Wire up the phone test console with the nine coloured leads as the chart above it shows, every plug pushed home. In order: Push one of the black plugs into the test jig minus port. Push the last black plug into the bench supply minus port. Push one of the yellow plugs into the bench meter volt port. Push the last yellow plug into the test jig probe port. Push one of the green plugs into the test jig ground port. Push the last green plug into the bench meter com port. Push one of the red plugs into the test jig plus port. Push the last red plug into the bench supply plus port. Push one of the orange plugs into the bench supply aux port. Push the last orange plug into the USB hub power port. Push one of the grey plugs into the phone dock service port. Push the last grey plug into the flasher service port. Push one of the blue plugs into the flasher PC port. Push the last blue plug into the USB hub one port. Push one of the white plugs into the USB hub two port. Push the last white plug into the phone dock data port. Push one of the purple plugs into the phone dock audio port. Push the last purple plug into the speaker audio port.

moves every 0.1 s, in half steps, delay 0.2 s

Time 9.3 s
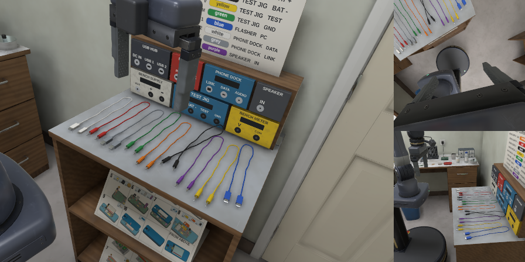C534 R490544342500600500579500438110e407476328

hold
B501495505
B505483518
B510468533
B513457544
B514454548
B513459543
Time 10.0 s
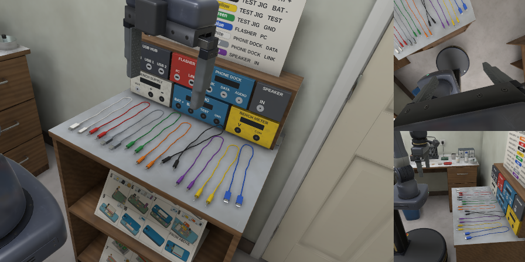C534 R500544344500600500584500446110e418476324

B510468533
B505483517
hold
hold
hold
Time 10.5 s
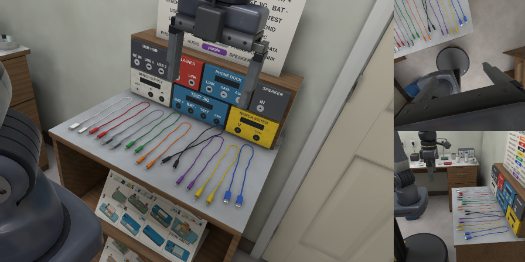C534 R511544348499600500589501454110e431476320

hold
hold
hold
hold
R500504500
R500512500e500512500
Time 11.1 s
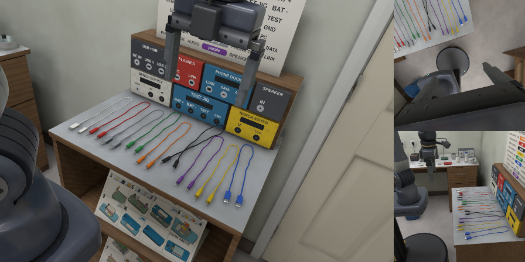C534 R510544348500600500589500454110e430476320

R500524500e500526500
R500534500e500536500
R500542500e500540500
R500550500e502540501
R500548500e502540501
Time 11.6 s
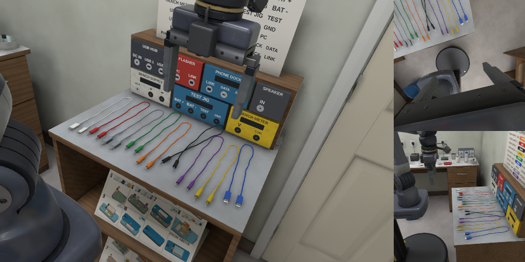C534 R510550348500600500589500454110e430481320

R500540500e500540500
R501540498e500542500
R501540498e500542500
R502540501e500540500
R502538501e500540500
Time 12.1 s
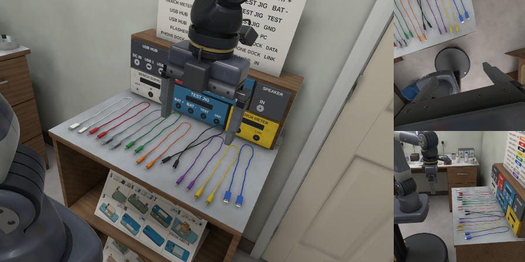C534 R510564348500600500589500454110e431494320

R500540500e500542500
R500540500e500542500
R500542500e500542500
R500540500e500542500
R500540500e500540500
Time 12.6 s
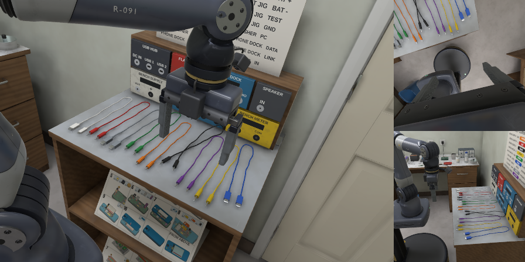C534 R510575348500600500589500454110e431506320

R500540500e500540500
R500540500e500542500
R500540500e500542500
R500538500e500542500
R500530500e498542499
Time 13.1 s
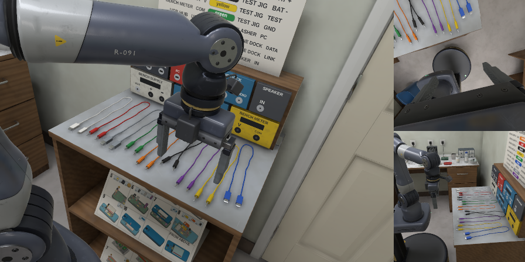C534 R510586348500600500589500454110e431517320

R500518500e498530499
R500508500
hold
hold
hold
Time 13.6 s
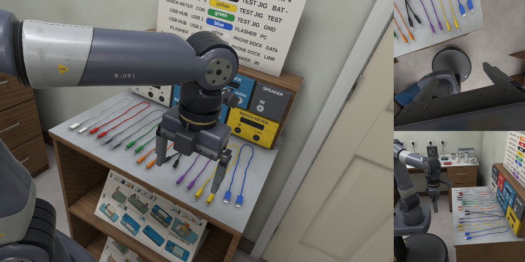C534 R510591348500600500589500454110e430523320

hold
R501506509503516499460
R500512519505534497460
R498518531506552496460
R497522541507568492460
R497526547508580490460
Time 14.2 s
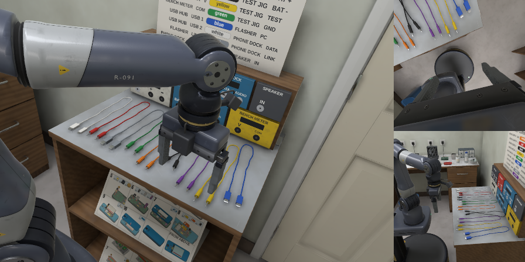C534 R510593351501600502580501439096e430523319

R498526548508582488460
R497528552506586487460
R495528551505586487460
R498528550503586486465
R498528550500586487500
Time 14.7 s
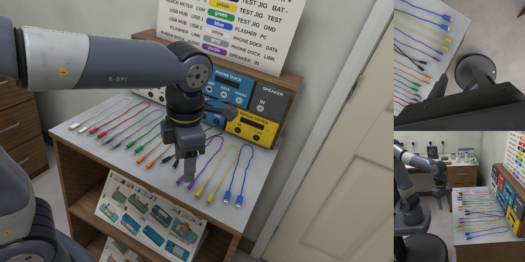C534 R509600365514599502515500401051e432523318

R497528552498586489500
R498526550496586488500
R498526550496586488500
R496526549493584489500
R495528551490586492500
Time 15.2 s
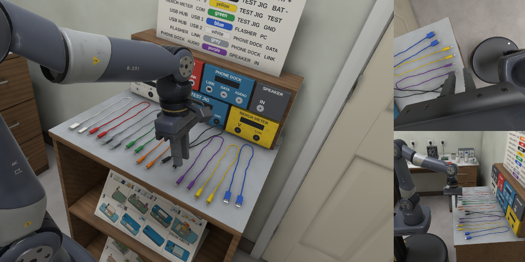C534 R508607377521597485445499416021e442523326

R497528552489586494500
R498528550489584494500
R496530549491580497500
R496534549492566499500
R496538549494552500500
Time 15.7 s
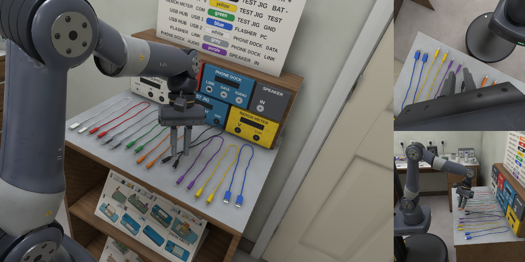C534 R507615393504592462401500488021e460530352

R497536539496530501500
R497530528499512502500
R497516514500504500500
hold
hold
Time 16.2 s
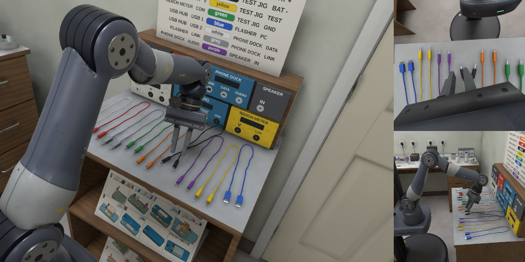C534 R506624403491590458402500521021e467537363

hold
hold
R501498498
R501496496
hold
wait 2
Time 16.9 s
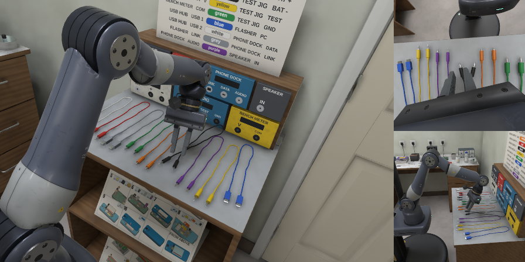C534 R506624404491590458402500522021e467537364

R497520497502502501500
R495538496502504501500
R498538499500504500500
R500530500
R498518499
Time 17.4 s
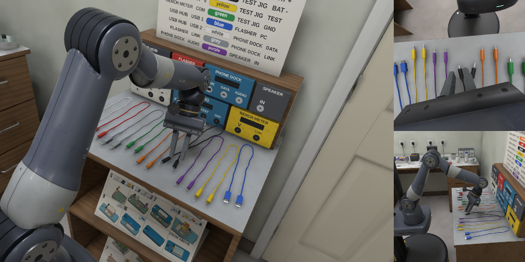C534 R506631403490591459403500524021e468538365

hold
hold
R501498498
R501500498
R501504498
R501508498
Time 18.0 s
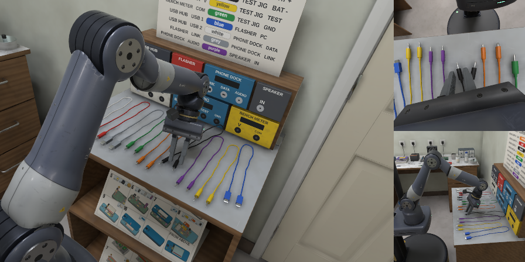C534 R506633404490591459403500524021e469539366

R501510498
R499510497
R498512499
R500512500
R501500498
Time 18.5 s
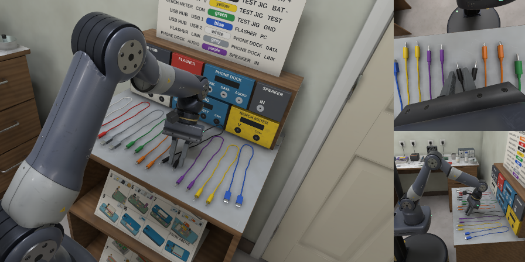C534 R505636403490590459403500524021e469540367

hold
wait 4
R500500500501500498479
R499500502
hold
hold
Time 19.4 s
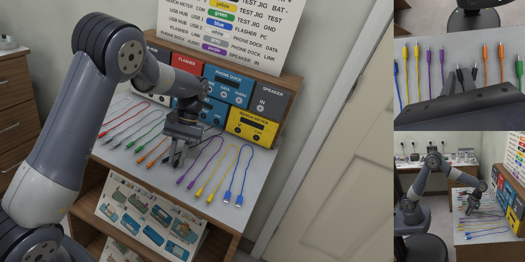C534 R505636403490591459403500524017e469540367

hold
hold
hold
R501486498
R501468498
R499450502500492500500
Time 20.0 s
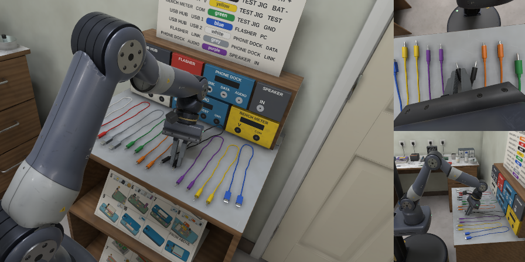C534 R505635404490591459403500524010e469539366

R499444510500480500500
R499456523500458500500
R500472532500438500500
R499486540498426499500
R498494544498418499500
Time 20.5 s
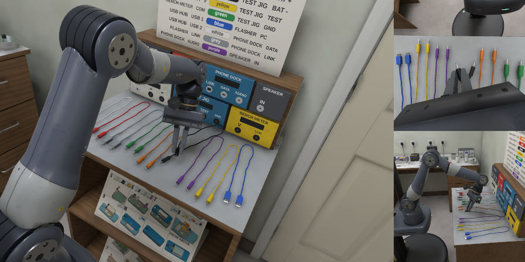C534 R505624406497591458400500507010e465537365

R497498546500414500500
R499498546500414500500
R498498548500414500500
R497498546500414500500
R497498546502412501500
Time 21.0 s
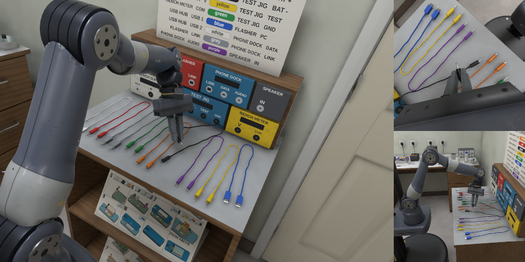C534 R505623420530590469428500430010e456535366

R499496546502416501500
R499496546500414500500
R497498546500414500500
R497498546500414500500
R499496546500414500500
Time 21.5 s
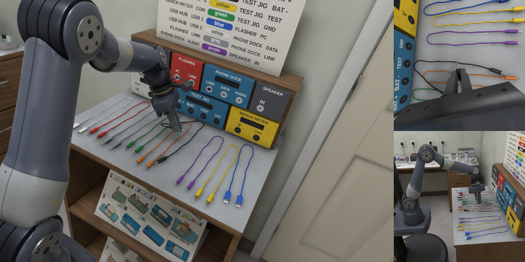C534 R504622433543590501503500400010e453532360

R497498546500414500500
R499498546500418500500
R502502545500426500500
R505510542500440500500
R510520539500458500500
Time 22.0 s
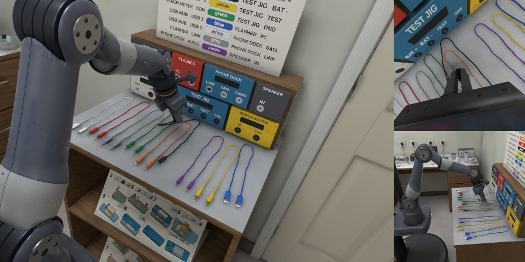C534 R504622445531591529569500427010e455531358

R512526534500478500500
R511522525
R509516518
R509508511
R506502508
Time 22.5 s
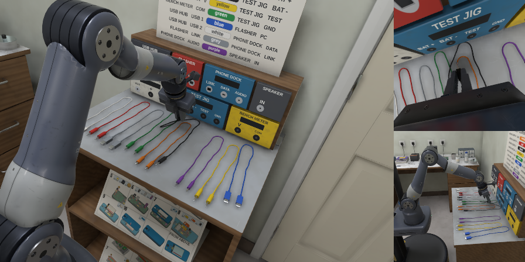C534 R507628456520591537588500453010e461536366

R504500506
R503498505
hold
hold
R501498498
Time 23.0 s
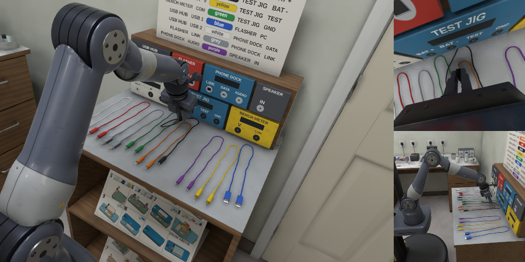C534 R508629458520591537588500453010e462538368

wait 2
R501498503500498500500
R504498508
R506500508
R506500508
R506500508
R504498508
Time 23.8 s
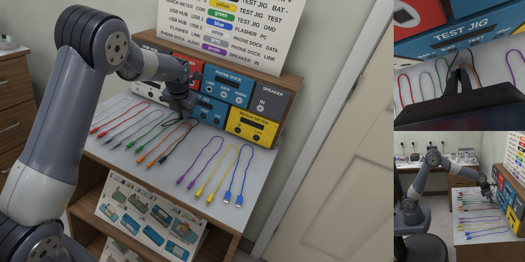C534 R509629460520591537589500454010e463539369

R504498508
R503498510
R505500510
R506500508
R506498508
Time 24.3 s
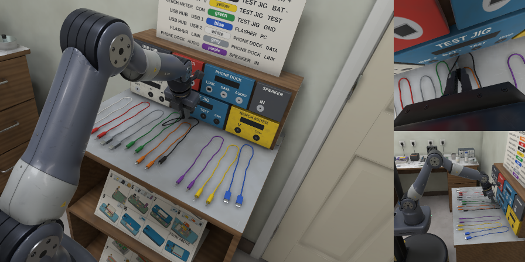C534 R510629463519591537589500454010e463540371

R504496508
R504498508
R504498508
R506498508
R506498508
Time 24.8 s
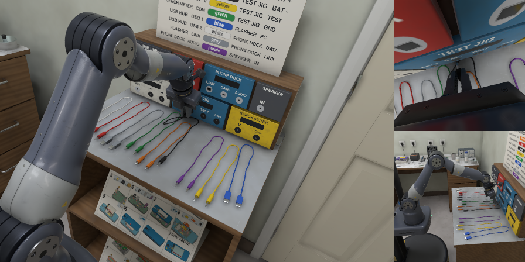C534 R511629466519591537589500454010e465542373

R506498508
R506498508
R506498508503500499500
R507498511
R507498511503500499500
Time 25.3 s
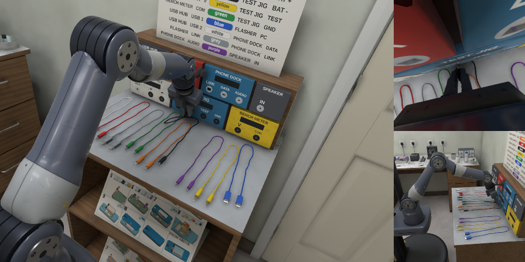C534 R512629468519591537589500454010e465544375

R507496511
R508496513505500497500
R509498516
R507496511
R503496505
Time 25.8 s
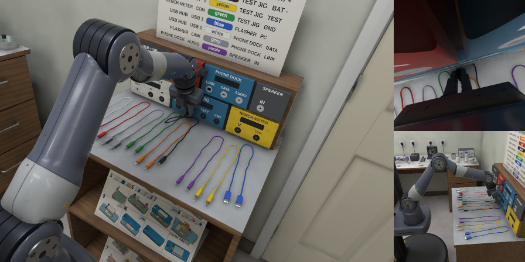C534 R513629469519591537589500454010e466545376

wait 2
R502498501503500499510
R501496498
R497488495
R495474490
R492460480500508500500
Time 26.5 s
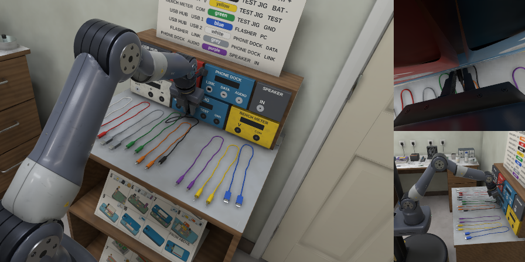C534 R514629470520590538589500454020e466544376

R489454471500518500500
R486464461500536500500
R486478455500556500500
R487488451500572500500
R486494447500580500500
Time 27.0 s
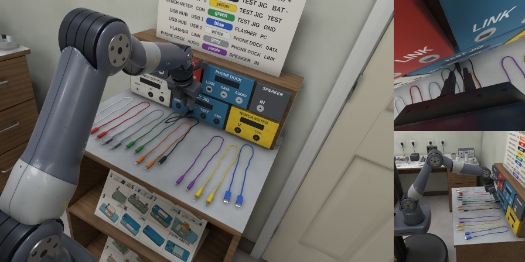C534 R511620463527590534578500437020e460538369

R486498447502584501500
R486498447502586501500
R486498447500584500500
R486498447499586502500
R486498447499586502500
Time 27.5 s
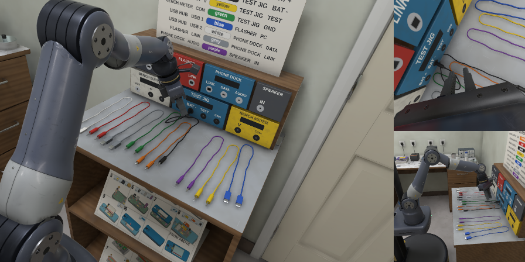C534 R507618449543590506512501401020e455537370

R488498447500584500500
R488498447500584500500
R486498447502586501500
R486498447502586501500
R486498447499584502500
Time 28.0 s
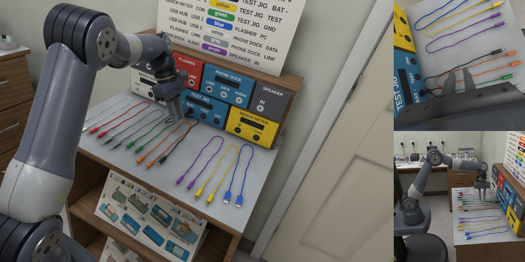C534 R503618435533590473437501423020e457540373

R486498447499584502500
R484498446502586501500
R486500447502584501500
R486502447500578500500
R486512447500562500500
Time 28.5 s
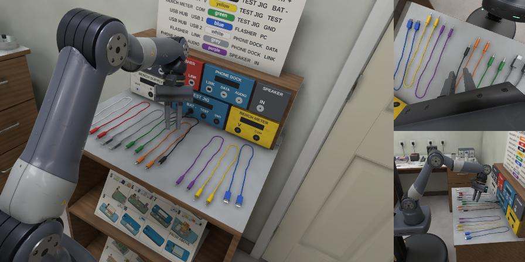C534 R499618421504591458400500492020e463540371

R486520449500544500500
R488524456500526500500
R492522468500512500500
R496514482500506500500
hold
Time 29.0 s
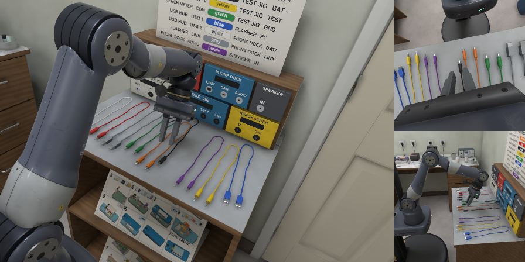C534 R496622408485591461407500536020e464536363

hold
hold
R499514496500496500497
R498528493500494500500
R498534493
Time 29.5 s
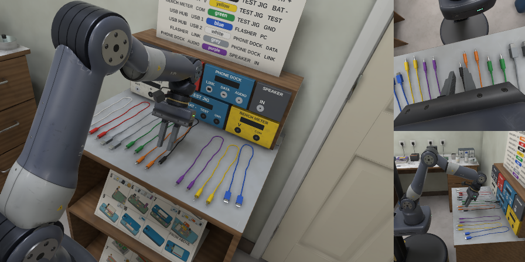C534 R496625407485591461407500537020e464536363

R500534494
R499528496502502501500
R499520497500506500500
R500516500500504500500
R503514499
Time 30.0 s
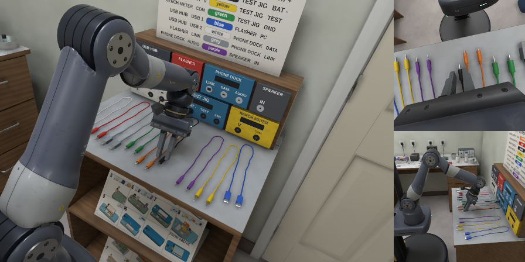C534 R495633405485591461407500537017e465537365

R508508494
R513502494
R509500499
R503502505
R498504506
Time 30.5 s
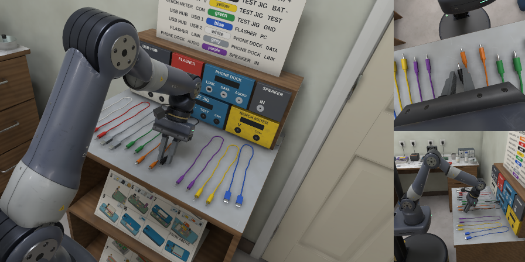C534 R497635405484591461407500537017e467538366

R499506502
hold
R500506500500500500483
hold
hold
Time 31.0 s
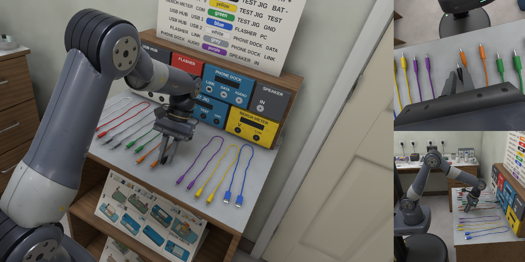C534 R497635406484590461407500537016e467539367

hold
hold
hold
R503490499501498498500
R503474499501496498500
R499456504501492498500
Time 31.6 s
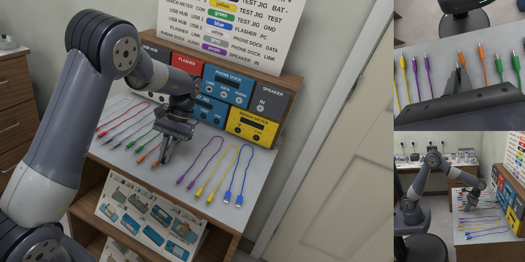C534 R497635406483590461407499537010e467539367

R494446511500486500500
R490454524500468500500
R486470540500446500500
R485486552498430499500
R483494556498422499500
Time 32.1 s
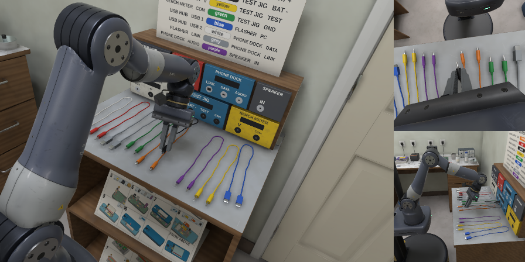C534 R496624410492591459402500518010e462537366

R483496557500420500500
R482498559500418500500
R482498559500418500500
R482498559500418500500
R482498559500418500500
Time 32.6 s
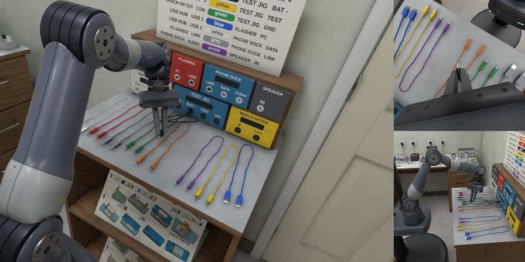C534 R491623425520590462412500453010e455538371

R482498559500416500500
R483496557502418501500
R483496557502418501500
R481496561500416500500
R480498559500420500500
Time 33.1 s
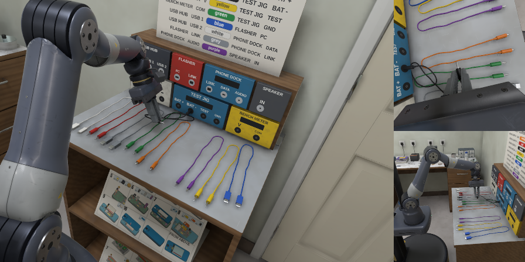C534 R486623441541590487470500404010e448537371

R482498559502418501500
R483498557502418501500
R483498557500418500500
R485498556500422500500
R490504554501432498500
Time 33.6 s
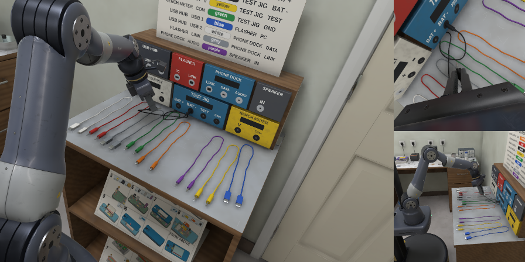C534 R481622460536590523554500416010e447535369

R493510551503444499500
R502518543502464501500
R509522535500482500500
R510522527500492500500
R509514518
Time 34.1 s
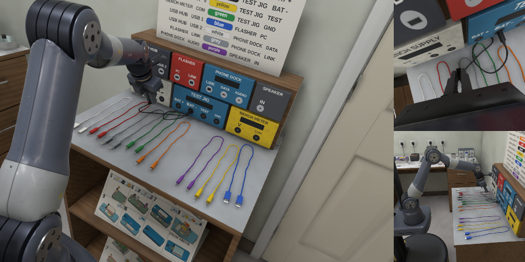C534 R479625474521590539588500452010e451540375

R507506511
R506502508
R506498506
R505496504
R502498501
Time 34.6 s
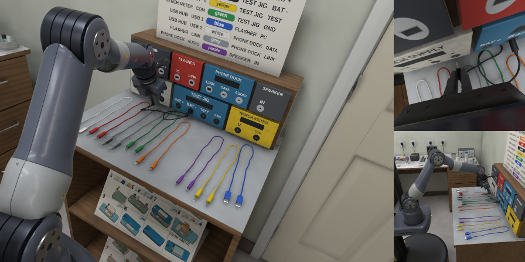C534 R481629479520590539589500454010e452543379

hold
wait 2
R501498498
R504500501
R505500504
R503500503
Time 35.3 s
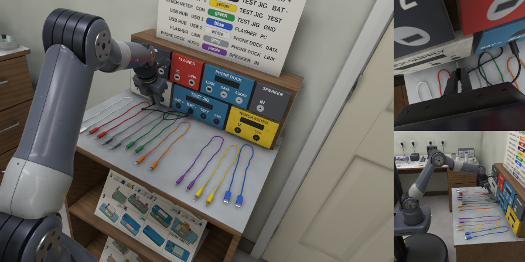C534 R482628479520590539589500454010e452543379

R503498505
R504496506
R506498508
R506498508
R506498508
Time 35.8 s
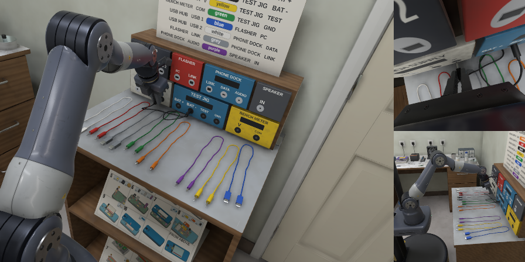C534 R483629481520590539589500454010e453545381

R506498508
R507498511
R507498511
R507498511503500499500
R508498513
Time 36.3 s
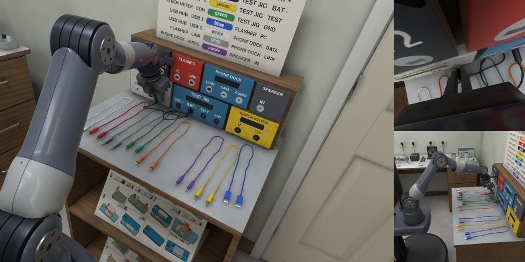C534 R484629483520590538589500454010e453546383

R506498513
R506498508
R501498503
hold
hold
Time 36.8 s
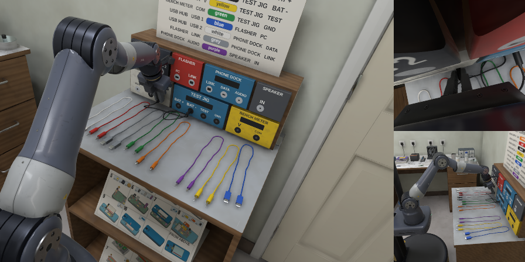C534 R485629485520590539589500454010e454547384

R500498500503500499510
R499496497
R498486493
R496472488
R494454481502502501500
R494440473502506501500
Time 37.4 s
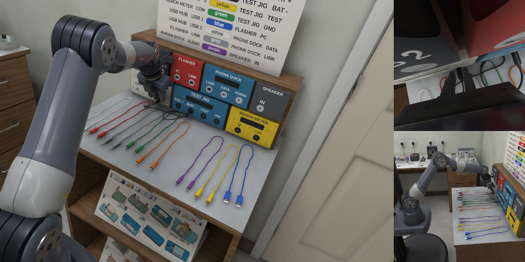C534 R484627484521590539589500454020e453546383

R503442459500522500500
R516454446500540500500
R528470431500560500500
R537484417499576502500
R541492410499584502500
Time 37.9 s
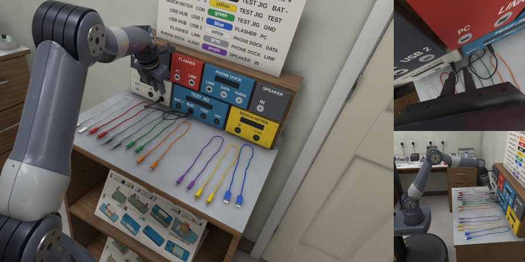C534 R487613472531589532572500430020e450538372

R544494409498588499500
R544494407498590499500
R542496409499588502500
R542496407499588502500
R542494409500586500500
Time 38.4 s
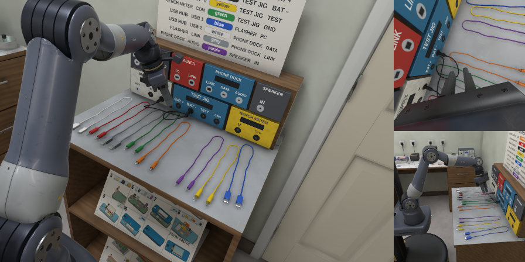C534 R498612447544590500498501400020e451535368

R542494407500588500500
R542496409499588502500
R542496409499588502500
R542496409499586502500
R542494409500588500500
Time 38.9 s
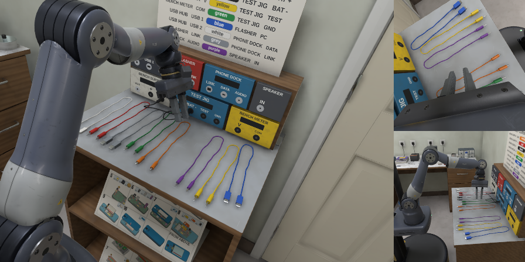C534 R509610423529590468425500433020e458536366

R541494410500586500500
R542494409500586500500
R541496410500584500500
R542498409500582500500
R539502410500574500500
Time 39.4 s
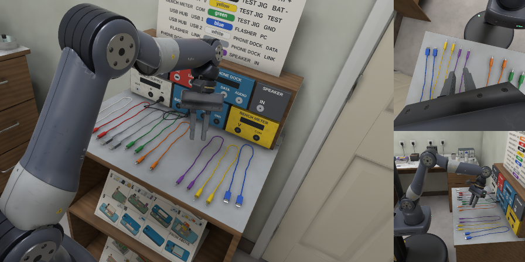C534 R520609398496591458400500509020e469536359

R535512417500552500500
R532522424500530500500
R526524443500514500500
R517520462
R509510480
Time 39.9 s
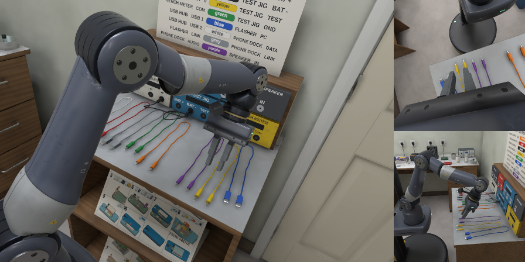C534 R530613377478591464414499551020e477535350

R503502492
hold
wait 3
R497500501
hold
hold
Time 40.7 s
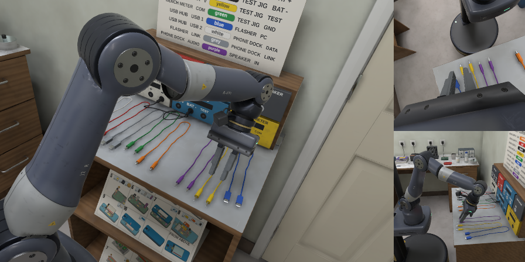C534 R531615375478591464414499551020e477535350

hold
R500516500500498500500
R498534499501494498500
R498552499501492498500
R498562499500490500500
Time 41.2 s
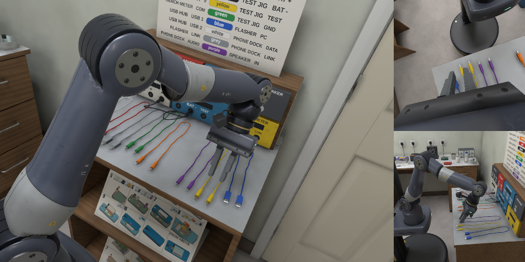C534 R531619375479591463413500549020e478536350

R498558499500492500500
R498546499500496500500
R501530498
R501522498
R498518499
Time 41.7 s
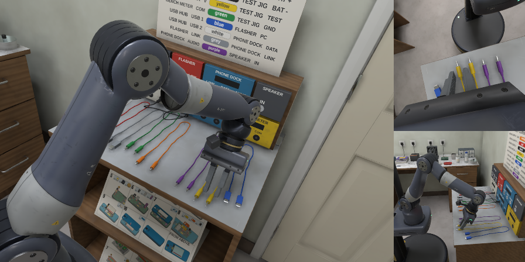C534 R531632375481591462410500544020e481539353

R498516499
R500508500
R501502498
R500502500500500500479
hold
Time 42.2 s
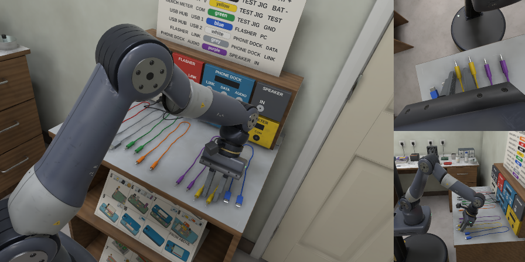C534 R531636375481591462410500544021e482539354

hold
hold
hold
hold
R501486498
R501468498501498498500
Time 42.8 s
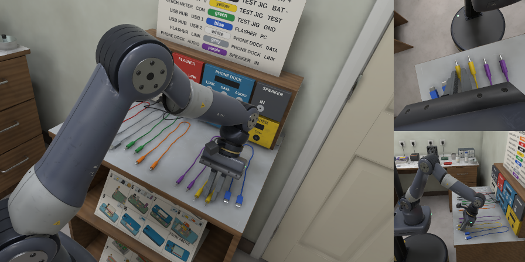C534 R531636375481591462410500544010e482540354

R501452503501490498500
R503446510500482500500
R507456523499462502500
R511472537500442500500
R514488547498428499500
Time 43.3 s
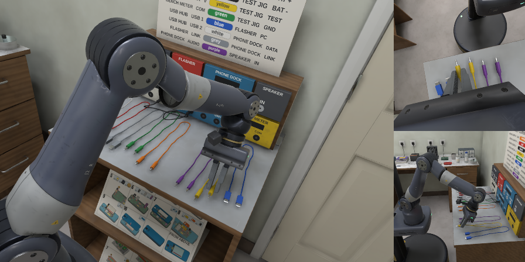C534 R532625377486591461406500534010e477537353

R515494549498422499500
R516498554500416500500
R516498552502416501500
R516498552500418500500
R516498552500418500500
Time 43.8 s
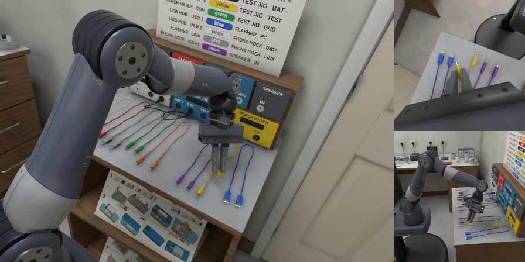C534 R535623391515591460407500463010e471536357

R516498552500416500500
R516496552500414500500
R514496553502418501500
R516498554502416501500
R516498552500416500500
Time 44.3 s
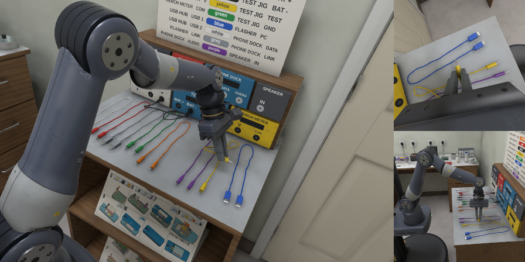C534 R540623404538590480454499411010e467534356

R516498552500416500500
R516498552500416500500
R516498552500416500500
R516498552500418500500
R518498553500418500500
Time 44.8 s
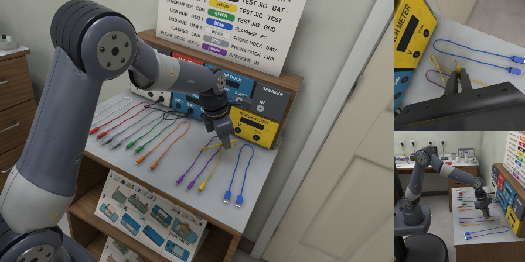C534 R545622420539591516538499408010e469534354

R517504550500426500500
R516512546500442500500
R516520541500464500500
R518526536500482500500
R513524525500492500500
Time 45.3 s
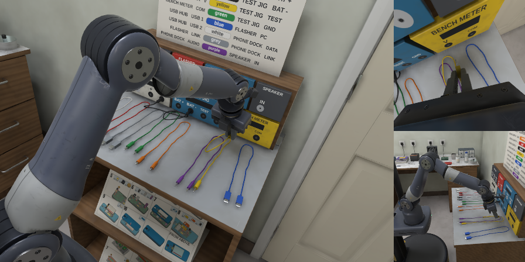C534 R549624434522591536586500449010e479540360

R508516515
R505506510
R506502508
R504498508
R503498505
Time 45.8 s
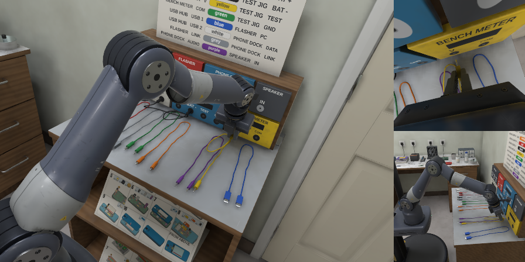C534 R552629440519591537589500454010e483545364

hold
hold
hold
hold
hold
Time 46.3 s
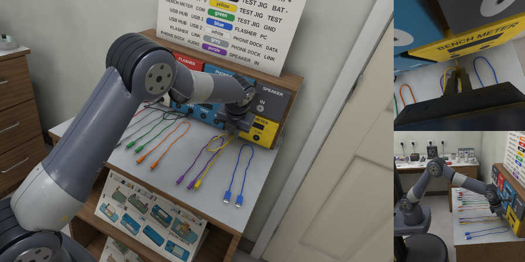C534 R553629441519591537589500454010e483545364

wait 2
R501496498
R502496501502500501500
R504498501
R501500503
R503498505
R504496508
R504498508
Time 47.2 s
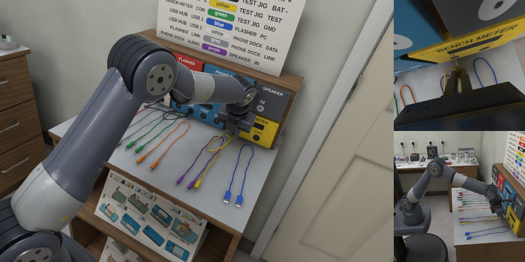C534 R554629442519591538589500454010e484546365

R504498508
R504498508
R506498508
R507498511
R506498513503502497500
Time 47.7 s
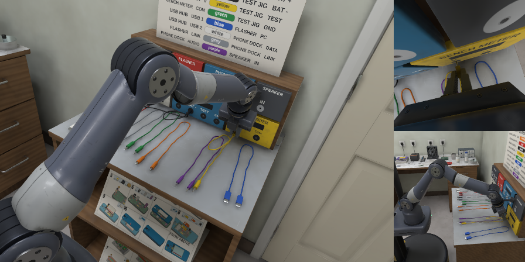C534 R554629444519591537589500454010e485548366

R505498510
R506498513503500497500
R507498511
R506498508
R501498503
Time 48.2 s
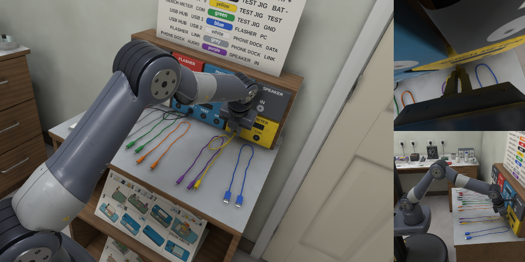C534 R555629445520591538589500454010e485549367

hold
hold
R502496501502500501510
hold
R500498500
hold
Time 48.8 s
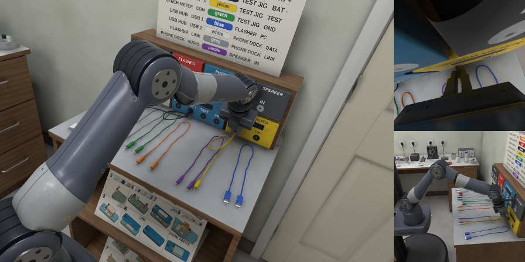C534 R556629446520590539589500454014e486549367

R497492495
R495480490
R491468482500504500500
R486456474500512500500
R480458466500528500500
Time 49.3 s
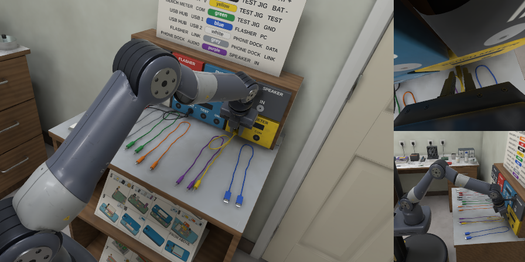C534 R555627446520590539589500454020e485548367

R476470460500550500500
R475484456500566500500
R474492451500576500500
R472496451500584500500
R472496451500586500500
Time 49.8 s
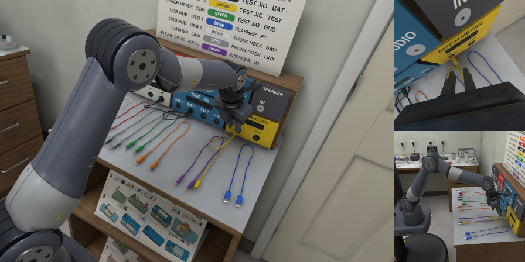C534 R550619435534590527562500421020e473538360

R474498451499588502500
R474498451499586502500
R472498451500588500500
R472498451500588500500
R474498451502586501500
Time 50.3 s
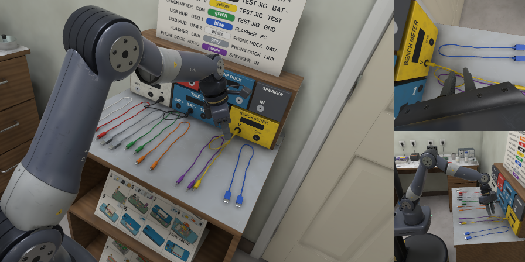C534 R543618423543590498494500400020e469536361

R474498451502586501500
R472498451499586502500
R472498451499586502500
R472498451500588500500
R473498449500588500500
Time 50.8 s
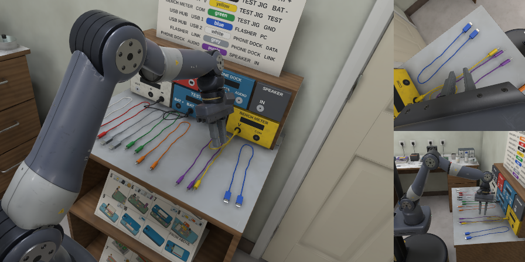C534 R536618410527591467423500436020e470539364

R472500451502586501500
R472500451502584501500
R471506450500572500500
R471518448500558500500
R475524456500538500500
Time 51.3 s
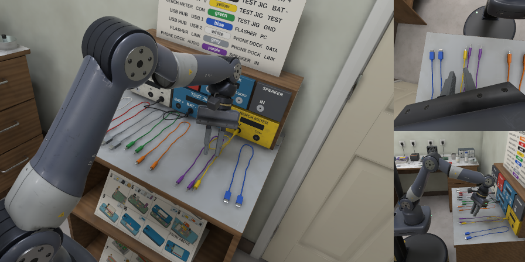C534 R527618396492591459402500519020e476539360

R481526464500520500500
R486518478
R495508490
R499500497
hold
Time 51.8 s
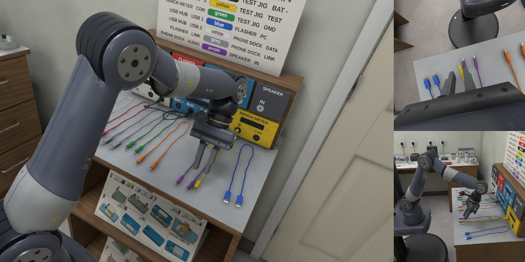C534 R522623386482591462410500543020e475536356

hold
hold
R508514509499500502492
R515530518499498502500
R516540520500496500500
R511540517
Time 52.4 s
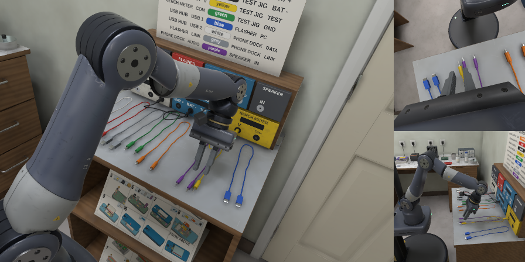C534 R523626388482590462409500542012e477539358

R506532508500498500500
R502522501
R501516498
R501512498
hold
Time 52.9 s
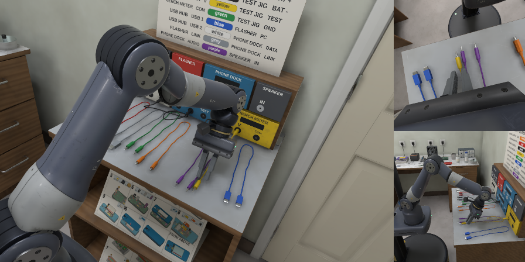C534 R526634391483590461409500540012e480542362

R498504499502500501515
R496504499
R494504498501500498500
R492504499
R490504499
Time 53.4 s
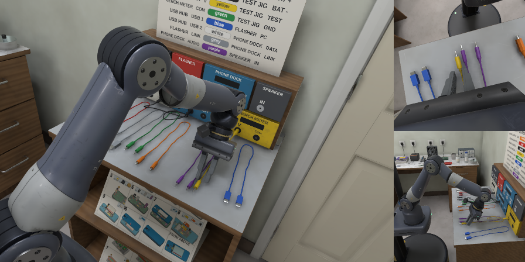C534 R526635391482591462409499541022e481542362

hold
hold
hold
R496500499
R496496499499502502490
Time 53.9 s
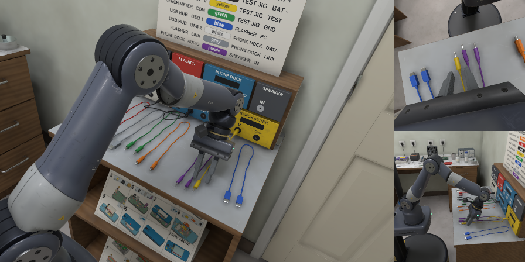C534 R525635391483591462409500540027e480542361

hold
R497500497
R496502494
R496504492
R496506488
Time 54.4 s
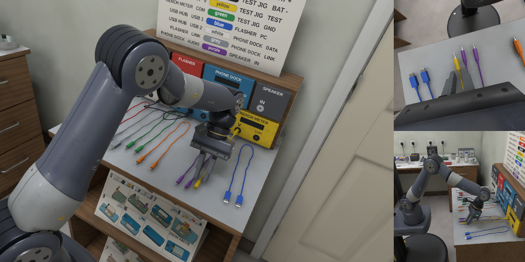C534 R524635390482591462409499541017e480542361

R492506485
R491506482
R491506482
R494506487
R496506492498500499483
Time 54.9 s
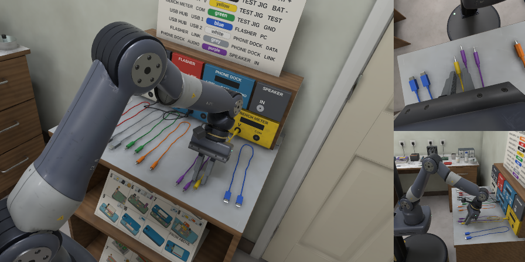C534 R523635388482591462409499541017e478540359

hold
hold
hold
hold
hold
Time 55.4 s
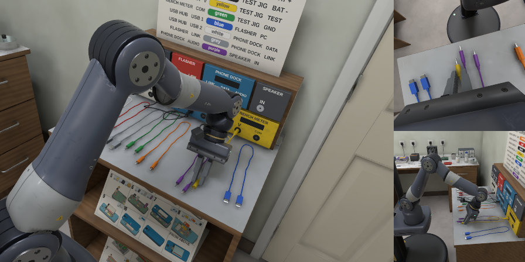C534 R522635387482591462409499542010e478540359

R502490494
R501474496499498497500
R499456502501492498500
R499446510500482500500
R498454525499462502500
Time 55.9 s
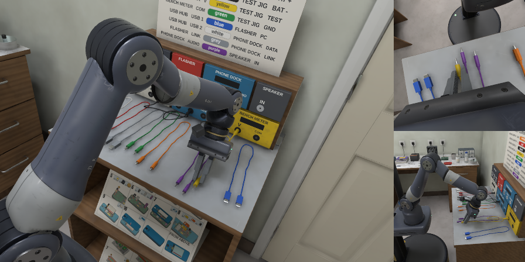C534 R522630387484591461408500539010e476538358

R495472539499444502500
R497486547500432500500
R497494554501422498500
R497498554501418498500
R494498555500418500500
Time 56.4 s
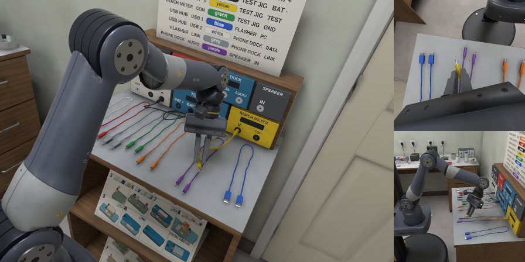C534 R522623397502591458400500493010e471537360

R495498558500416500500
R496498556500416500500
R495498553500418500500
R494498555500418500500
R496496556502416501500
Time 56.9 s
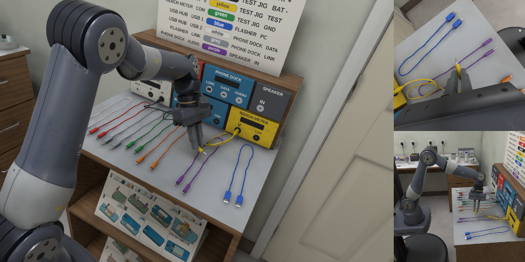C534 R520623412532590472435499424010e463535362

R496498556502416501500
R496498556500418500500
R494498555500418500500
R494498555502418501500
R496496556503418499500
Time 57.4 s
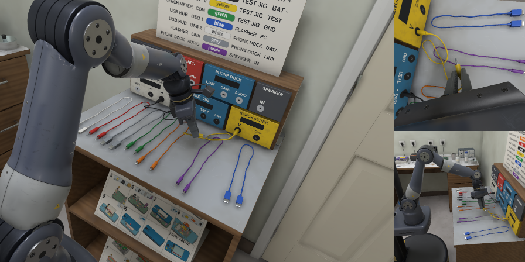C534 R519623428543590503508499400010e458532359

R498496556501416498500
R498500554500420500500
R500504551500430500500
R503510547500442500500
R507518542500462500500
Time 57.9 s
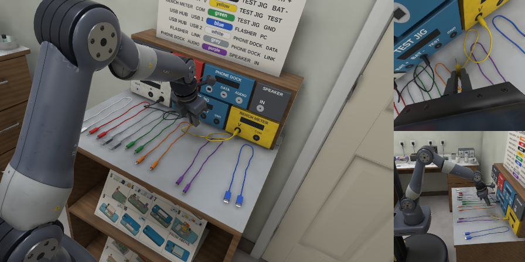C534 R518623445527590534578500438010e462533360

R511524535500480500500
R511522525
R509516516
R507508511
R505502510
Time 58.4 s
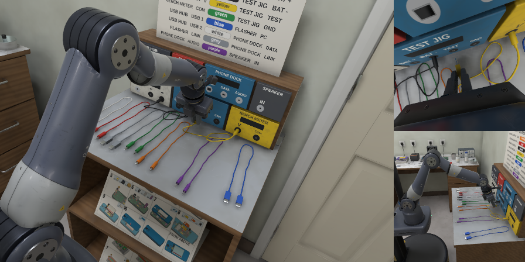C534 R521628454520590538589500454010e467539367

R504498508
R503498505
hold
hold
R501498498
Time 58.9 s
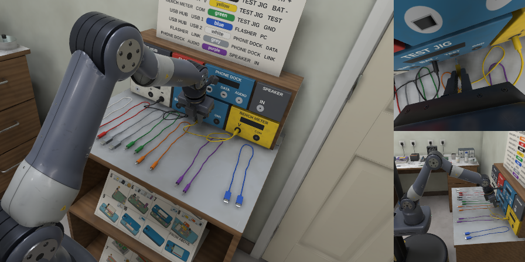C534 R522629456520590538589500454010e468540368

hold
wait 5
R504500501502498501500
R503500503
R503498503
R503496505
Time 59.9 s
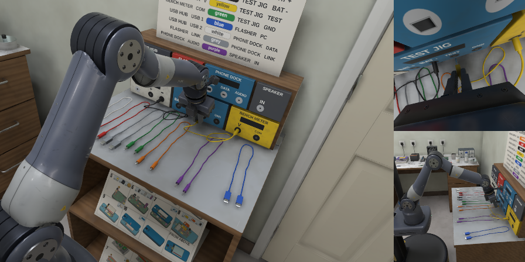C534 R522629457519590539589501454010e469540369

R504498508
R506498508
R506498508
R506498508
R508498509
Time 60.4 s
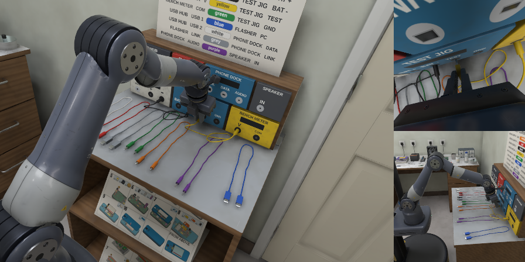C534 R523629459519590539589501455010e470542370

R507498511
R507498511503502497500
R507498511
R510498514505500497500
R509498511
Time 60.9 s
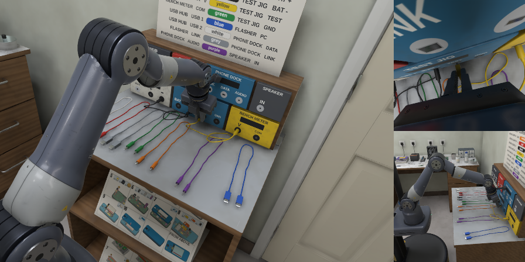C534 R524629461520590538589500454010e470543372

R505498504
hold
hold
R501498498500500500500
hold
hold
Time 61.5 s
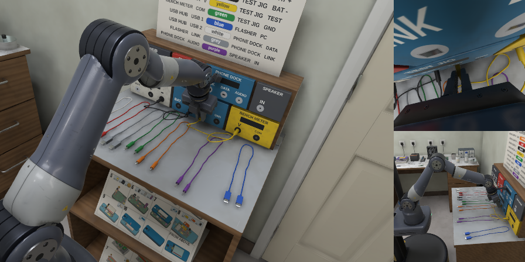C534 R525629461520590540589501454010e470543372

hold
R500500500500500500510
hold
hold
hold
R499496496
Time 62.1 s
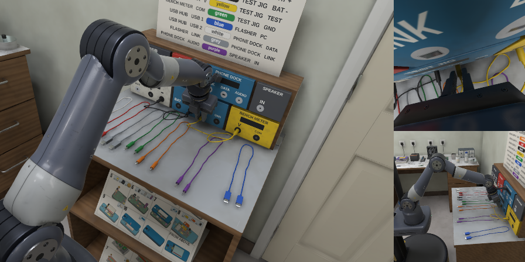C534 R525629462519590539589501455020e471544372

R498486493501500498500
R496474488
R490462480500494500500
R484456473500484500500
R475464468500464500500
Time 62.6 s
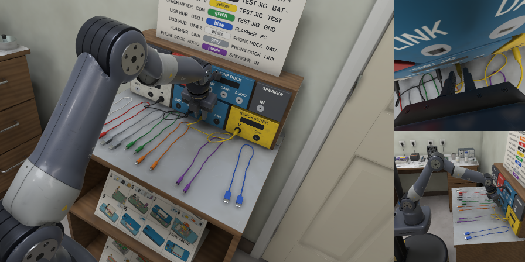C534 R524624459519590540590500456020e469541369

R467478466500444500500
R464488462500430500500
R462494464500420500500
R460498463498416499500
R460498463498414499500
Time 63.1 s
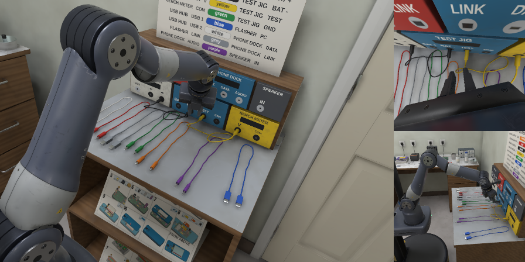C534 R515618450497589545600500508020e468536361

R460498463497414501500
R460498463497414501500
R460498461500414500500
R460498461500416500500
R460500463498416499500
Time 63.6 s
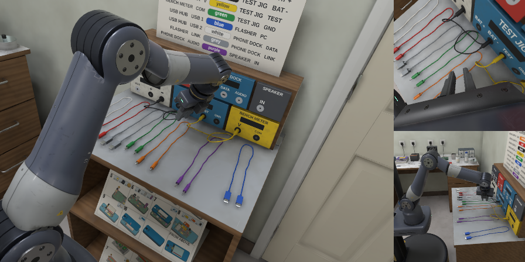C534 R505618442468590530569500573020e471538361

R460498463498416499500
R460498463500416500500
R460498463500416500500
R462498464499416497500
R460498461501416498500
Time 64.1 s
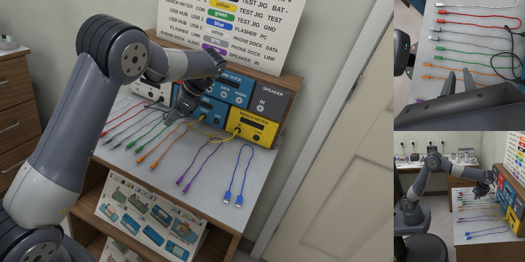C534 R493618431457590496488499599020e470540367

R460498463500420500500
R460502461500422500500
R460512463500438500500
R462520464500456500500
R470524471500474500500
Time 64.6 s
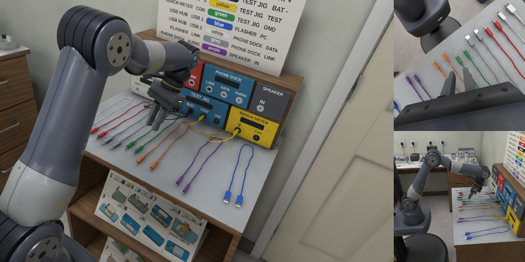C534 R482619421472591469425499566020e462537367

R478522478500488500500
R489514488
R496504494
R501500498500500500500
R501498498
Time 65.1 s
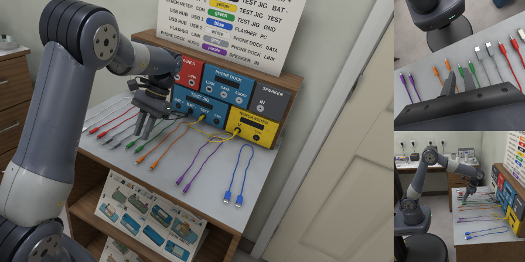C534 R477624416476591465417500556020e459535365

R500502500
R499516502
R499534502500498500500
R499542502
R500544500
R501534498
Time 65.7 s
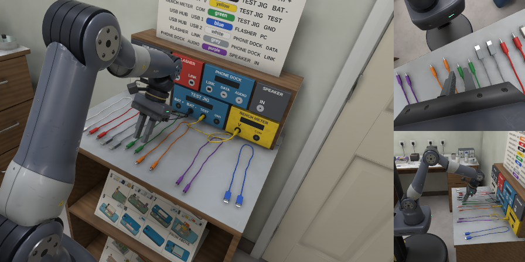C534 R477629417476591465417500556020e459537368

R501520498
R501510498
hold
hold
R500500500500500500479
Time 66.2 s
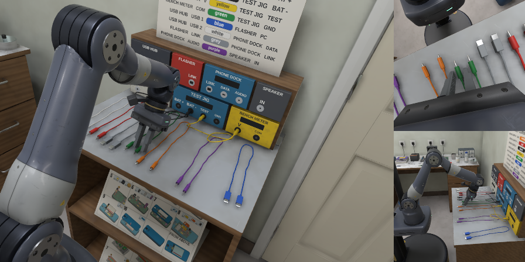C534 R477636417476591465417500555020e460539370

hold
hold
hold
hold
hold
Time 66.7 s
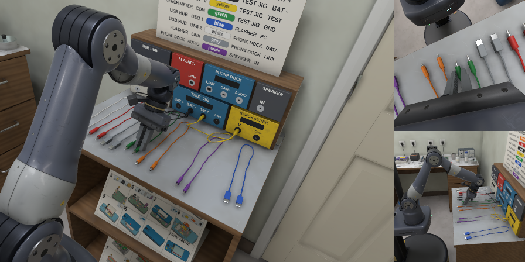C534 R477636417476591465417500555010e460539370

R501486496501504498500
R503470497501508498500
R504452499500508500500
R509446503499512502500
R522456510500532500500
R535472516500554500500
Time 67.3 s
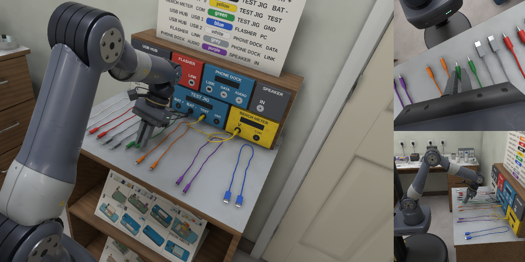C534 R477630417475591466419500559010e460537368

R542486520500570500500
R547494522500578500500
R551496524502582501500
R551498524502582501500
R549498523500582500500
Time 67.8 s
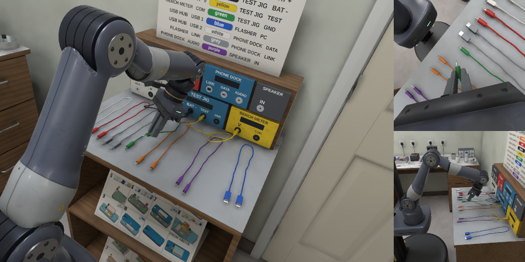C534 R488623422460591486467500594010e468538364

R549498523500582500500
R549498523501582498500
R551498524501584498500
R550496526501584498500
R551496524501582498500
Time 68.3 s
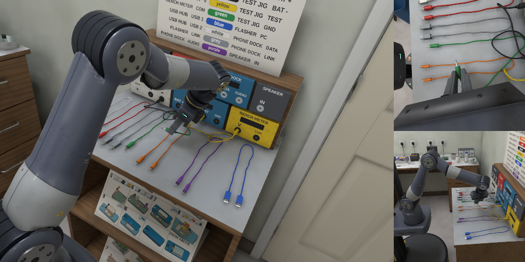C534 R502623429462591517542500591010e472537359

R549498523502582501500
R549498523502584501500
R551498524501584498500
R549496523501580498500
R549496523500582500500
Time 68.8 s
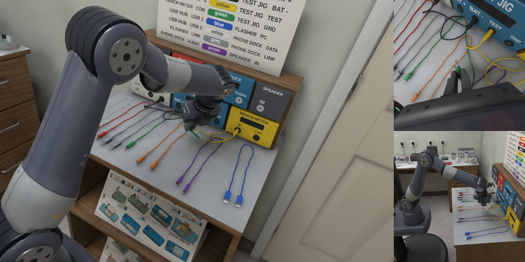C534 R515622435482590539591501541010e471535356

R547498524500578500500
R543504527501568498500
R539512528501554498500
R530520529500536500500
R523524527502518501500
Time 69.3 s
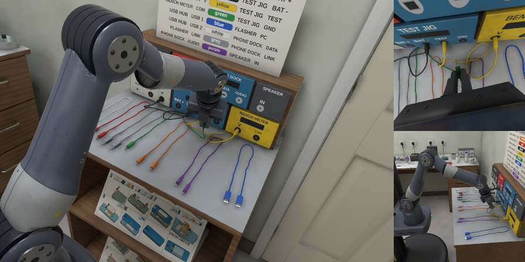C534 R529623443515591539594500465010e470537361

R514522522
R508516515
R506508513
R506502508
R504498506
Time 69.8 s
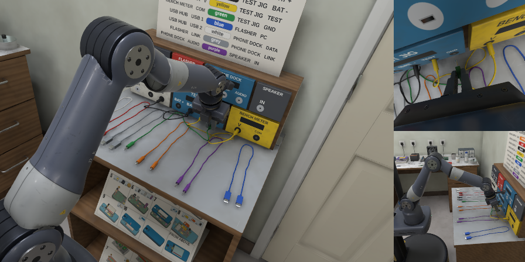C534 R533628449519591538589500454010e473541366

R503498505
hold
hold
hold
R500498500
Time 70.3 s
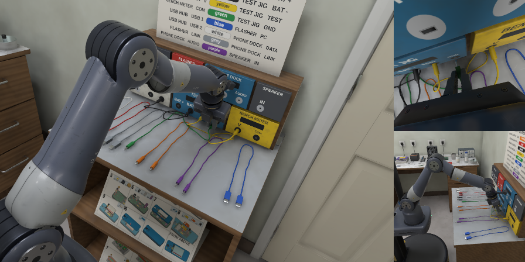C534 R535629451519591538589500454010e474542367

R501498503
R501498504
R501498503
R503498503
R504498506
R504500508
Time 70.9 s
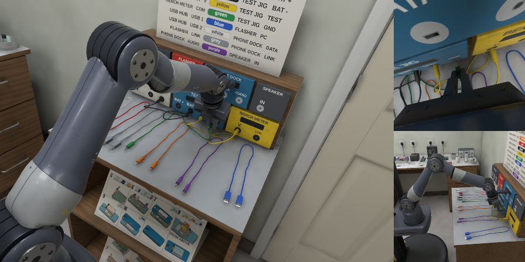C534 R535629452519591538589500454010e475543368

R505498510
R504496512
R504496512501500498500
R504498512
R504498512503500499500
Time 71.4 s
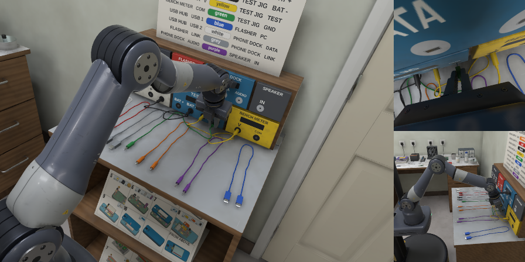C534 R536629455519591537589500454010e476545370

R506498515504500499500
R507498517505500497500
hold
R502496507
hold
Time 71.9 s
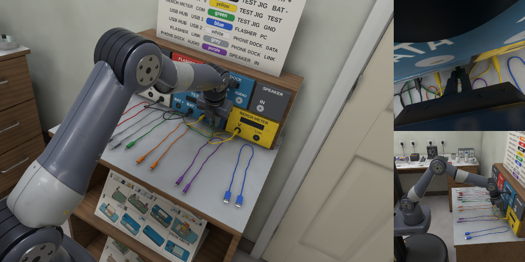C534 R537629456520591537589499454010e476546371

hold
R501496503504500499510
R498494499
R497484497
R494474492503498499500
R489462483500492500500
R479456476500482500500
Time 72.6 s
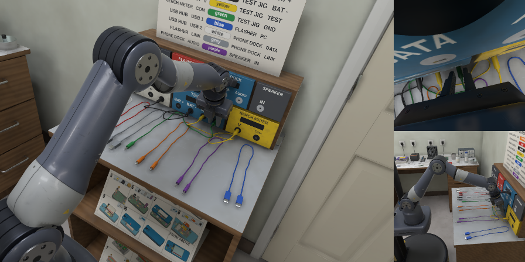C534 R537627456520590539589500454020e475544370

R467466472500462500500
R455478470500442500500
R449488470498426499500
R445494469497418501500
R443498470499414502500
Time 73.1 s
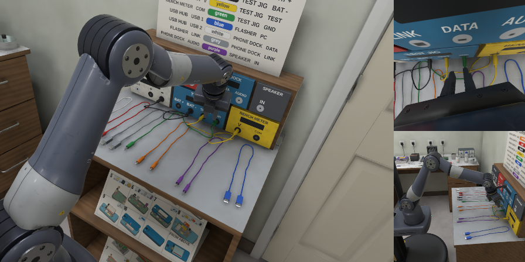C534 R528619450506590543599500487020e472538362

R441498469499412502500
R441498469500412500500
R442498472498414499500
R442498472498414499500
R443498470497414501500
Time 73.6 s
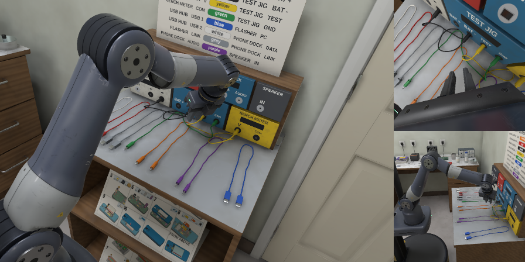C534 R514618442476590536582499557020e474538361

R443498470499414502500
R443498470500414500500
R443498470500414500500
R441498469498412499500
R443498470498414499500
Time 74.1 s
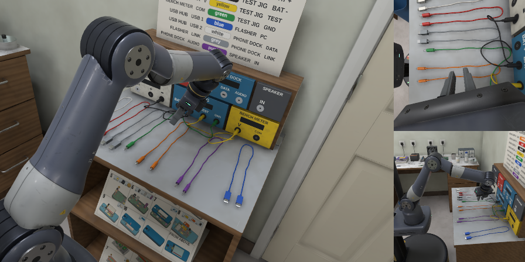C534 R497618434458591504507499600020e471541367

R443496470500414500500
R443498468500418500500
R443502468500424500500
R445512471500438500500
R446520471500454500500
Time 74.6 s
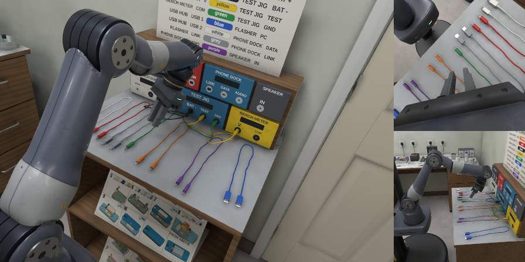C534 R481618426469591472433500575020e461538369

R457524477498474499500
R470522483500490500500
R484514490
hold
hold
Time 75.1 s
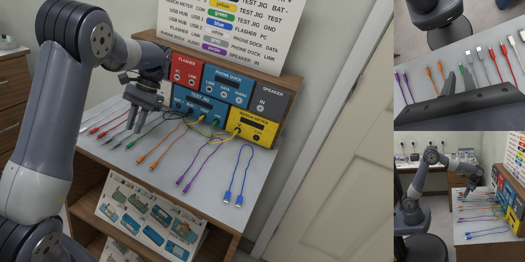C534 R469623420479591464414500551020e455536368

hold
hold
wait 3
R502518501
R502538501500498500500
R500546500
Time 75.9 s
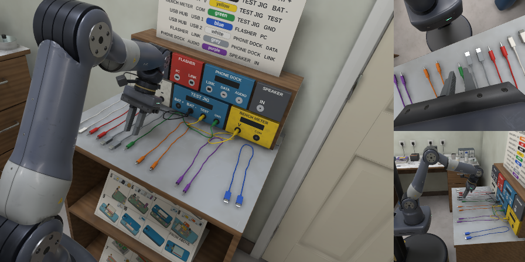C534 R469625420479591464414500552020e455536368

R500544500
R501534498500500500500
R501522498
R501510498
R501504498
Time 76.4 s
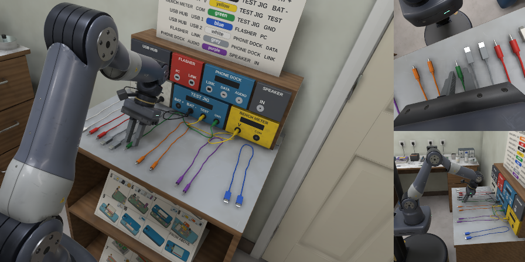C534 R469635421479591463414500551020e457539372

R501502498500500500479
hold
hold
hold
hold
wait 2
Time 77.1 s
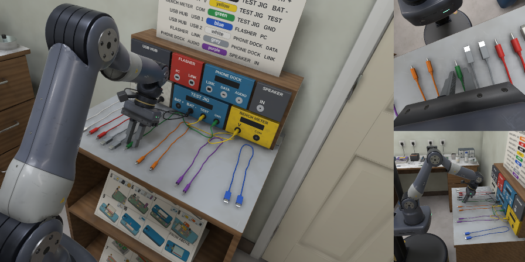C534 R469636421478591464414500551016e457539373

R501502496
hold
hold
R501486496500502500500
R503470497500504500500
R509452499500508500500
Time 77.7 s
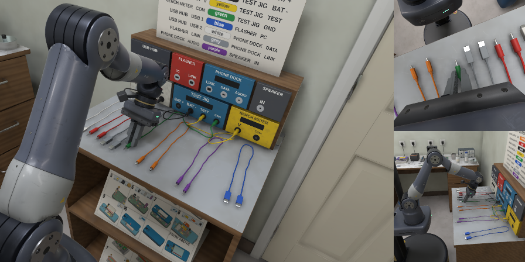C534 R469635421478591464414500551010e457539372

R519446500500516500500
R540456501500536500500
R561472502500556500500
R576486500500570500500
R586494502500580500500
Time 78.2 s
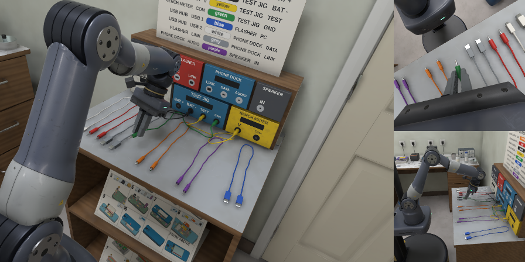C534 R478624421470591471431500572010e461537368

R590498503500584500500
R587498504500584500500
R585498504501582498500
R588498502501582498500
R587498504501582498500
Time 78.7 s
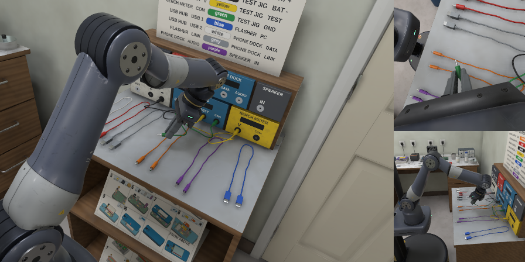C534 R502623422457591500502501600010e474539362

R587498504501582498500
R585498504501582498500
R588498502501584498500
R588498502501582498500
R590498503501584498500
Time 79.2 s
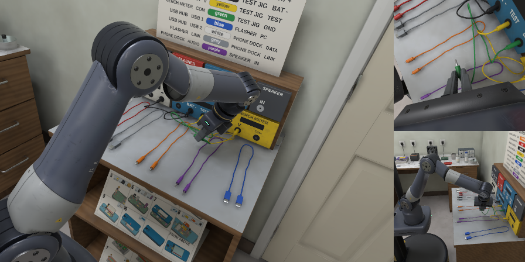C534 R526623423471591530572500569010e481540356

R587498504501584498500
R587496504501582498500
R589496505501582498500
R585500506501580498500
R573504508501568498500
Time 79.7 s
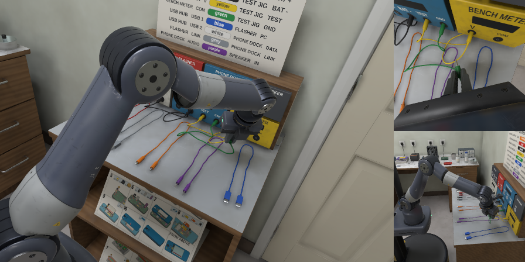C534 R551622424501591542600500496010e484541354

R564510516501556498500
R545520522501534498500
R528526524500518500500
R516524522
R509518516
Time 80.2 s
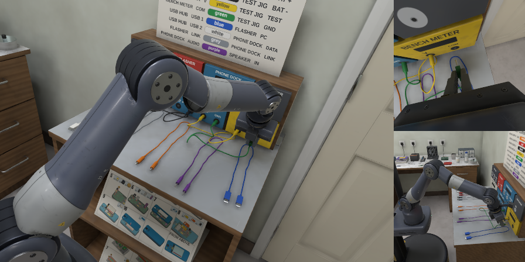C534 R566626428519591538590500456010e488545358

R506508513
R505500510
R502498507
R501498504
R501498503
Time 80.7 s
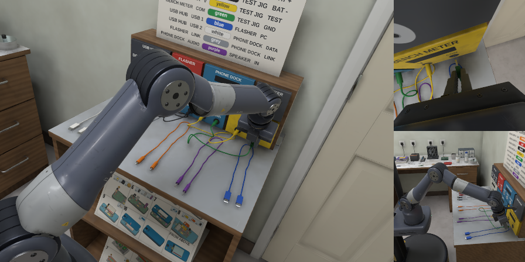C534 R569629433519591537589500454010e492550362

R500498500
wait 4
R496498499
hold
hold
hold
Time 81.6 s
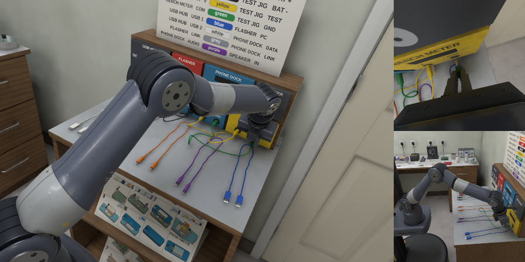C534 R568629433519591537589500454010e492551362

hold
R499496497
R500494500
hold
R501498504
R502500507
R504500508
R506498508
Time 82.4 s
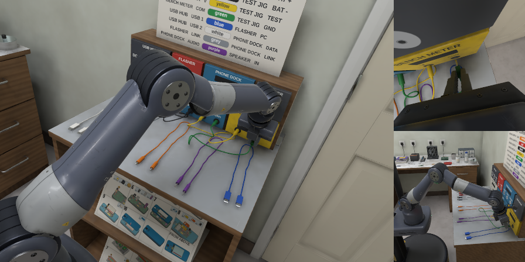C534 R569629434519591537589500454010e492551363

R506498508
R503496510503500499500
R505496510
R506496513
R504498512503500497500
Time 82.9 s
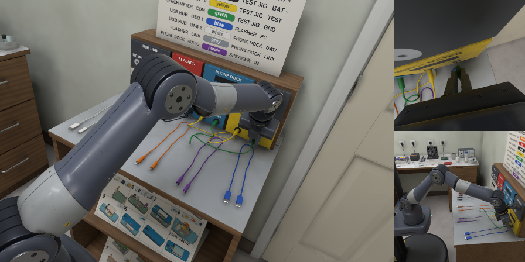C534 R570629436519591537589500454010e493553365

R504498512505500497500
R504498512
R504496508
hold
R499496502
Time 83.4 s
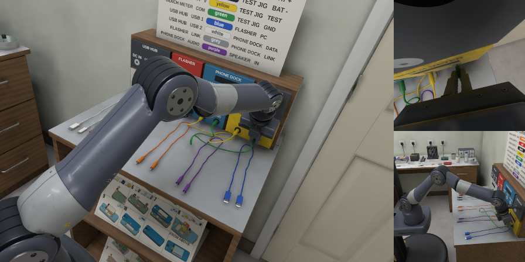C534 R571629437519590538589500454010e494554365

hold
hold
R501496504
R503496510
R504496512
R506496515
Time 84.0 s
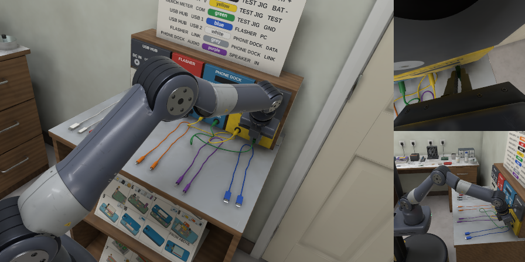C534 R571629438519590538589500454010e494555365

R507496517
R509496518503500497500
hold
R508496515
R499500502500500500500
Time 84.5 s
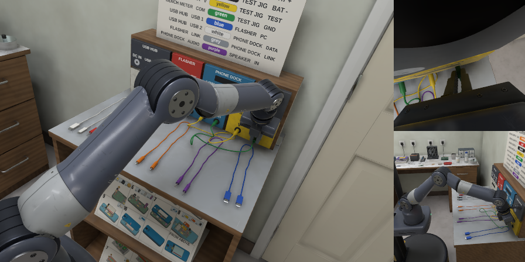C534 R571629438518591536589500454010e495556366

hold
hold
hold
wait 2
R501500503505500497510
R499498502508500496500
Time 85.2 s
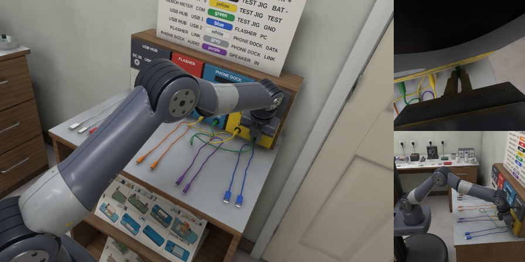C534 R571629438518592536589500454010e495556366

R497490497507500498500
R494476487503498499500
R483462482501492498500
R469456479500484500500
R448462480500466500500
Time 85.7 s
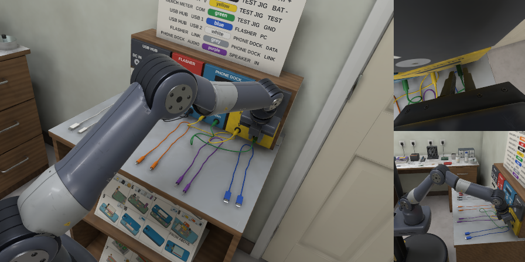C534 R570626437520590539589500455020e493553364

R427476486500448500500
R410488491500432500500
R401494494500420500500
R396498494497416501500
R394498494497416501500
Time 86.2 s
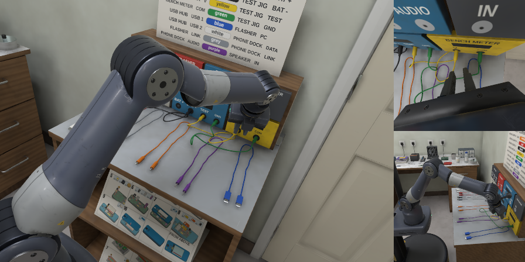C534 R552619433501590544600499499020e486544358

R394496494500416500500
R396496494500416500500
R394498494498414499500
R395500492497416501500
R397498492499418502500
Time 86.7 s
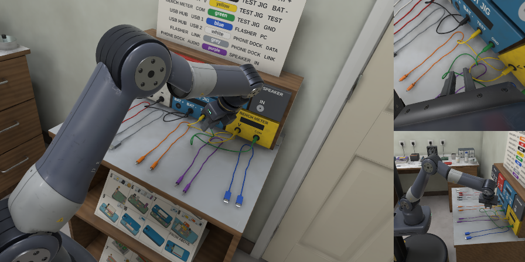C534 R521618432468590529565499576020e479541360

R396496494500416500500
R398496495498416499500
R397498492498416499500
R399498493500418500500
R399496493500418500500
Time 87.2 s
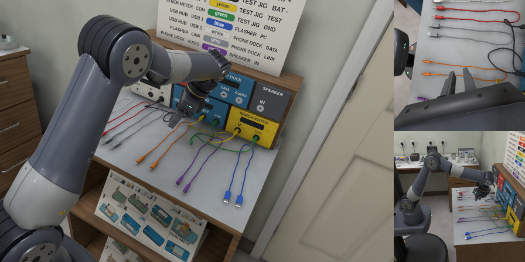C534 R493618431458591497491499600020e470540366

R399496493500418500500
R399498493500418500500
R401502494500426500500
R403508494500436500500
R410516493500456500500
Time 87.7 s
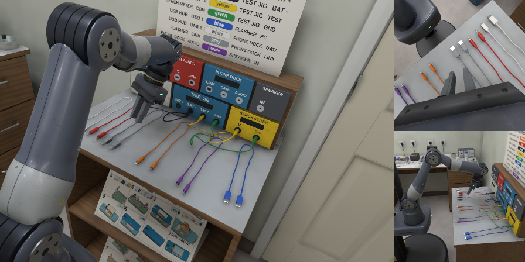C534 R468618429470591471430499571020e459538370

R422522495500474500500
R441522495500488500500
R461516497
R480508497
hold
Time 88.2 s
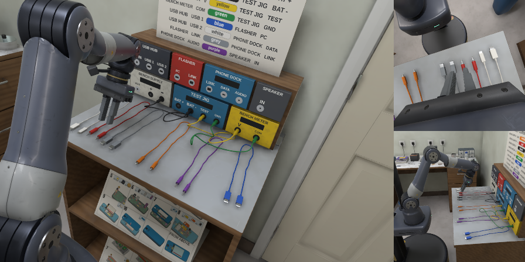C534 R446623428481591463411500546020e446537372

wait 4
R503498499
hold
hold
hold
R501518498500498500500
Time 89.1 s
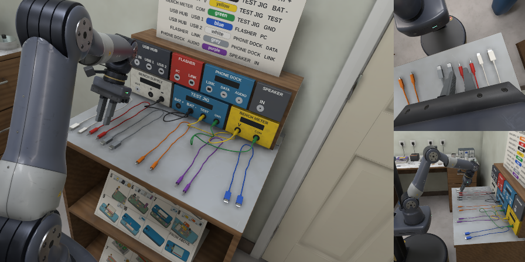C534 R445624429480591463412500547020e446537372

R499536497500496500500
R499544497
R501544498
R501534498
R501522498
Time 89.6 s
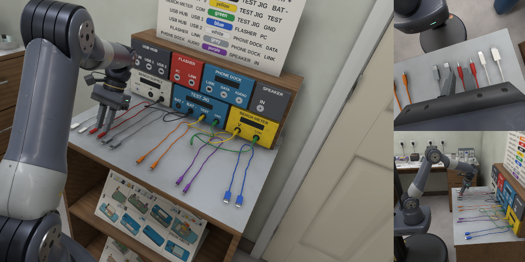C534 R445632429481591462411500545020e446539375

R501510498
hold
R501502498500500500480
hold
hold
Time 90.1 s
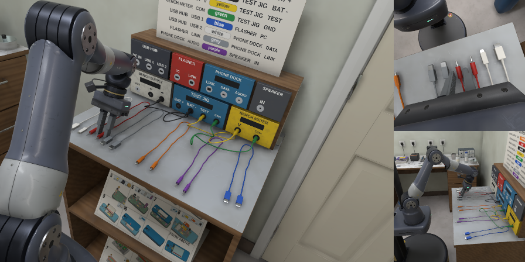C534 R445636429480591463411499545015e446540377

hold
hold
hold
R503486497
R505468497501502498500
R506452500502508501500
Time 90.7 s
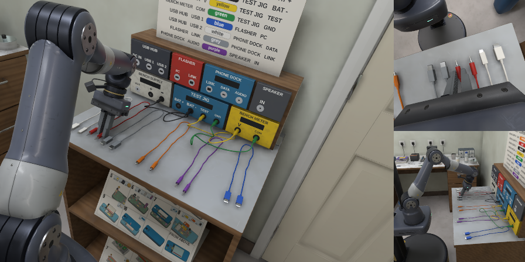C534 R445635429481591462411500545010e446540377

R511446504500518500500
R521456512500538500500
R531474521499558502500
R540486526499574502500
R543494527500582500500
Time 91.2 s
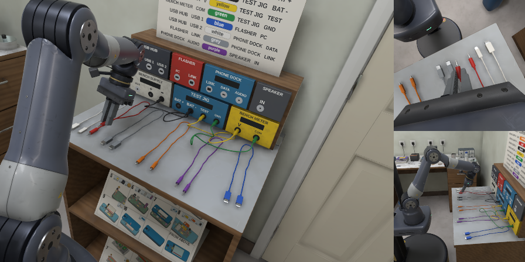C534 R449624431473591468423500564010e448538372

R543496527502584501500
R545498528502584501500
R545498528500582500500
R545498528500584500500
R545498530501584498500
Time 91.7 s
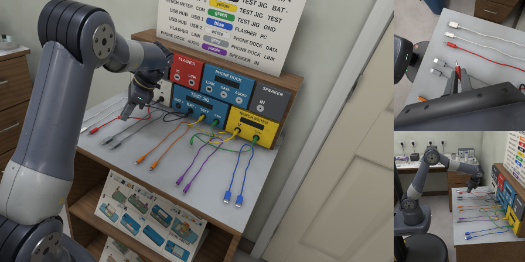C534 R462623440457590499498500600010e457536367

R547496531501586498500
R545496530502584501500
R545496528502584501500
R545498528500586500500
R545498528500584500500
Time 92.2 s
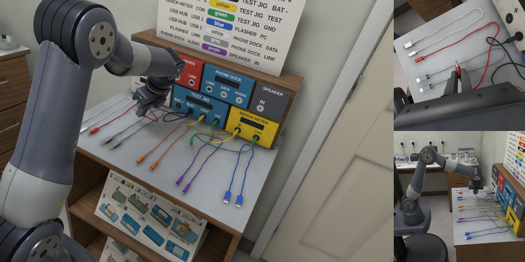C534 R475622448470590530570500571010e458533361

R545496528501584498500
R545496530501586498500
R545498530502584501500
R545500530502580501500
R540504531500572500500
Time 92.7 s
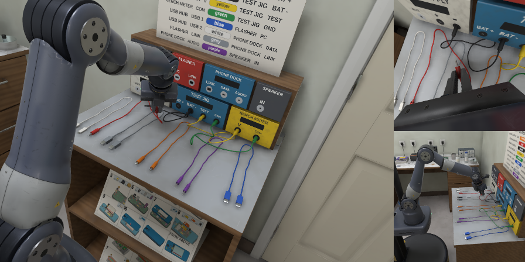C534 R487622457500590543600500499010e456533361

R536508531500558500500
R530518531502538501500
R522526529502518501500
R516524522500506500500
R509516516500502500500
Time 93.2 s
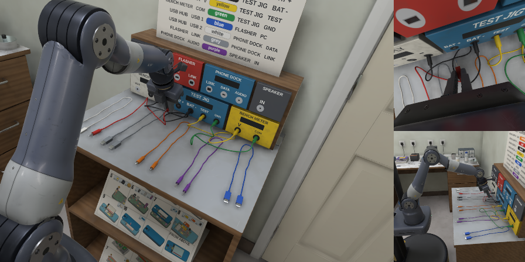C534 R496627465519591538589500455010e457538370

R507508511
R505500510
R504498506
R503498505
hold
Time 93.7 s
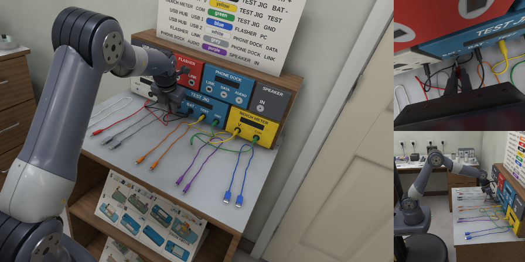C534 R498629469519591538589500454010e459541374

hold
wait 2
R501498498
R502498501
R501500503
R503500503
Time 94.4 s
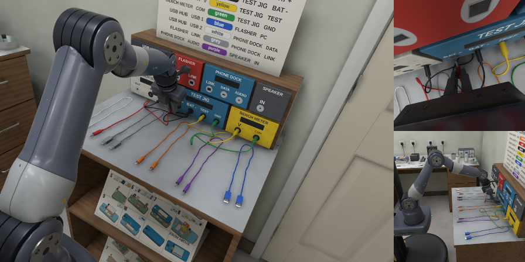C534 R498629470519591538589500454010e459541374

R503498503
R504498506
R504498508
R504498508
R506498508
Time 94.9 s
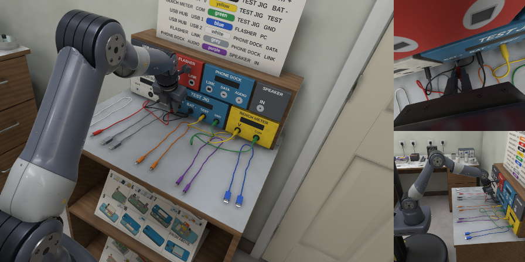C534 R499629471519591538589500454010e460542376

R506498508
R506498508
R507498511503500499500
R506498513503500497500
R506498513
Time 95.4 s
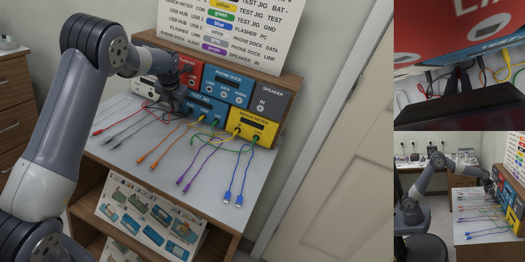C534 R500629473519591537589500454010e460544378

R508498513
R507498511
R503498503
hold
hold
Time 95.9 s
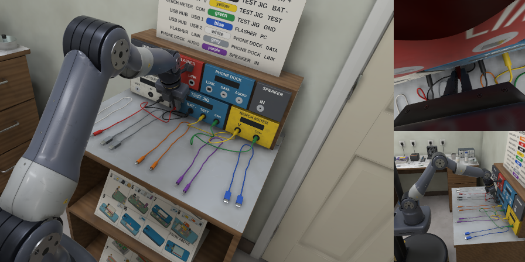C534 R501629475520591538589500454010e461545379

R502498501503500499510
hold
hold
hold
R497492495
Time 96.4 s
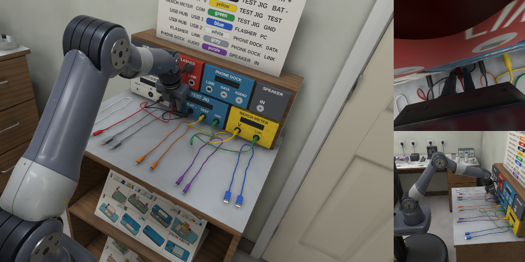C534 R501629475520590539589500454020e461545379

R495480490
R491466482500496500500
R485458476500490500500
R474460470500474500500
R467472466500454500500
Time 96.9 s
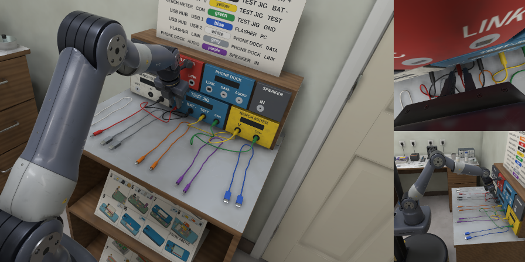C534 R499623472519590540590500457020e459541374

R460482463500438500500
R453490463497426501500
R449496464497418501500
R451498464500416500500
R450498462500414500500
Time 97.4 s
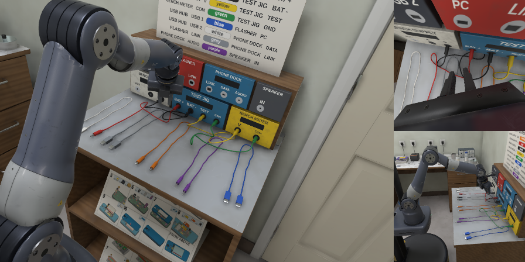C534 R488618463494590543599500515020e458535365

R448498461498414499500
R449498464498416499500
R449498464498416499500
R452498462500416500500
R452498462500416500500
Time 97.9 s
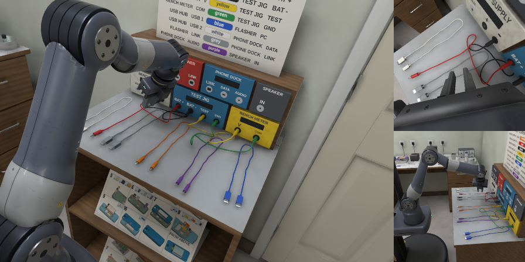C534 R474618453466590525558499582020e459536366

R451498464498416499500
R447498463498414499500
R452496462498418499500
R450496462500416500500
R450498462500416500500
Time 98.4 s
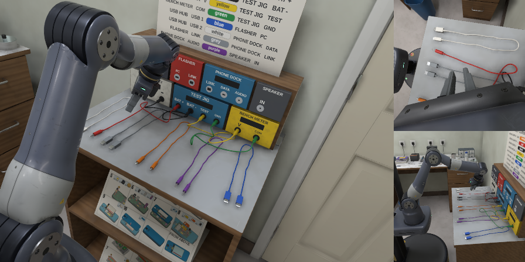C534 R460618444459591493482500598020e457538371

R450502462500422500500
R450508462498432499500
R453516463498448499500
R458522469500466500500
R467524474500484500500
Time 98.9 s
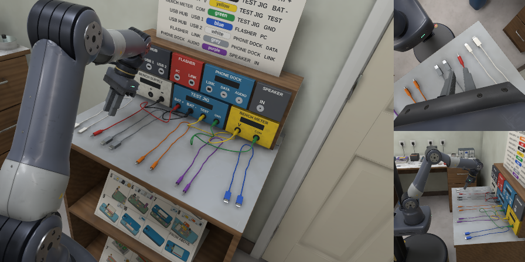C534 R446620434473591468424500566020e448538373

R480518483500494500500
hold
hold
hold
R498518499500498500500
R497536501
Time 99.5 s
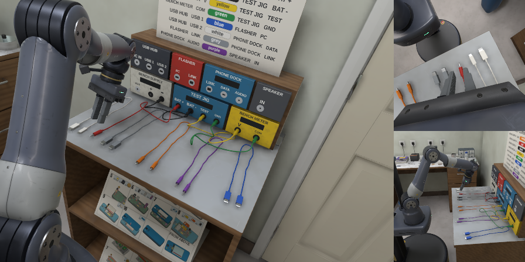C534 R441623430475591466419500559020e445537372

R498544499499498502500
R501544498
R501534498
R501522498
R501510498
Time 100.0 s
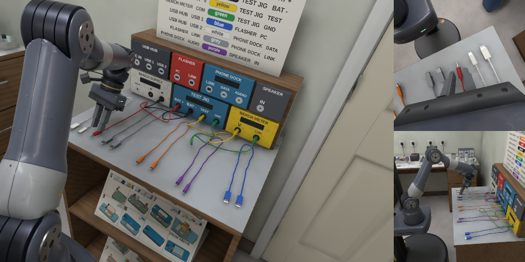C534 R441633431475590465418500558020e446540376

hold
R501500498503500499479
hold
R501500498500500500500
hold
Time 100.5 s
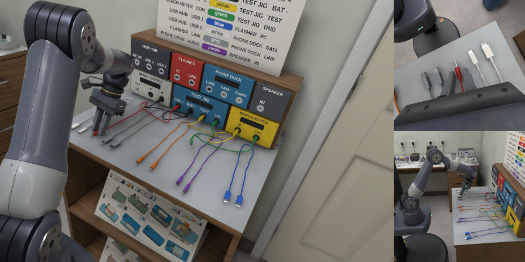C534 R441636431476591466419500558015e446540376

hold
hold
R503484499
R503466499500502500500
R503450503500510500500
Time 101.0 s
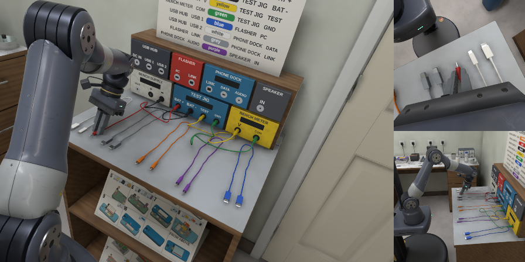C534 R441635431475591466419500558010e446540376

R508444509500522500500
R514458522500544500500
R518476534500566500500
R522488541500578500500
R524494542502584501500
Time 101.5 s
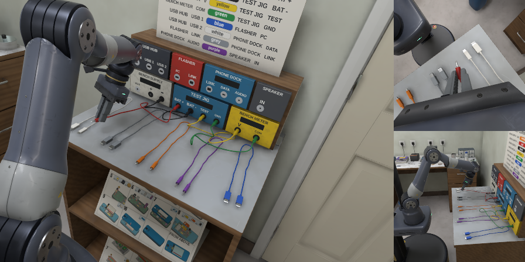C534 R443624434468591473436500577010e447538373

R525496544502588501500
R527496545502590501500
R527498545502590501500
R527498545502588501500
R525496544500588500500
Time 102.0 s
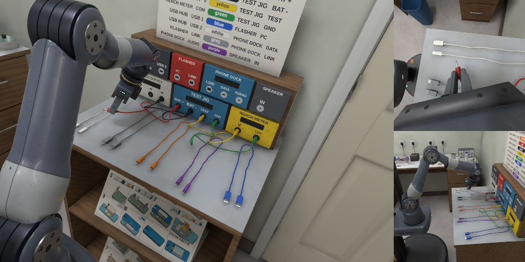C534 R450623448458591509520500598010e452536368

R525498544500588500500
R525498544500588500500
R527496545500588500500
R525496544503588499500
R525496544503588499500
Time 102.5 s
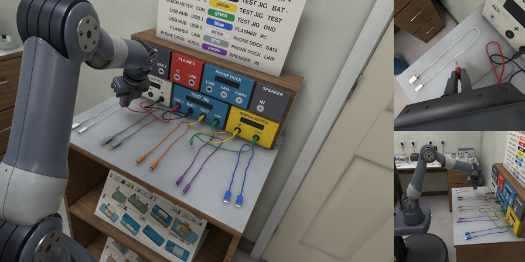C534 R458622461478591536586501551010e450534365

R525496544500588500500
R527498545500586500500
R525502544502576501500
R524508542502566501500
R521518537500542500500
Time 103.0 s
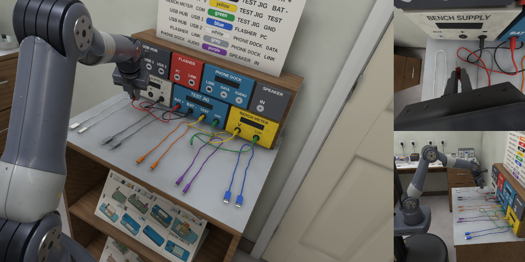C534 R464622474511591541596500474010e446537372

R520526534500522500500
R517524525502510501500
R511518517
R506508513
R506502508
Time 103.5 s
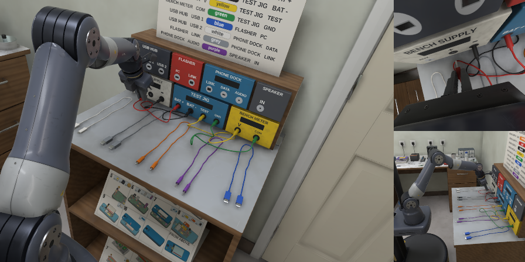C534 R469629482519591538588500453010e447544381

R504498506
R503498503
R502498501
hold
hold
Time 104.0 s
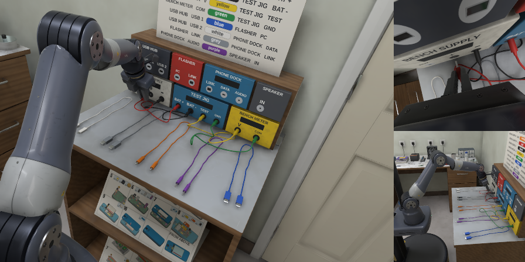C534 R470629484519591538589500453010e448546383

R500498500
R501498503
R504498508
R506498508
R504498506
R504498506
R506498508
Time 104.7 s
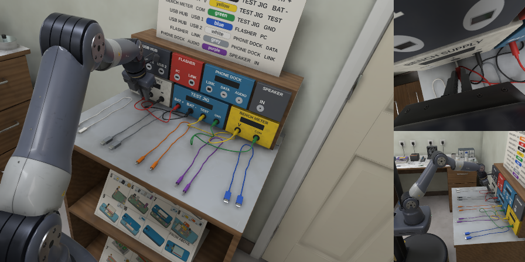C534 R471629486519591538589501453010e448547384

R506498508
R506496508501498498500
R507498511
R507498511
R507498511
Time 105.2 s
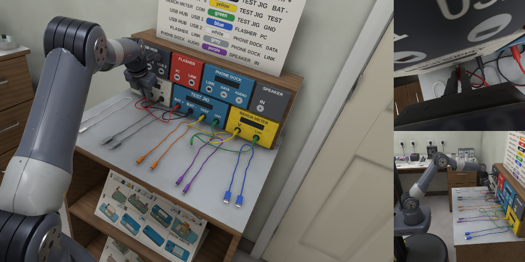C534 R472629488519591537589500454010e448549386

R508498513504500499500
R509498516
R509498516505500497500
R506496508
R504496508
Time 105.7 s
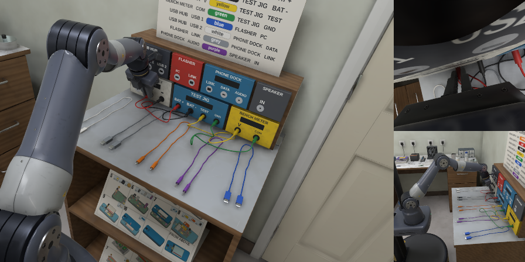C534 R473629490519591537589500454010e449551388

R504496506
hold
hold
R503498503503500499510
R501496498
R499486496
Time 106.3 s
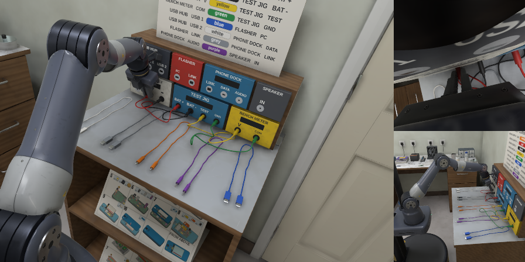C534 R473629490520591537589500454012e449550388

R498472493
R496462482502506501500
R494456468502516501500
R495462452500536500500
R500474439500554500500
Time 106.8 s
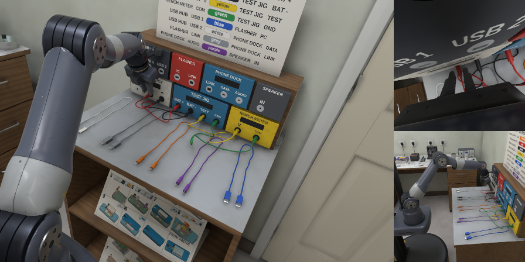C534 R472622487522590537586500449020e448546383

R506488432500570500500
R507494429500578500500
R508496427500582500500
R509496425500584500500
R511498425499584502500
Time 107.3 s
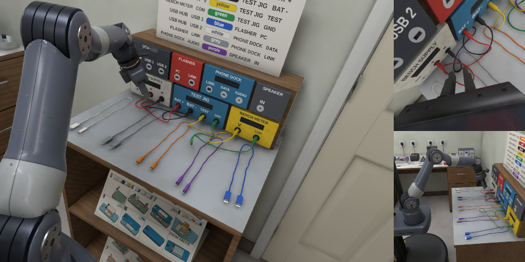C534 R473618471539590519544500410020e444541378

R511498425499584502500
R511498425500584500500
R509496425500584500500
R509496425499584502500
R508498427499584502500
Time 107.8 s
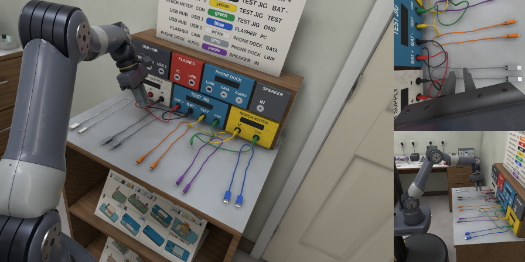C534 R475618451541590486467501406020e444541377

R509498425499584502500
R509498423500584500500
R507498424500584500500
R506498426500582500500
R508500427499580502500
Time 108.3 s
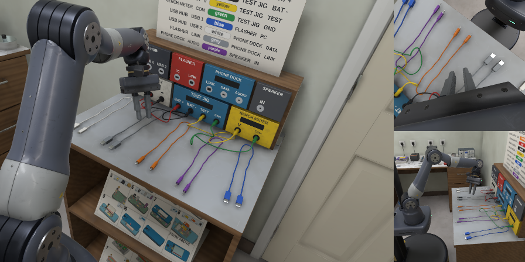C534 R477618429515591460406501465020e450538372

R509502425501574503500
R507512429500550500500
R506522432500526500500
R505526447500518500500
R504520463500518500500
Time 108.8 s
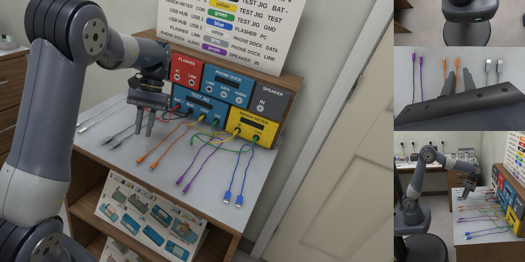C534 R479620409491591459402500520020e455533361

R502512482
hold
hold
hold
R501498498
R501502498
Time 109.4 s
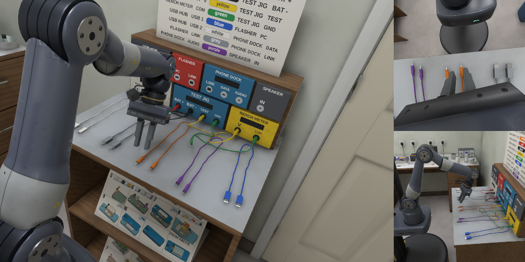C534 R480623405488591459404500527020e455532359

R500518500500492500500
R499536502500484500500
R499544502501488498500
R502544501
R501534498
R501522498
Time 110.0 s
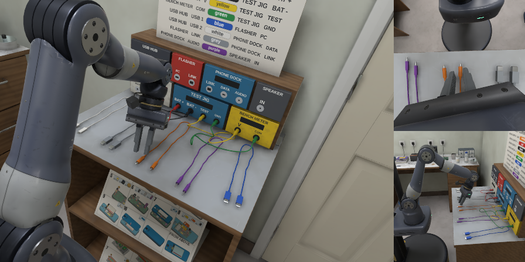C534 R480630405492591459402500520020e456533362

R501510498
R501504498
hold
R501500498500500500480
hold
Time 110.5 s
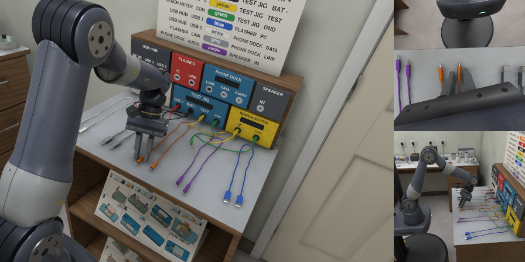C534 R480636405492591459402501520020e457534364

R501500498
hold
hold
hold
R500484500
R499468502500498500500
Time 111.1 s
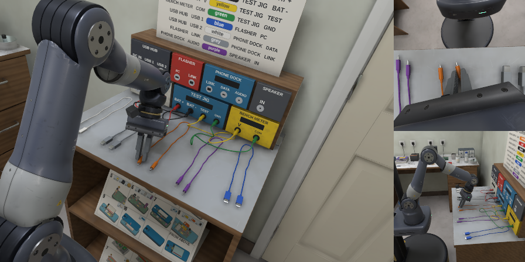C534 R480636405492591459402501520009e457534364

R497452508500490500500
R494446517500480500500
R486458535500460500500
R481474557500440500500
R476488572498426499500
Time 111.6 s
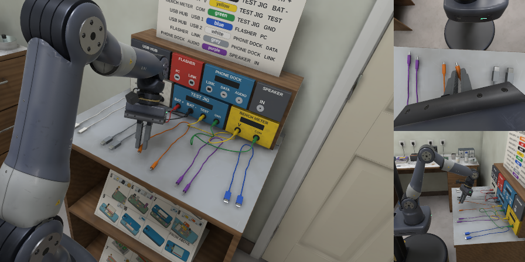C534 R478624410499591458400501503009e453533362

R474494578500420500500
R472496581500414500500
R472498581500414500500
R472498583500414500500
R472498581500414500500
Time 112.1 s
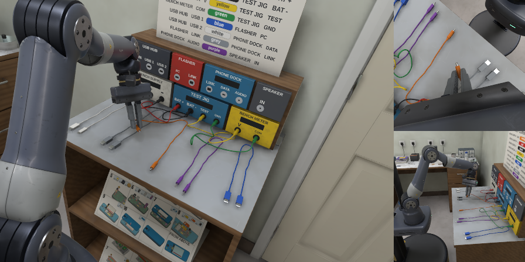C534 R472623429526590466421500439009e447536370

R473496580500416500500
R473496580502416501500
R472498581502414501500
R473498580500414500500
R472498581500414500500
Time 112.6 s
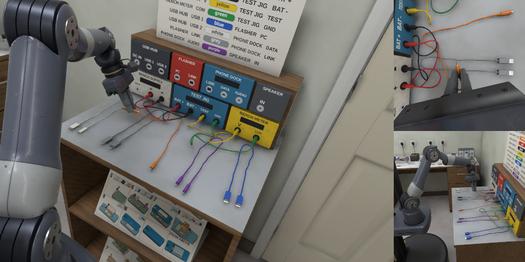C534 R463622454543590499497500400009e439539375

R472496581499414502500
R474496578499416502500
R476498578502418501500
R482504572502430501500
R488510566501442503500
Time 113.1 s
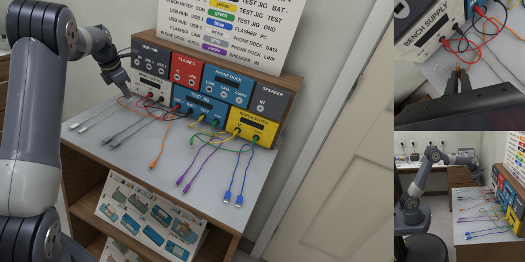C534 R455622477531591529570499429009e438541378

R498520554501462503500
R508526539500482500500
R510522527
R511516518
R509508510502500501500
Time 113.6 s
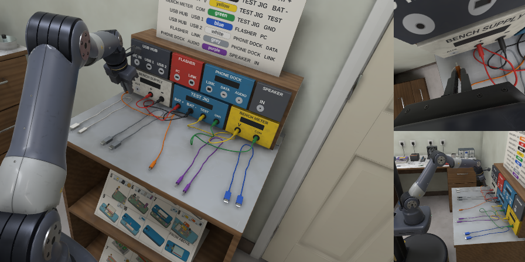C534 R455628490520591537589499454009e441549387

R506502506
R506496506
R505496504
R502498501
hold
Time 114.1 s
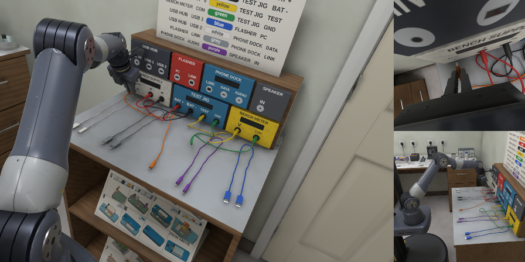C534 R456629493520591537589500454009e442551389

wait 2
R501498498
R502498501
R503498503
hold
R503498503
R504496506
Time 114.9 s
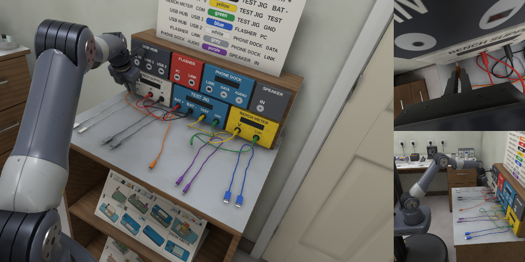C534 R457629494520591537589500454009e442552390

R506498506
R506498508
R506498508
R507498511503500499500
R508498513505500497500
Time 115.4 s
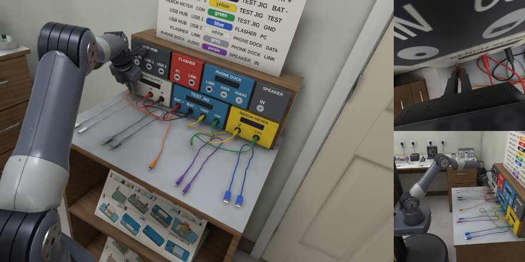C534 R457629495520591537589500454009e442554392

R508498515
hold
R503498503
hold
hold
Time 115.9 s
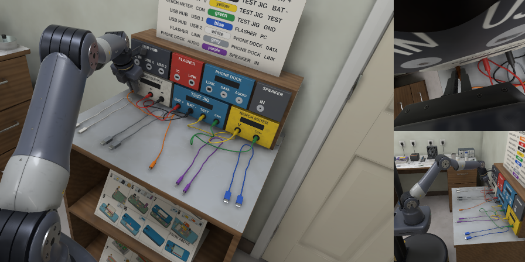C534 R458629497520591537589499454009e442555392

R502498501502500501510
R501496498
R500486494
R496474488
R494462479501506498500
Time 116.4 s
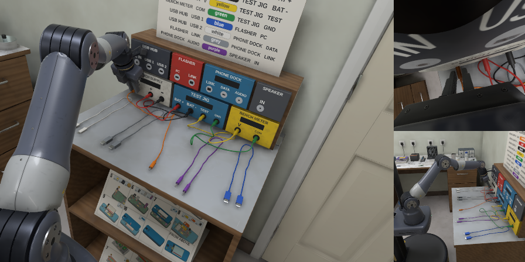C534 R458629497520590538589500454019e442554391

R497454465500516500500
R507460449500536500500
R517474438500556500503
R524486430500570500500
R528492423500578500500
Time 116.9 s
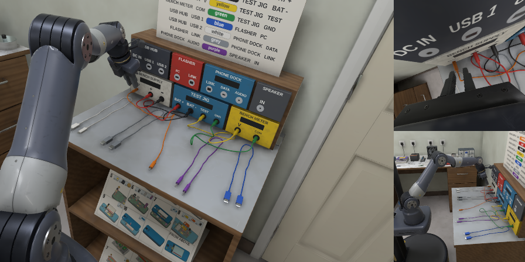C534 R458619488528590533578500437019e440546384

R531494422500582500500
R533494422500584500500
R533494422500584500500
R532494418500586500500
R531496420499584502500
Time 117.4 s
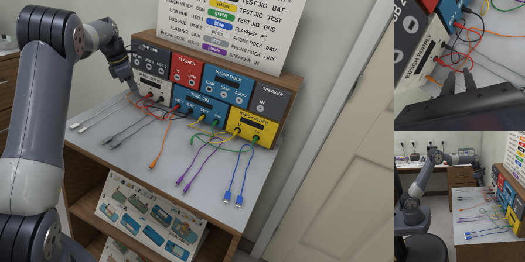C534 R466617468543590506513500401022e440543381

R531496420499584502500
R531496420500584500500
R531494420500584500500
R531494422499584502500
R531494422499584502500
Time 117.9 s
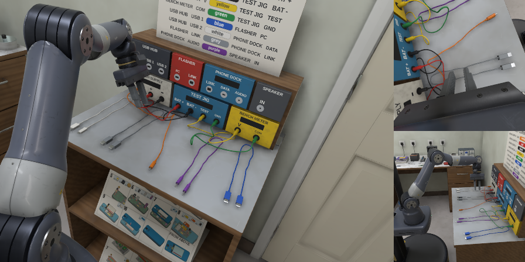C534 R474616446534590474438501421022e446542379

R531496420500584500500
R529496421500582500500
R529498421500580500500
R530502424500572500500
R529512427500554500500
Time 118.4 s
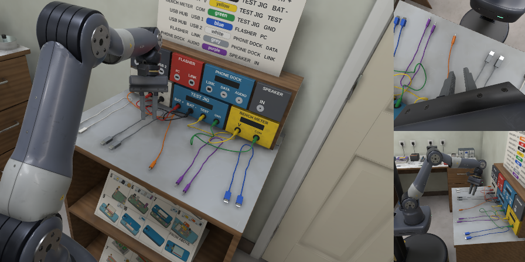C534 R483615425505591458401500489022e456538370

R525520432500534500500
R521522446500518500500
R515520463
R506512481500502500500
hold
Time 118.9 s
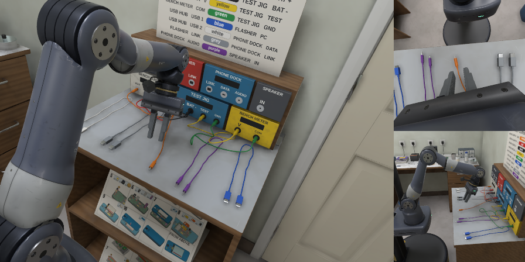C534 R489620408489591459404500526022e460534362

hold
hold
R501498498
R501502496500500500497
R498516487
R496532475501504498500
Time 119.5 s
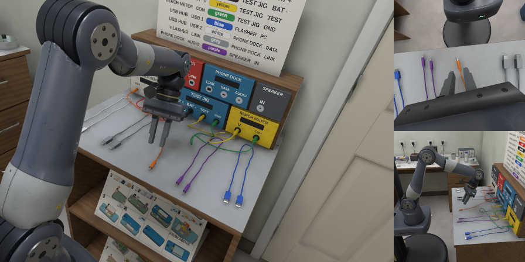C534 R490621406488591459404500527022e460534361

R496542473
R497546478500504500500
R498540487
R500528494
R501520498
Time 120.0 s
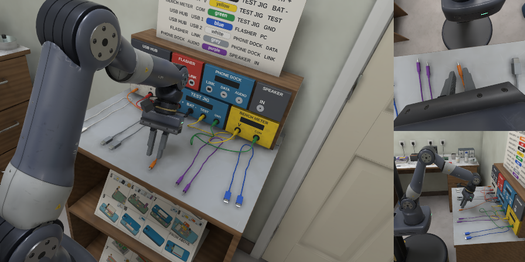C534 R489631401488591459405500530019e461534361

R500516500
R500510500
hold
hold
R501500498502500501480
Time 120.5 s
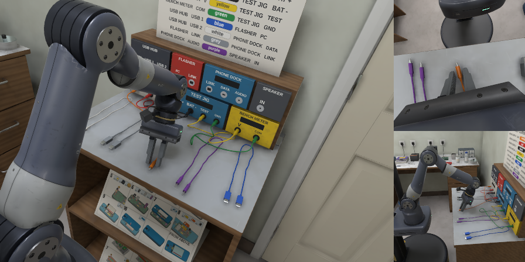C534 R489636401488591459405500530019e462535363

hold
hold
hold
hold
hold
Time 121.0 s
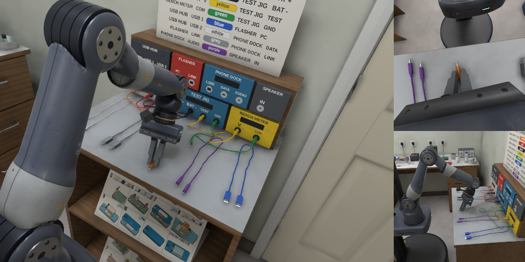C534 R489636401488591460405500530009e462535363

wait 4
R498502499
hold
hold
R498486499
R497468501500498500500
R496448507500490500500
R490440518500480500500
R481444538498458499500
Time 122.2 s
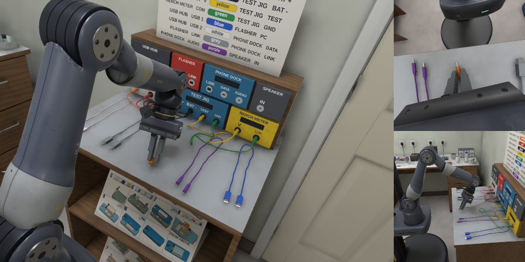C534 R489631402488591460404500528009e461534361

R474454559498438499500
R467464573500424500500
R463470578500418500500
R460470579500416500500
R462470580500414500500
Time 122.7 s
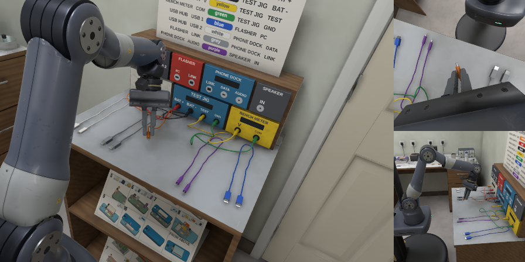C534 R481617419514591460405500468009e451534365

R462470580500412500500
R462470582500414500500
R461470584500414500500
R463472583500416500500
R461472584500414500500
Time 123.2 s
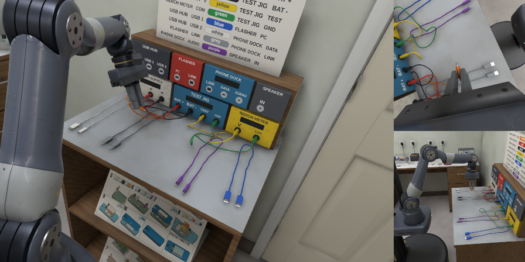C534 R470609441539590482458500409009e442535369

R461472584502414501500
R463472585502414501500
R463472585500414500500
R463472585500414500500
R463472585500414500500
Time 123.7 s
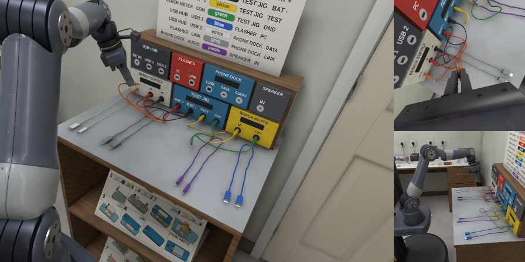C534 R459602465540590516538500407009e438537371

R469478578499424502500
R477486575501434503500
R492500561502456501500
R504512550502474501500
R510516533500488500500
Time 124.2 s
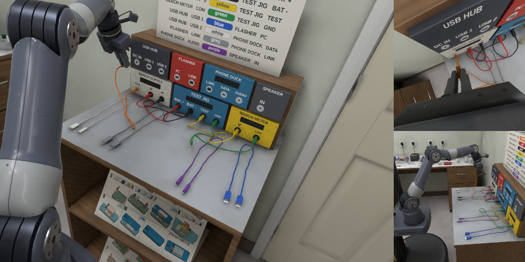C534 R452598486522591536586500449009e439542380

R511514518
R509506511
R508500509
R504498506
R503498503
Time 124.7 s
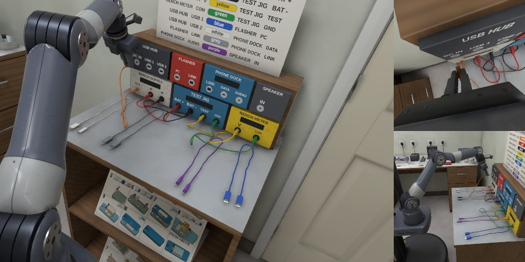C534 R454601493520591537589499454009e440547385

R504498501
hold
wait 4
R501496496
hold
R501496496
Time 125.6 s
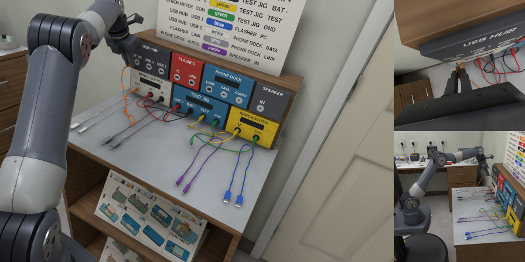C534 R454601494520591537589499454009e441548386

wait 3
R503498499
R506498502
R505498504
R505498504
R505498504
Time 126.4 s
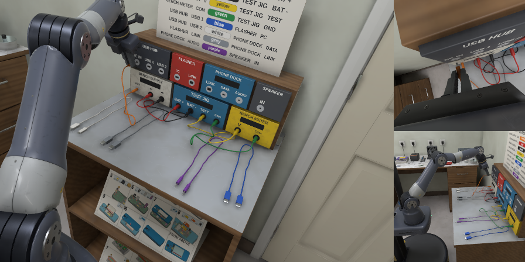C534 R455601494520591537589500454009e441549387

R506498506
R506496508502500501500
R506496506
R508496509
R509496510504500499500
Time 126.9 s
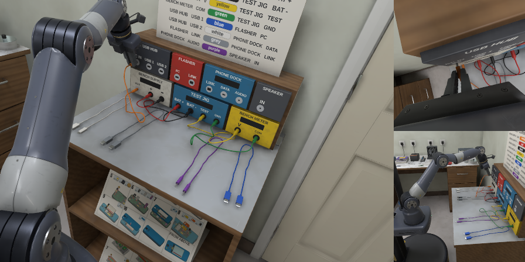C534 R456601496520591537589500454009e441551389

R509496511
R509496511505500497500
R508496509
R504496501
hold
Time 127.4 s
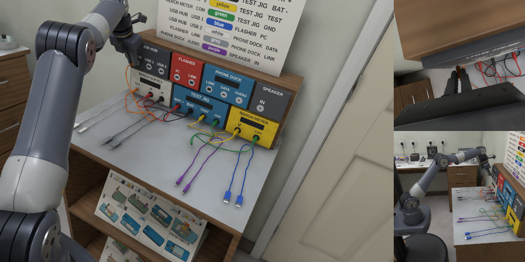C534 R457601498520590538589500454009e442552390

hold
hold
R501498498500500500500
hold
hold
hold
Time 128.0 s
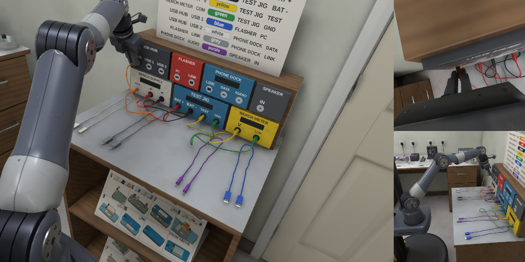C534 R457601498520590538589500454009e442552390

R501498498500500500510
hold
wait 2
R501494496502500501500
R501484492
R499470485
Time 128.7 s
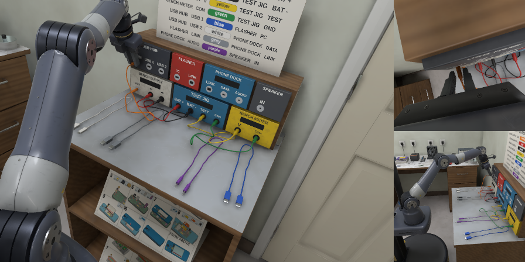C534 R457601498520590538589500454019e442552390

R496460475500496500500
R497458465500486500504
R502466452500468500500
R505482442500450500500
R503496436500434500500
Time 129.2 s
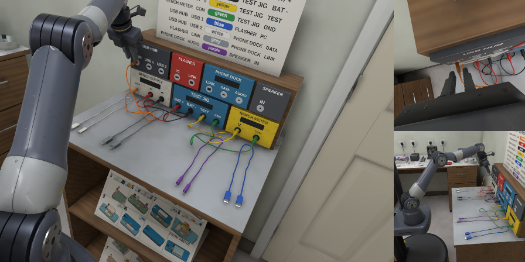C534 R456593492516590540592500462023e442544381

R502502431500424500500
R503504429500418500500
R500506430498418499500
R500506430498418499500
R501506429498414499500
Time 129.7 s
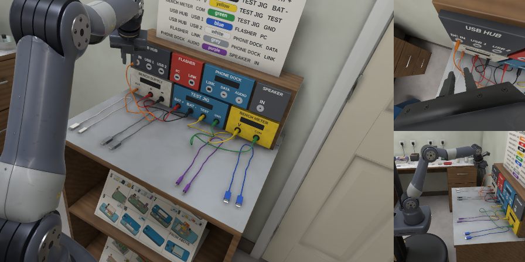C534 R457592476491590543598500521023e447534367

R501506429498414499500
R500508430498416499500
R501508429498416499500
R500506430498418499500
R501506429498416499500
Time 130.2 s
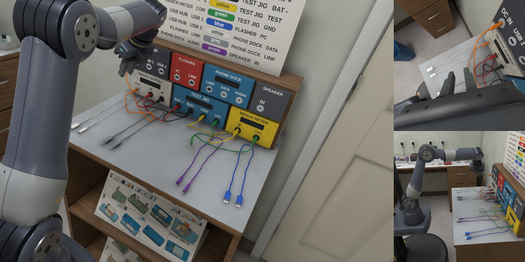C534 R456594456462590521548499588023e452533363

R500506430498416499500
R501506429499416497500
R501506429499414497500
R501506429498416499500
R500510432498420499500
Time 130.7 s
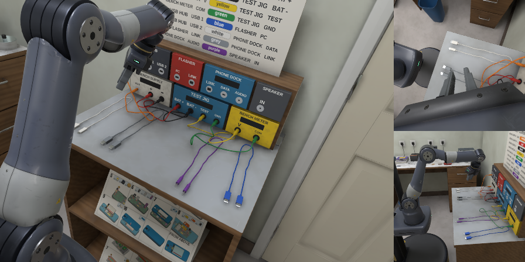C534 R456596437459591489472499596023e453533363

R502518437498426499500
R503530446501438498500
R507552462500458500500
R508570477500478500500
R508580488500490500500
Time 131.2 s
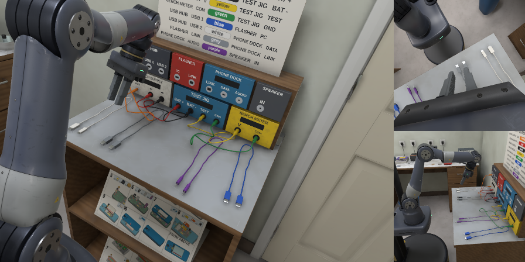C534 R457601422474591467421500561023e449531360

R509576492
R508560496
R505542497
R503520499
R501504498
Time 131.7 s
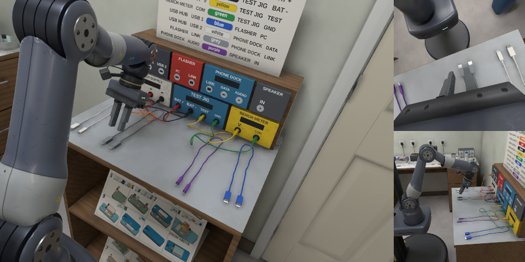C534 R459622418477591464415499552023e451534365

hold
hold
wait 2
R500500500
R499500502
hold
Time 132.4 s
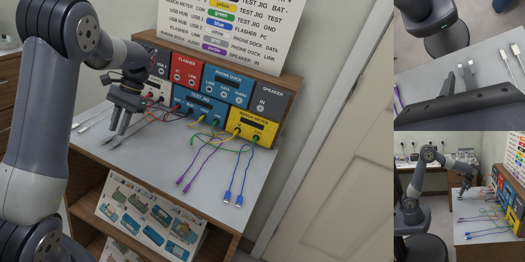C534 R459623418478591464415499552023e451534365

hold
R501502498
R501518503500498500500
R501534504498496499500
R499542504
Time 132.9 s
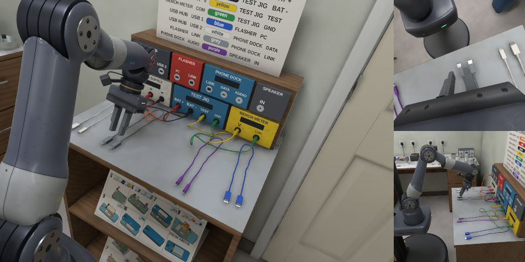C534 R459625419478591464414499552023e451534366

R500544500
R501534498
R501522498
R500510500
R501504498
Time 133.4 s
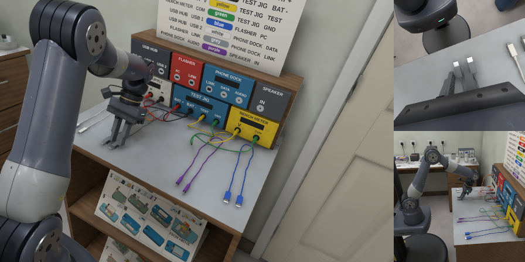C534 R459635420478590463414500551023e452537370

R501500498503500499477
hold
R501500498500500500500
hold
hold
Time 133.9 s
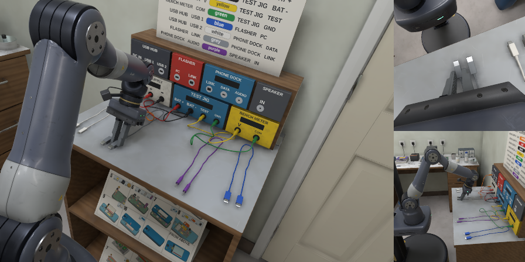C534 R458636420479591464414500551014e452537371

hold
R501486498
R503468499500502500500
R506450500500508500500
R511442504500518500500
R520446509500536500500
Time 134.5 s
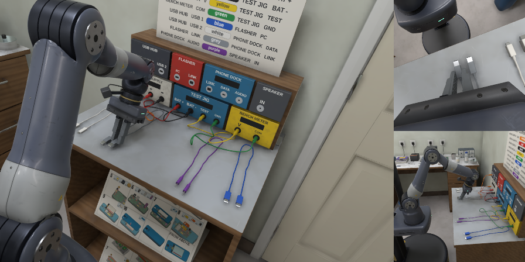C534 R459632420478591464414500551014e452536369

R531456515500554500500
R542464519500570500500
R547470522500580500500
R547472524502582501500
R547472524502582501500
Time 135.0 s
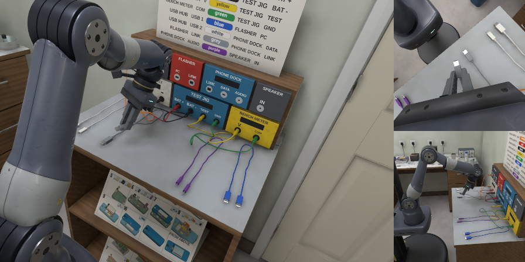C534 R467619424464591478447500585014e457534363

R547474522500580500500
R549474523500582500500
R551472524501584498500
R551472524501584498500
R554472527502582501500
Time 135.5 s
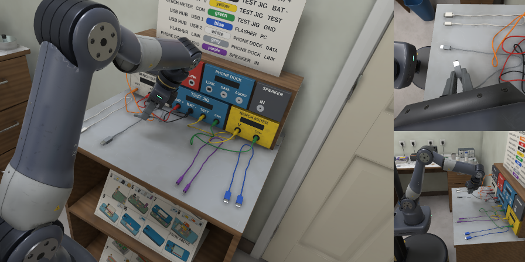C534 R480611431459591509523500597014e461531356

R560474529502582501500
R560474529501582498500
R562474529501584498500
R564472530500584500500
R562474529500582500500
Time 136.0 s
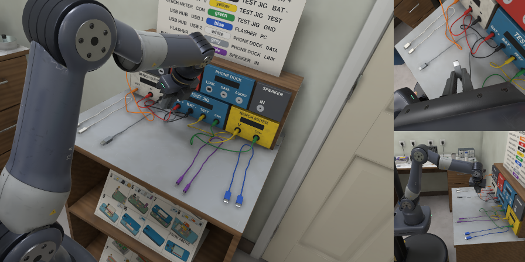C534 R496604439478591536585500552014e460529351

R564474530501582498500
R564474530503580499500
R559480533502574501500
R550490532500562500500
R538504532501540498500
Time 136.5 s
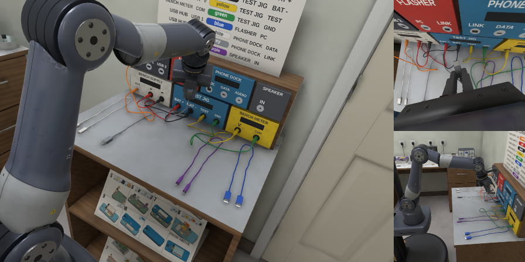C534 R512598446506591542599500486014e460530353

R528514531503520499500
R517516525500508500500
R511512517
R507506511
R506500508
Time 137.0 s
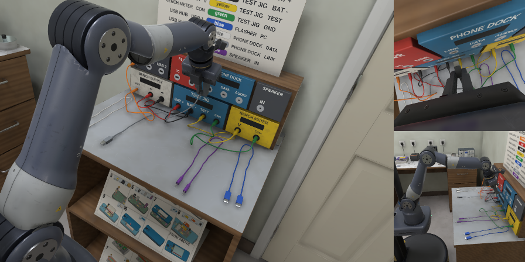C534 R522600455520591537589500454014e465536363

R504498506
R503500505
R501500503
R500498500
hold
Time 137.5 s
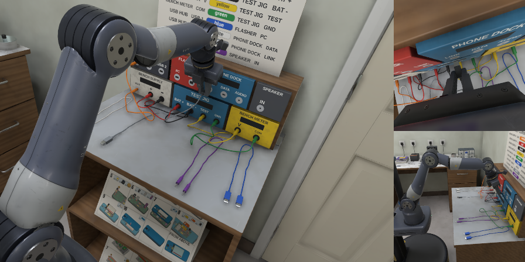C534 R523601458519591537589500454014e466537365

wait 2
R500498500
R501498503502500501500
R501498503
R504498501
R503498503
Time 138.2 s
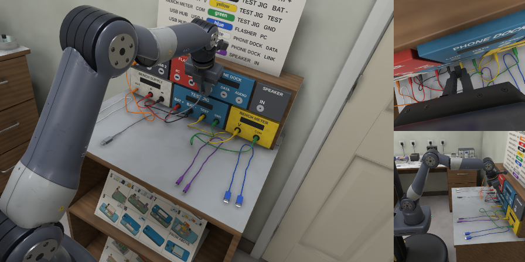C534 R523601458519591538589500454014e466537365

R504498508
R504498508
R506498508
R505498510
R505498510
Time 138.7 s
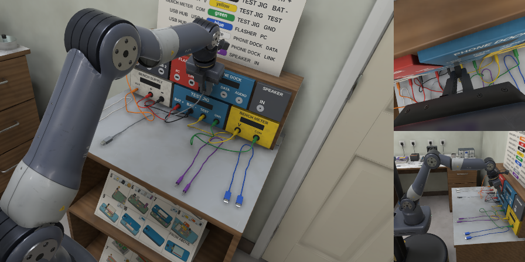C534 R524601460519591537589500454014e467539367

R505498510503500497500
R506498513
R508498513505500497500
R508498515
R504496508
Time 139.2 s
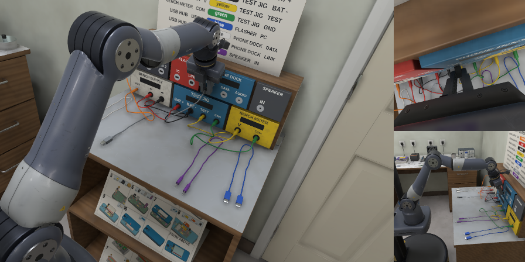C534 R525601462520591537589500454014e468540368

R503496505
R503498503
hold
hold
R502498501503500499510
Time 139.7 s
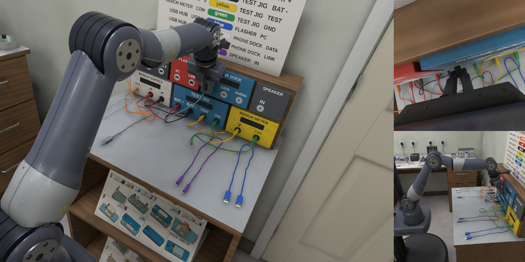C534 R525601462520590538589500454014e468540368

R501496498
R497486495
R494474492
R486462487500496500500
R475456479500488500500
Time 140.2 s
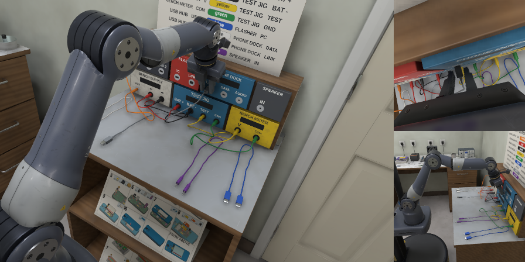C534 R525598461520590539589500454024e467539367

R462468474500470500500
R450482473500452500500
R443494468500436500500
R438502464500424500500
R436506464497420501500
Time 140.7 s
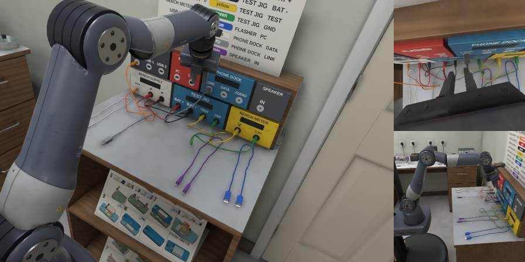C534 R514592455506590543599499488024e463533359

R436506464497416501500
R436508464500414500500
R437508462500416500500
R437506462498416499500
R437506462498416499500
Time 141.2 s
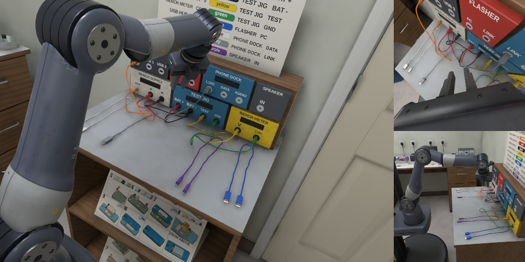C534 R496594445474590535579499561024e462532355

R434506463497414501500
R437506462497416501500
R439508462498416499500
R439506462500416500500
R436506464500414500500
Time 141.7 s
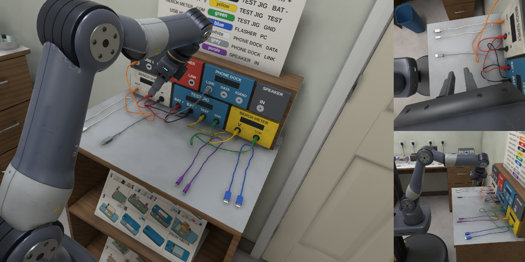C534 R481595436458590509519500598024e461533358

R437506462498416499500
R437506462498416499500
R439508462500418500500
R446516467500426500500
R450528473500436500500
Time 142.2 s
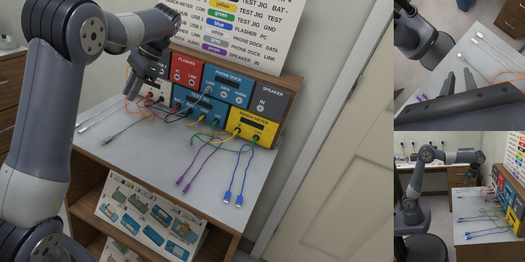C534 R462598426467591474437500578024e453532361

R463550483500456500500
R477568492500478500500
R485580499500490500500
R489580502
R492564504
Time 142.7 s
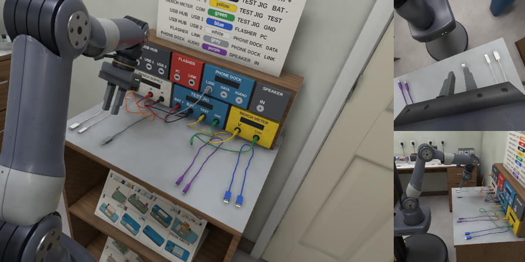C534 R453613422479591463414500551024e448533364

R495544503
R498520499
hold
hold
hold
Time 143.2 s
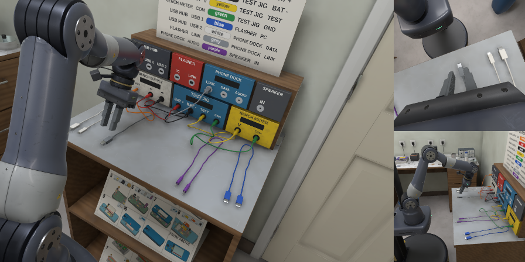C534 R451623423479591463414500551024e448535368

R501518503
R503538505500498500500
R501546503
R500542500
R501532498
R501522498
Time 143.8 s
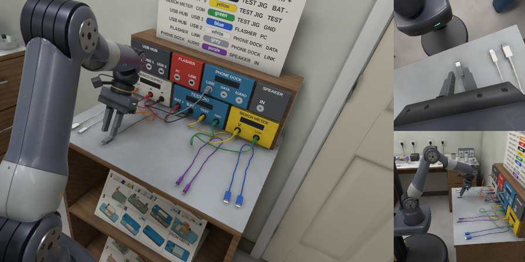C534 R451631424479591463413500550024e449538372

R501510498
R501504498
R501500498502500501476
hold
hold
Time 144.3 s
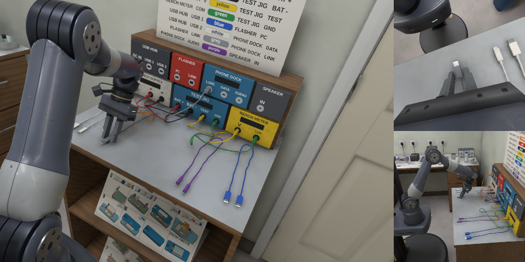C534 R451636424479591464413500550024e449538373

hold
hold
hold
R501486498
R503468499500502500500
R504450501500508500500
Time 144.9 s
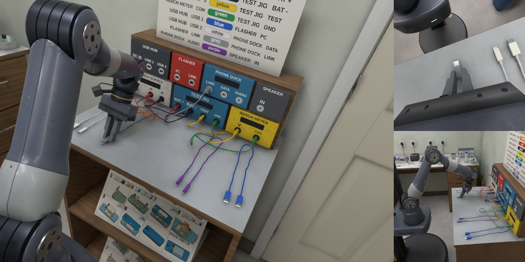C534 R451635424479591464413500550014e449538373

R509442505500518500500
R518446510500536500500
R528456516499556502500
R537464521499572502500
R540470526500578500500
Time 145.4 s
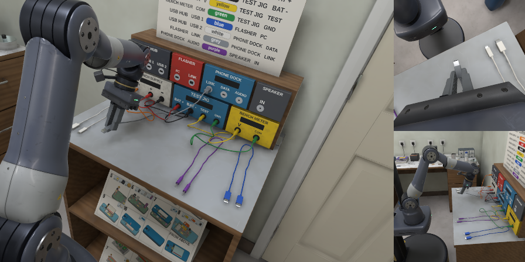C534 R454622426472591469426500567014e452535367

R541472529500582500500
R540472526500582500500
R542472527502582501500
R542474527502582501500
R542474527500582500500
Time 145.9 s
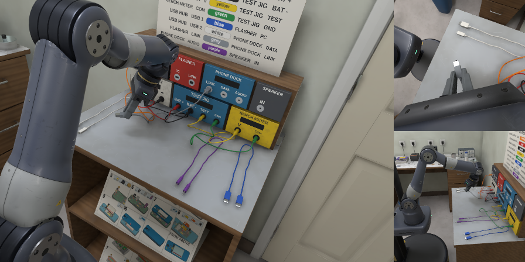C534 R465614433458591496492500600014e457533361

R543474527500582500500
R547472529501582498500
R550472532501584498500
R552474533500582500500
R554474533502582501500
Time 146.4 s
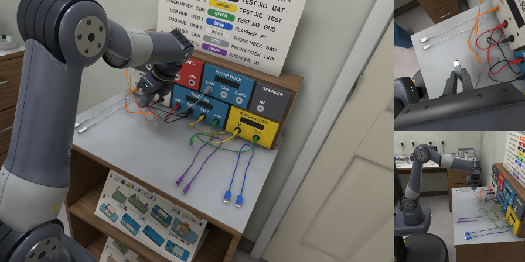C534 R478607441468591527564500576014e456530353

R554472533500584500500
R552472533500582500500
R552476533501582498500
R555476531501580498500
R550482534502572501500
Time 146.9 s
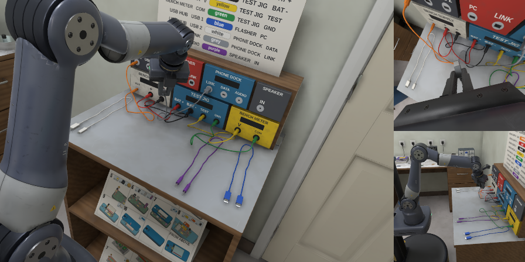C534 R492600451496591542600500509014e455529353

R545490534502562501500
R535504533500540500500
R526512530501520498500
R518516523501510498500
R511512517
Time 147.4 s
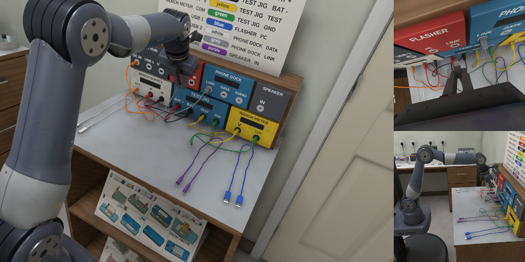C534 R504598459518591538591500458014e457533360

R506506513
R505500510
R504500506
R503498503
R502498501
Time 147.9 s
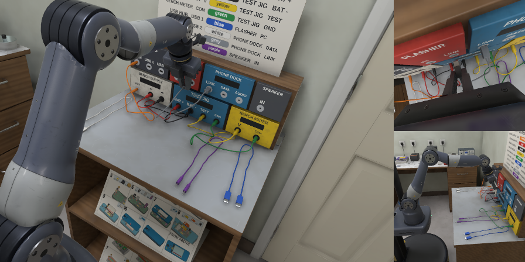C534 R507601465520591537589500454014e459536366

hold
hold
R501498498
R501498503
R503496505
R503496505
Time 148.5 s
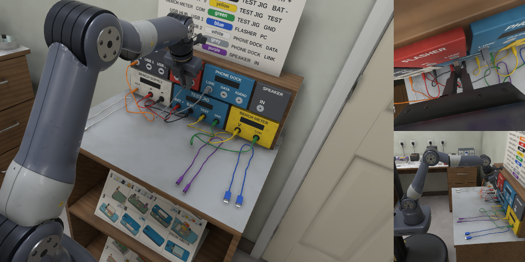C534 R507601466520590538589500454014e460537367

R503498505
R504500506
R504498508
R504496508
R506496508502500501500
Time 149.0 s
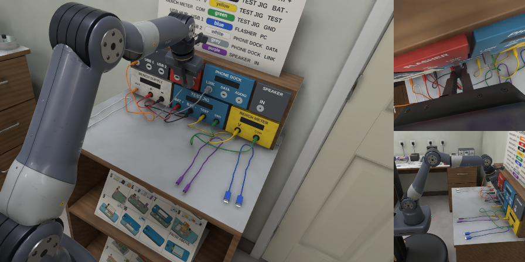C534 R508601467520591537589500454014e460538368

R506496508
R507496511
R507496511
R507496511505500497500
R508496513
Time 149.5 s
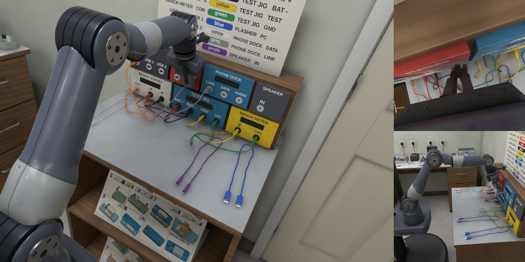C534 R509601469519591536589500454014e462540371

R507496511505500497500
hold
R503496503
hold
hold
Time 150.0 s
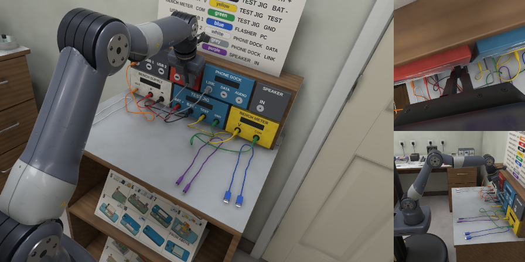C534 R510601470519591537589500454014e462540371

hold
R502496501503500499510
R501496498
R498486493
R498472489
R501458477501504498500
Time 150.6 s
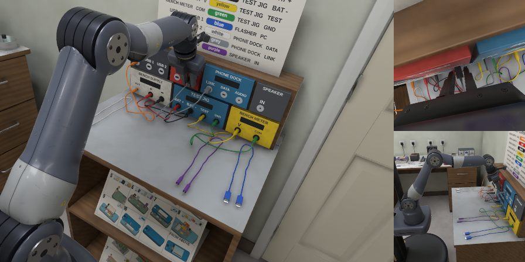C534 R510601470520590538589500454024e462540371

R506456464500512500500
R516468446500532500500
R526484431500552500500
R529496421500568500500
R528504417500580500500
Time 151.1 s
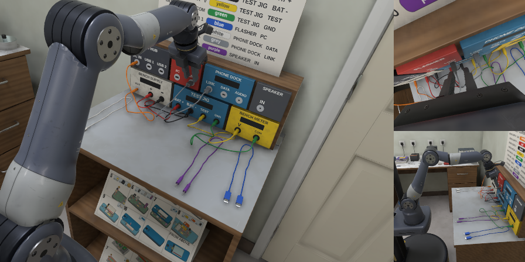C534 R512592461527590534579500439024e459534363

R530506413500588500500
R530506413500588500500
R530508413499588502500
R528508412499588502500
R528508410500590500500
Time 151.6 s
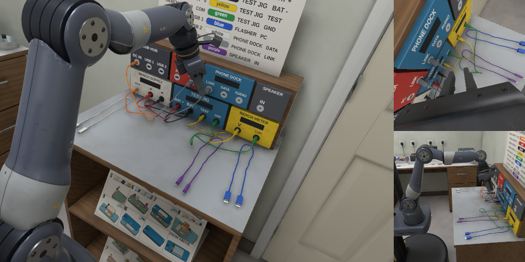C534 R520593438542590507514501401024e457532358

R528508412498588499500
R530508411497590501500
R530508411499590502500
R528506410500590500500
R527506414500588500500
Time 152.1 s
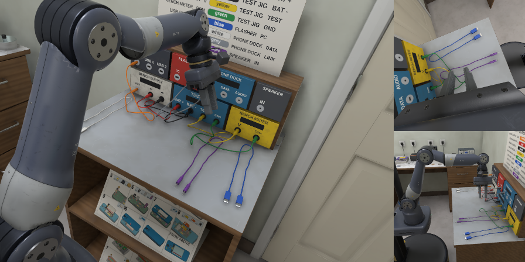C534 R528595414532591473435500424024e464534359

R528508412500588500500
R527510414499586502500
R527514420499580502500
R526524429500570500500
R522546448501548498500
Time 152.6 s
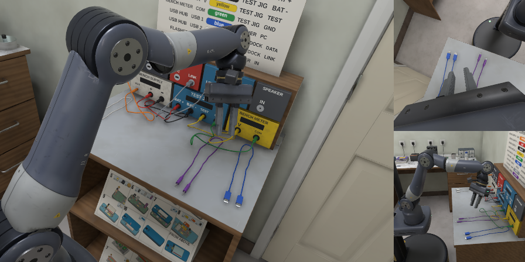C534 R535597393504591458401500490024e473536357

R520568467500528500500
R517582480500512500500
R515584486500504500500
R511566493
R508548494
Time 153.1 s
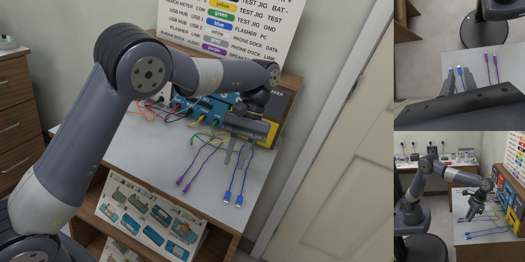C534 R542615380487591460405499530024e483540355

R503524497
hold
hold
hold
hold
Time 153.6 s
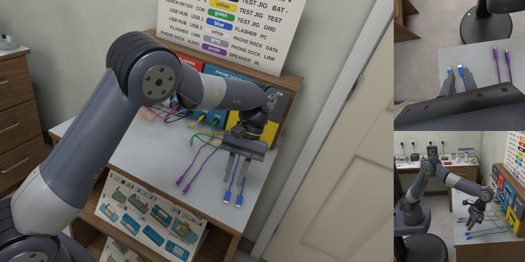C534 R543624379487591460405499530024e485542356

R499518502
R499536502
R497544501498498499500
R498542499
R501534498
R501520498
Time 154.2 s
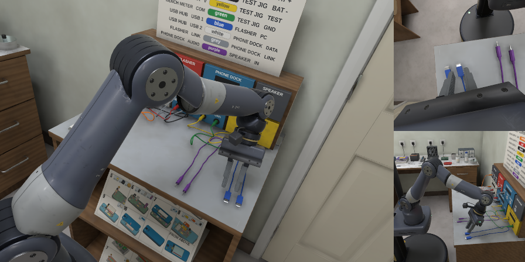C534 R543631379487590459404500529024e487544358

R500510500
R498504499
hold
hold
R501500498500500500476
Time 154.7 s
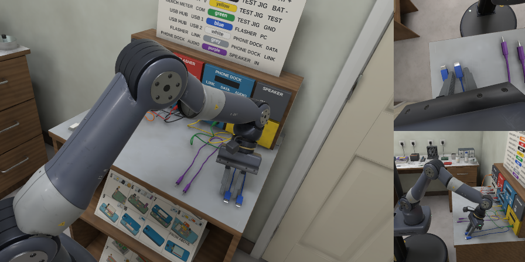C534 R543636379487590459404500529024e488545358

hold
hold
hold
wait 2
R498482499
R497464501
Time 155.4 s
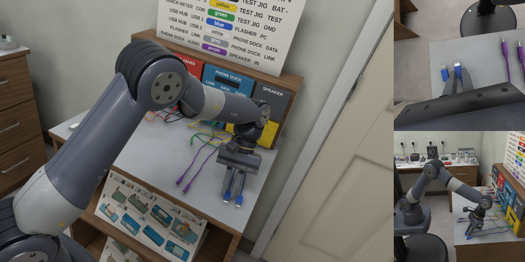C534 R543636379487590459404500529015e488545358

R493446508501492498500
R483440518500482500500
R469444536500464500500
R457456553500448500500
R448464567500436500500
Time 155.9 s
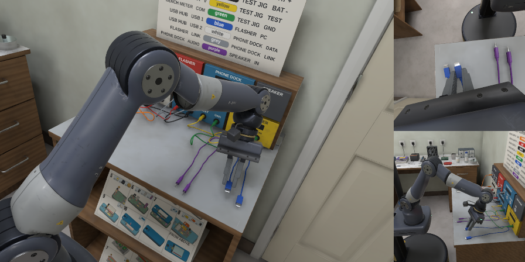C534 R541624382492591458402500520015e481540357

R444468572500430500500
R441470575500428500500
R441470573499430502500
R441468575499428502500
R443468574502428501500
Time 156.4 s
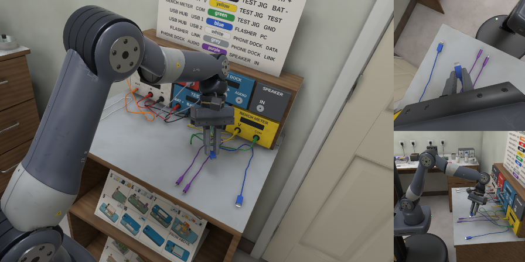C534 R526615402518590461409500458015e465534360

R443466574502426501500
R446464572500426500500
R446464572500428500500
R446466572500428500500
R447466575501426503500
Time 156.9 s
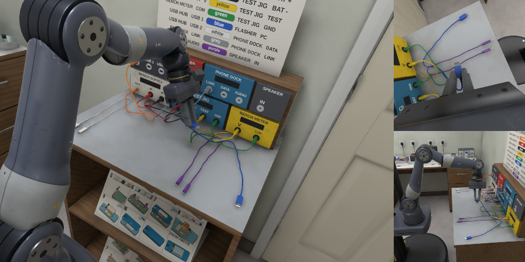C534 R512607420537590479452500412015e455531358

R451470576501424503500
R459476577500420500500
R465480577500418500500
R471486579502416501500
R476490578502416501500
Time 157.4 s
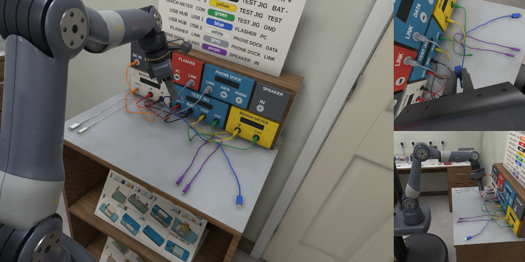C534 R497598444541591512530499405015e449530356

R481494576500422500500
R485500569500432500500
R497510560502452501500
R505518546502474501500
R510518533500488500500
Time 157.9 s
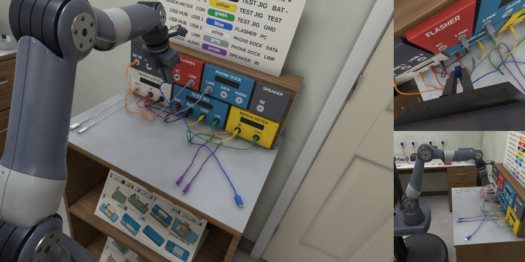C534 R491596463524591535582500443015e452532362

R510514520
R509508511
R506500508
R504498506
R503498505
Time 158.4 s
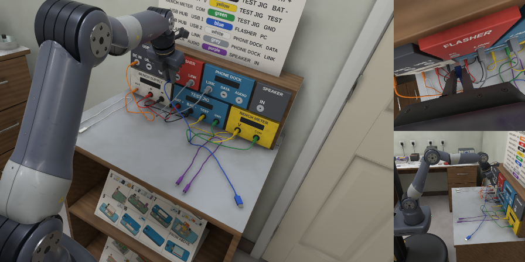C534 R494601472520591538589500454015e455537370

hold
R501498498
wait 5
R503498499
R504498501
R504498501
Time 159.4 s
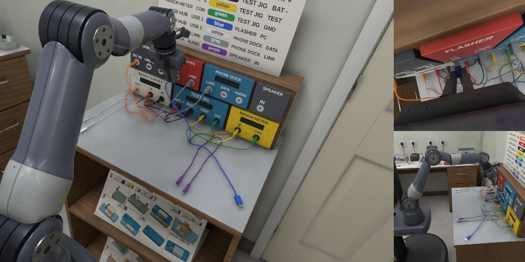C534 R494601473520591538589500454015e455538371

R504498501
R505498504
R504500508
R504498508
R504498508
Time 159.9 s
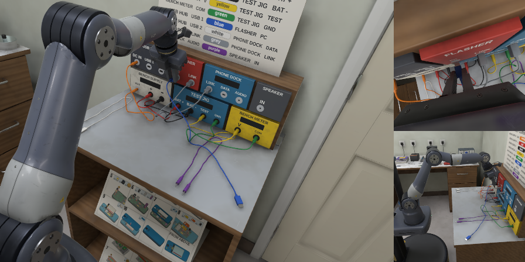C534 R495601475520591537589500454015e456539372

R506498508
R508498509503500499500
R509498511505500497500
R508498513
R509498511
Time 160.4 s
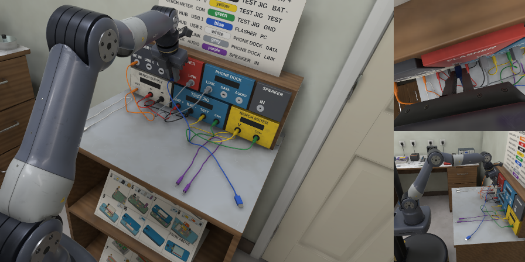C534 R496601476519591537589500454015e457540374

R505498504
R502498501
hold
hold
R502498501502500501510
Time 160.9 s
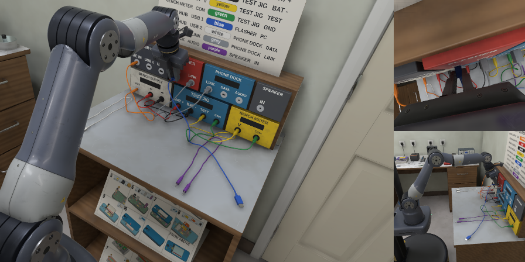C534 R496601477520590538589500454015e457541374

hold
hold
R501498498501500498500
R500490494
R498478489
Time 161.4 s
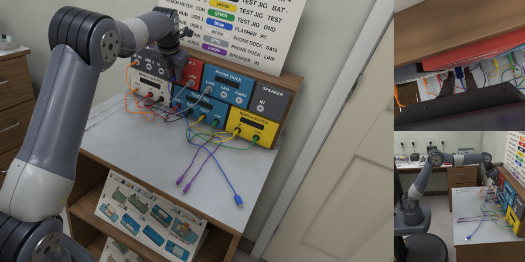C534 R497601477520590539589500454025e457541374

R498468480500502500500
R502458469500506500500
R516460453500518500503
R535476434500536500500
R547492417499556502500
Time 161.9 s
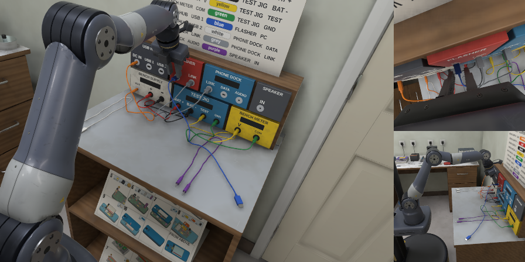C534 R497593472522590538587500451025e455536369

R553500406499572502500
R556506398500582500500
R554508398500584500500
R552508395500586500500
R555508394498590499500
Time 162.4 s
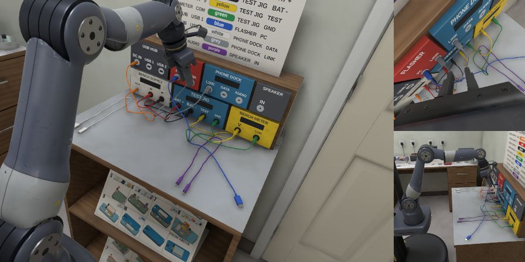C534 R510592449539590519543501410028e454531358

R555508394498590499500
R554508396500588500500
R554508396500586500500
R555508394499588502500
R554508398499586502500
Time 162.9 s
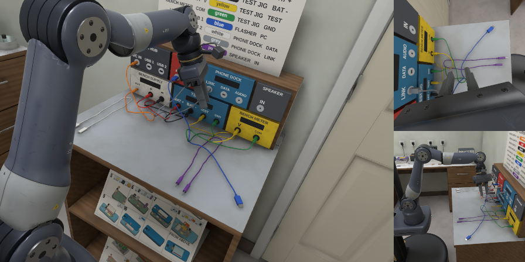C534 R523594423541590488471501404028e458531356

R554508396500588500500
R551512399500586500500
R549516405500580500500
R543530422500562500500
R538550443498542499500
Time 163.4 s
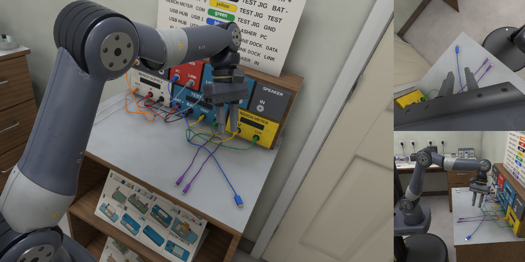C534 R539598393515591461407500464028e472535355

R529568463498524499500
R525580477500510500500
R519572487
R515556492
R508532494
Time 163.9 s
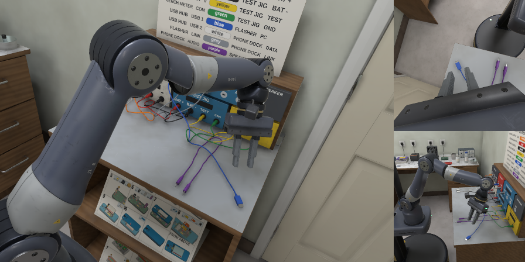C534 R548615381503591458400500492028e482540355

R503514497
hold
hold
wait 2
R499516491500490500497
R498534482500480500500
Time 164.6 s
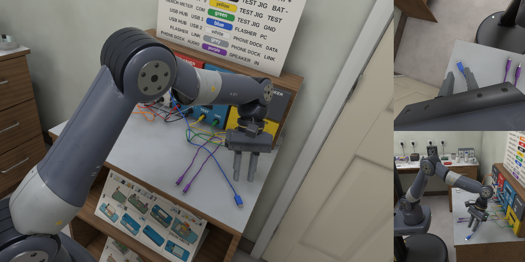C534 R550621380503591458400500492028e483541356

R498544482500480500500
R498546487500482500500
R499536491
R499524496
R500520500
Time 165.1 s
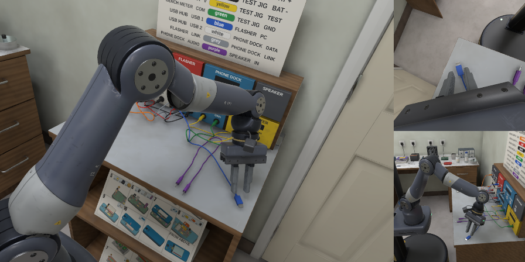C534 R550631377509591459403500477025e483540355

R500518500
hold
R499502497
R498500499500500500475
R500500500
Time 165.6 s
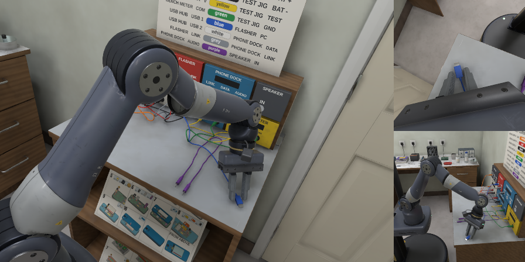C534 R550635376509591459403500477025e484542356

hold
hold
hold
hold
R498484499
R498466499501498498500
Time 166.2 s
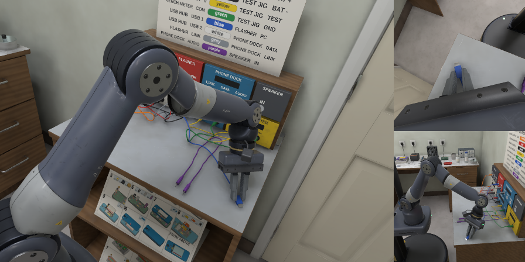C534 R550636376509591459403500477015e484542356

R492448506501494498500
R483438513500490500500
R465442528499480502500
R450454542500472500500
R438462553500464500500
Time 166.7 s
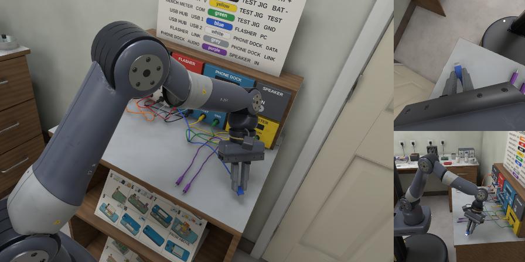C534 R547624379512591460404500471015e477537354

R434468558500460500500
R433470562500460500500
R433470562499460502500
R430470563501458503500
R430470563502458501500
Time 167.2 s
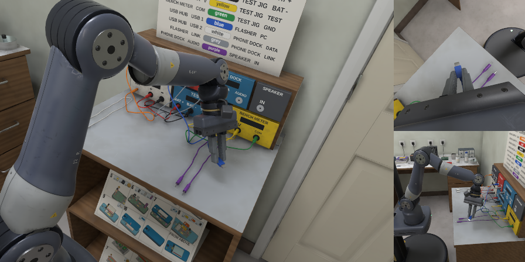C534 R532615393525590465418500443015e465532353

R434470564500460500500
R435472567500460500500
R438472565500462500500
R436472565502462501500
R435472567501462503500
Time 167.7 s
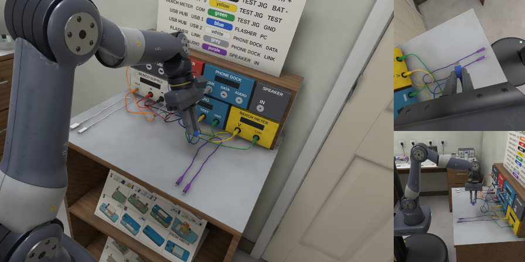C534 R513607411536590477447500415015e454529352

R435472567499462502500
R437474567500460500500
R436476569500458500500
R436482569502456501500
R436488569502454501500
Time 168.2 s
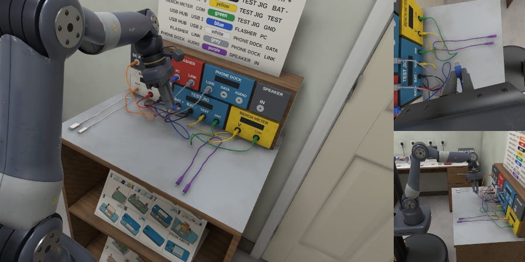C534 R493599432542590493485500401015e447529355

R436490569500452500500
R435490573500450500500
R439490574500448500500
R443492574502444501500
R452494579501436503500
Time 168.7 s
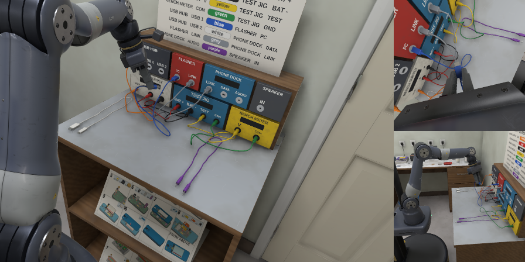C534 R476596452541590512530499405015e443531361

R460496586499430502500
R473502586500432500500
R483508581502438501500
R496514566502454501500
R507520549502476501500
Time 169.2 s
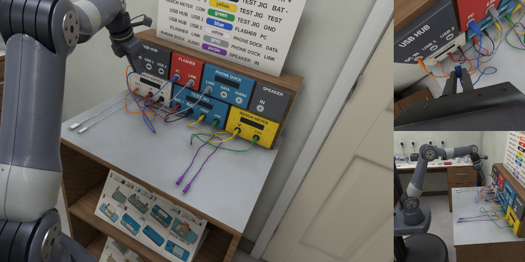C534 R464596475526591533580499439015e443537372

R512518534502490501500
R512514521
R509506511
R506502508500500500500
R506498506
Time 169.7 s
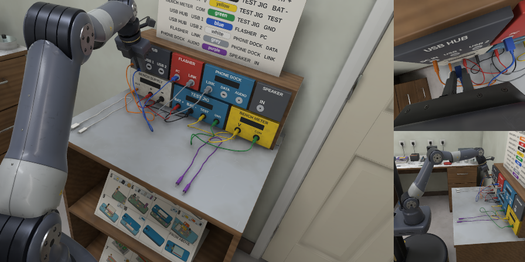C534 R466601486519591538589500454015e445542379

R505498504
R502498501
hold
hold
hold
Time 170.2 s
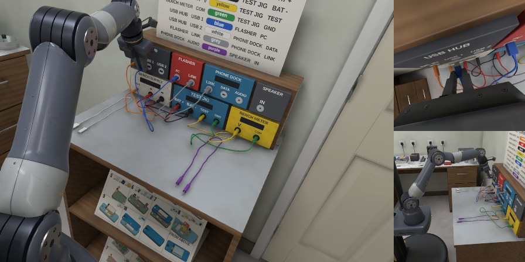C534 R466601488519591538589500454015e446543381

R504498499
R506496502
R505498504
R504498506
R506498506
R506496506
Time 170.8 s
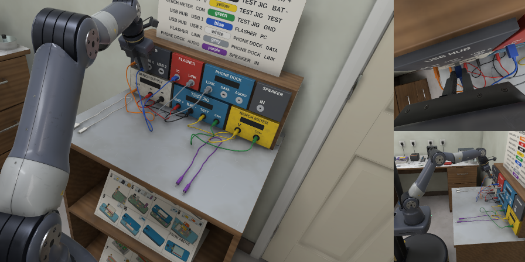C534 R467601489519591537589500454015e446545382

R506498508
R506498508503500499500
R507498511
R509498511
R510498514505500497500
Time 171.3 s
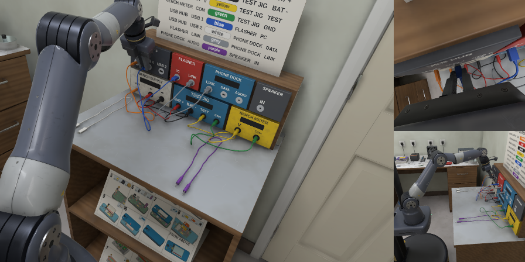C534 R468601490519591537589500454015e446546384

R510498514
R506498506
R505498504
hold
hold
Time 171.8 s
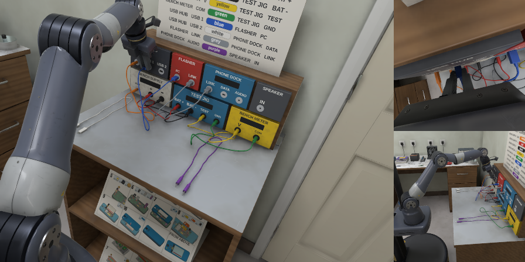C534 R469601491520591537589500454015e447547385

R502498501503500499510
R501496498
R499486496
R497474490502498501500
R491462482502494501500
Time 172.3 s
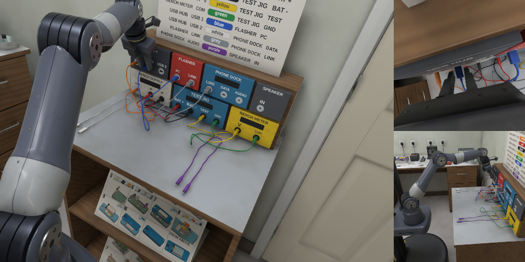C534 R469600491520590538589500454025e447546384

R484456473500486500500
R474468464500468500500
R467482459500448500500
R463494454498432499500
R462502449498422499500
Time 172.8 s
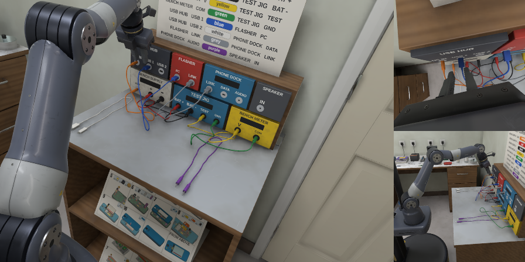C534 R463591484510590543597500477025e446539375

R460506449499418502500
R460506449499416502500
R459506448498412499500
R460506449498414499500
R460506449498416499500
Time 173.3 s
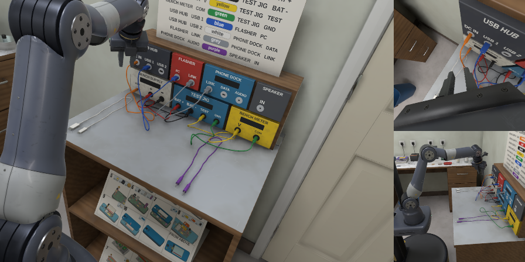C534 R452593471478590537585500552025e448534365

R460506449500414500500
R460506450500416500500
R460508449498416499500
R459506448498414499500
R460506449498414499500
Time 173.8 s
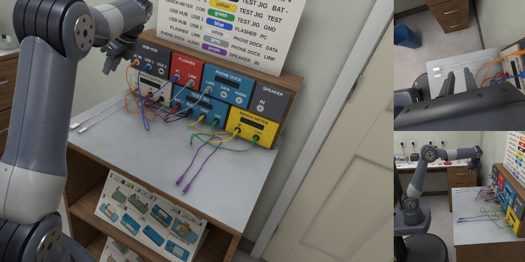C534 R441595457459590510523499597025e448535368

R462506449498414499500
R460506449500416500500
R460506449500416500500
R462508451500418500500
R465516454500424500500
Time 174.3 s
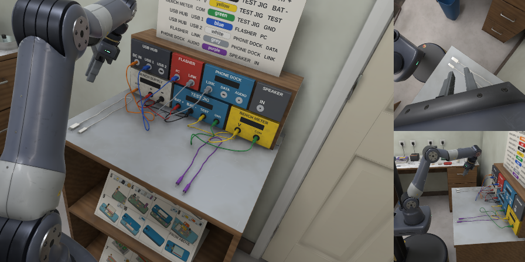C534 R430597444465591477445500583025e443537372

R471526461498436499500
R479546474500456500500
R487568487500476500500
R494582494500490500500
R496580499
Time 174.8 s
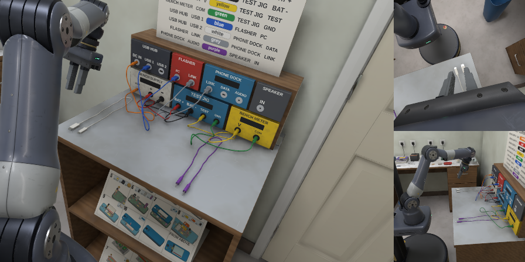C534 R423606436480591463412500547025e438538373

R498566499
R500544500
R501522498
R501504498
hold
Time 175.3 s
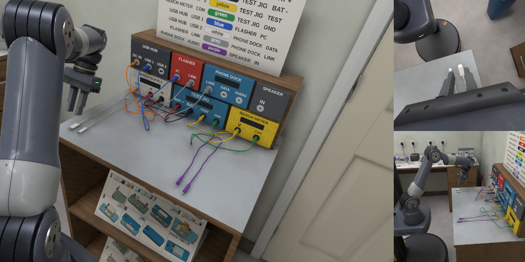C534 R422623436481591462411500545025e436541378

hold
R502516501500502500500
R502536501
R502546501500502500500
R501542498
R501534498
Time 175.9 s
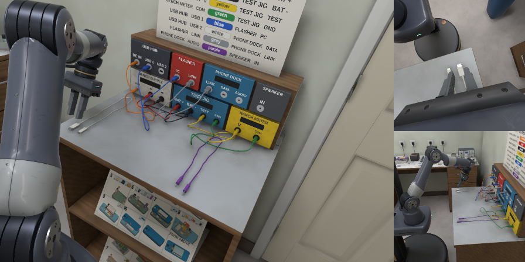C534 R422629436481591462411500546025e437543380

R501522498
R501510498
hold
R501500498
R501500498500500500475
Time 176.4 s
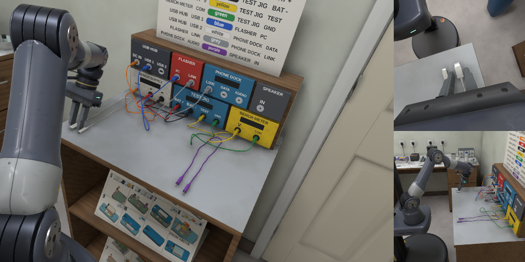C534 R422636436481591462411500546025e436544382

hold
hold
hold
hold
hold
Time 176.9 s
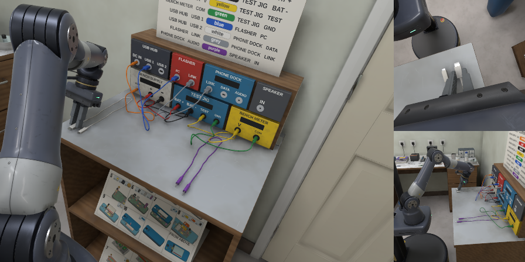C534 R421636436480591462411500546015e436544382

R503484499
R503468499500502500500
R506448500502508501500
R511440504502518501500
R521442512500538500500
R532454519500556500500
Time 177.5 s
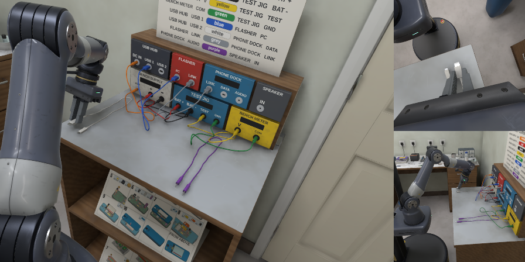C534 R422628436479591464414500550015e438541378

R540462524500570500500
R546468526500578500500
R547470529502584501500
R547470529502584501500
R547468529500584500500
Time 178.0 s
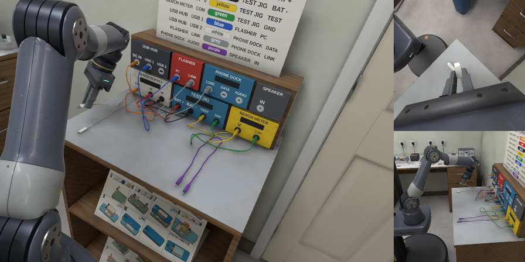C534 R432617443462591482458500591015e446537371

R547470529500582500500
R547472529502582501500
R549472529502584501500
R549472531500582500500
R550474534500584500500
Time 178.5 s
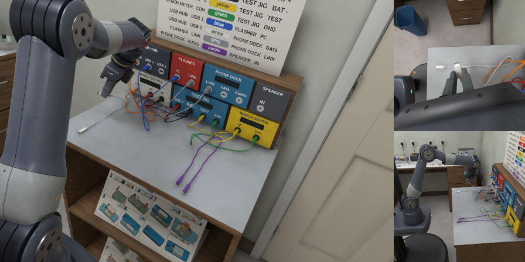C534 R445609451460590515535500594015e449532362

R551474536501584498500
R551476536501582498500
R551476536500584500500
R551476536502584501500
R551476536502582501500
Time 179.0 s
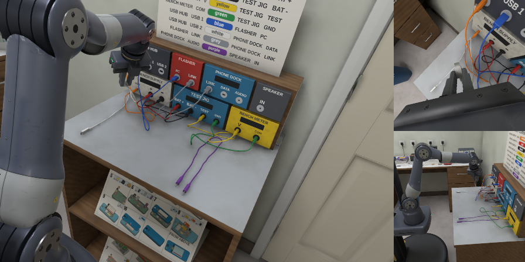C534 R459602461483591538592500540015e448530358

R550476538501582498500
R548482538500572500500
R545490536502562501500
R535504535502542501500
R525514532501524498500
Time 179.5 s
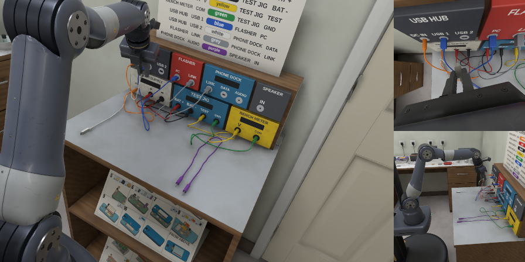C534 R473597472513591540595500469015e448534367

R519518525
R511512517500502500500
R509506511
R506502508
R504498508
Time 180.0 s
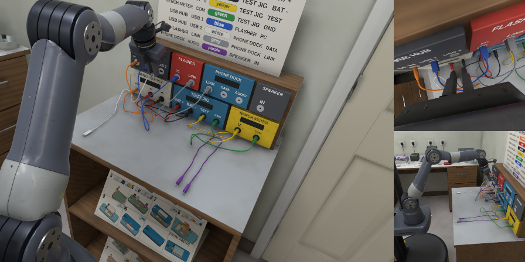C534 R478600479520591537589500454015e450539375

R503498505
R502498501
hold
hold
hold
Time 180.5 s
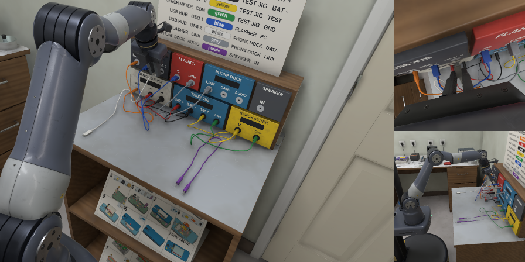C534 R479601481519591537589500454015e450540376

R501498498
R502498501
R503498503
R505498504
R505498504
R504498506
R506498508502500501500
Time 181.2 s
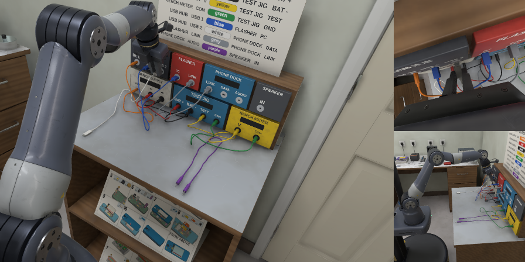C534 R480600482519591537589500454015e451541377

R506498508
R506496508
R507496511503500497500
R508496513505500497500
R508496513
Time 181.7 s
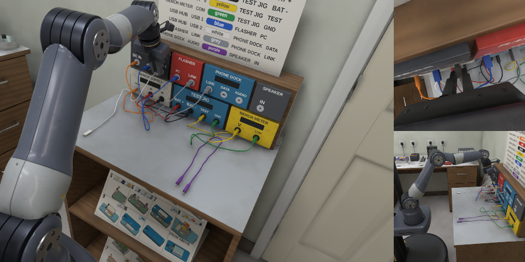C534 R481601484519591537589500454015e451543379

hold
R503496503
R504496501
hold
hold
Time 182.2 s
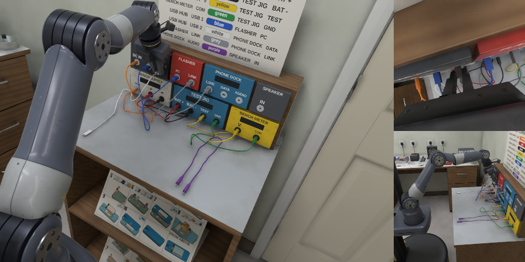C534 R481601485519591537589500454015e452544380

R502496501503500499510
R501496498
R498486493
R496474488
R489460482500494500500
R482456473500486500496
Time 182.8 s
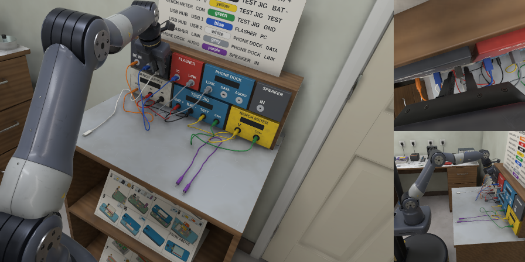C534 R481599485520590538589500454025e451542378

R474466464500466500500
R468482457500446500500
R463494454500430500500
R462502451500422500500
R460506449500416500500
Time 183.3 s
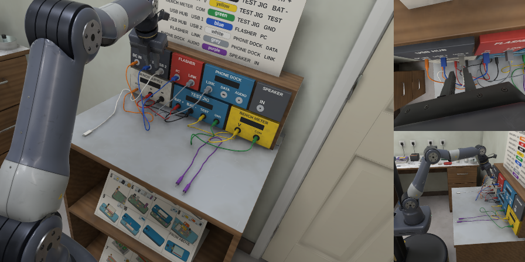C534 R474591476507590543599500484021e450535367

R460506449498414499500
R460506450498414499500
R460508449497414501500
R460506449500414500500
R460506450500416500500
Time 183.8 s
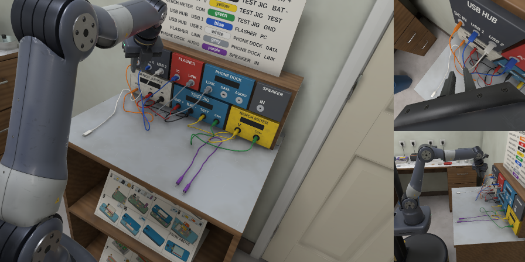C534 R463593463475590535580499559021e452532362

R460506450498416499500
R460506449498414499500
R460506449498412499500
R460506449498414499500
R460506449500416500500
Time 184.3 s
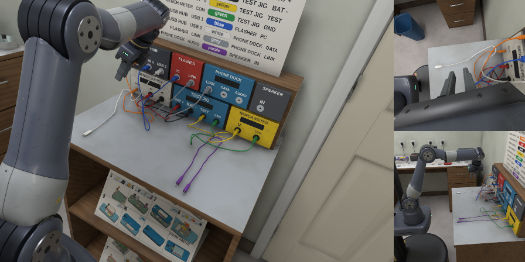C534 R452595449458590506513499599021e452534365

R460506449500416500500
R460506449498414499500
R462508451498416499500
R465516454500424500500
R469526460500434500500
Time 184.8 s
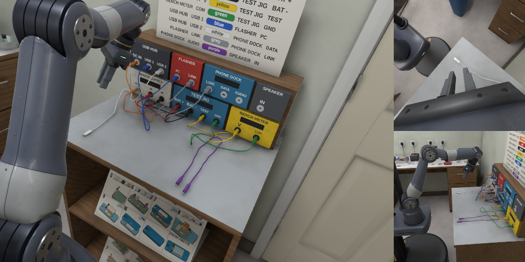C534 R441597436467591474438500578021e446535368

R477548473500454500500
R487570487500476500500
R495580496500490500500
R496580499
R498566499
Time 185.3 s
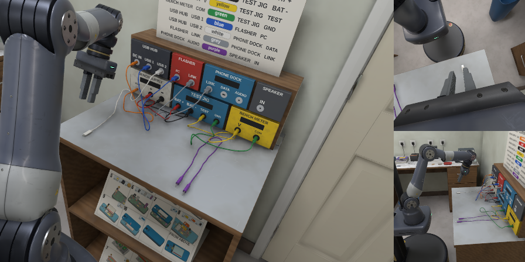C534 R434610429482591462410500543021e441535370

R498546499
R501522498
hold
hold
R500498500
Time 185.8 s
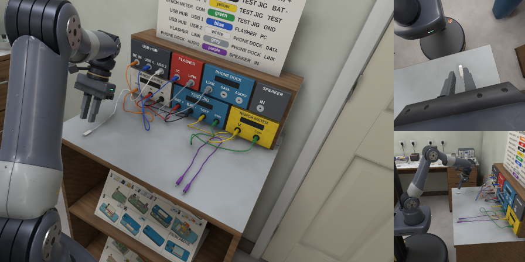C534 R434624429482591462410500543021e441537373

R500502500
R501518503500502500500
R505536504500504500500
R504544501
R500544500
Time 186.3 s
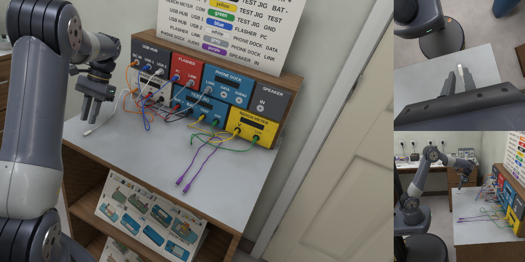C534 R434628430481591462410500544021e441539375

R500534500
R501520498
R501508498
R501504498
hold
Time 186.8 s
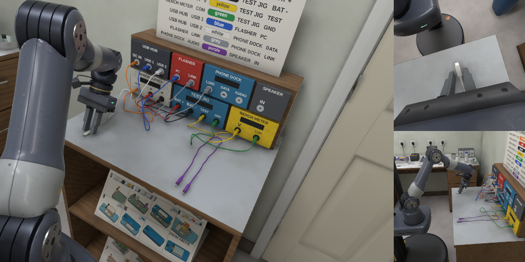C534 R434636430481591462410500545021e442541378

R501502498502502501479
hold
R503500497500500500500
hold
hold
hold
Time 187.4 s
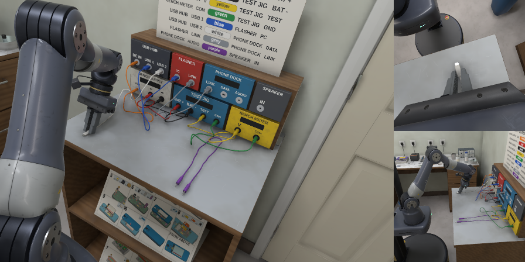C534 R434636430480591463411499545011e442541377

R503484499
R503466497500502500500
R511448498500510500500
R524436498500520500500
R546438496500540500500
R565450495500560500500
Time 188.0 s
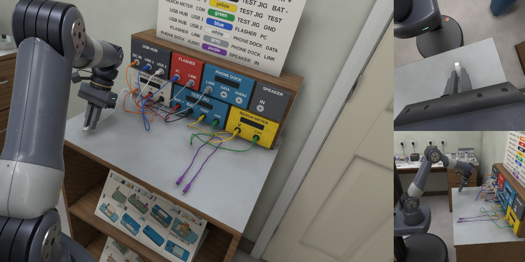C534 R435629430480591463412500548011e442539375

R582458496500574500500
R590460497500582500500
R590462497500582500500
R594462498500584500500
R593466500500582500500
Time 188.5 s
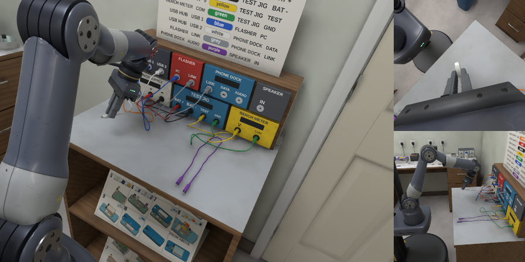C534 R456615430461591483460500592011e454533362

R591468499500578500500
R592468502500576500500
R594468502500576500500
R594468504501576498500
R594468504501576498500
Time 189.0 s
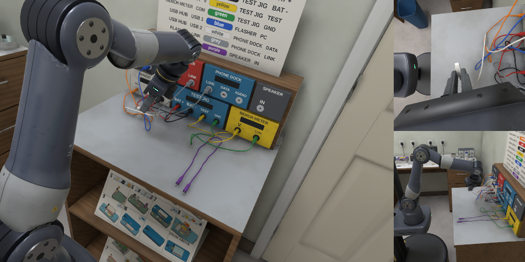C534 R482605430460590515535500594011e460530352

R592470508500578500500
R587476512500578500500
R583480522501582498500
R581486530501586498500
R577490535500586500500
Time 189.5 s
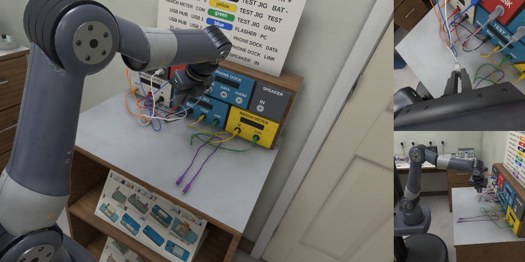C534 R507598433480590538589501545011e462529348

R576492536500584500500
R569496538501576498500
R561500538501568498500
R548510538501548498500
R535518535501526498500
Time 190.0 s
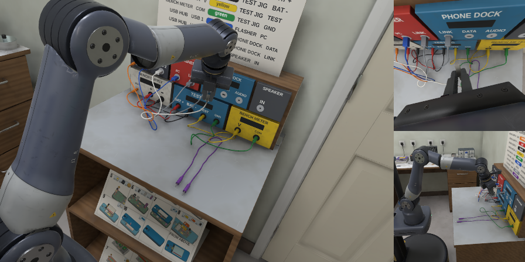C534 R528596442512591540596501471011e466533355

R523520527
R511516518500502500500
R506508513
R505500510
R504498508
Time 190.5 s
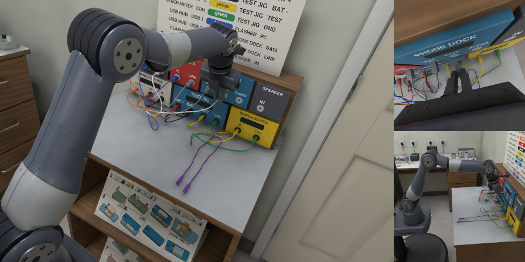C534 R535601450519591537589500454011e471538362

R503498505
hold
hold
hold
R500498500
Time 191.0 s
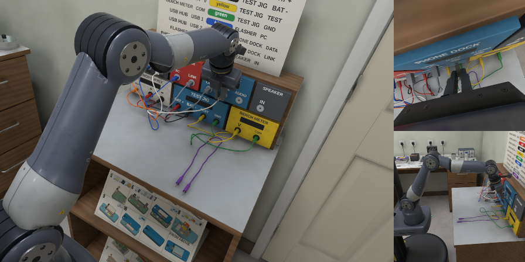C534 R536600452519591537589500454011e472539364

R501498503
R503498505
R502498507
R504498508
R506498508
R506498508503500499500
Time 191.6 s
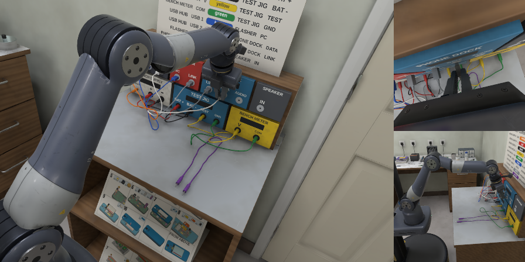C534 R537600454519591537589500454011e473540365

R506498513
R508498515505500497500
R509498518
hold
R506498508
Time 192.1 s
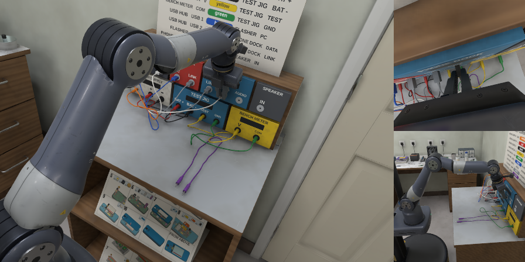C534 R537600455519591537589500454010e474542367

R504498508
hold
hold
R501498503504500499510
R500496500
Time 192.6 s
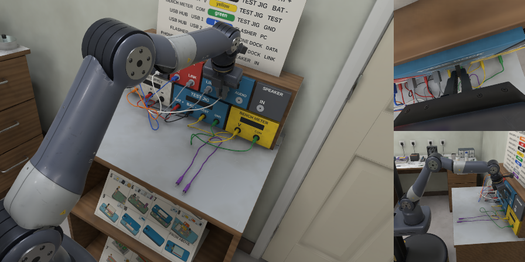C534 R537600455519591537589500454010e473541367

R498488493
R496474492501502498500
R493462483501508498500
R486458472500516500500
R482468460500536500500
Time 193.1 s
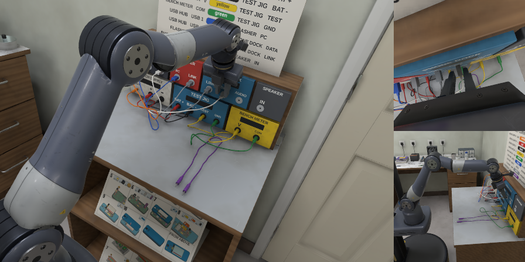C534 R537596454521590538588500452020e472539364

R480482453500554500497
R479494451500568500500
R478502446500578500500
R478506446499582502500
R479504444499584502500
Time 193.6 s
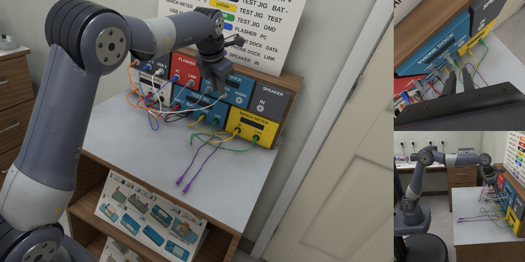C534 R531592442537590523551500414017e462533358

R480506447500584500500
R477506444500586500500
R479506444500584500500
R478506446502586501500
R478508446501586503500
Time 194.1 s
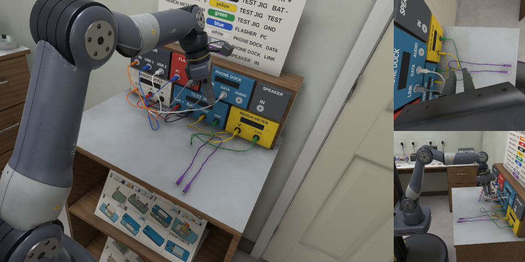C534 R526593428542590493483500402017e459532358

R477508444499584502500
R479506444499584502500
R478506446500584500500
R478508446500584500500
R476506445502582501500
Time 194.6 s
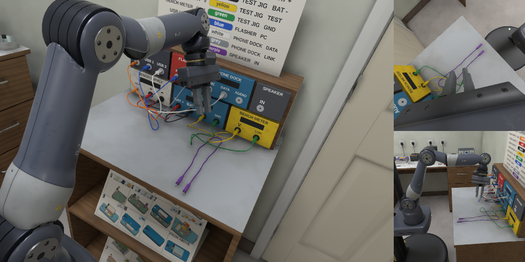C534 R519595412521591463413500451017e463534361

R477508444501584503500
R478510446499582502500
R481520451500572500500
R481532456500556500500
R484552461500536500500
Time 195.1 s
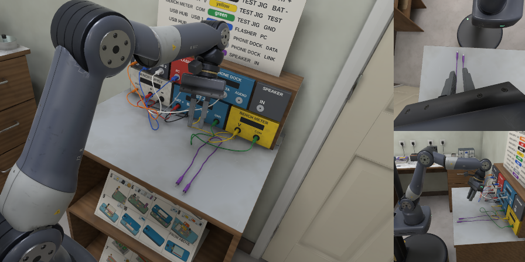C534 R514599398490591459403500524017e466533356

R488572468500520500500
R489580475
R493578478
R492562485
R495544490
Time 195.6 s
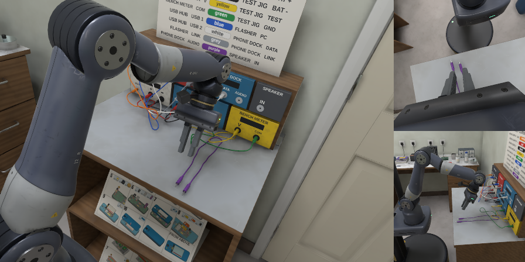C534 R510618390482591462409500541017e467533354

R498520493
hold
hold
R498500499
R500502500
R501518498500502500500
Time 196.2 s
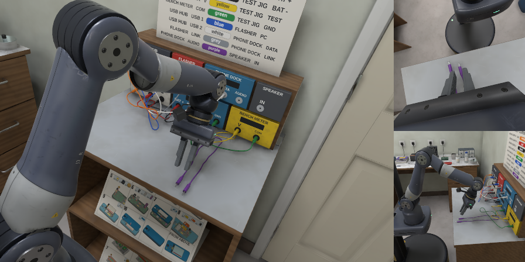C534 R510624389483591462409500541017e468533355

R503536497500504500500
R503544499500504500500
R501544498
R499534497
R500522500
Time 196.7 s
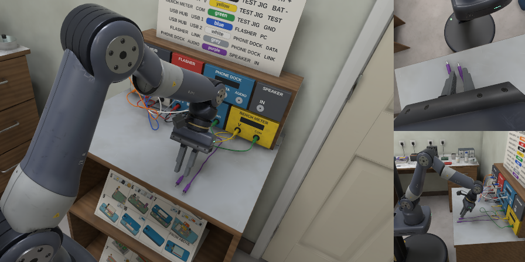C534 R510631389482591462410500543017e471536357

R500510500
hold
R499502497500500500482
hold
hold
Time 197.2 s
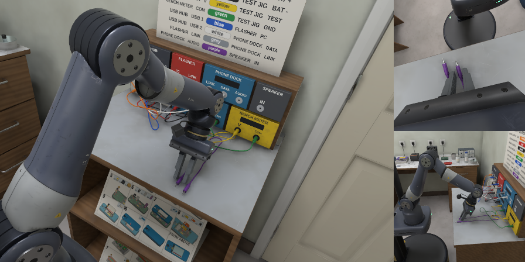C534 R510636389482591462410500543017e472536358

hold
R501502498
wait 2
R501488498
R503470499500498500500
R503450503500492500500
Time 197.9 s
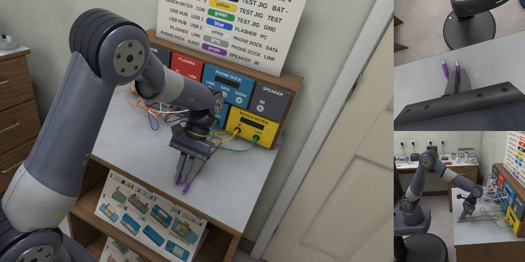C534 R510635389481591462410500543008e472536358

R506440508500482500500
R513444517500464500500
R520456528500444500500
R524464536500428500500
R527470539500422500500
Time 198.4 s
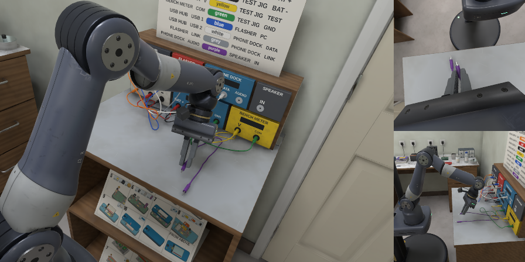C534 R513621393492591459402500518008e467534357

R528472541500418500500
R530474542501418498500
R530472542501416498500
R528472541500416500500
R530472542500416500500
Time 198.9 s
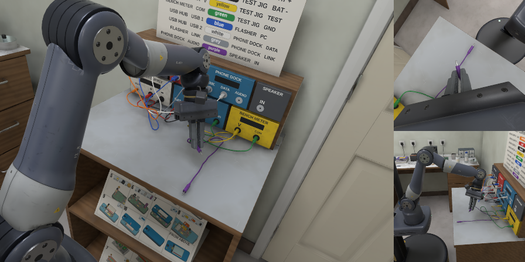C534 R521614404523591465417500444008e462533357

R530474542500418500500
R529472544500416500500
R532474543500416500500
R532474543502418501500
R532474543502418501500
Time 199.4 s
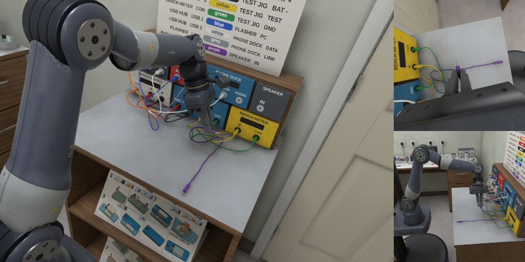C534 R529607416541591492482500402008e459530353

R532472543501418498500
R530474542501418498500
R531474544500418500500
R533476545500418500500
R531482544500426500500
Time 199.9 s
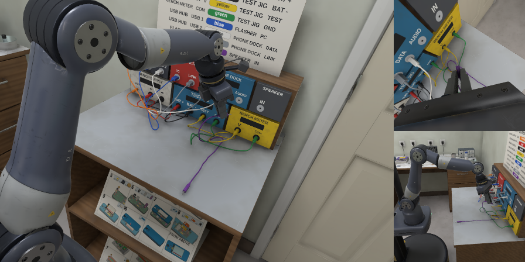C534 R538600429535591524556500417008e463530351

R529490539500440500500
R525502538501460498500
R520514534501478498500
R514516526500490500500
R509514518
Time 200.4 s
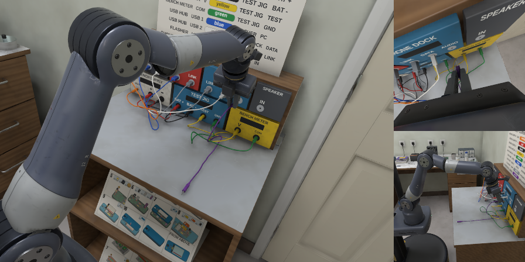C534 R545598439520591537587500451008e472536356

R506506513
R505502510
R503498505
R503498505
hold
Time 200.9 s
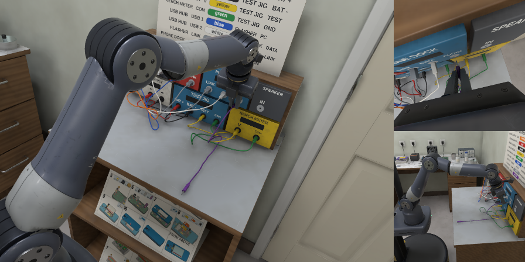C534 R547601444519591538589500454008e476540361

hold
hold
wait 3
R500496500
R501496503
R501498503
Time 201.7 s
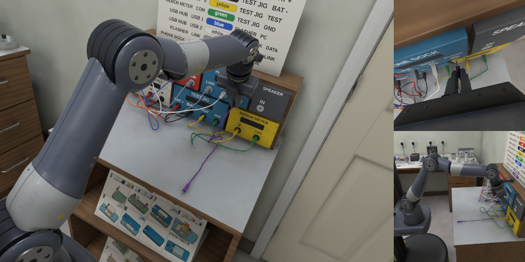C534 R548601444519591538589500454008e477540362

R503498505
R504498508
R504498508
R504498508
R504498508
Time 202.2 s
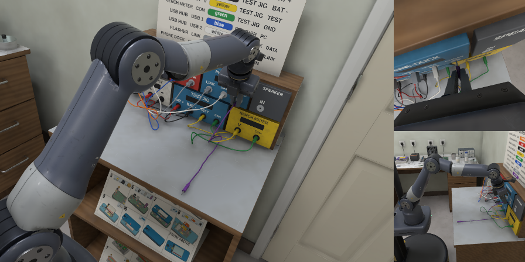C534 R549601446519591538589500454008e478542363

R506498508501500498500
R505498510
R505498510503500499500
R507498511505500497500
R508498513
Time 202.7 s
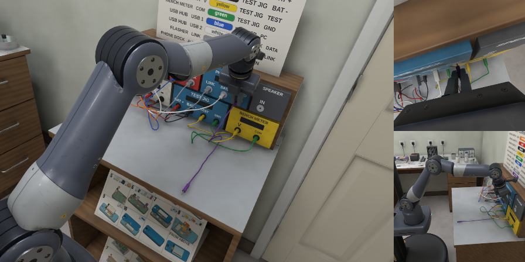C534 R549601448519591537589500454008e479543365

hold
R504498506
R500498500
hold
hold
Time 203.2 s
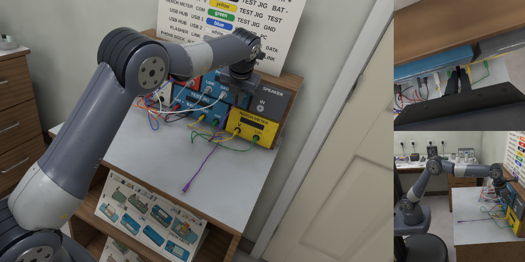C534 R550601449520590538589500454008e480544365

R501498498500500500500
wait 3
R498498499500500500510
hold
hold
R501500498
R501498498
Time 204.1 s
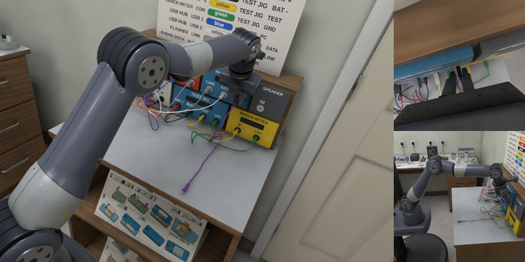C534 R550601449520590538589500454018e479544365

R497488495503500499500
R493474489
R487462475
R479460461
R468468438
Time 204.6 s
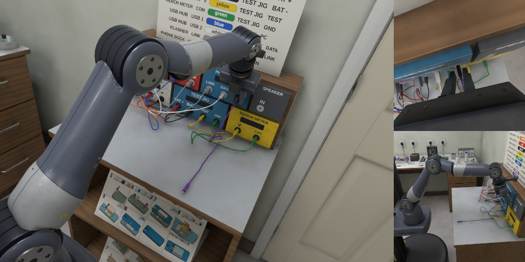C534 R549597448520590539589500454018e477541363

R456484418499498502500
R449498402499496502500
R444510397498496499500
R443514394498496499500
R442514392497496501500
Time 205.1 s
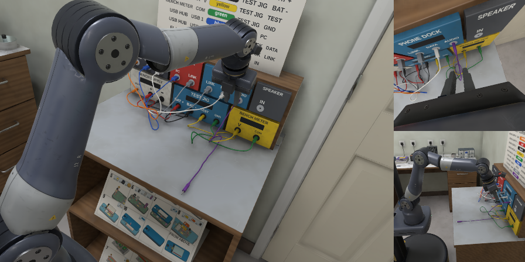C534 R539593428519590539590500456018e463529345

R442514392499496502500
R442516392497496501500
R446522399497496501500
R452532412
R462550430497498501500
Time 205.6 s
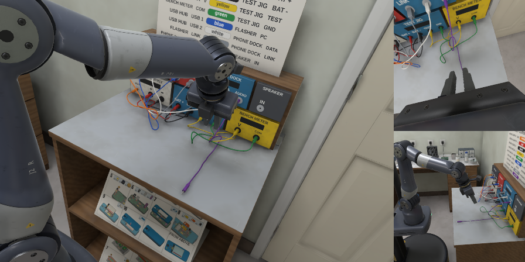C534 R524596401518590540591500459018e447523329

R475570449
R484582467
R486584474
R490568480
R492550485
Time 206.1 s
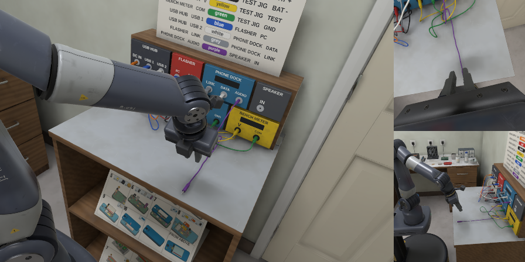C534 R515614384517590539592500460018e439523323

R496526492
hold
hold
hold
hold
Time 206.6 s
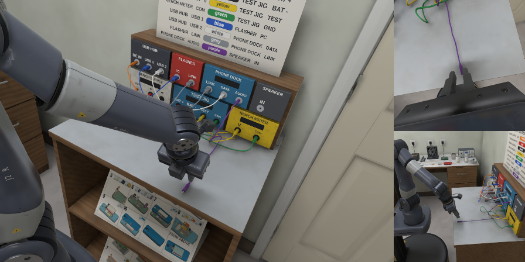C534 R514623381517591539592500460018e442523324

R500500500
hold
R502502501
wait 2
R500498500
hold
R500498500502512501500
R500500500502528501500
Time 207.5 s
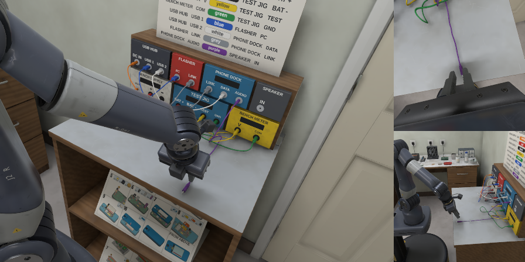C534 R514623381517591539592500460018e442523324

R500500500500544500500
R502500501500558500500
R502498501500566500500
R502498501500568500500
R502500501502568501500
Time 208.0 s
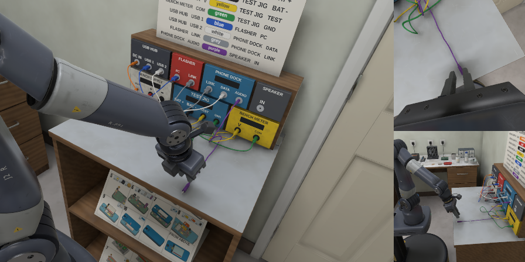C534 R514623381528591532575500434018e439523323

R502500501502570501500
R502498501500574500500
R502498501500578500500
R504500501502582501500
R504500501502588501500
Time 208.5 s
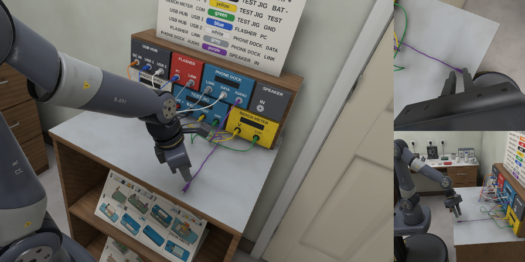C534 R514623382542591505511500401018e443523327

R502500501500588500500
R502500501500586500500
R502500501500586500500
R502500501500586500500
R500500500500588500500
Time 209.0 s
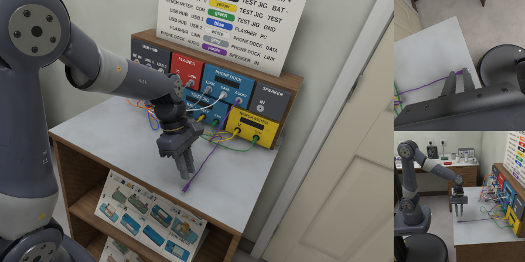C534 R515623382534591476442500418018e451525339

R501498498500588500500
R503498499500586500500
R502500501500582500500
R500500500501578498500
R500500500501568498500
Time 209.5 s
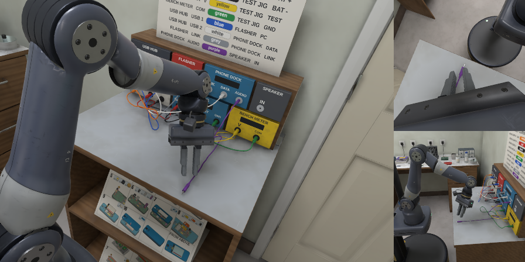C534 R515623382505591458401500488018e463530350

R500500500500550500500
R500500500500530500500
hold
hold
hold
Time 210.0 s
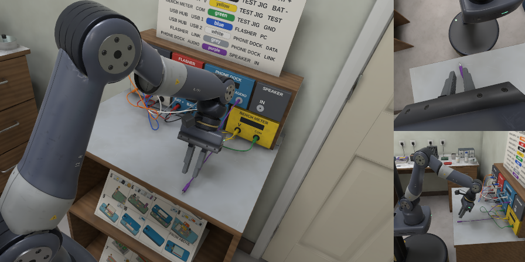C534 R515623383483591461409500541018e470533352

hold
hold
R499498497
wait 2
R501502498
R499520497
R495538496
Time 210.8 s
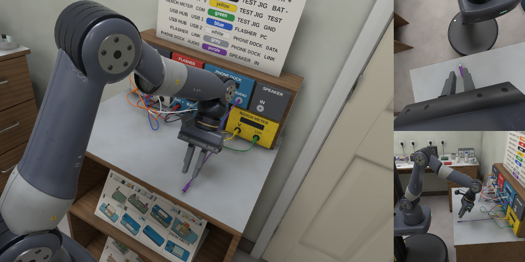C534 R515623383483591461409500542018e470533352

R494544498
R498544499502500501500
R500536500
R501520498
R500510500
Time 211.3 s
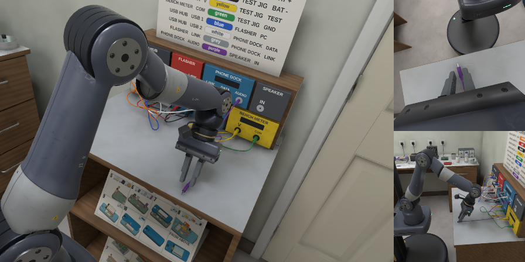C534 R514633382482591462409500542018e472535354

R500504500
hold
R500502500500500500482
hold
hold
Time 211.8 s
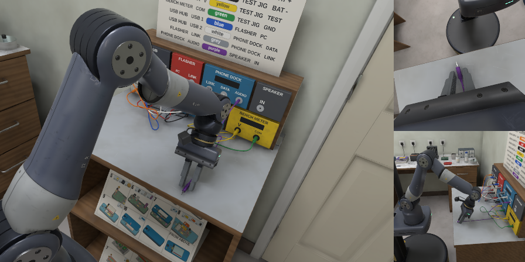C534 R514636382482591462409500542018e473536355

hold
hold
hold
R501486498
R503470499500498500500
R504452501500492500500
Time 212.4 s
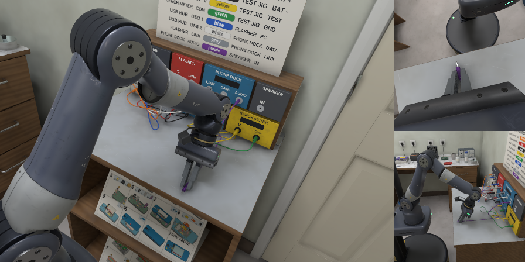C534 R514635382482591462409500542008e473535355

R508442507500482500500
R518446517500464500500
R529454527500444500500
R537464534498430499500
R540468537498422499500
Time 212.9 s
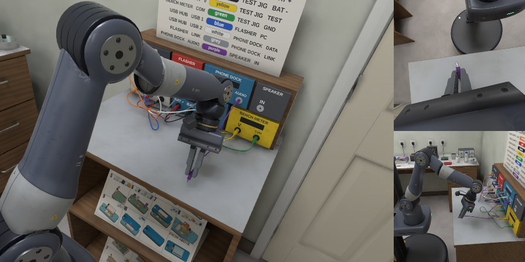C534 R518623385490591459402499522008e469533354

R542472539500418500500
R542474539503418499500
R543472540501418498500
R543472540501416498500
R542474539500418500500
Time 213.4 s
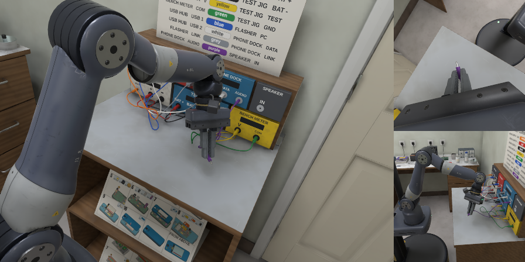C534 R529614396521591464414500449008e465532355

R542474539500418500500
R543472540500418500500
R541474541500418500500
R539474541500418500500
R541472541500416500500
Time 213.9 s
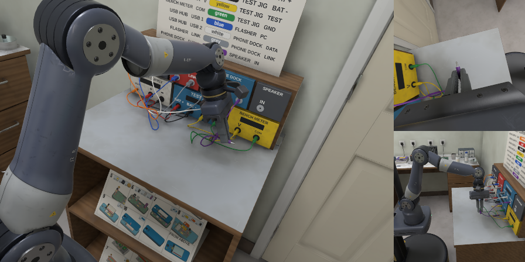C534 R540608406540591486468500405008e463531352

R541474541502418501500
R541474541502420501500
R543474542501418498500
R541476541501420498500
R538482543501426498500
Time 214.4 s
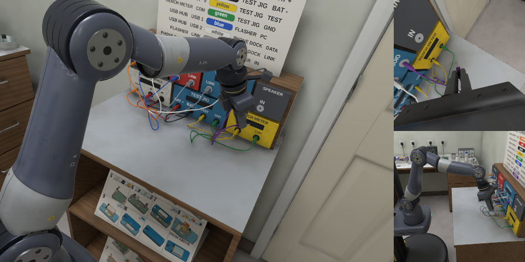C534 R552600419536591521550501413008e470532350

R535490541500438500500
R530504537500460500500
R523514533501480498500
R514516526501490498500
R509512518
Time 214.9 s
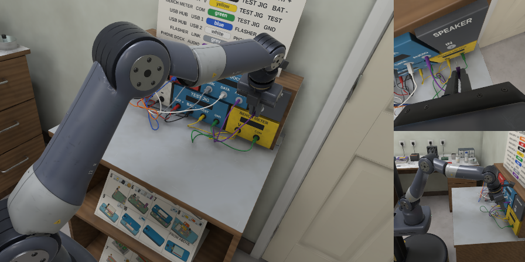C534 R562598430520591537588501452008e483542357

R506506513
R505502510
R502498507
R501498504
R501498503
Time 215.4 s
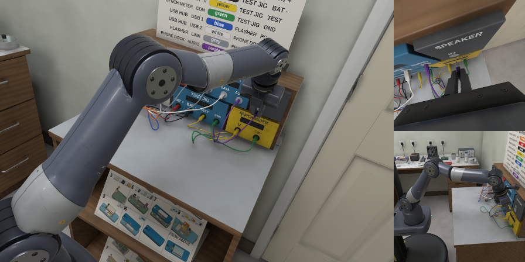C534 R564601435519590538589500454008e486544360

hold
hold
hold
R500498500
R501496503
R503496505
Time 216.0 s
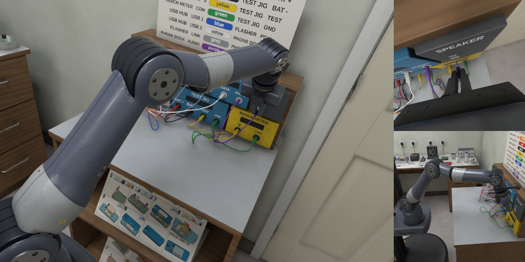C534 R565601436519590538589500454008e486545361

R503498505
R502498507
R504498508
R504498508
R504498508
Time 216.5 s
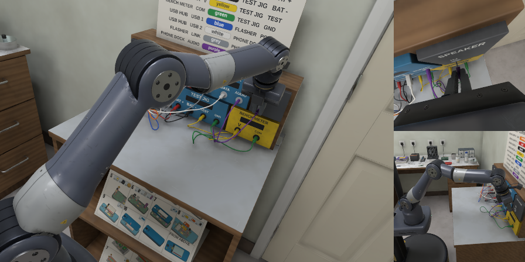C534 R566601438519590538589500454008e488547362

R506496508
R506496508
R507496511
R507496511
R506498513505500497500
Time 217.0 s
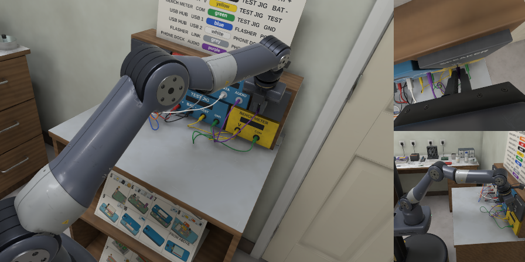C534 R566601440519591537589500454008e489550364

R508498513
R507496511
R503496503
R501496503503502497500
hold
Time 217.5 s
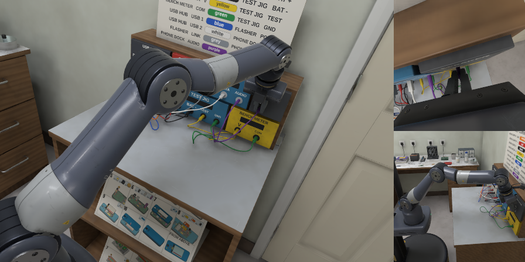C534 R567601441519591538589501455008e490551365

hold
R500498500503500499510
R499496497
R497486495
R495472490
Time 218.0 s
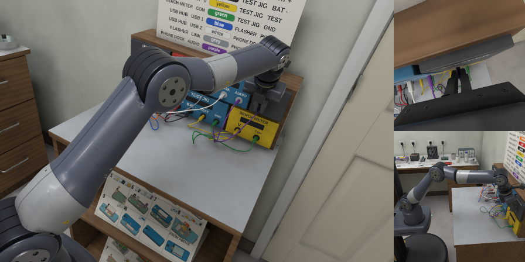C534 R567601441520590538589500454018e490550364

R491460478
R484452465500500500521
R473452449
R464458437
R462464426
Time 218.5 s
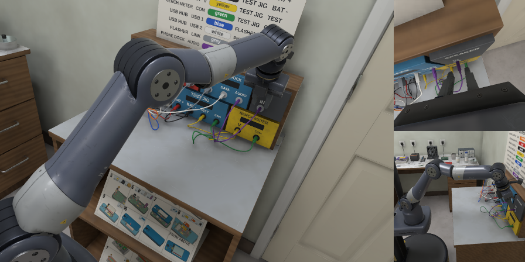C534 R564592435520590539589500454032e487546361

R458470418
R459474423
R463476428
R469480441
R478486459
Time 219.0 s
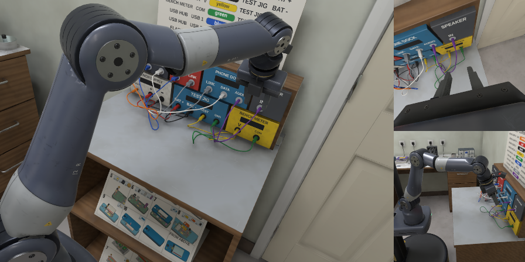C534 R553582413520590539589500454039e470530343

R488494479
hold
hold
hold
hold
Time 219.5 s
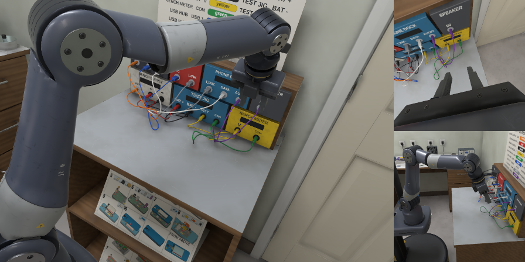C534 R550581408520590539589500454039e466528340

hold
hold
hold
hold
hold
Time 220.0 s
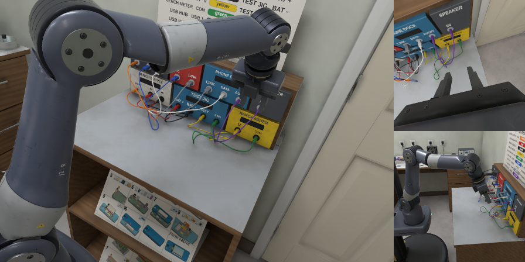C534 R550581408520590539589500454039e466528340

hold
hold
hold
hold
hold
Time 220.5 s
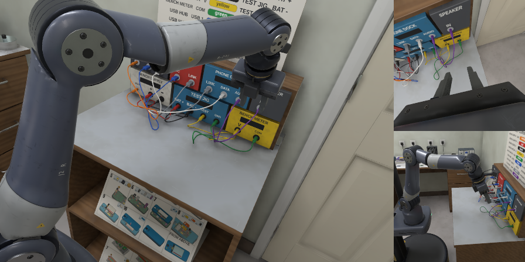C534 R550581408520590539589500454039e466528340

done
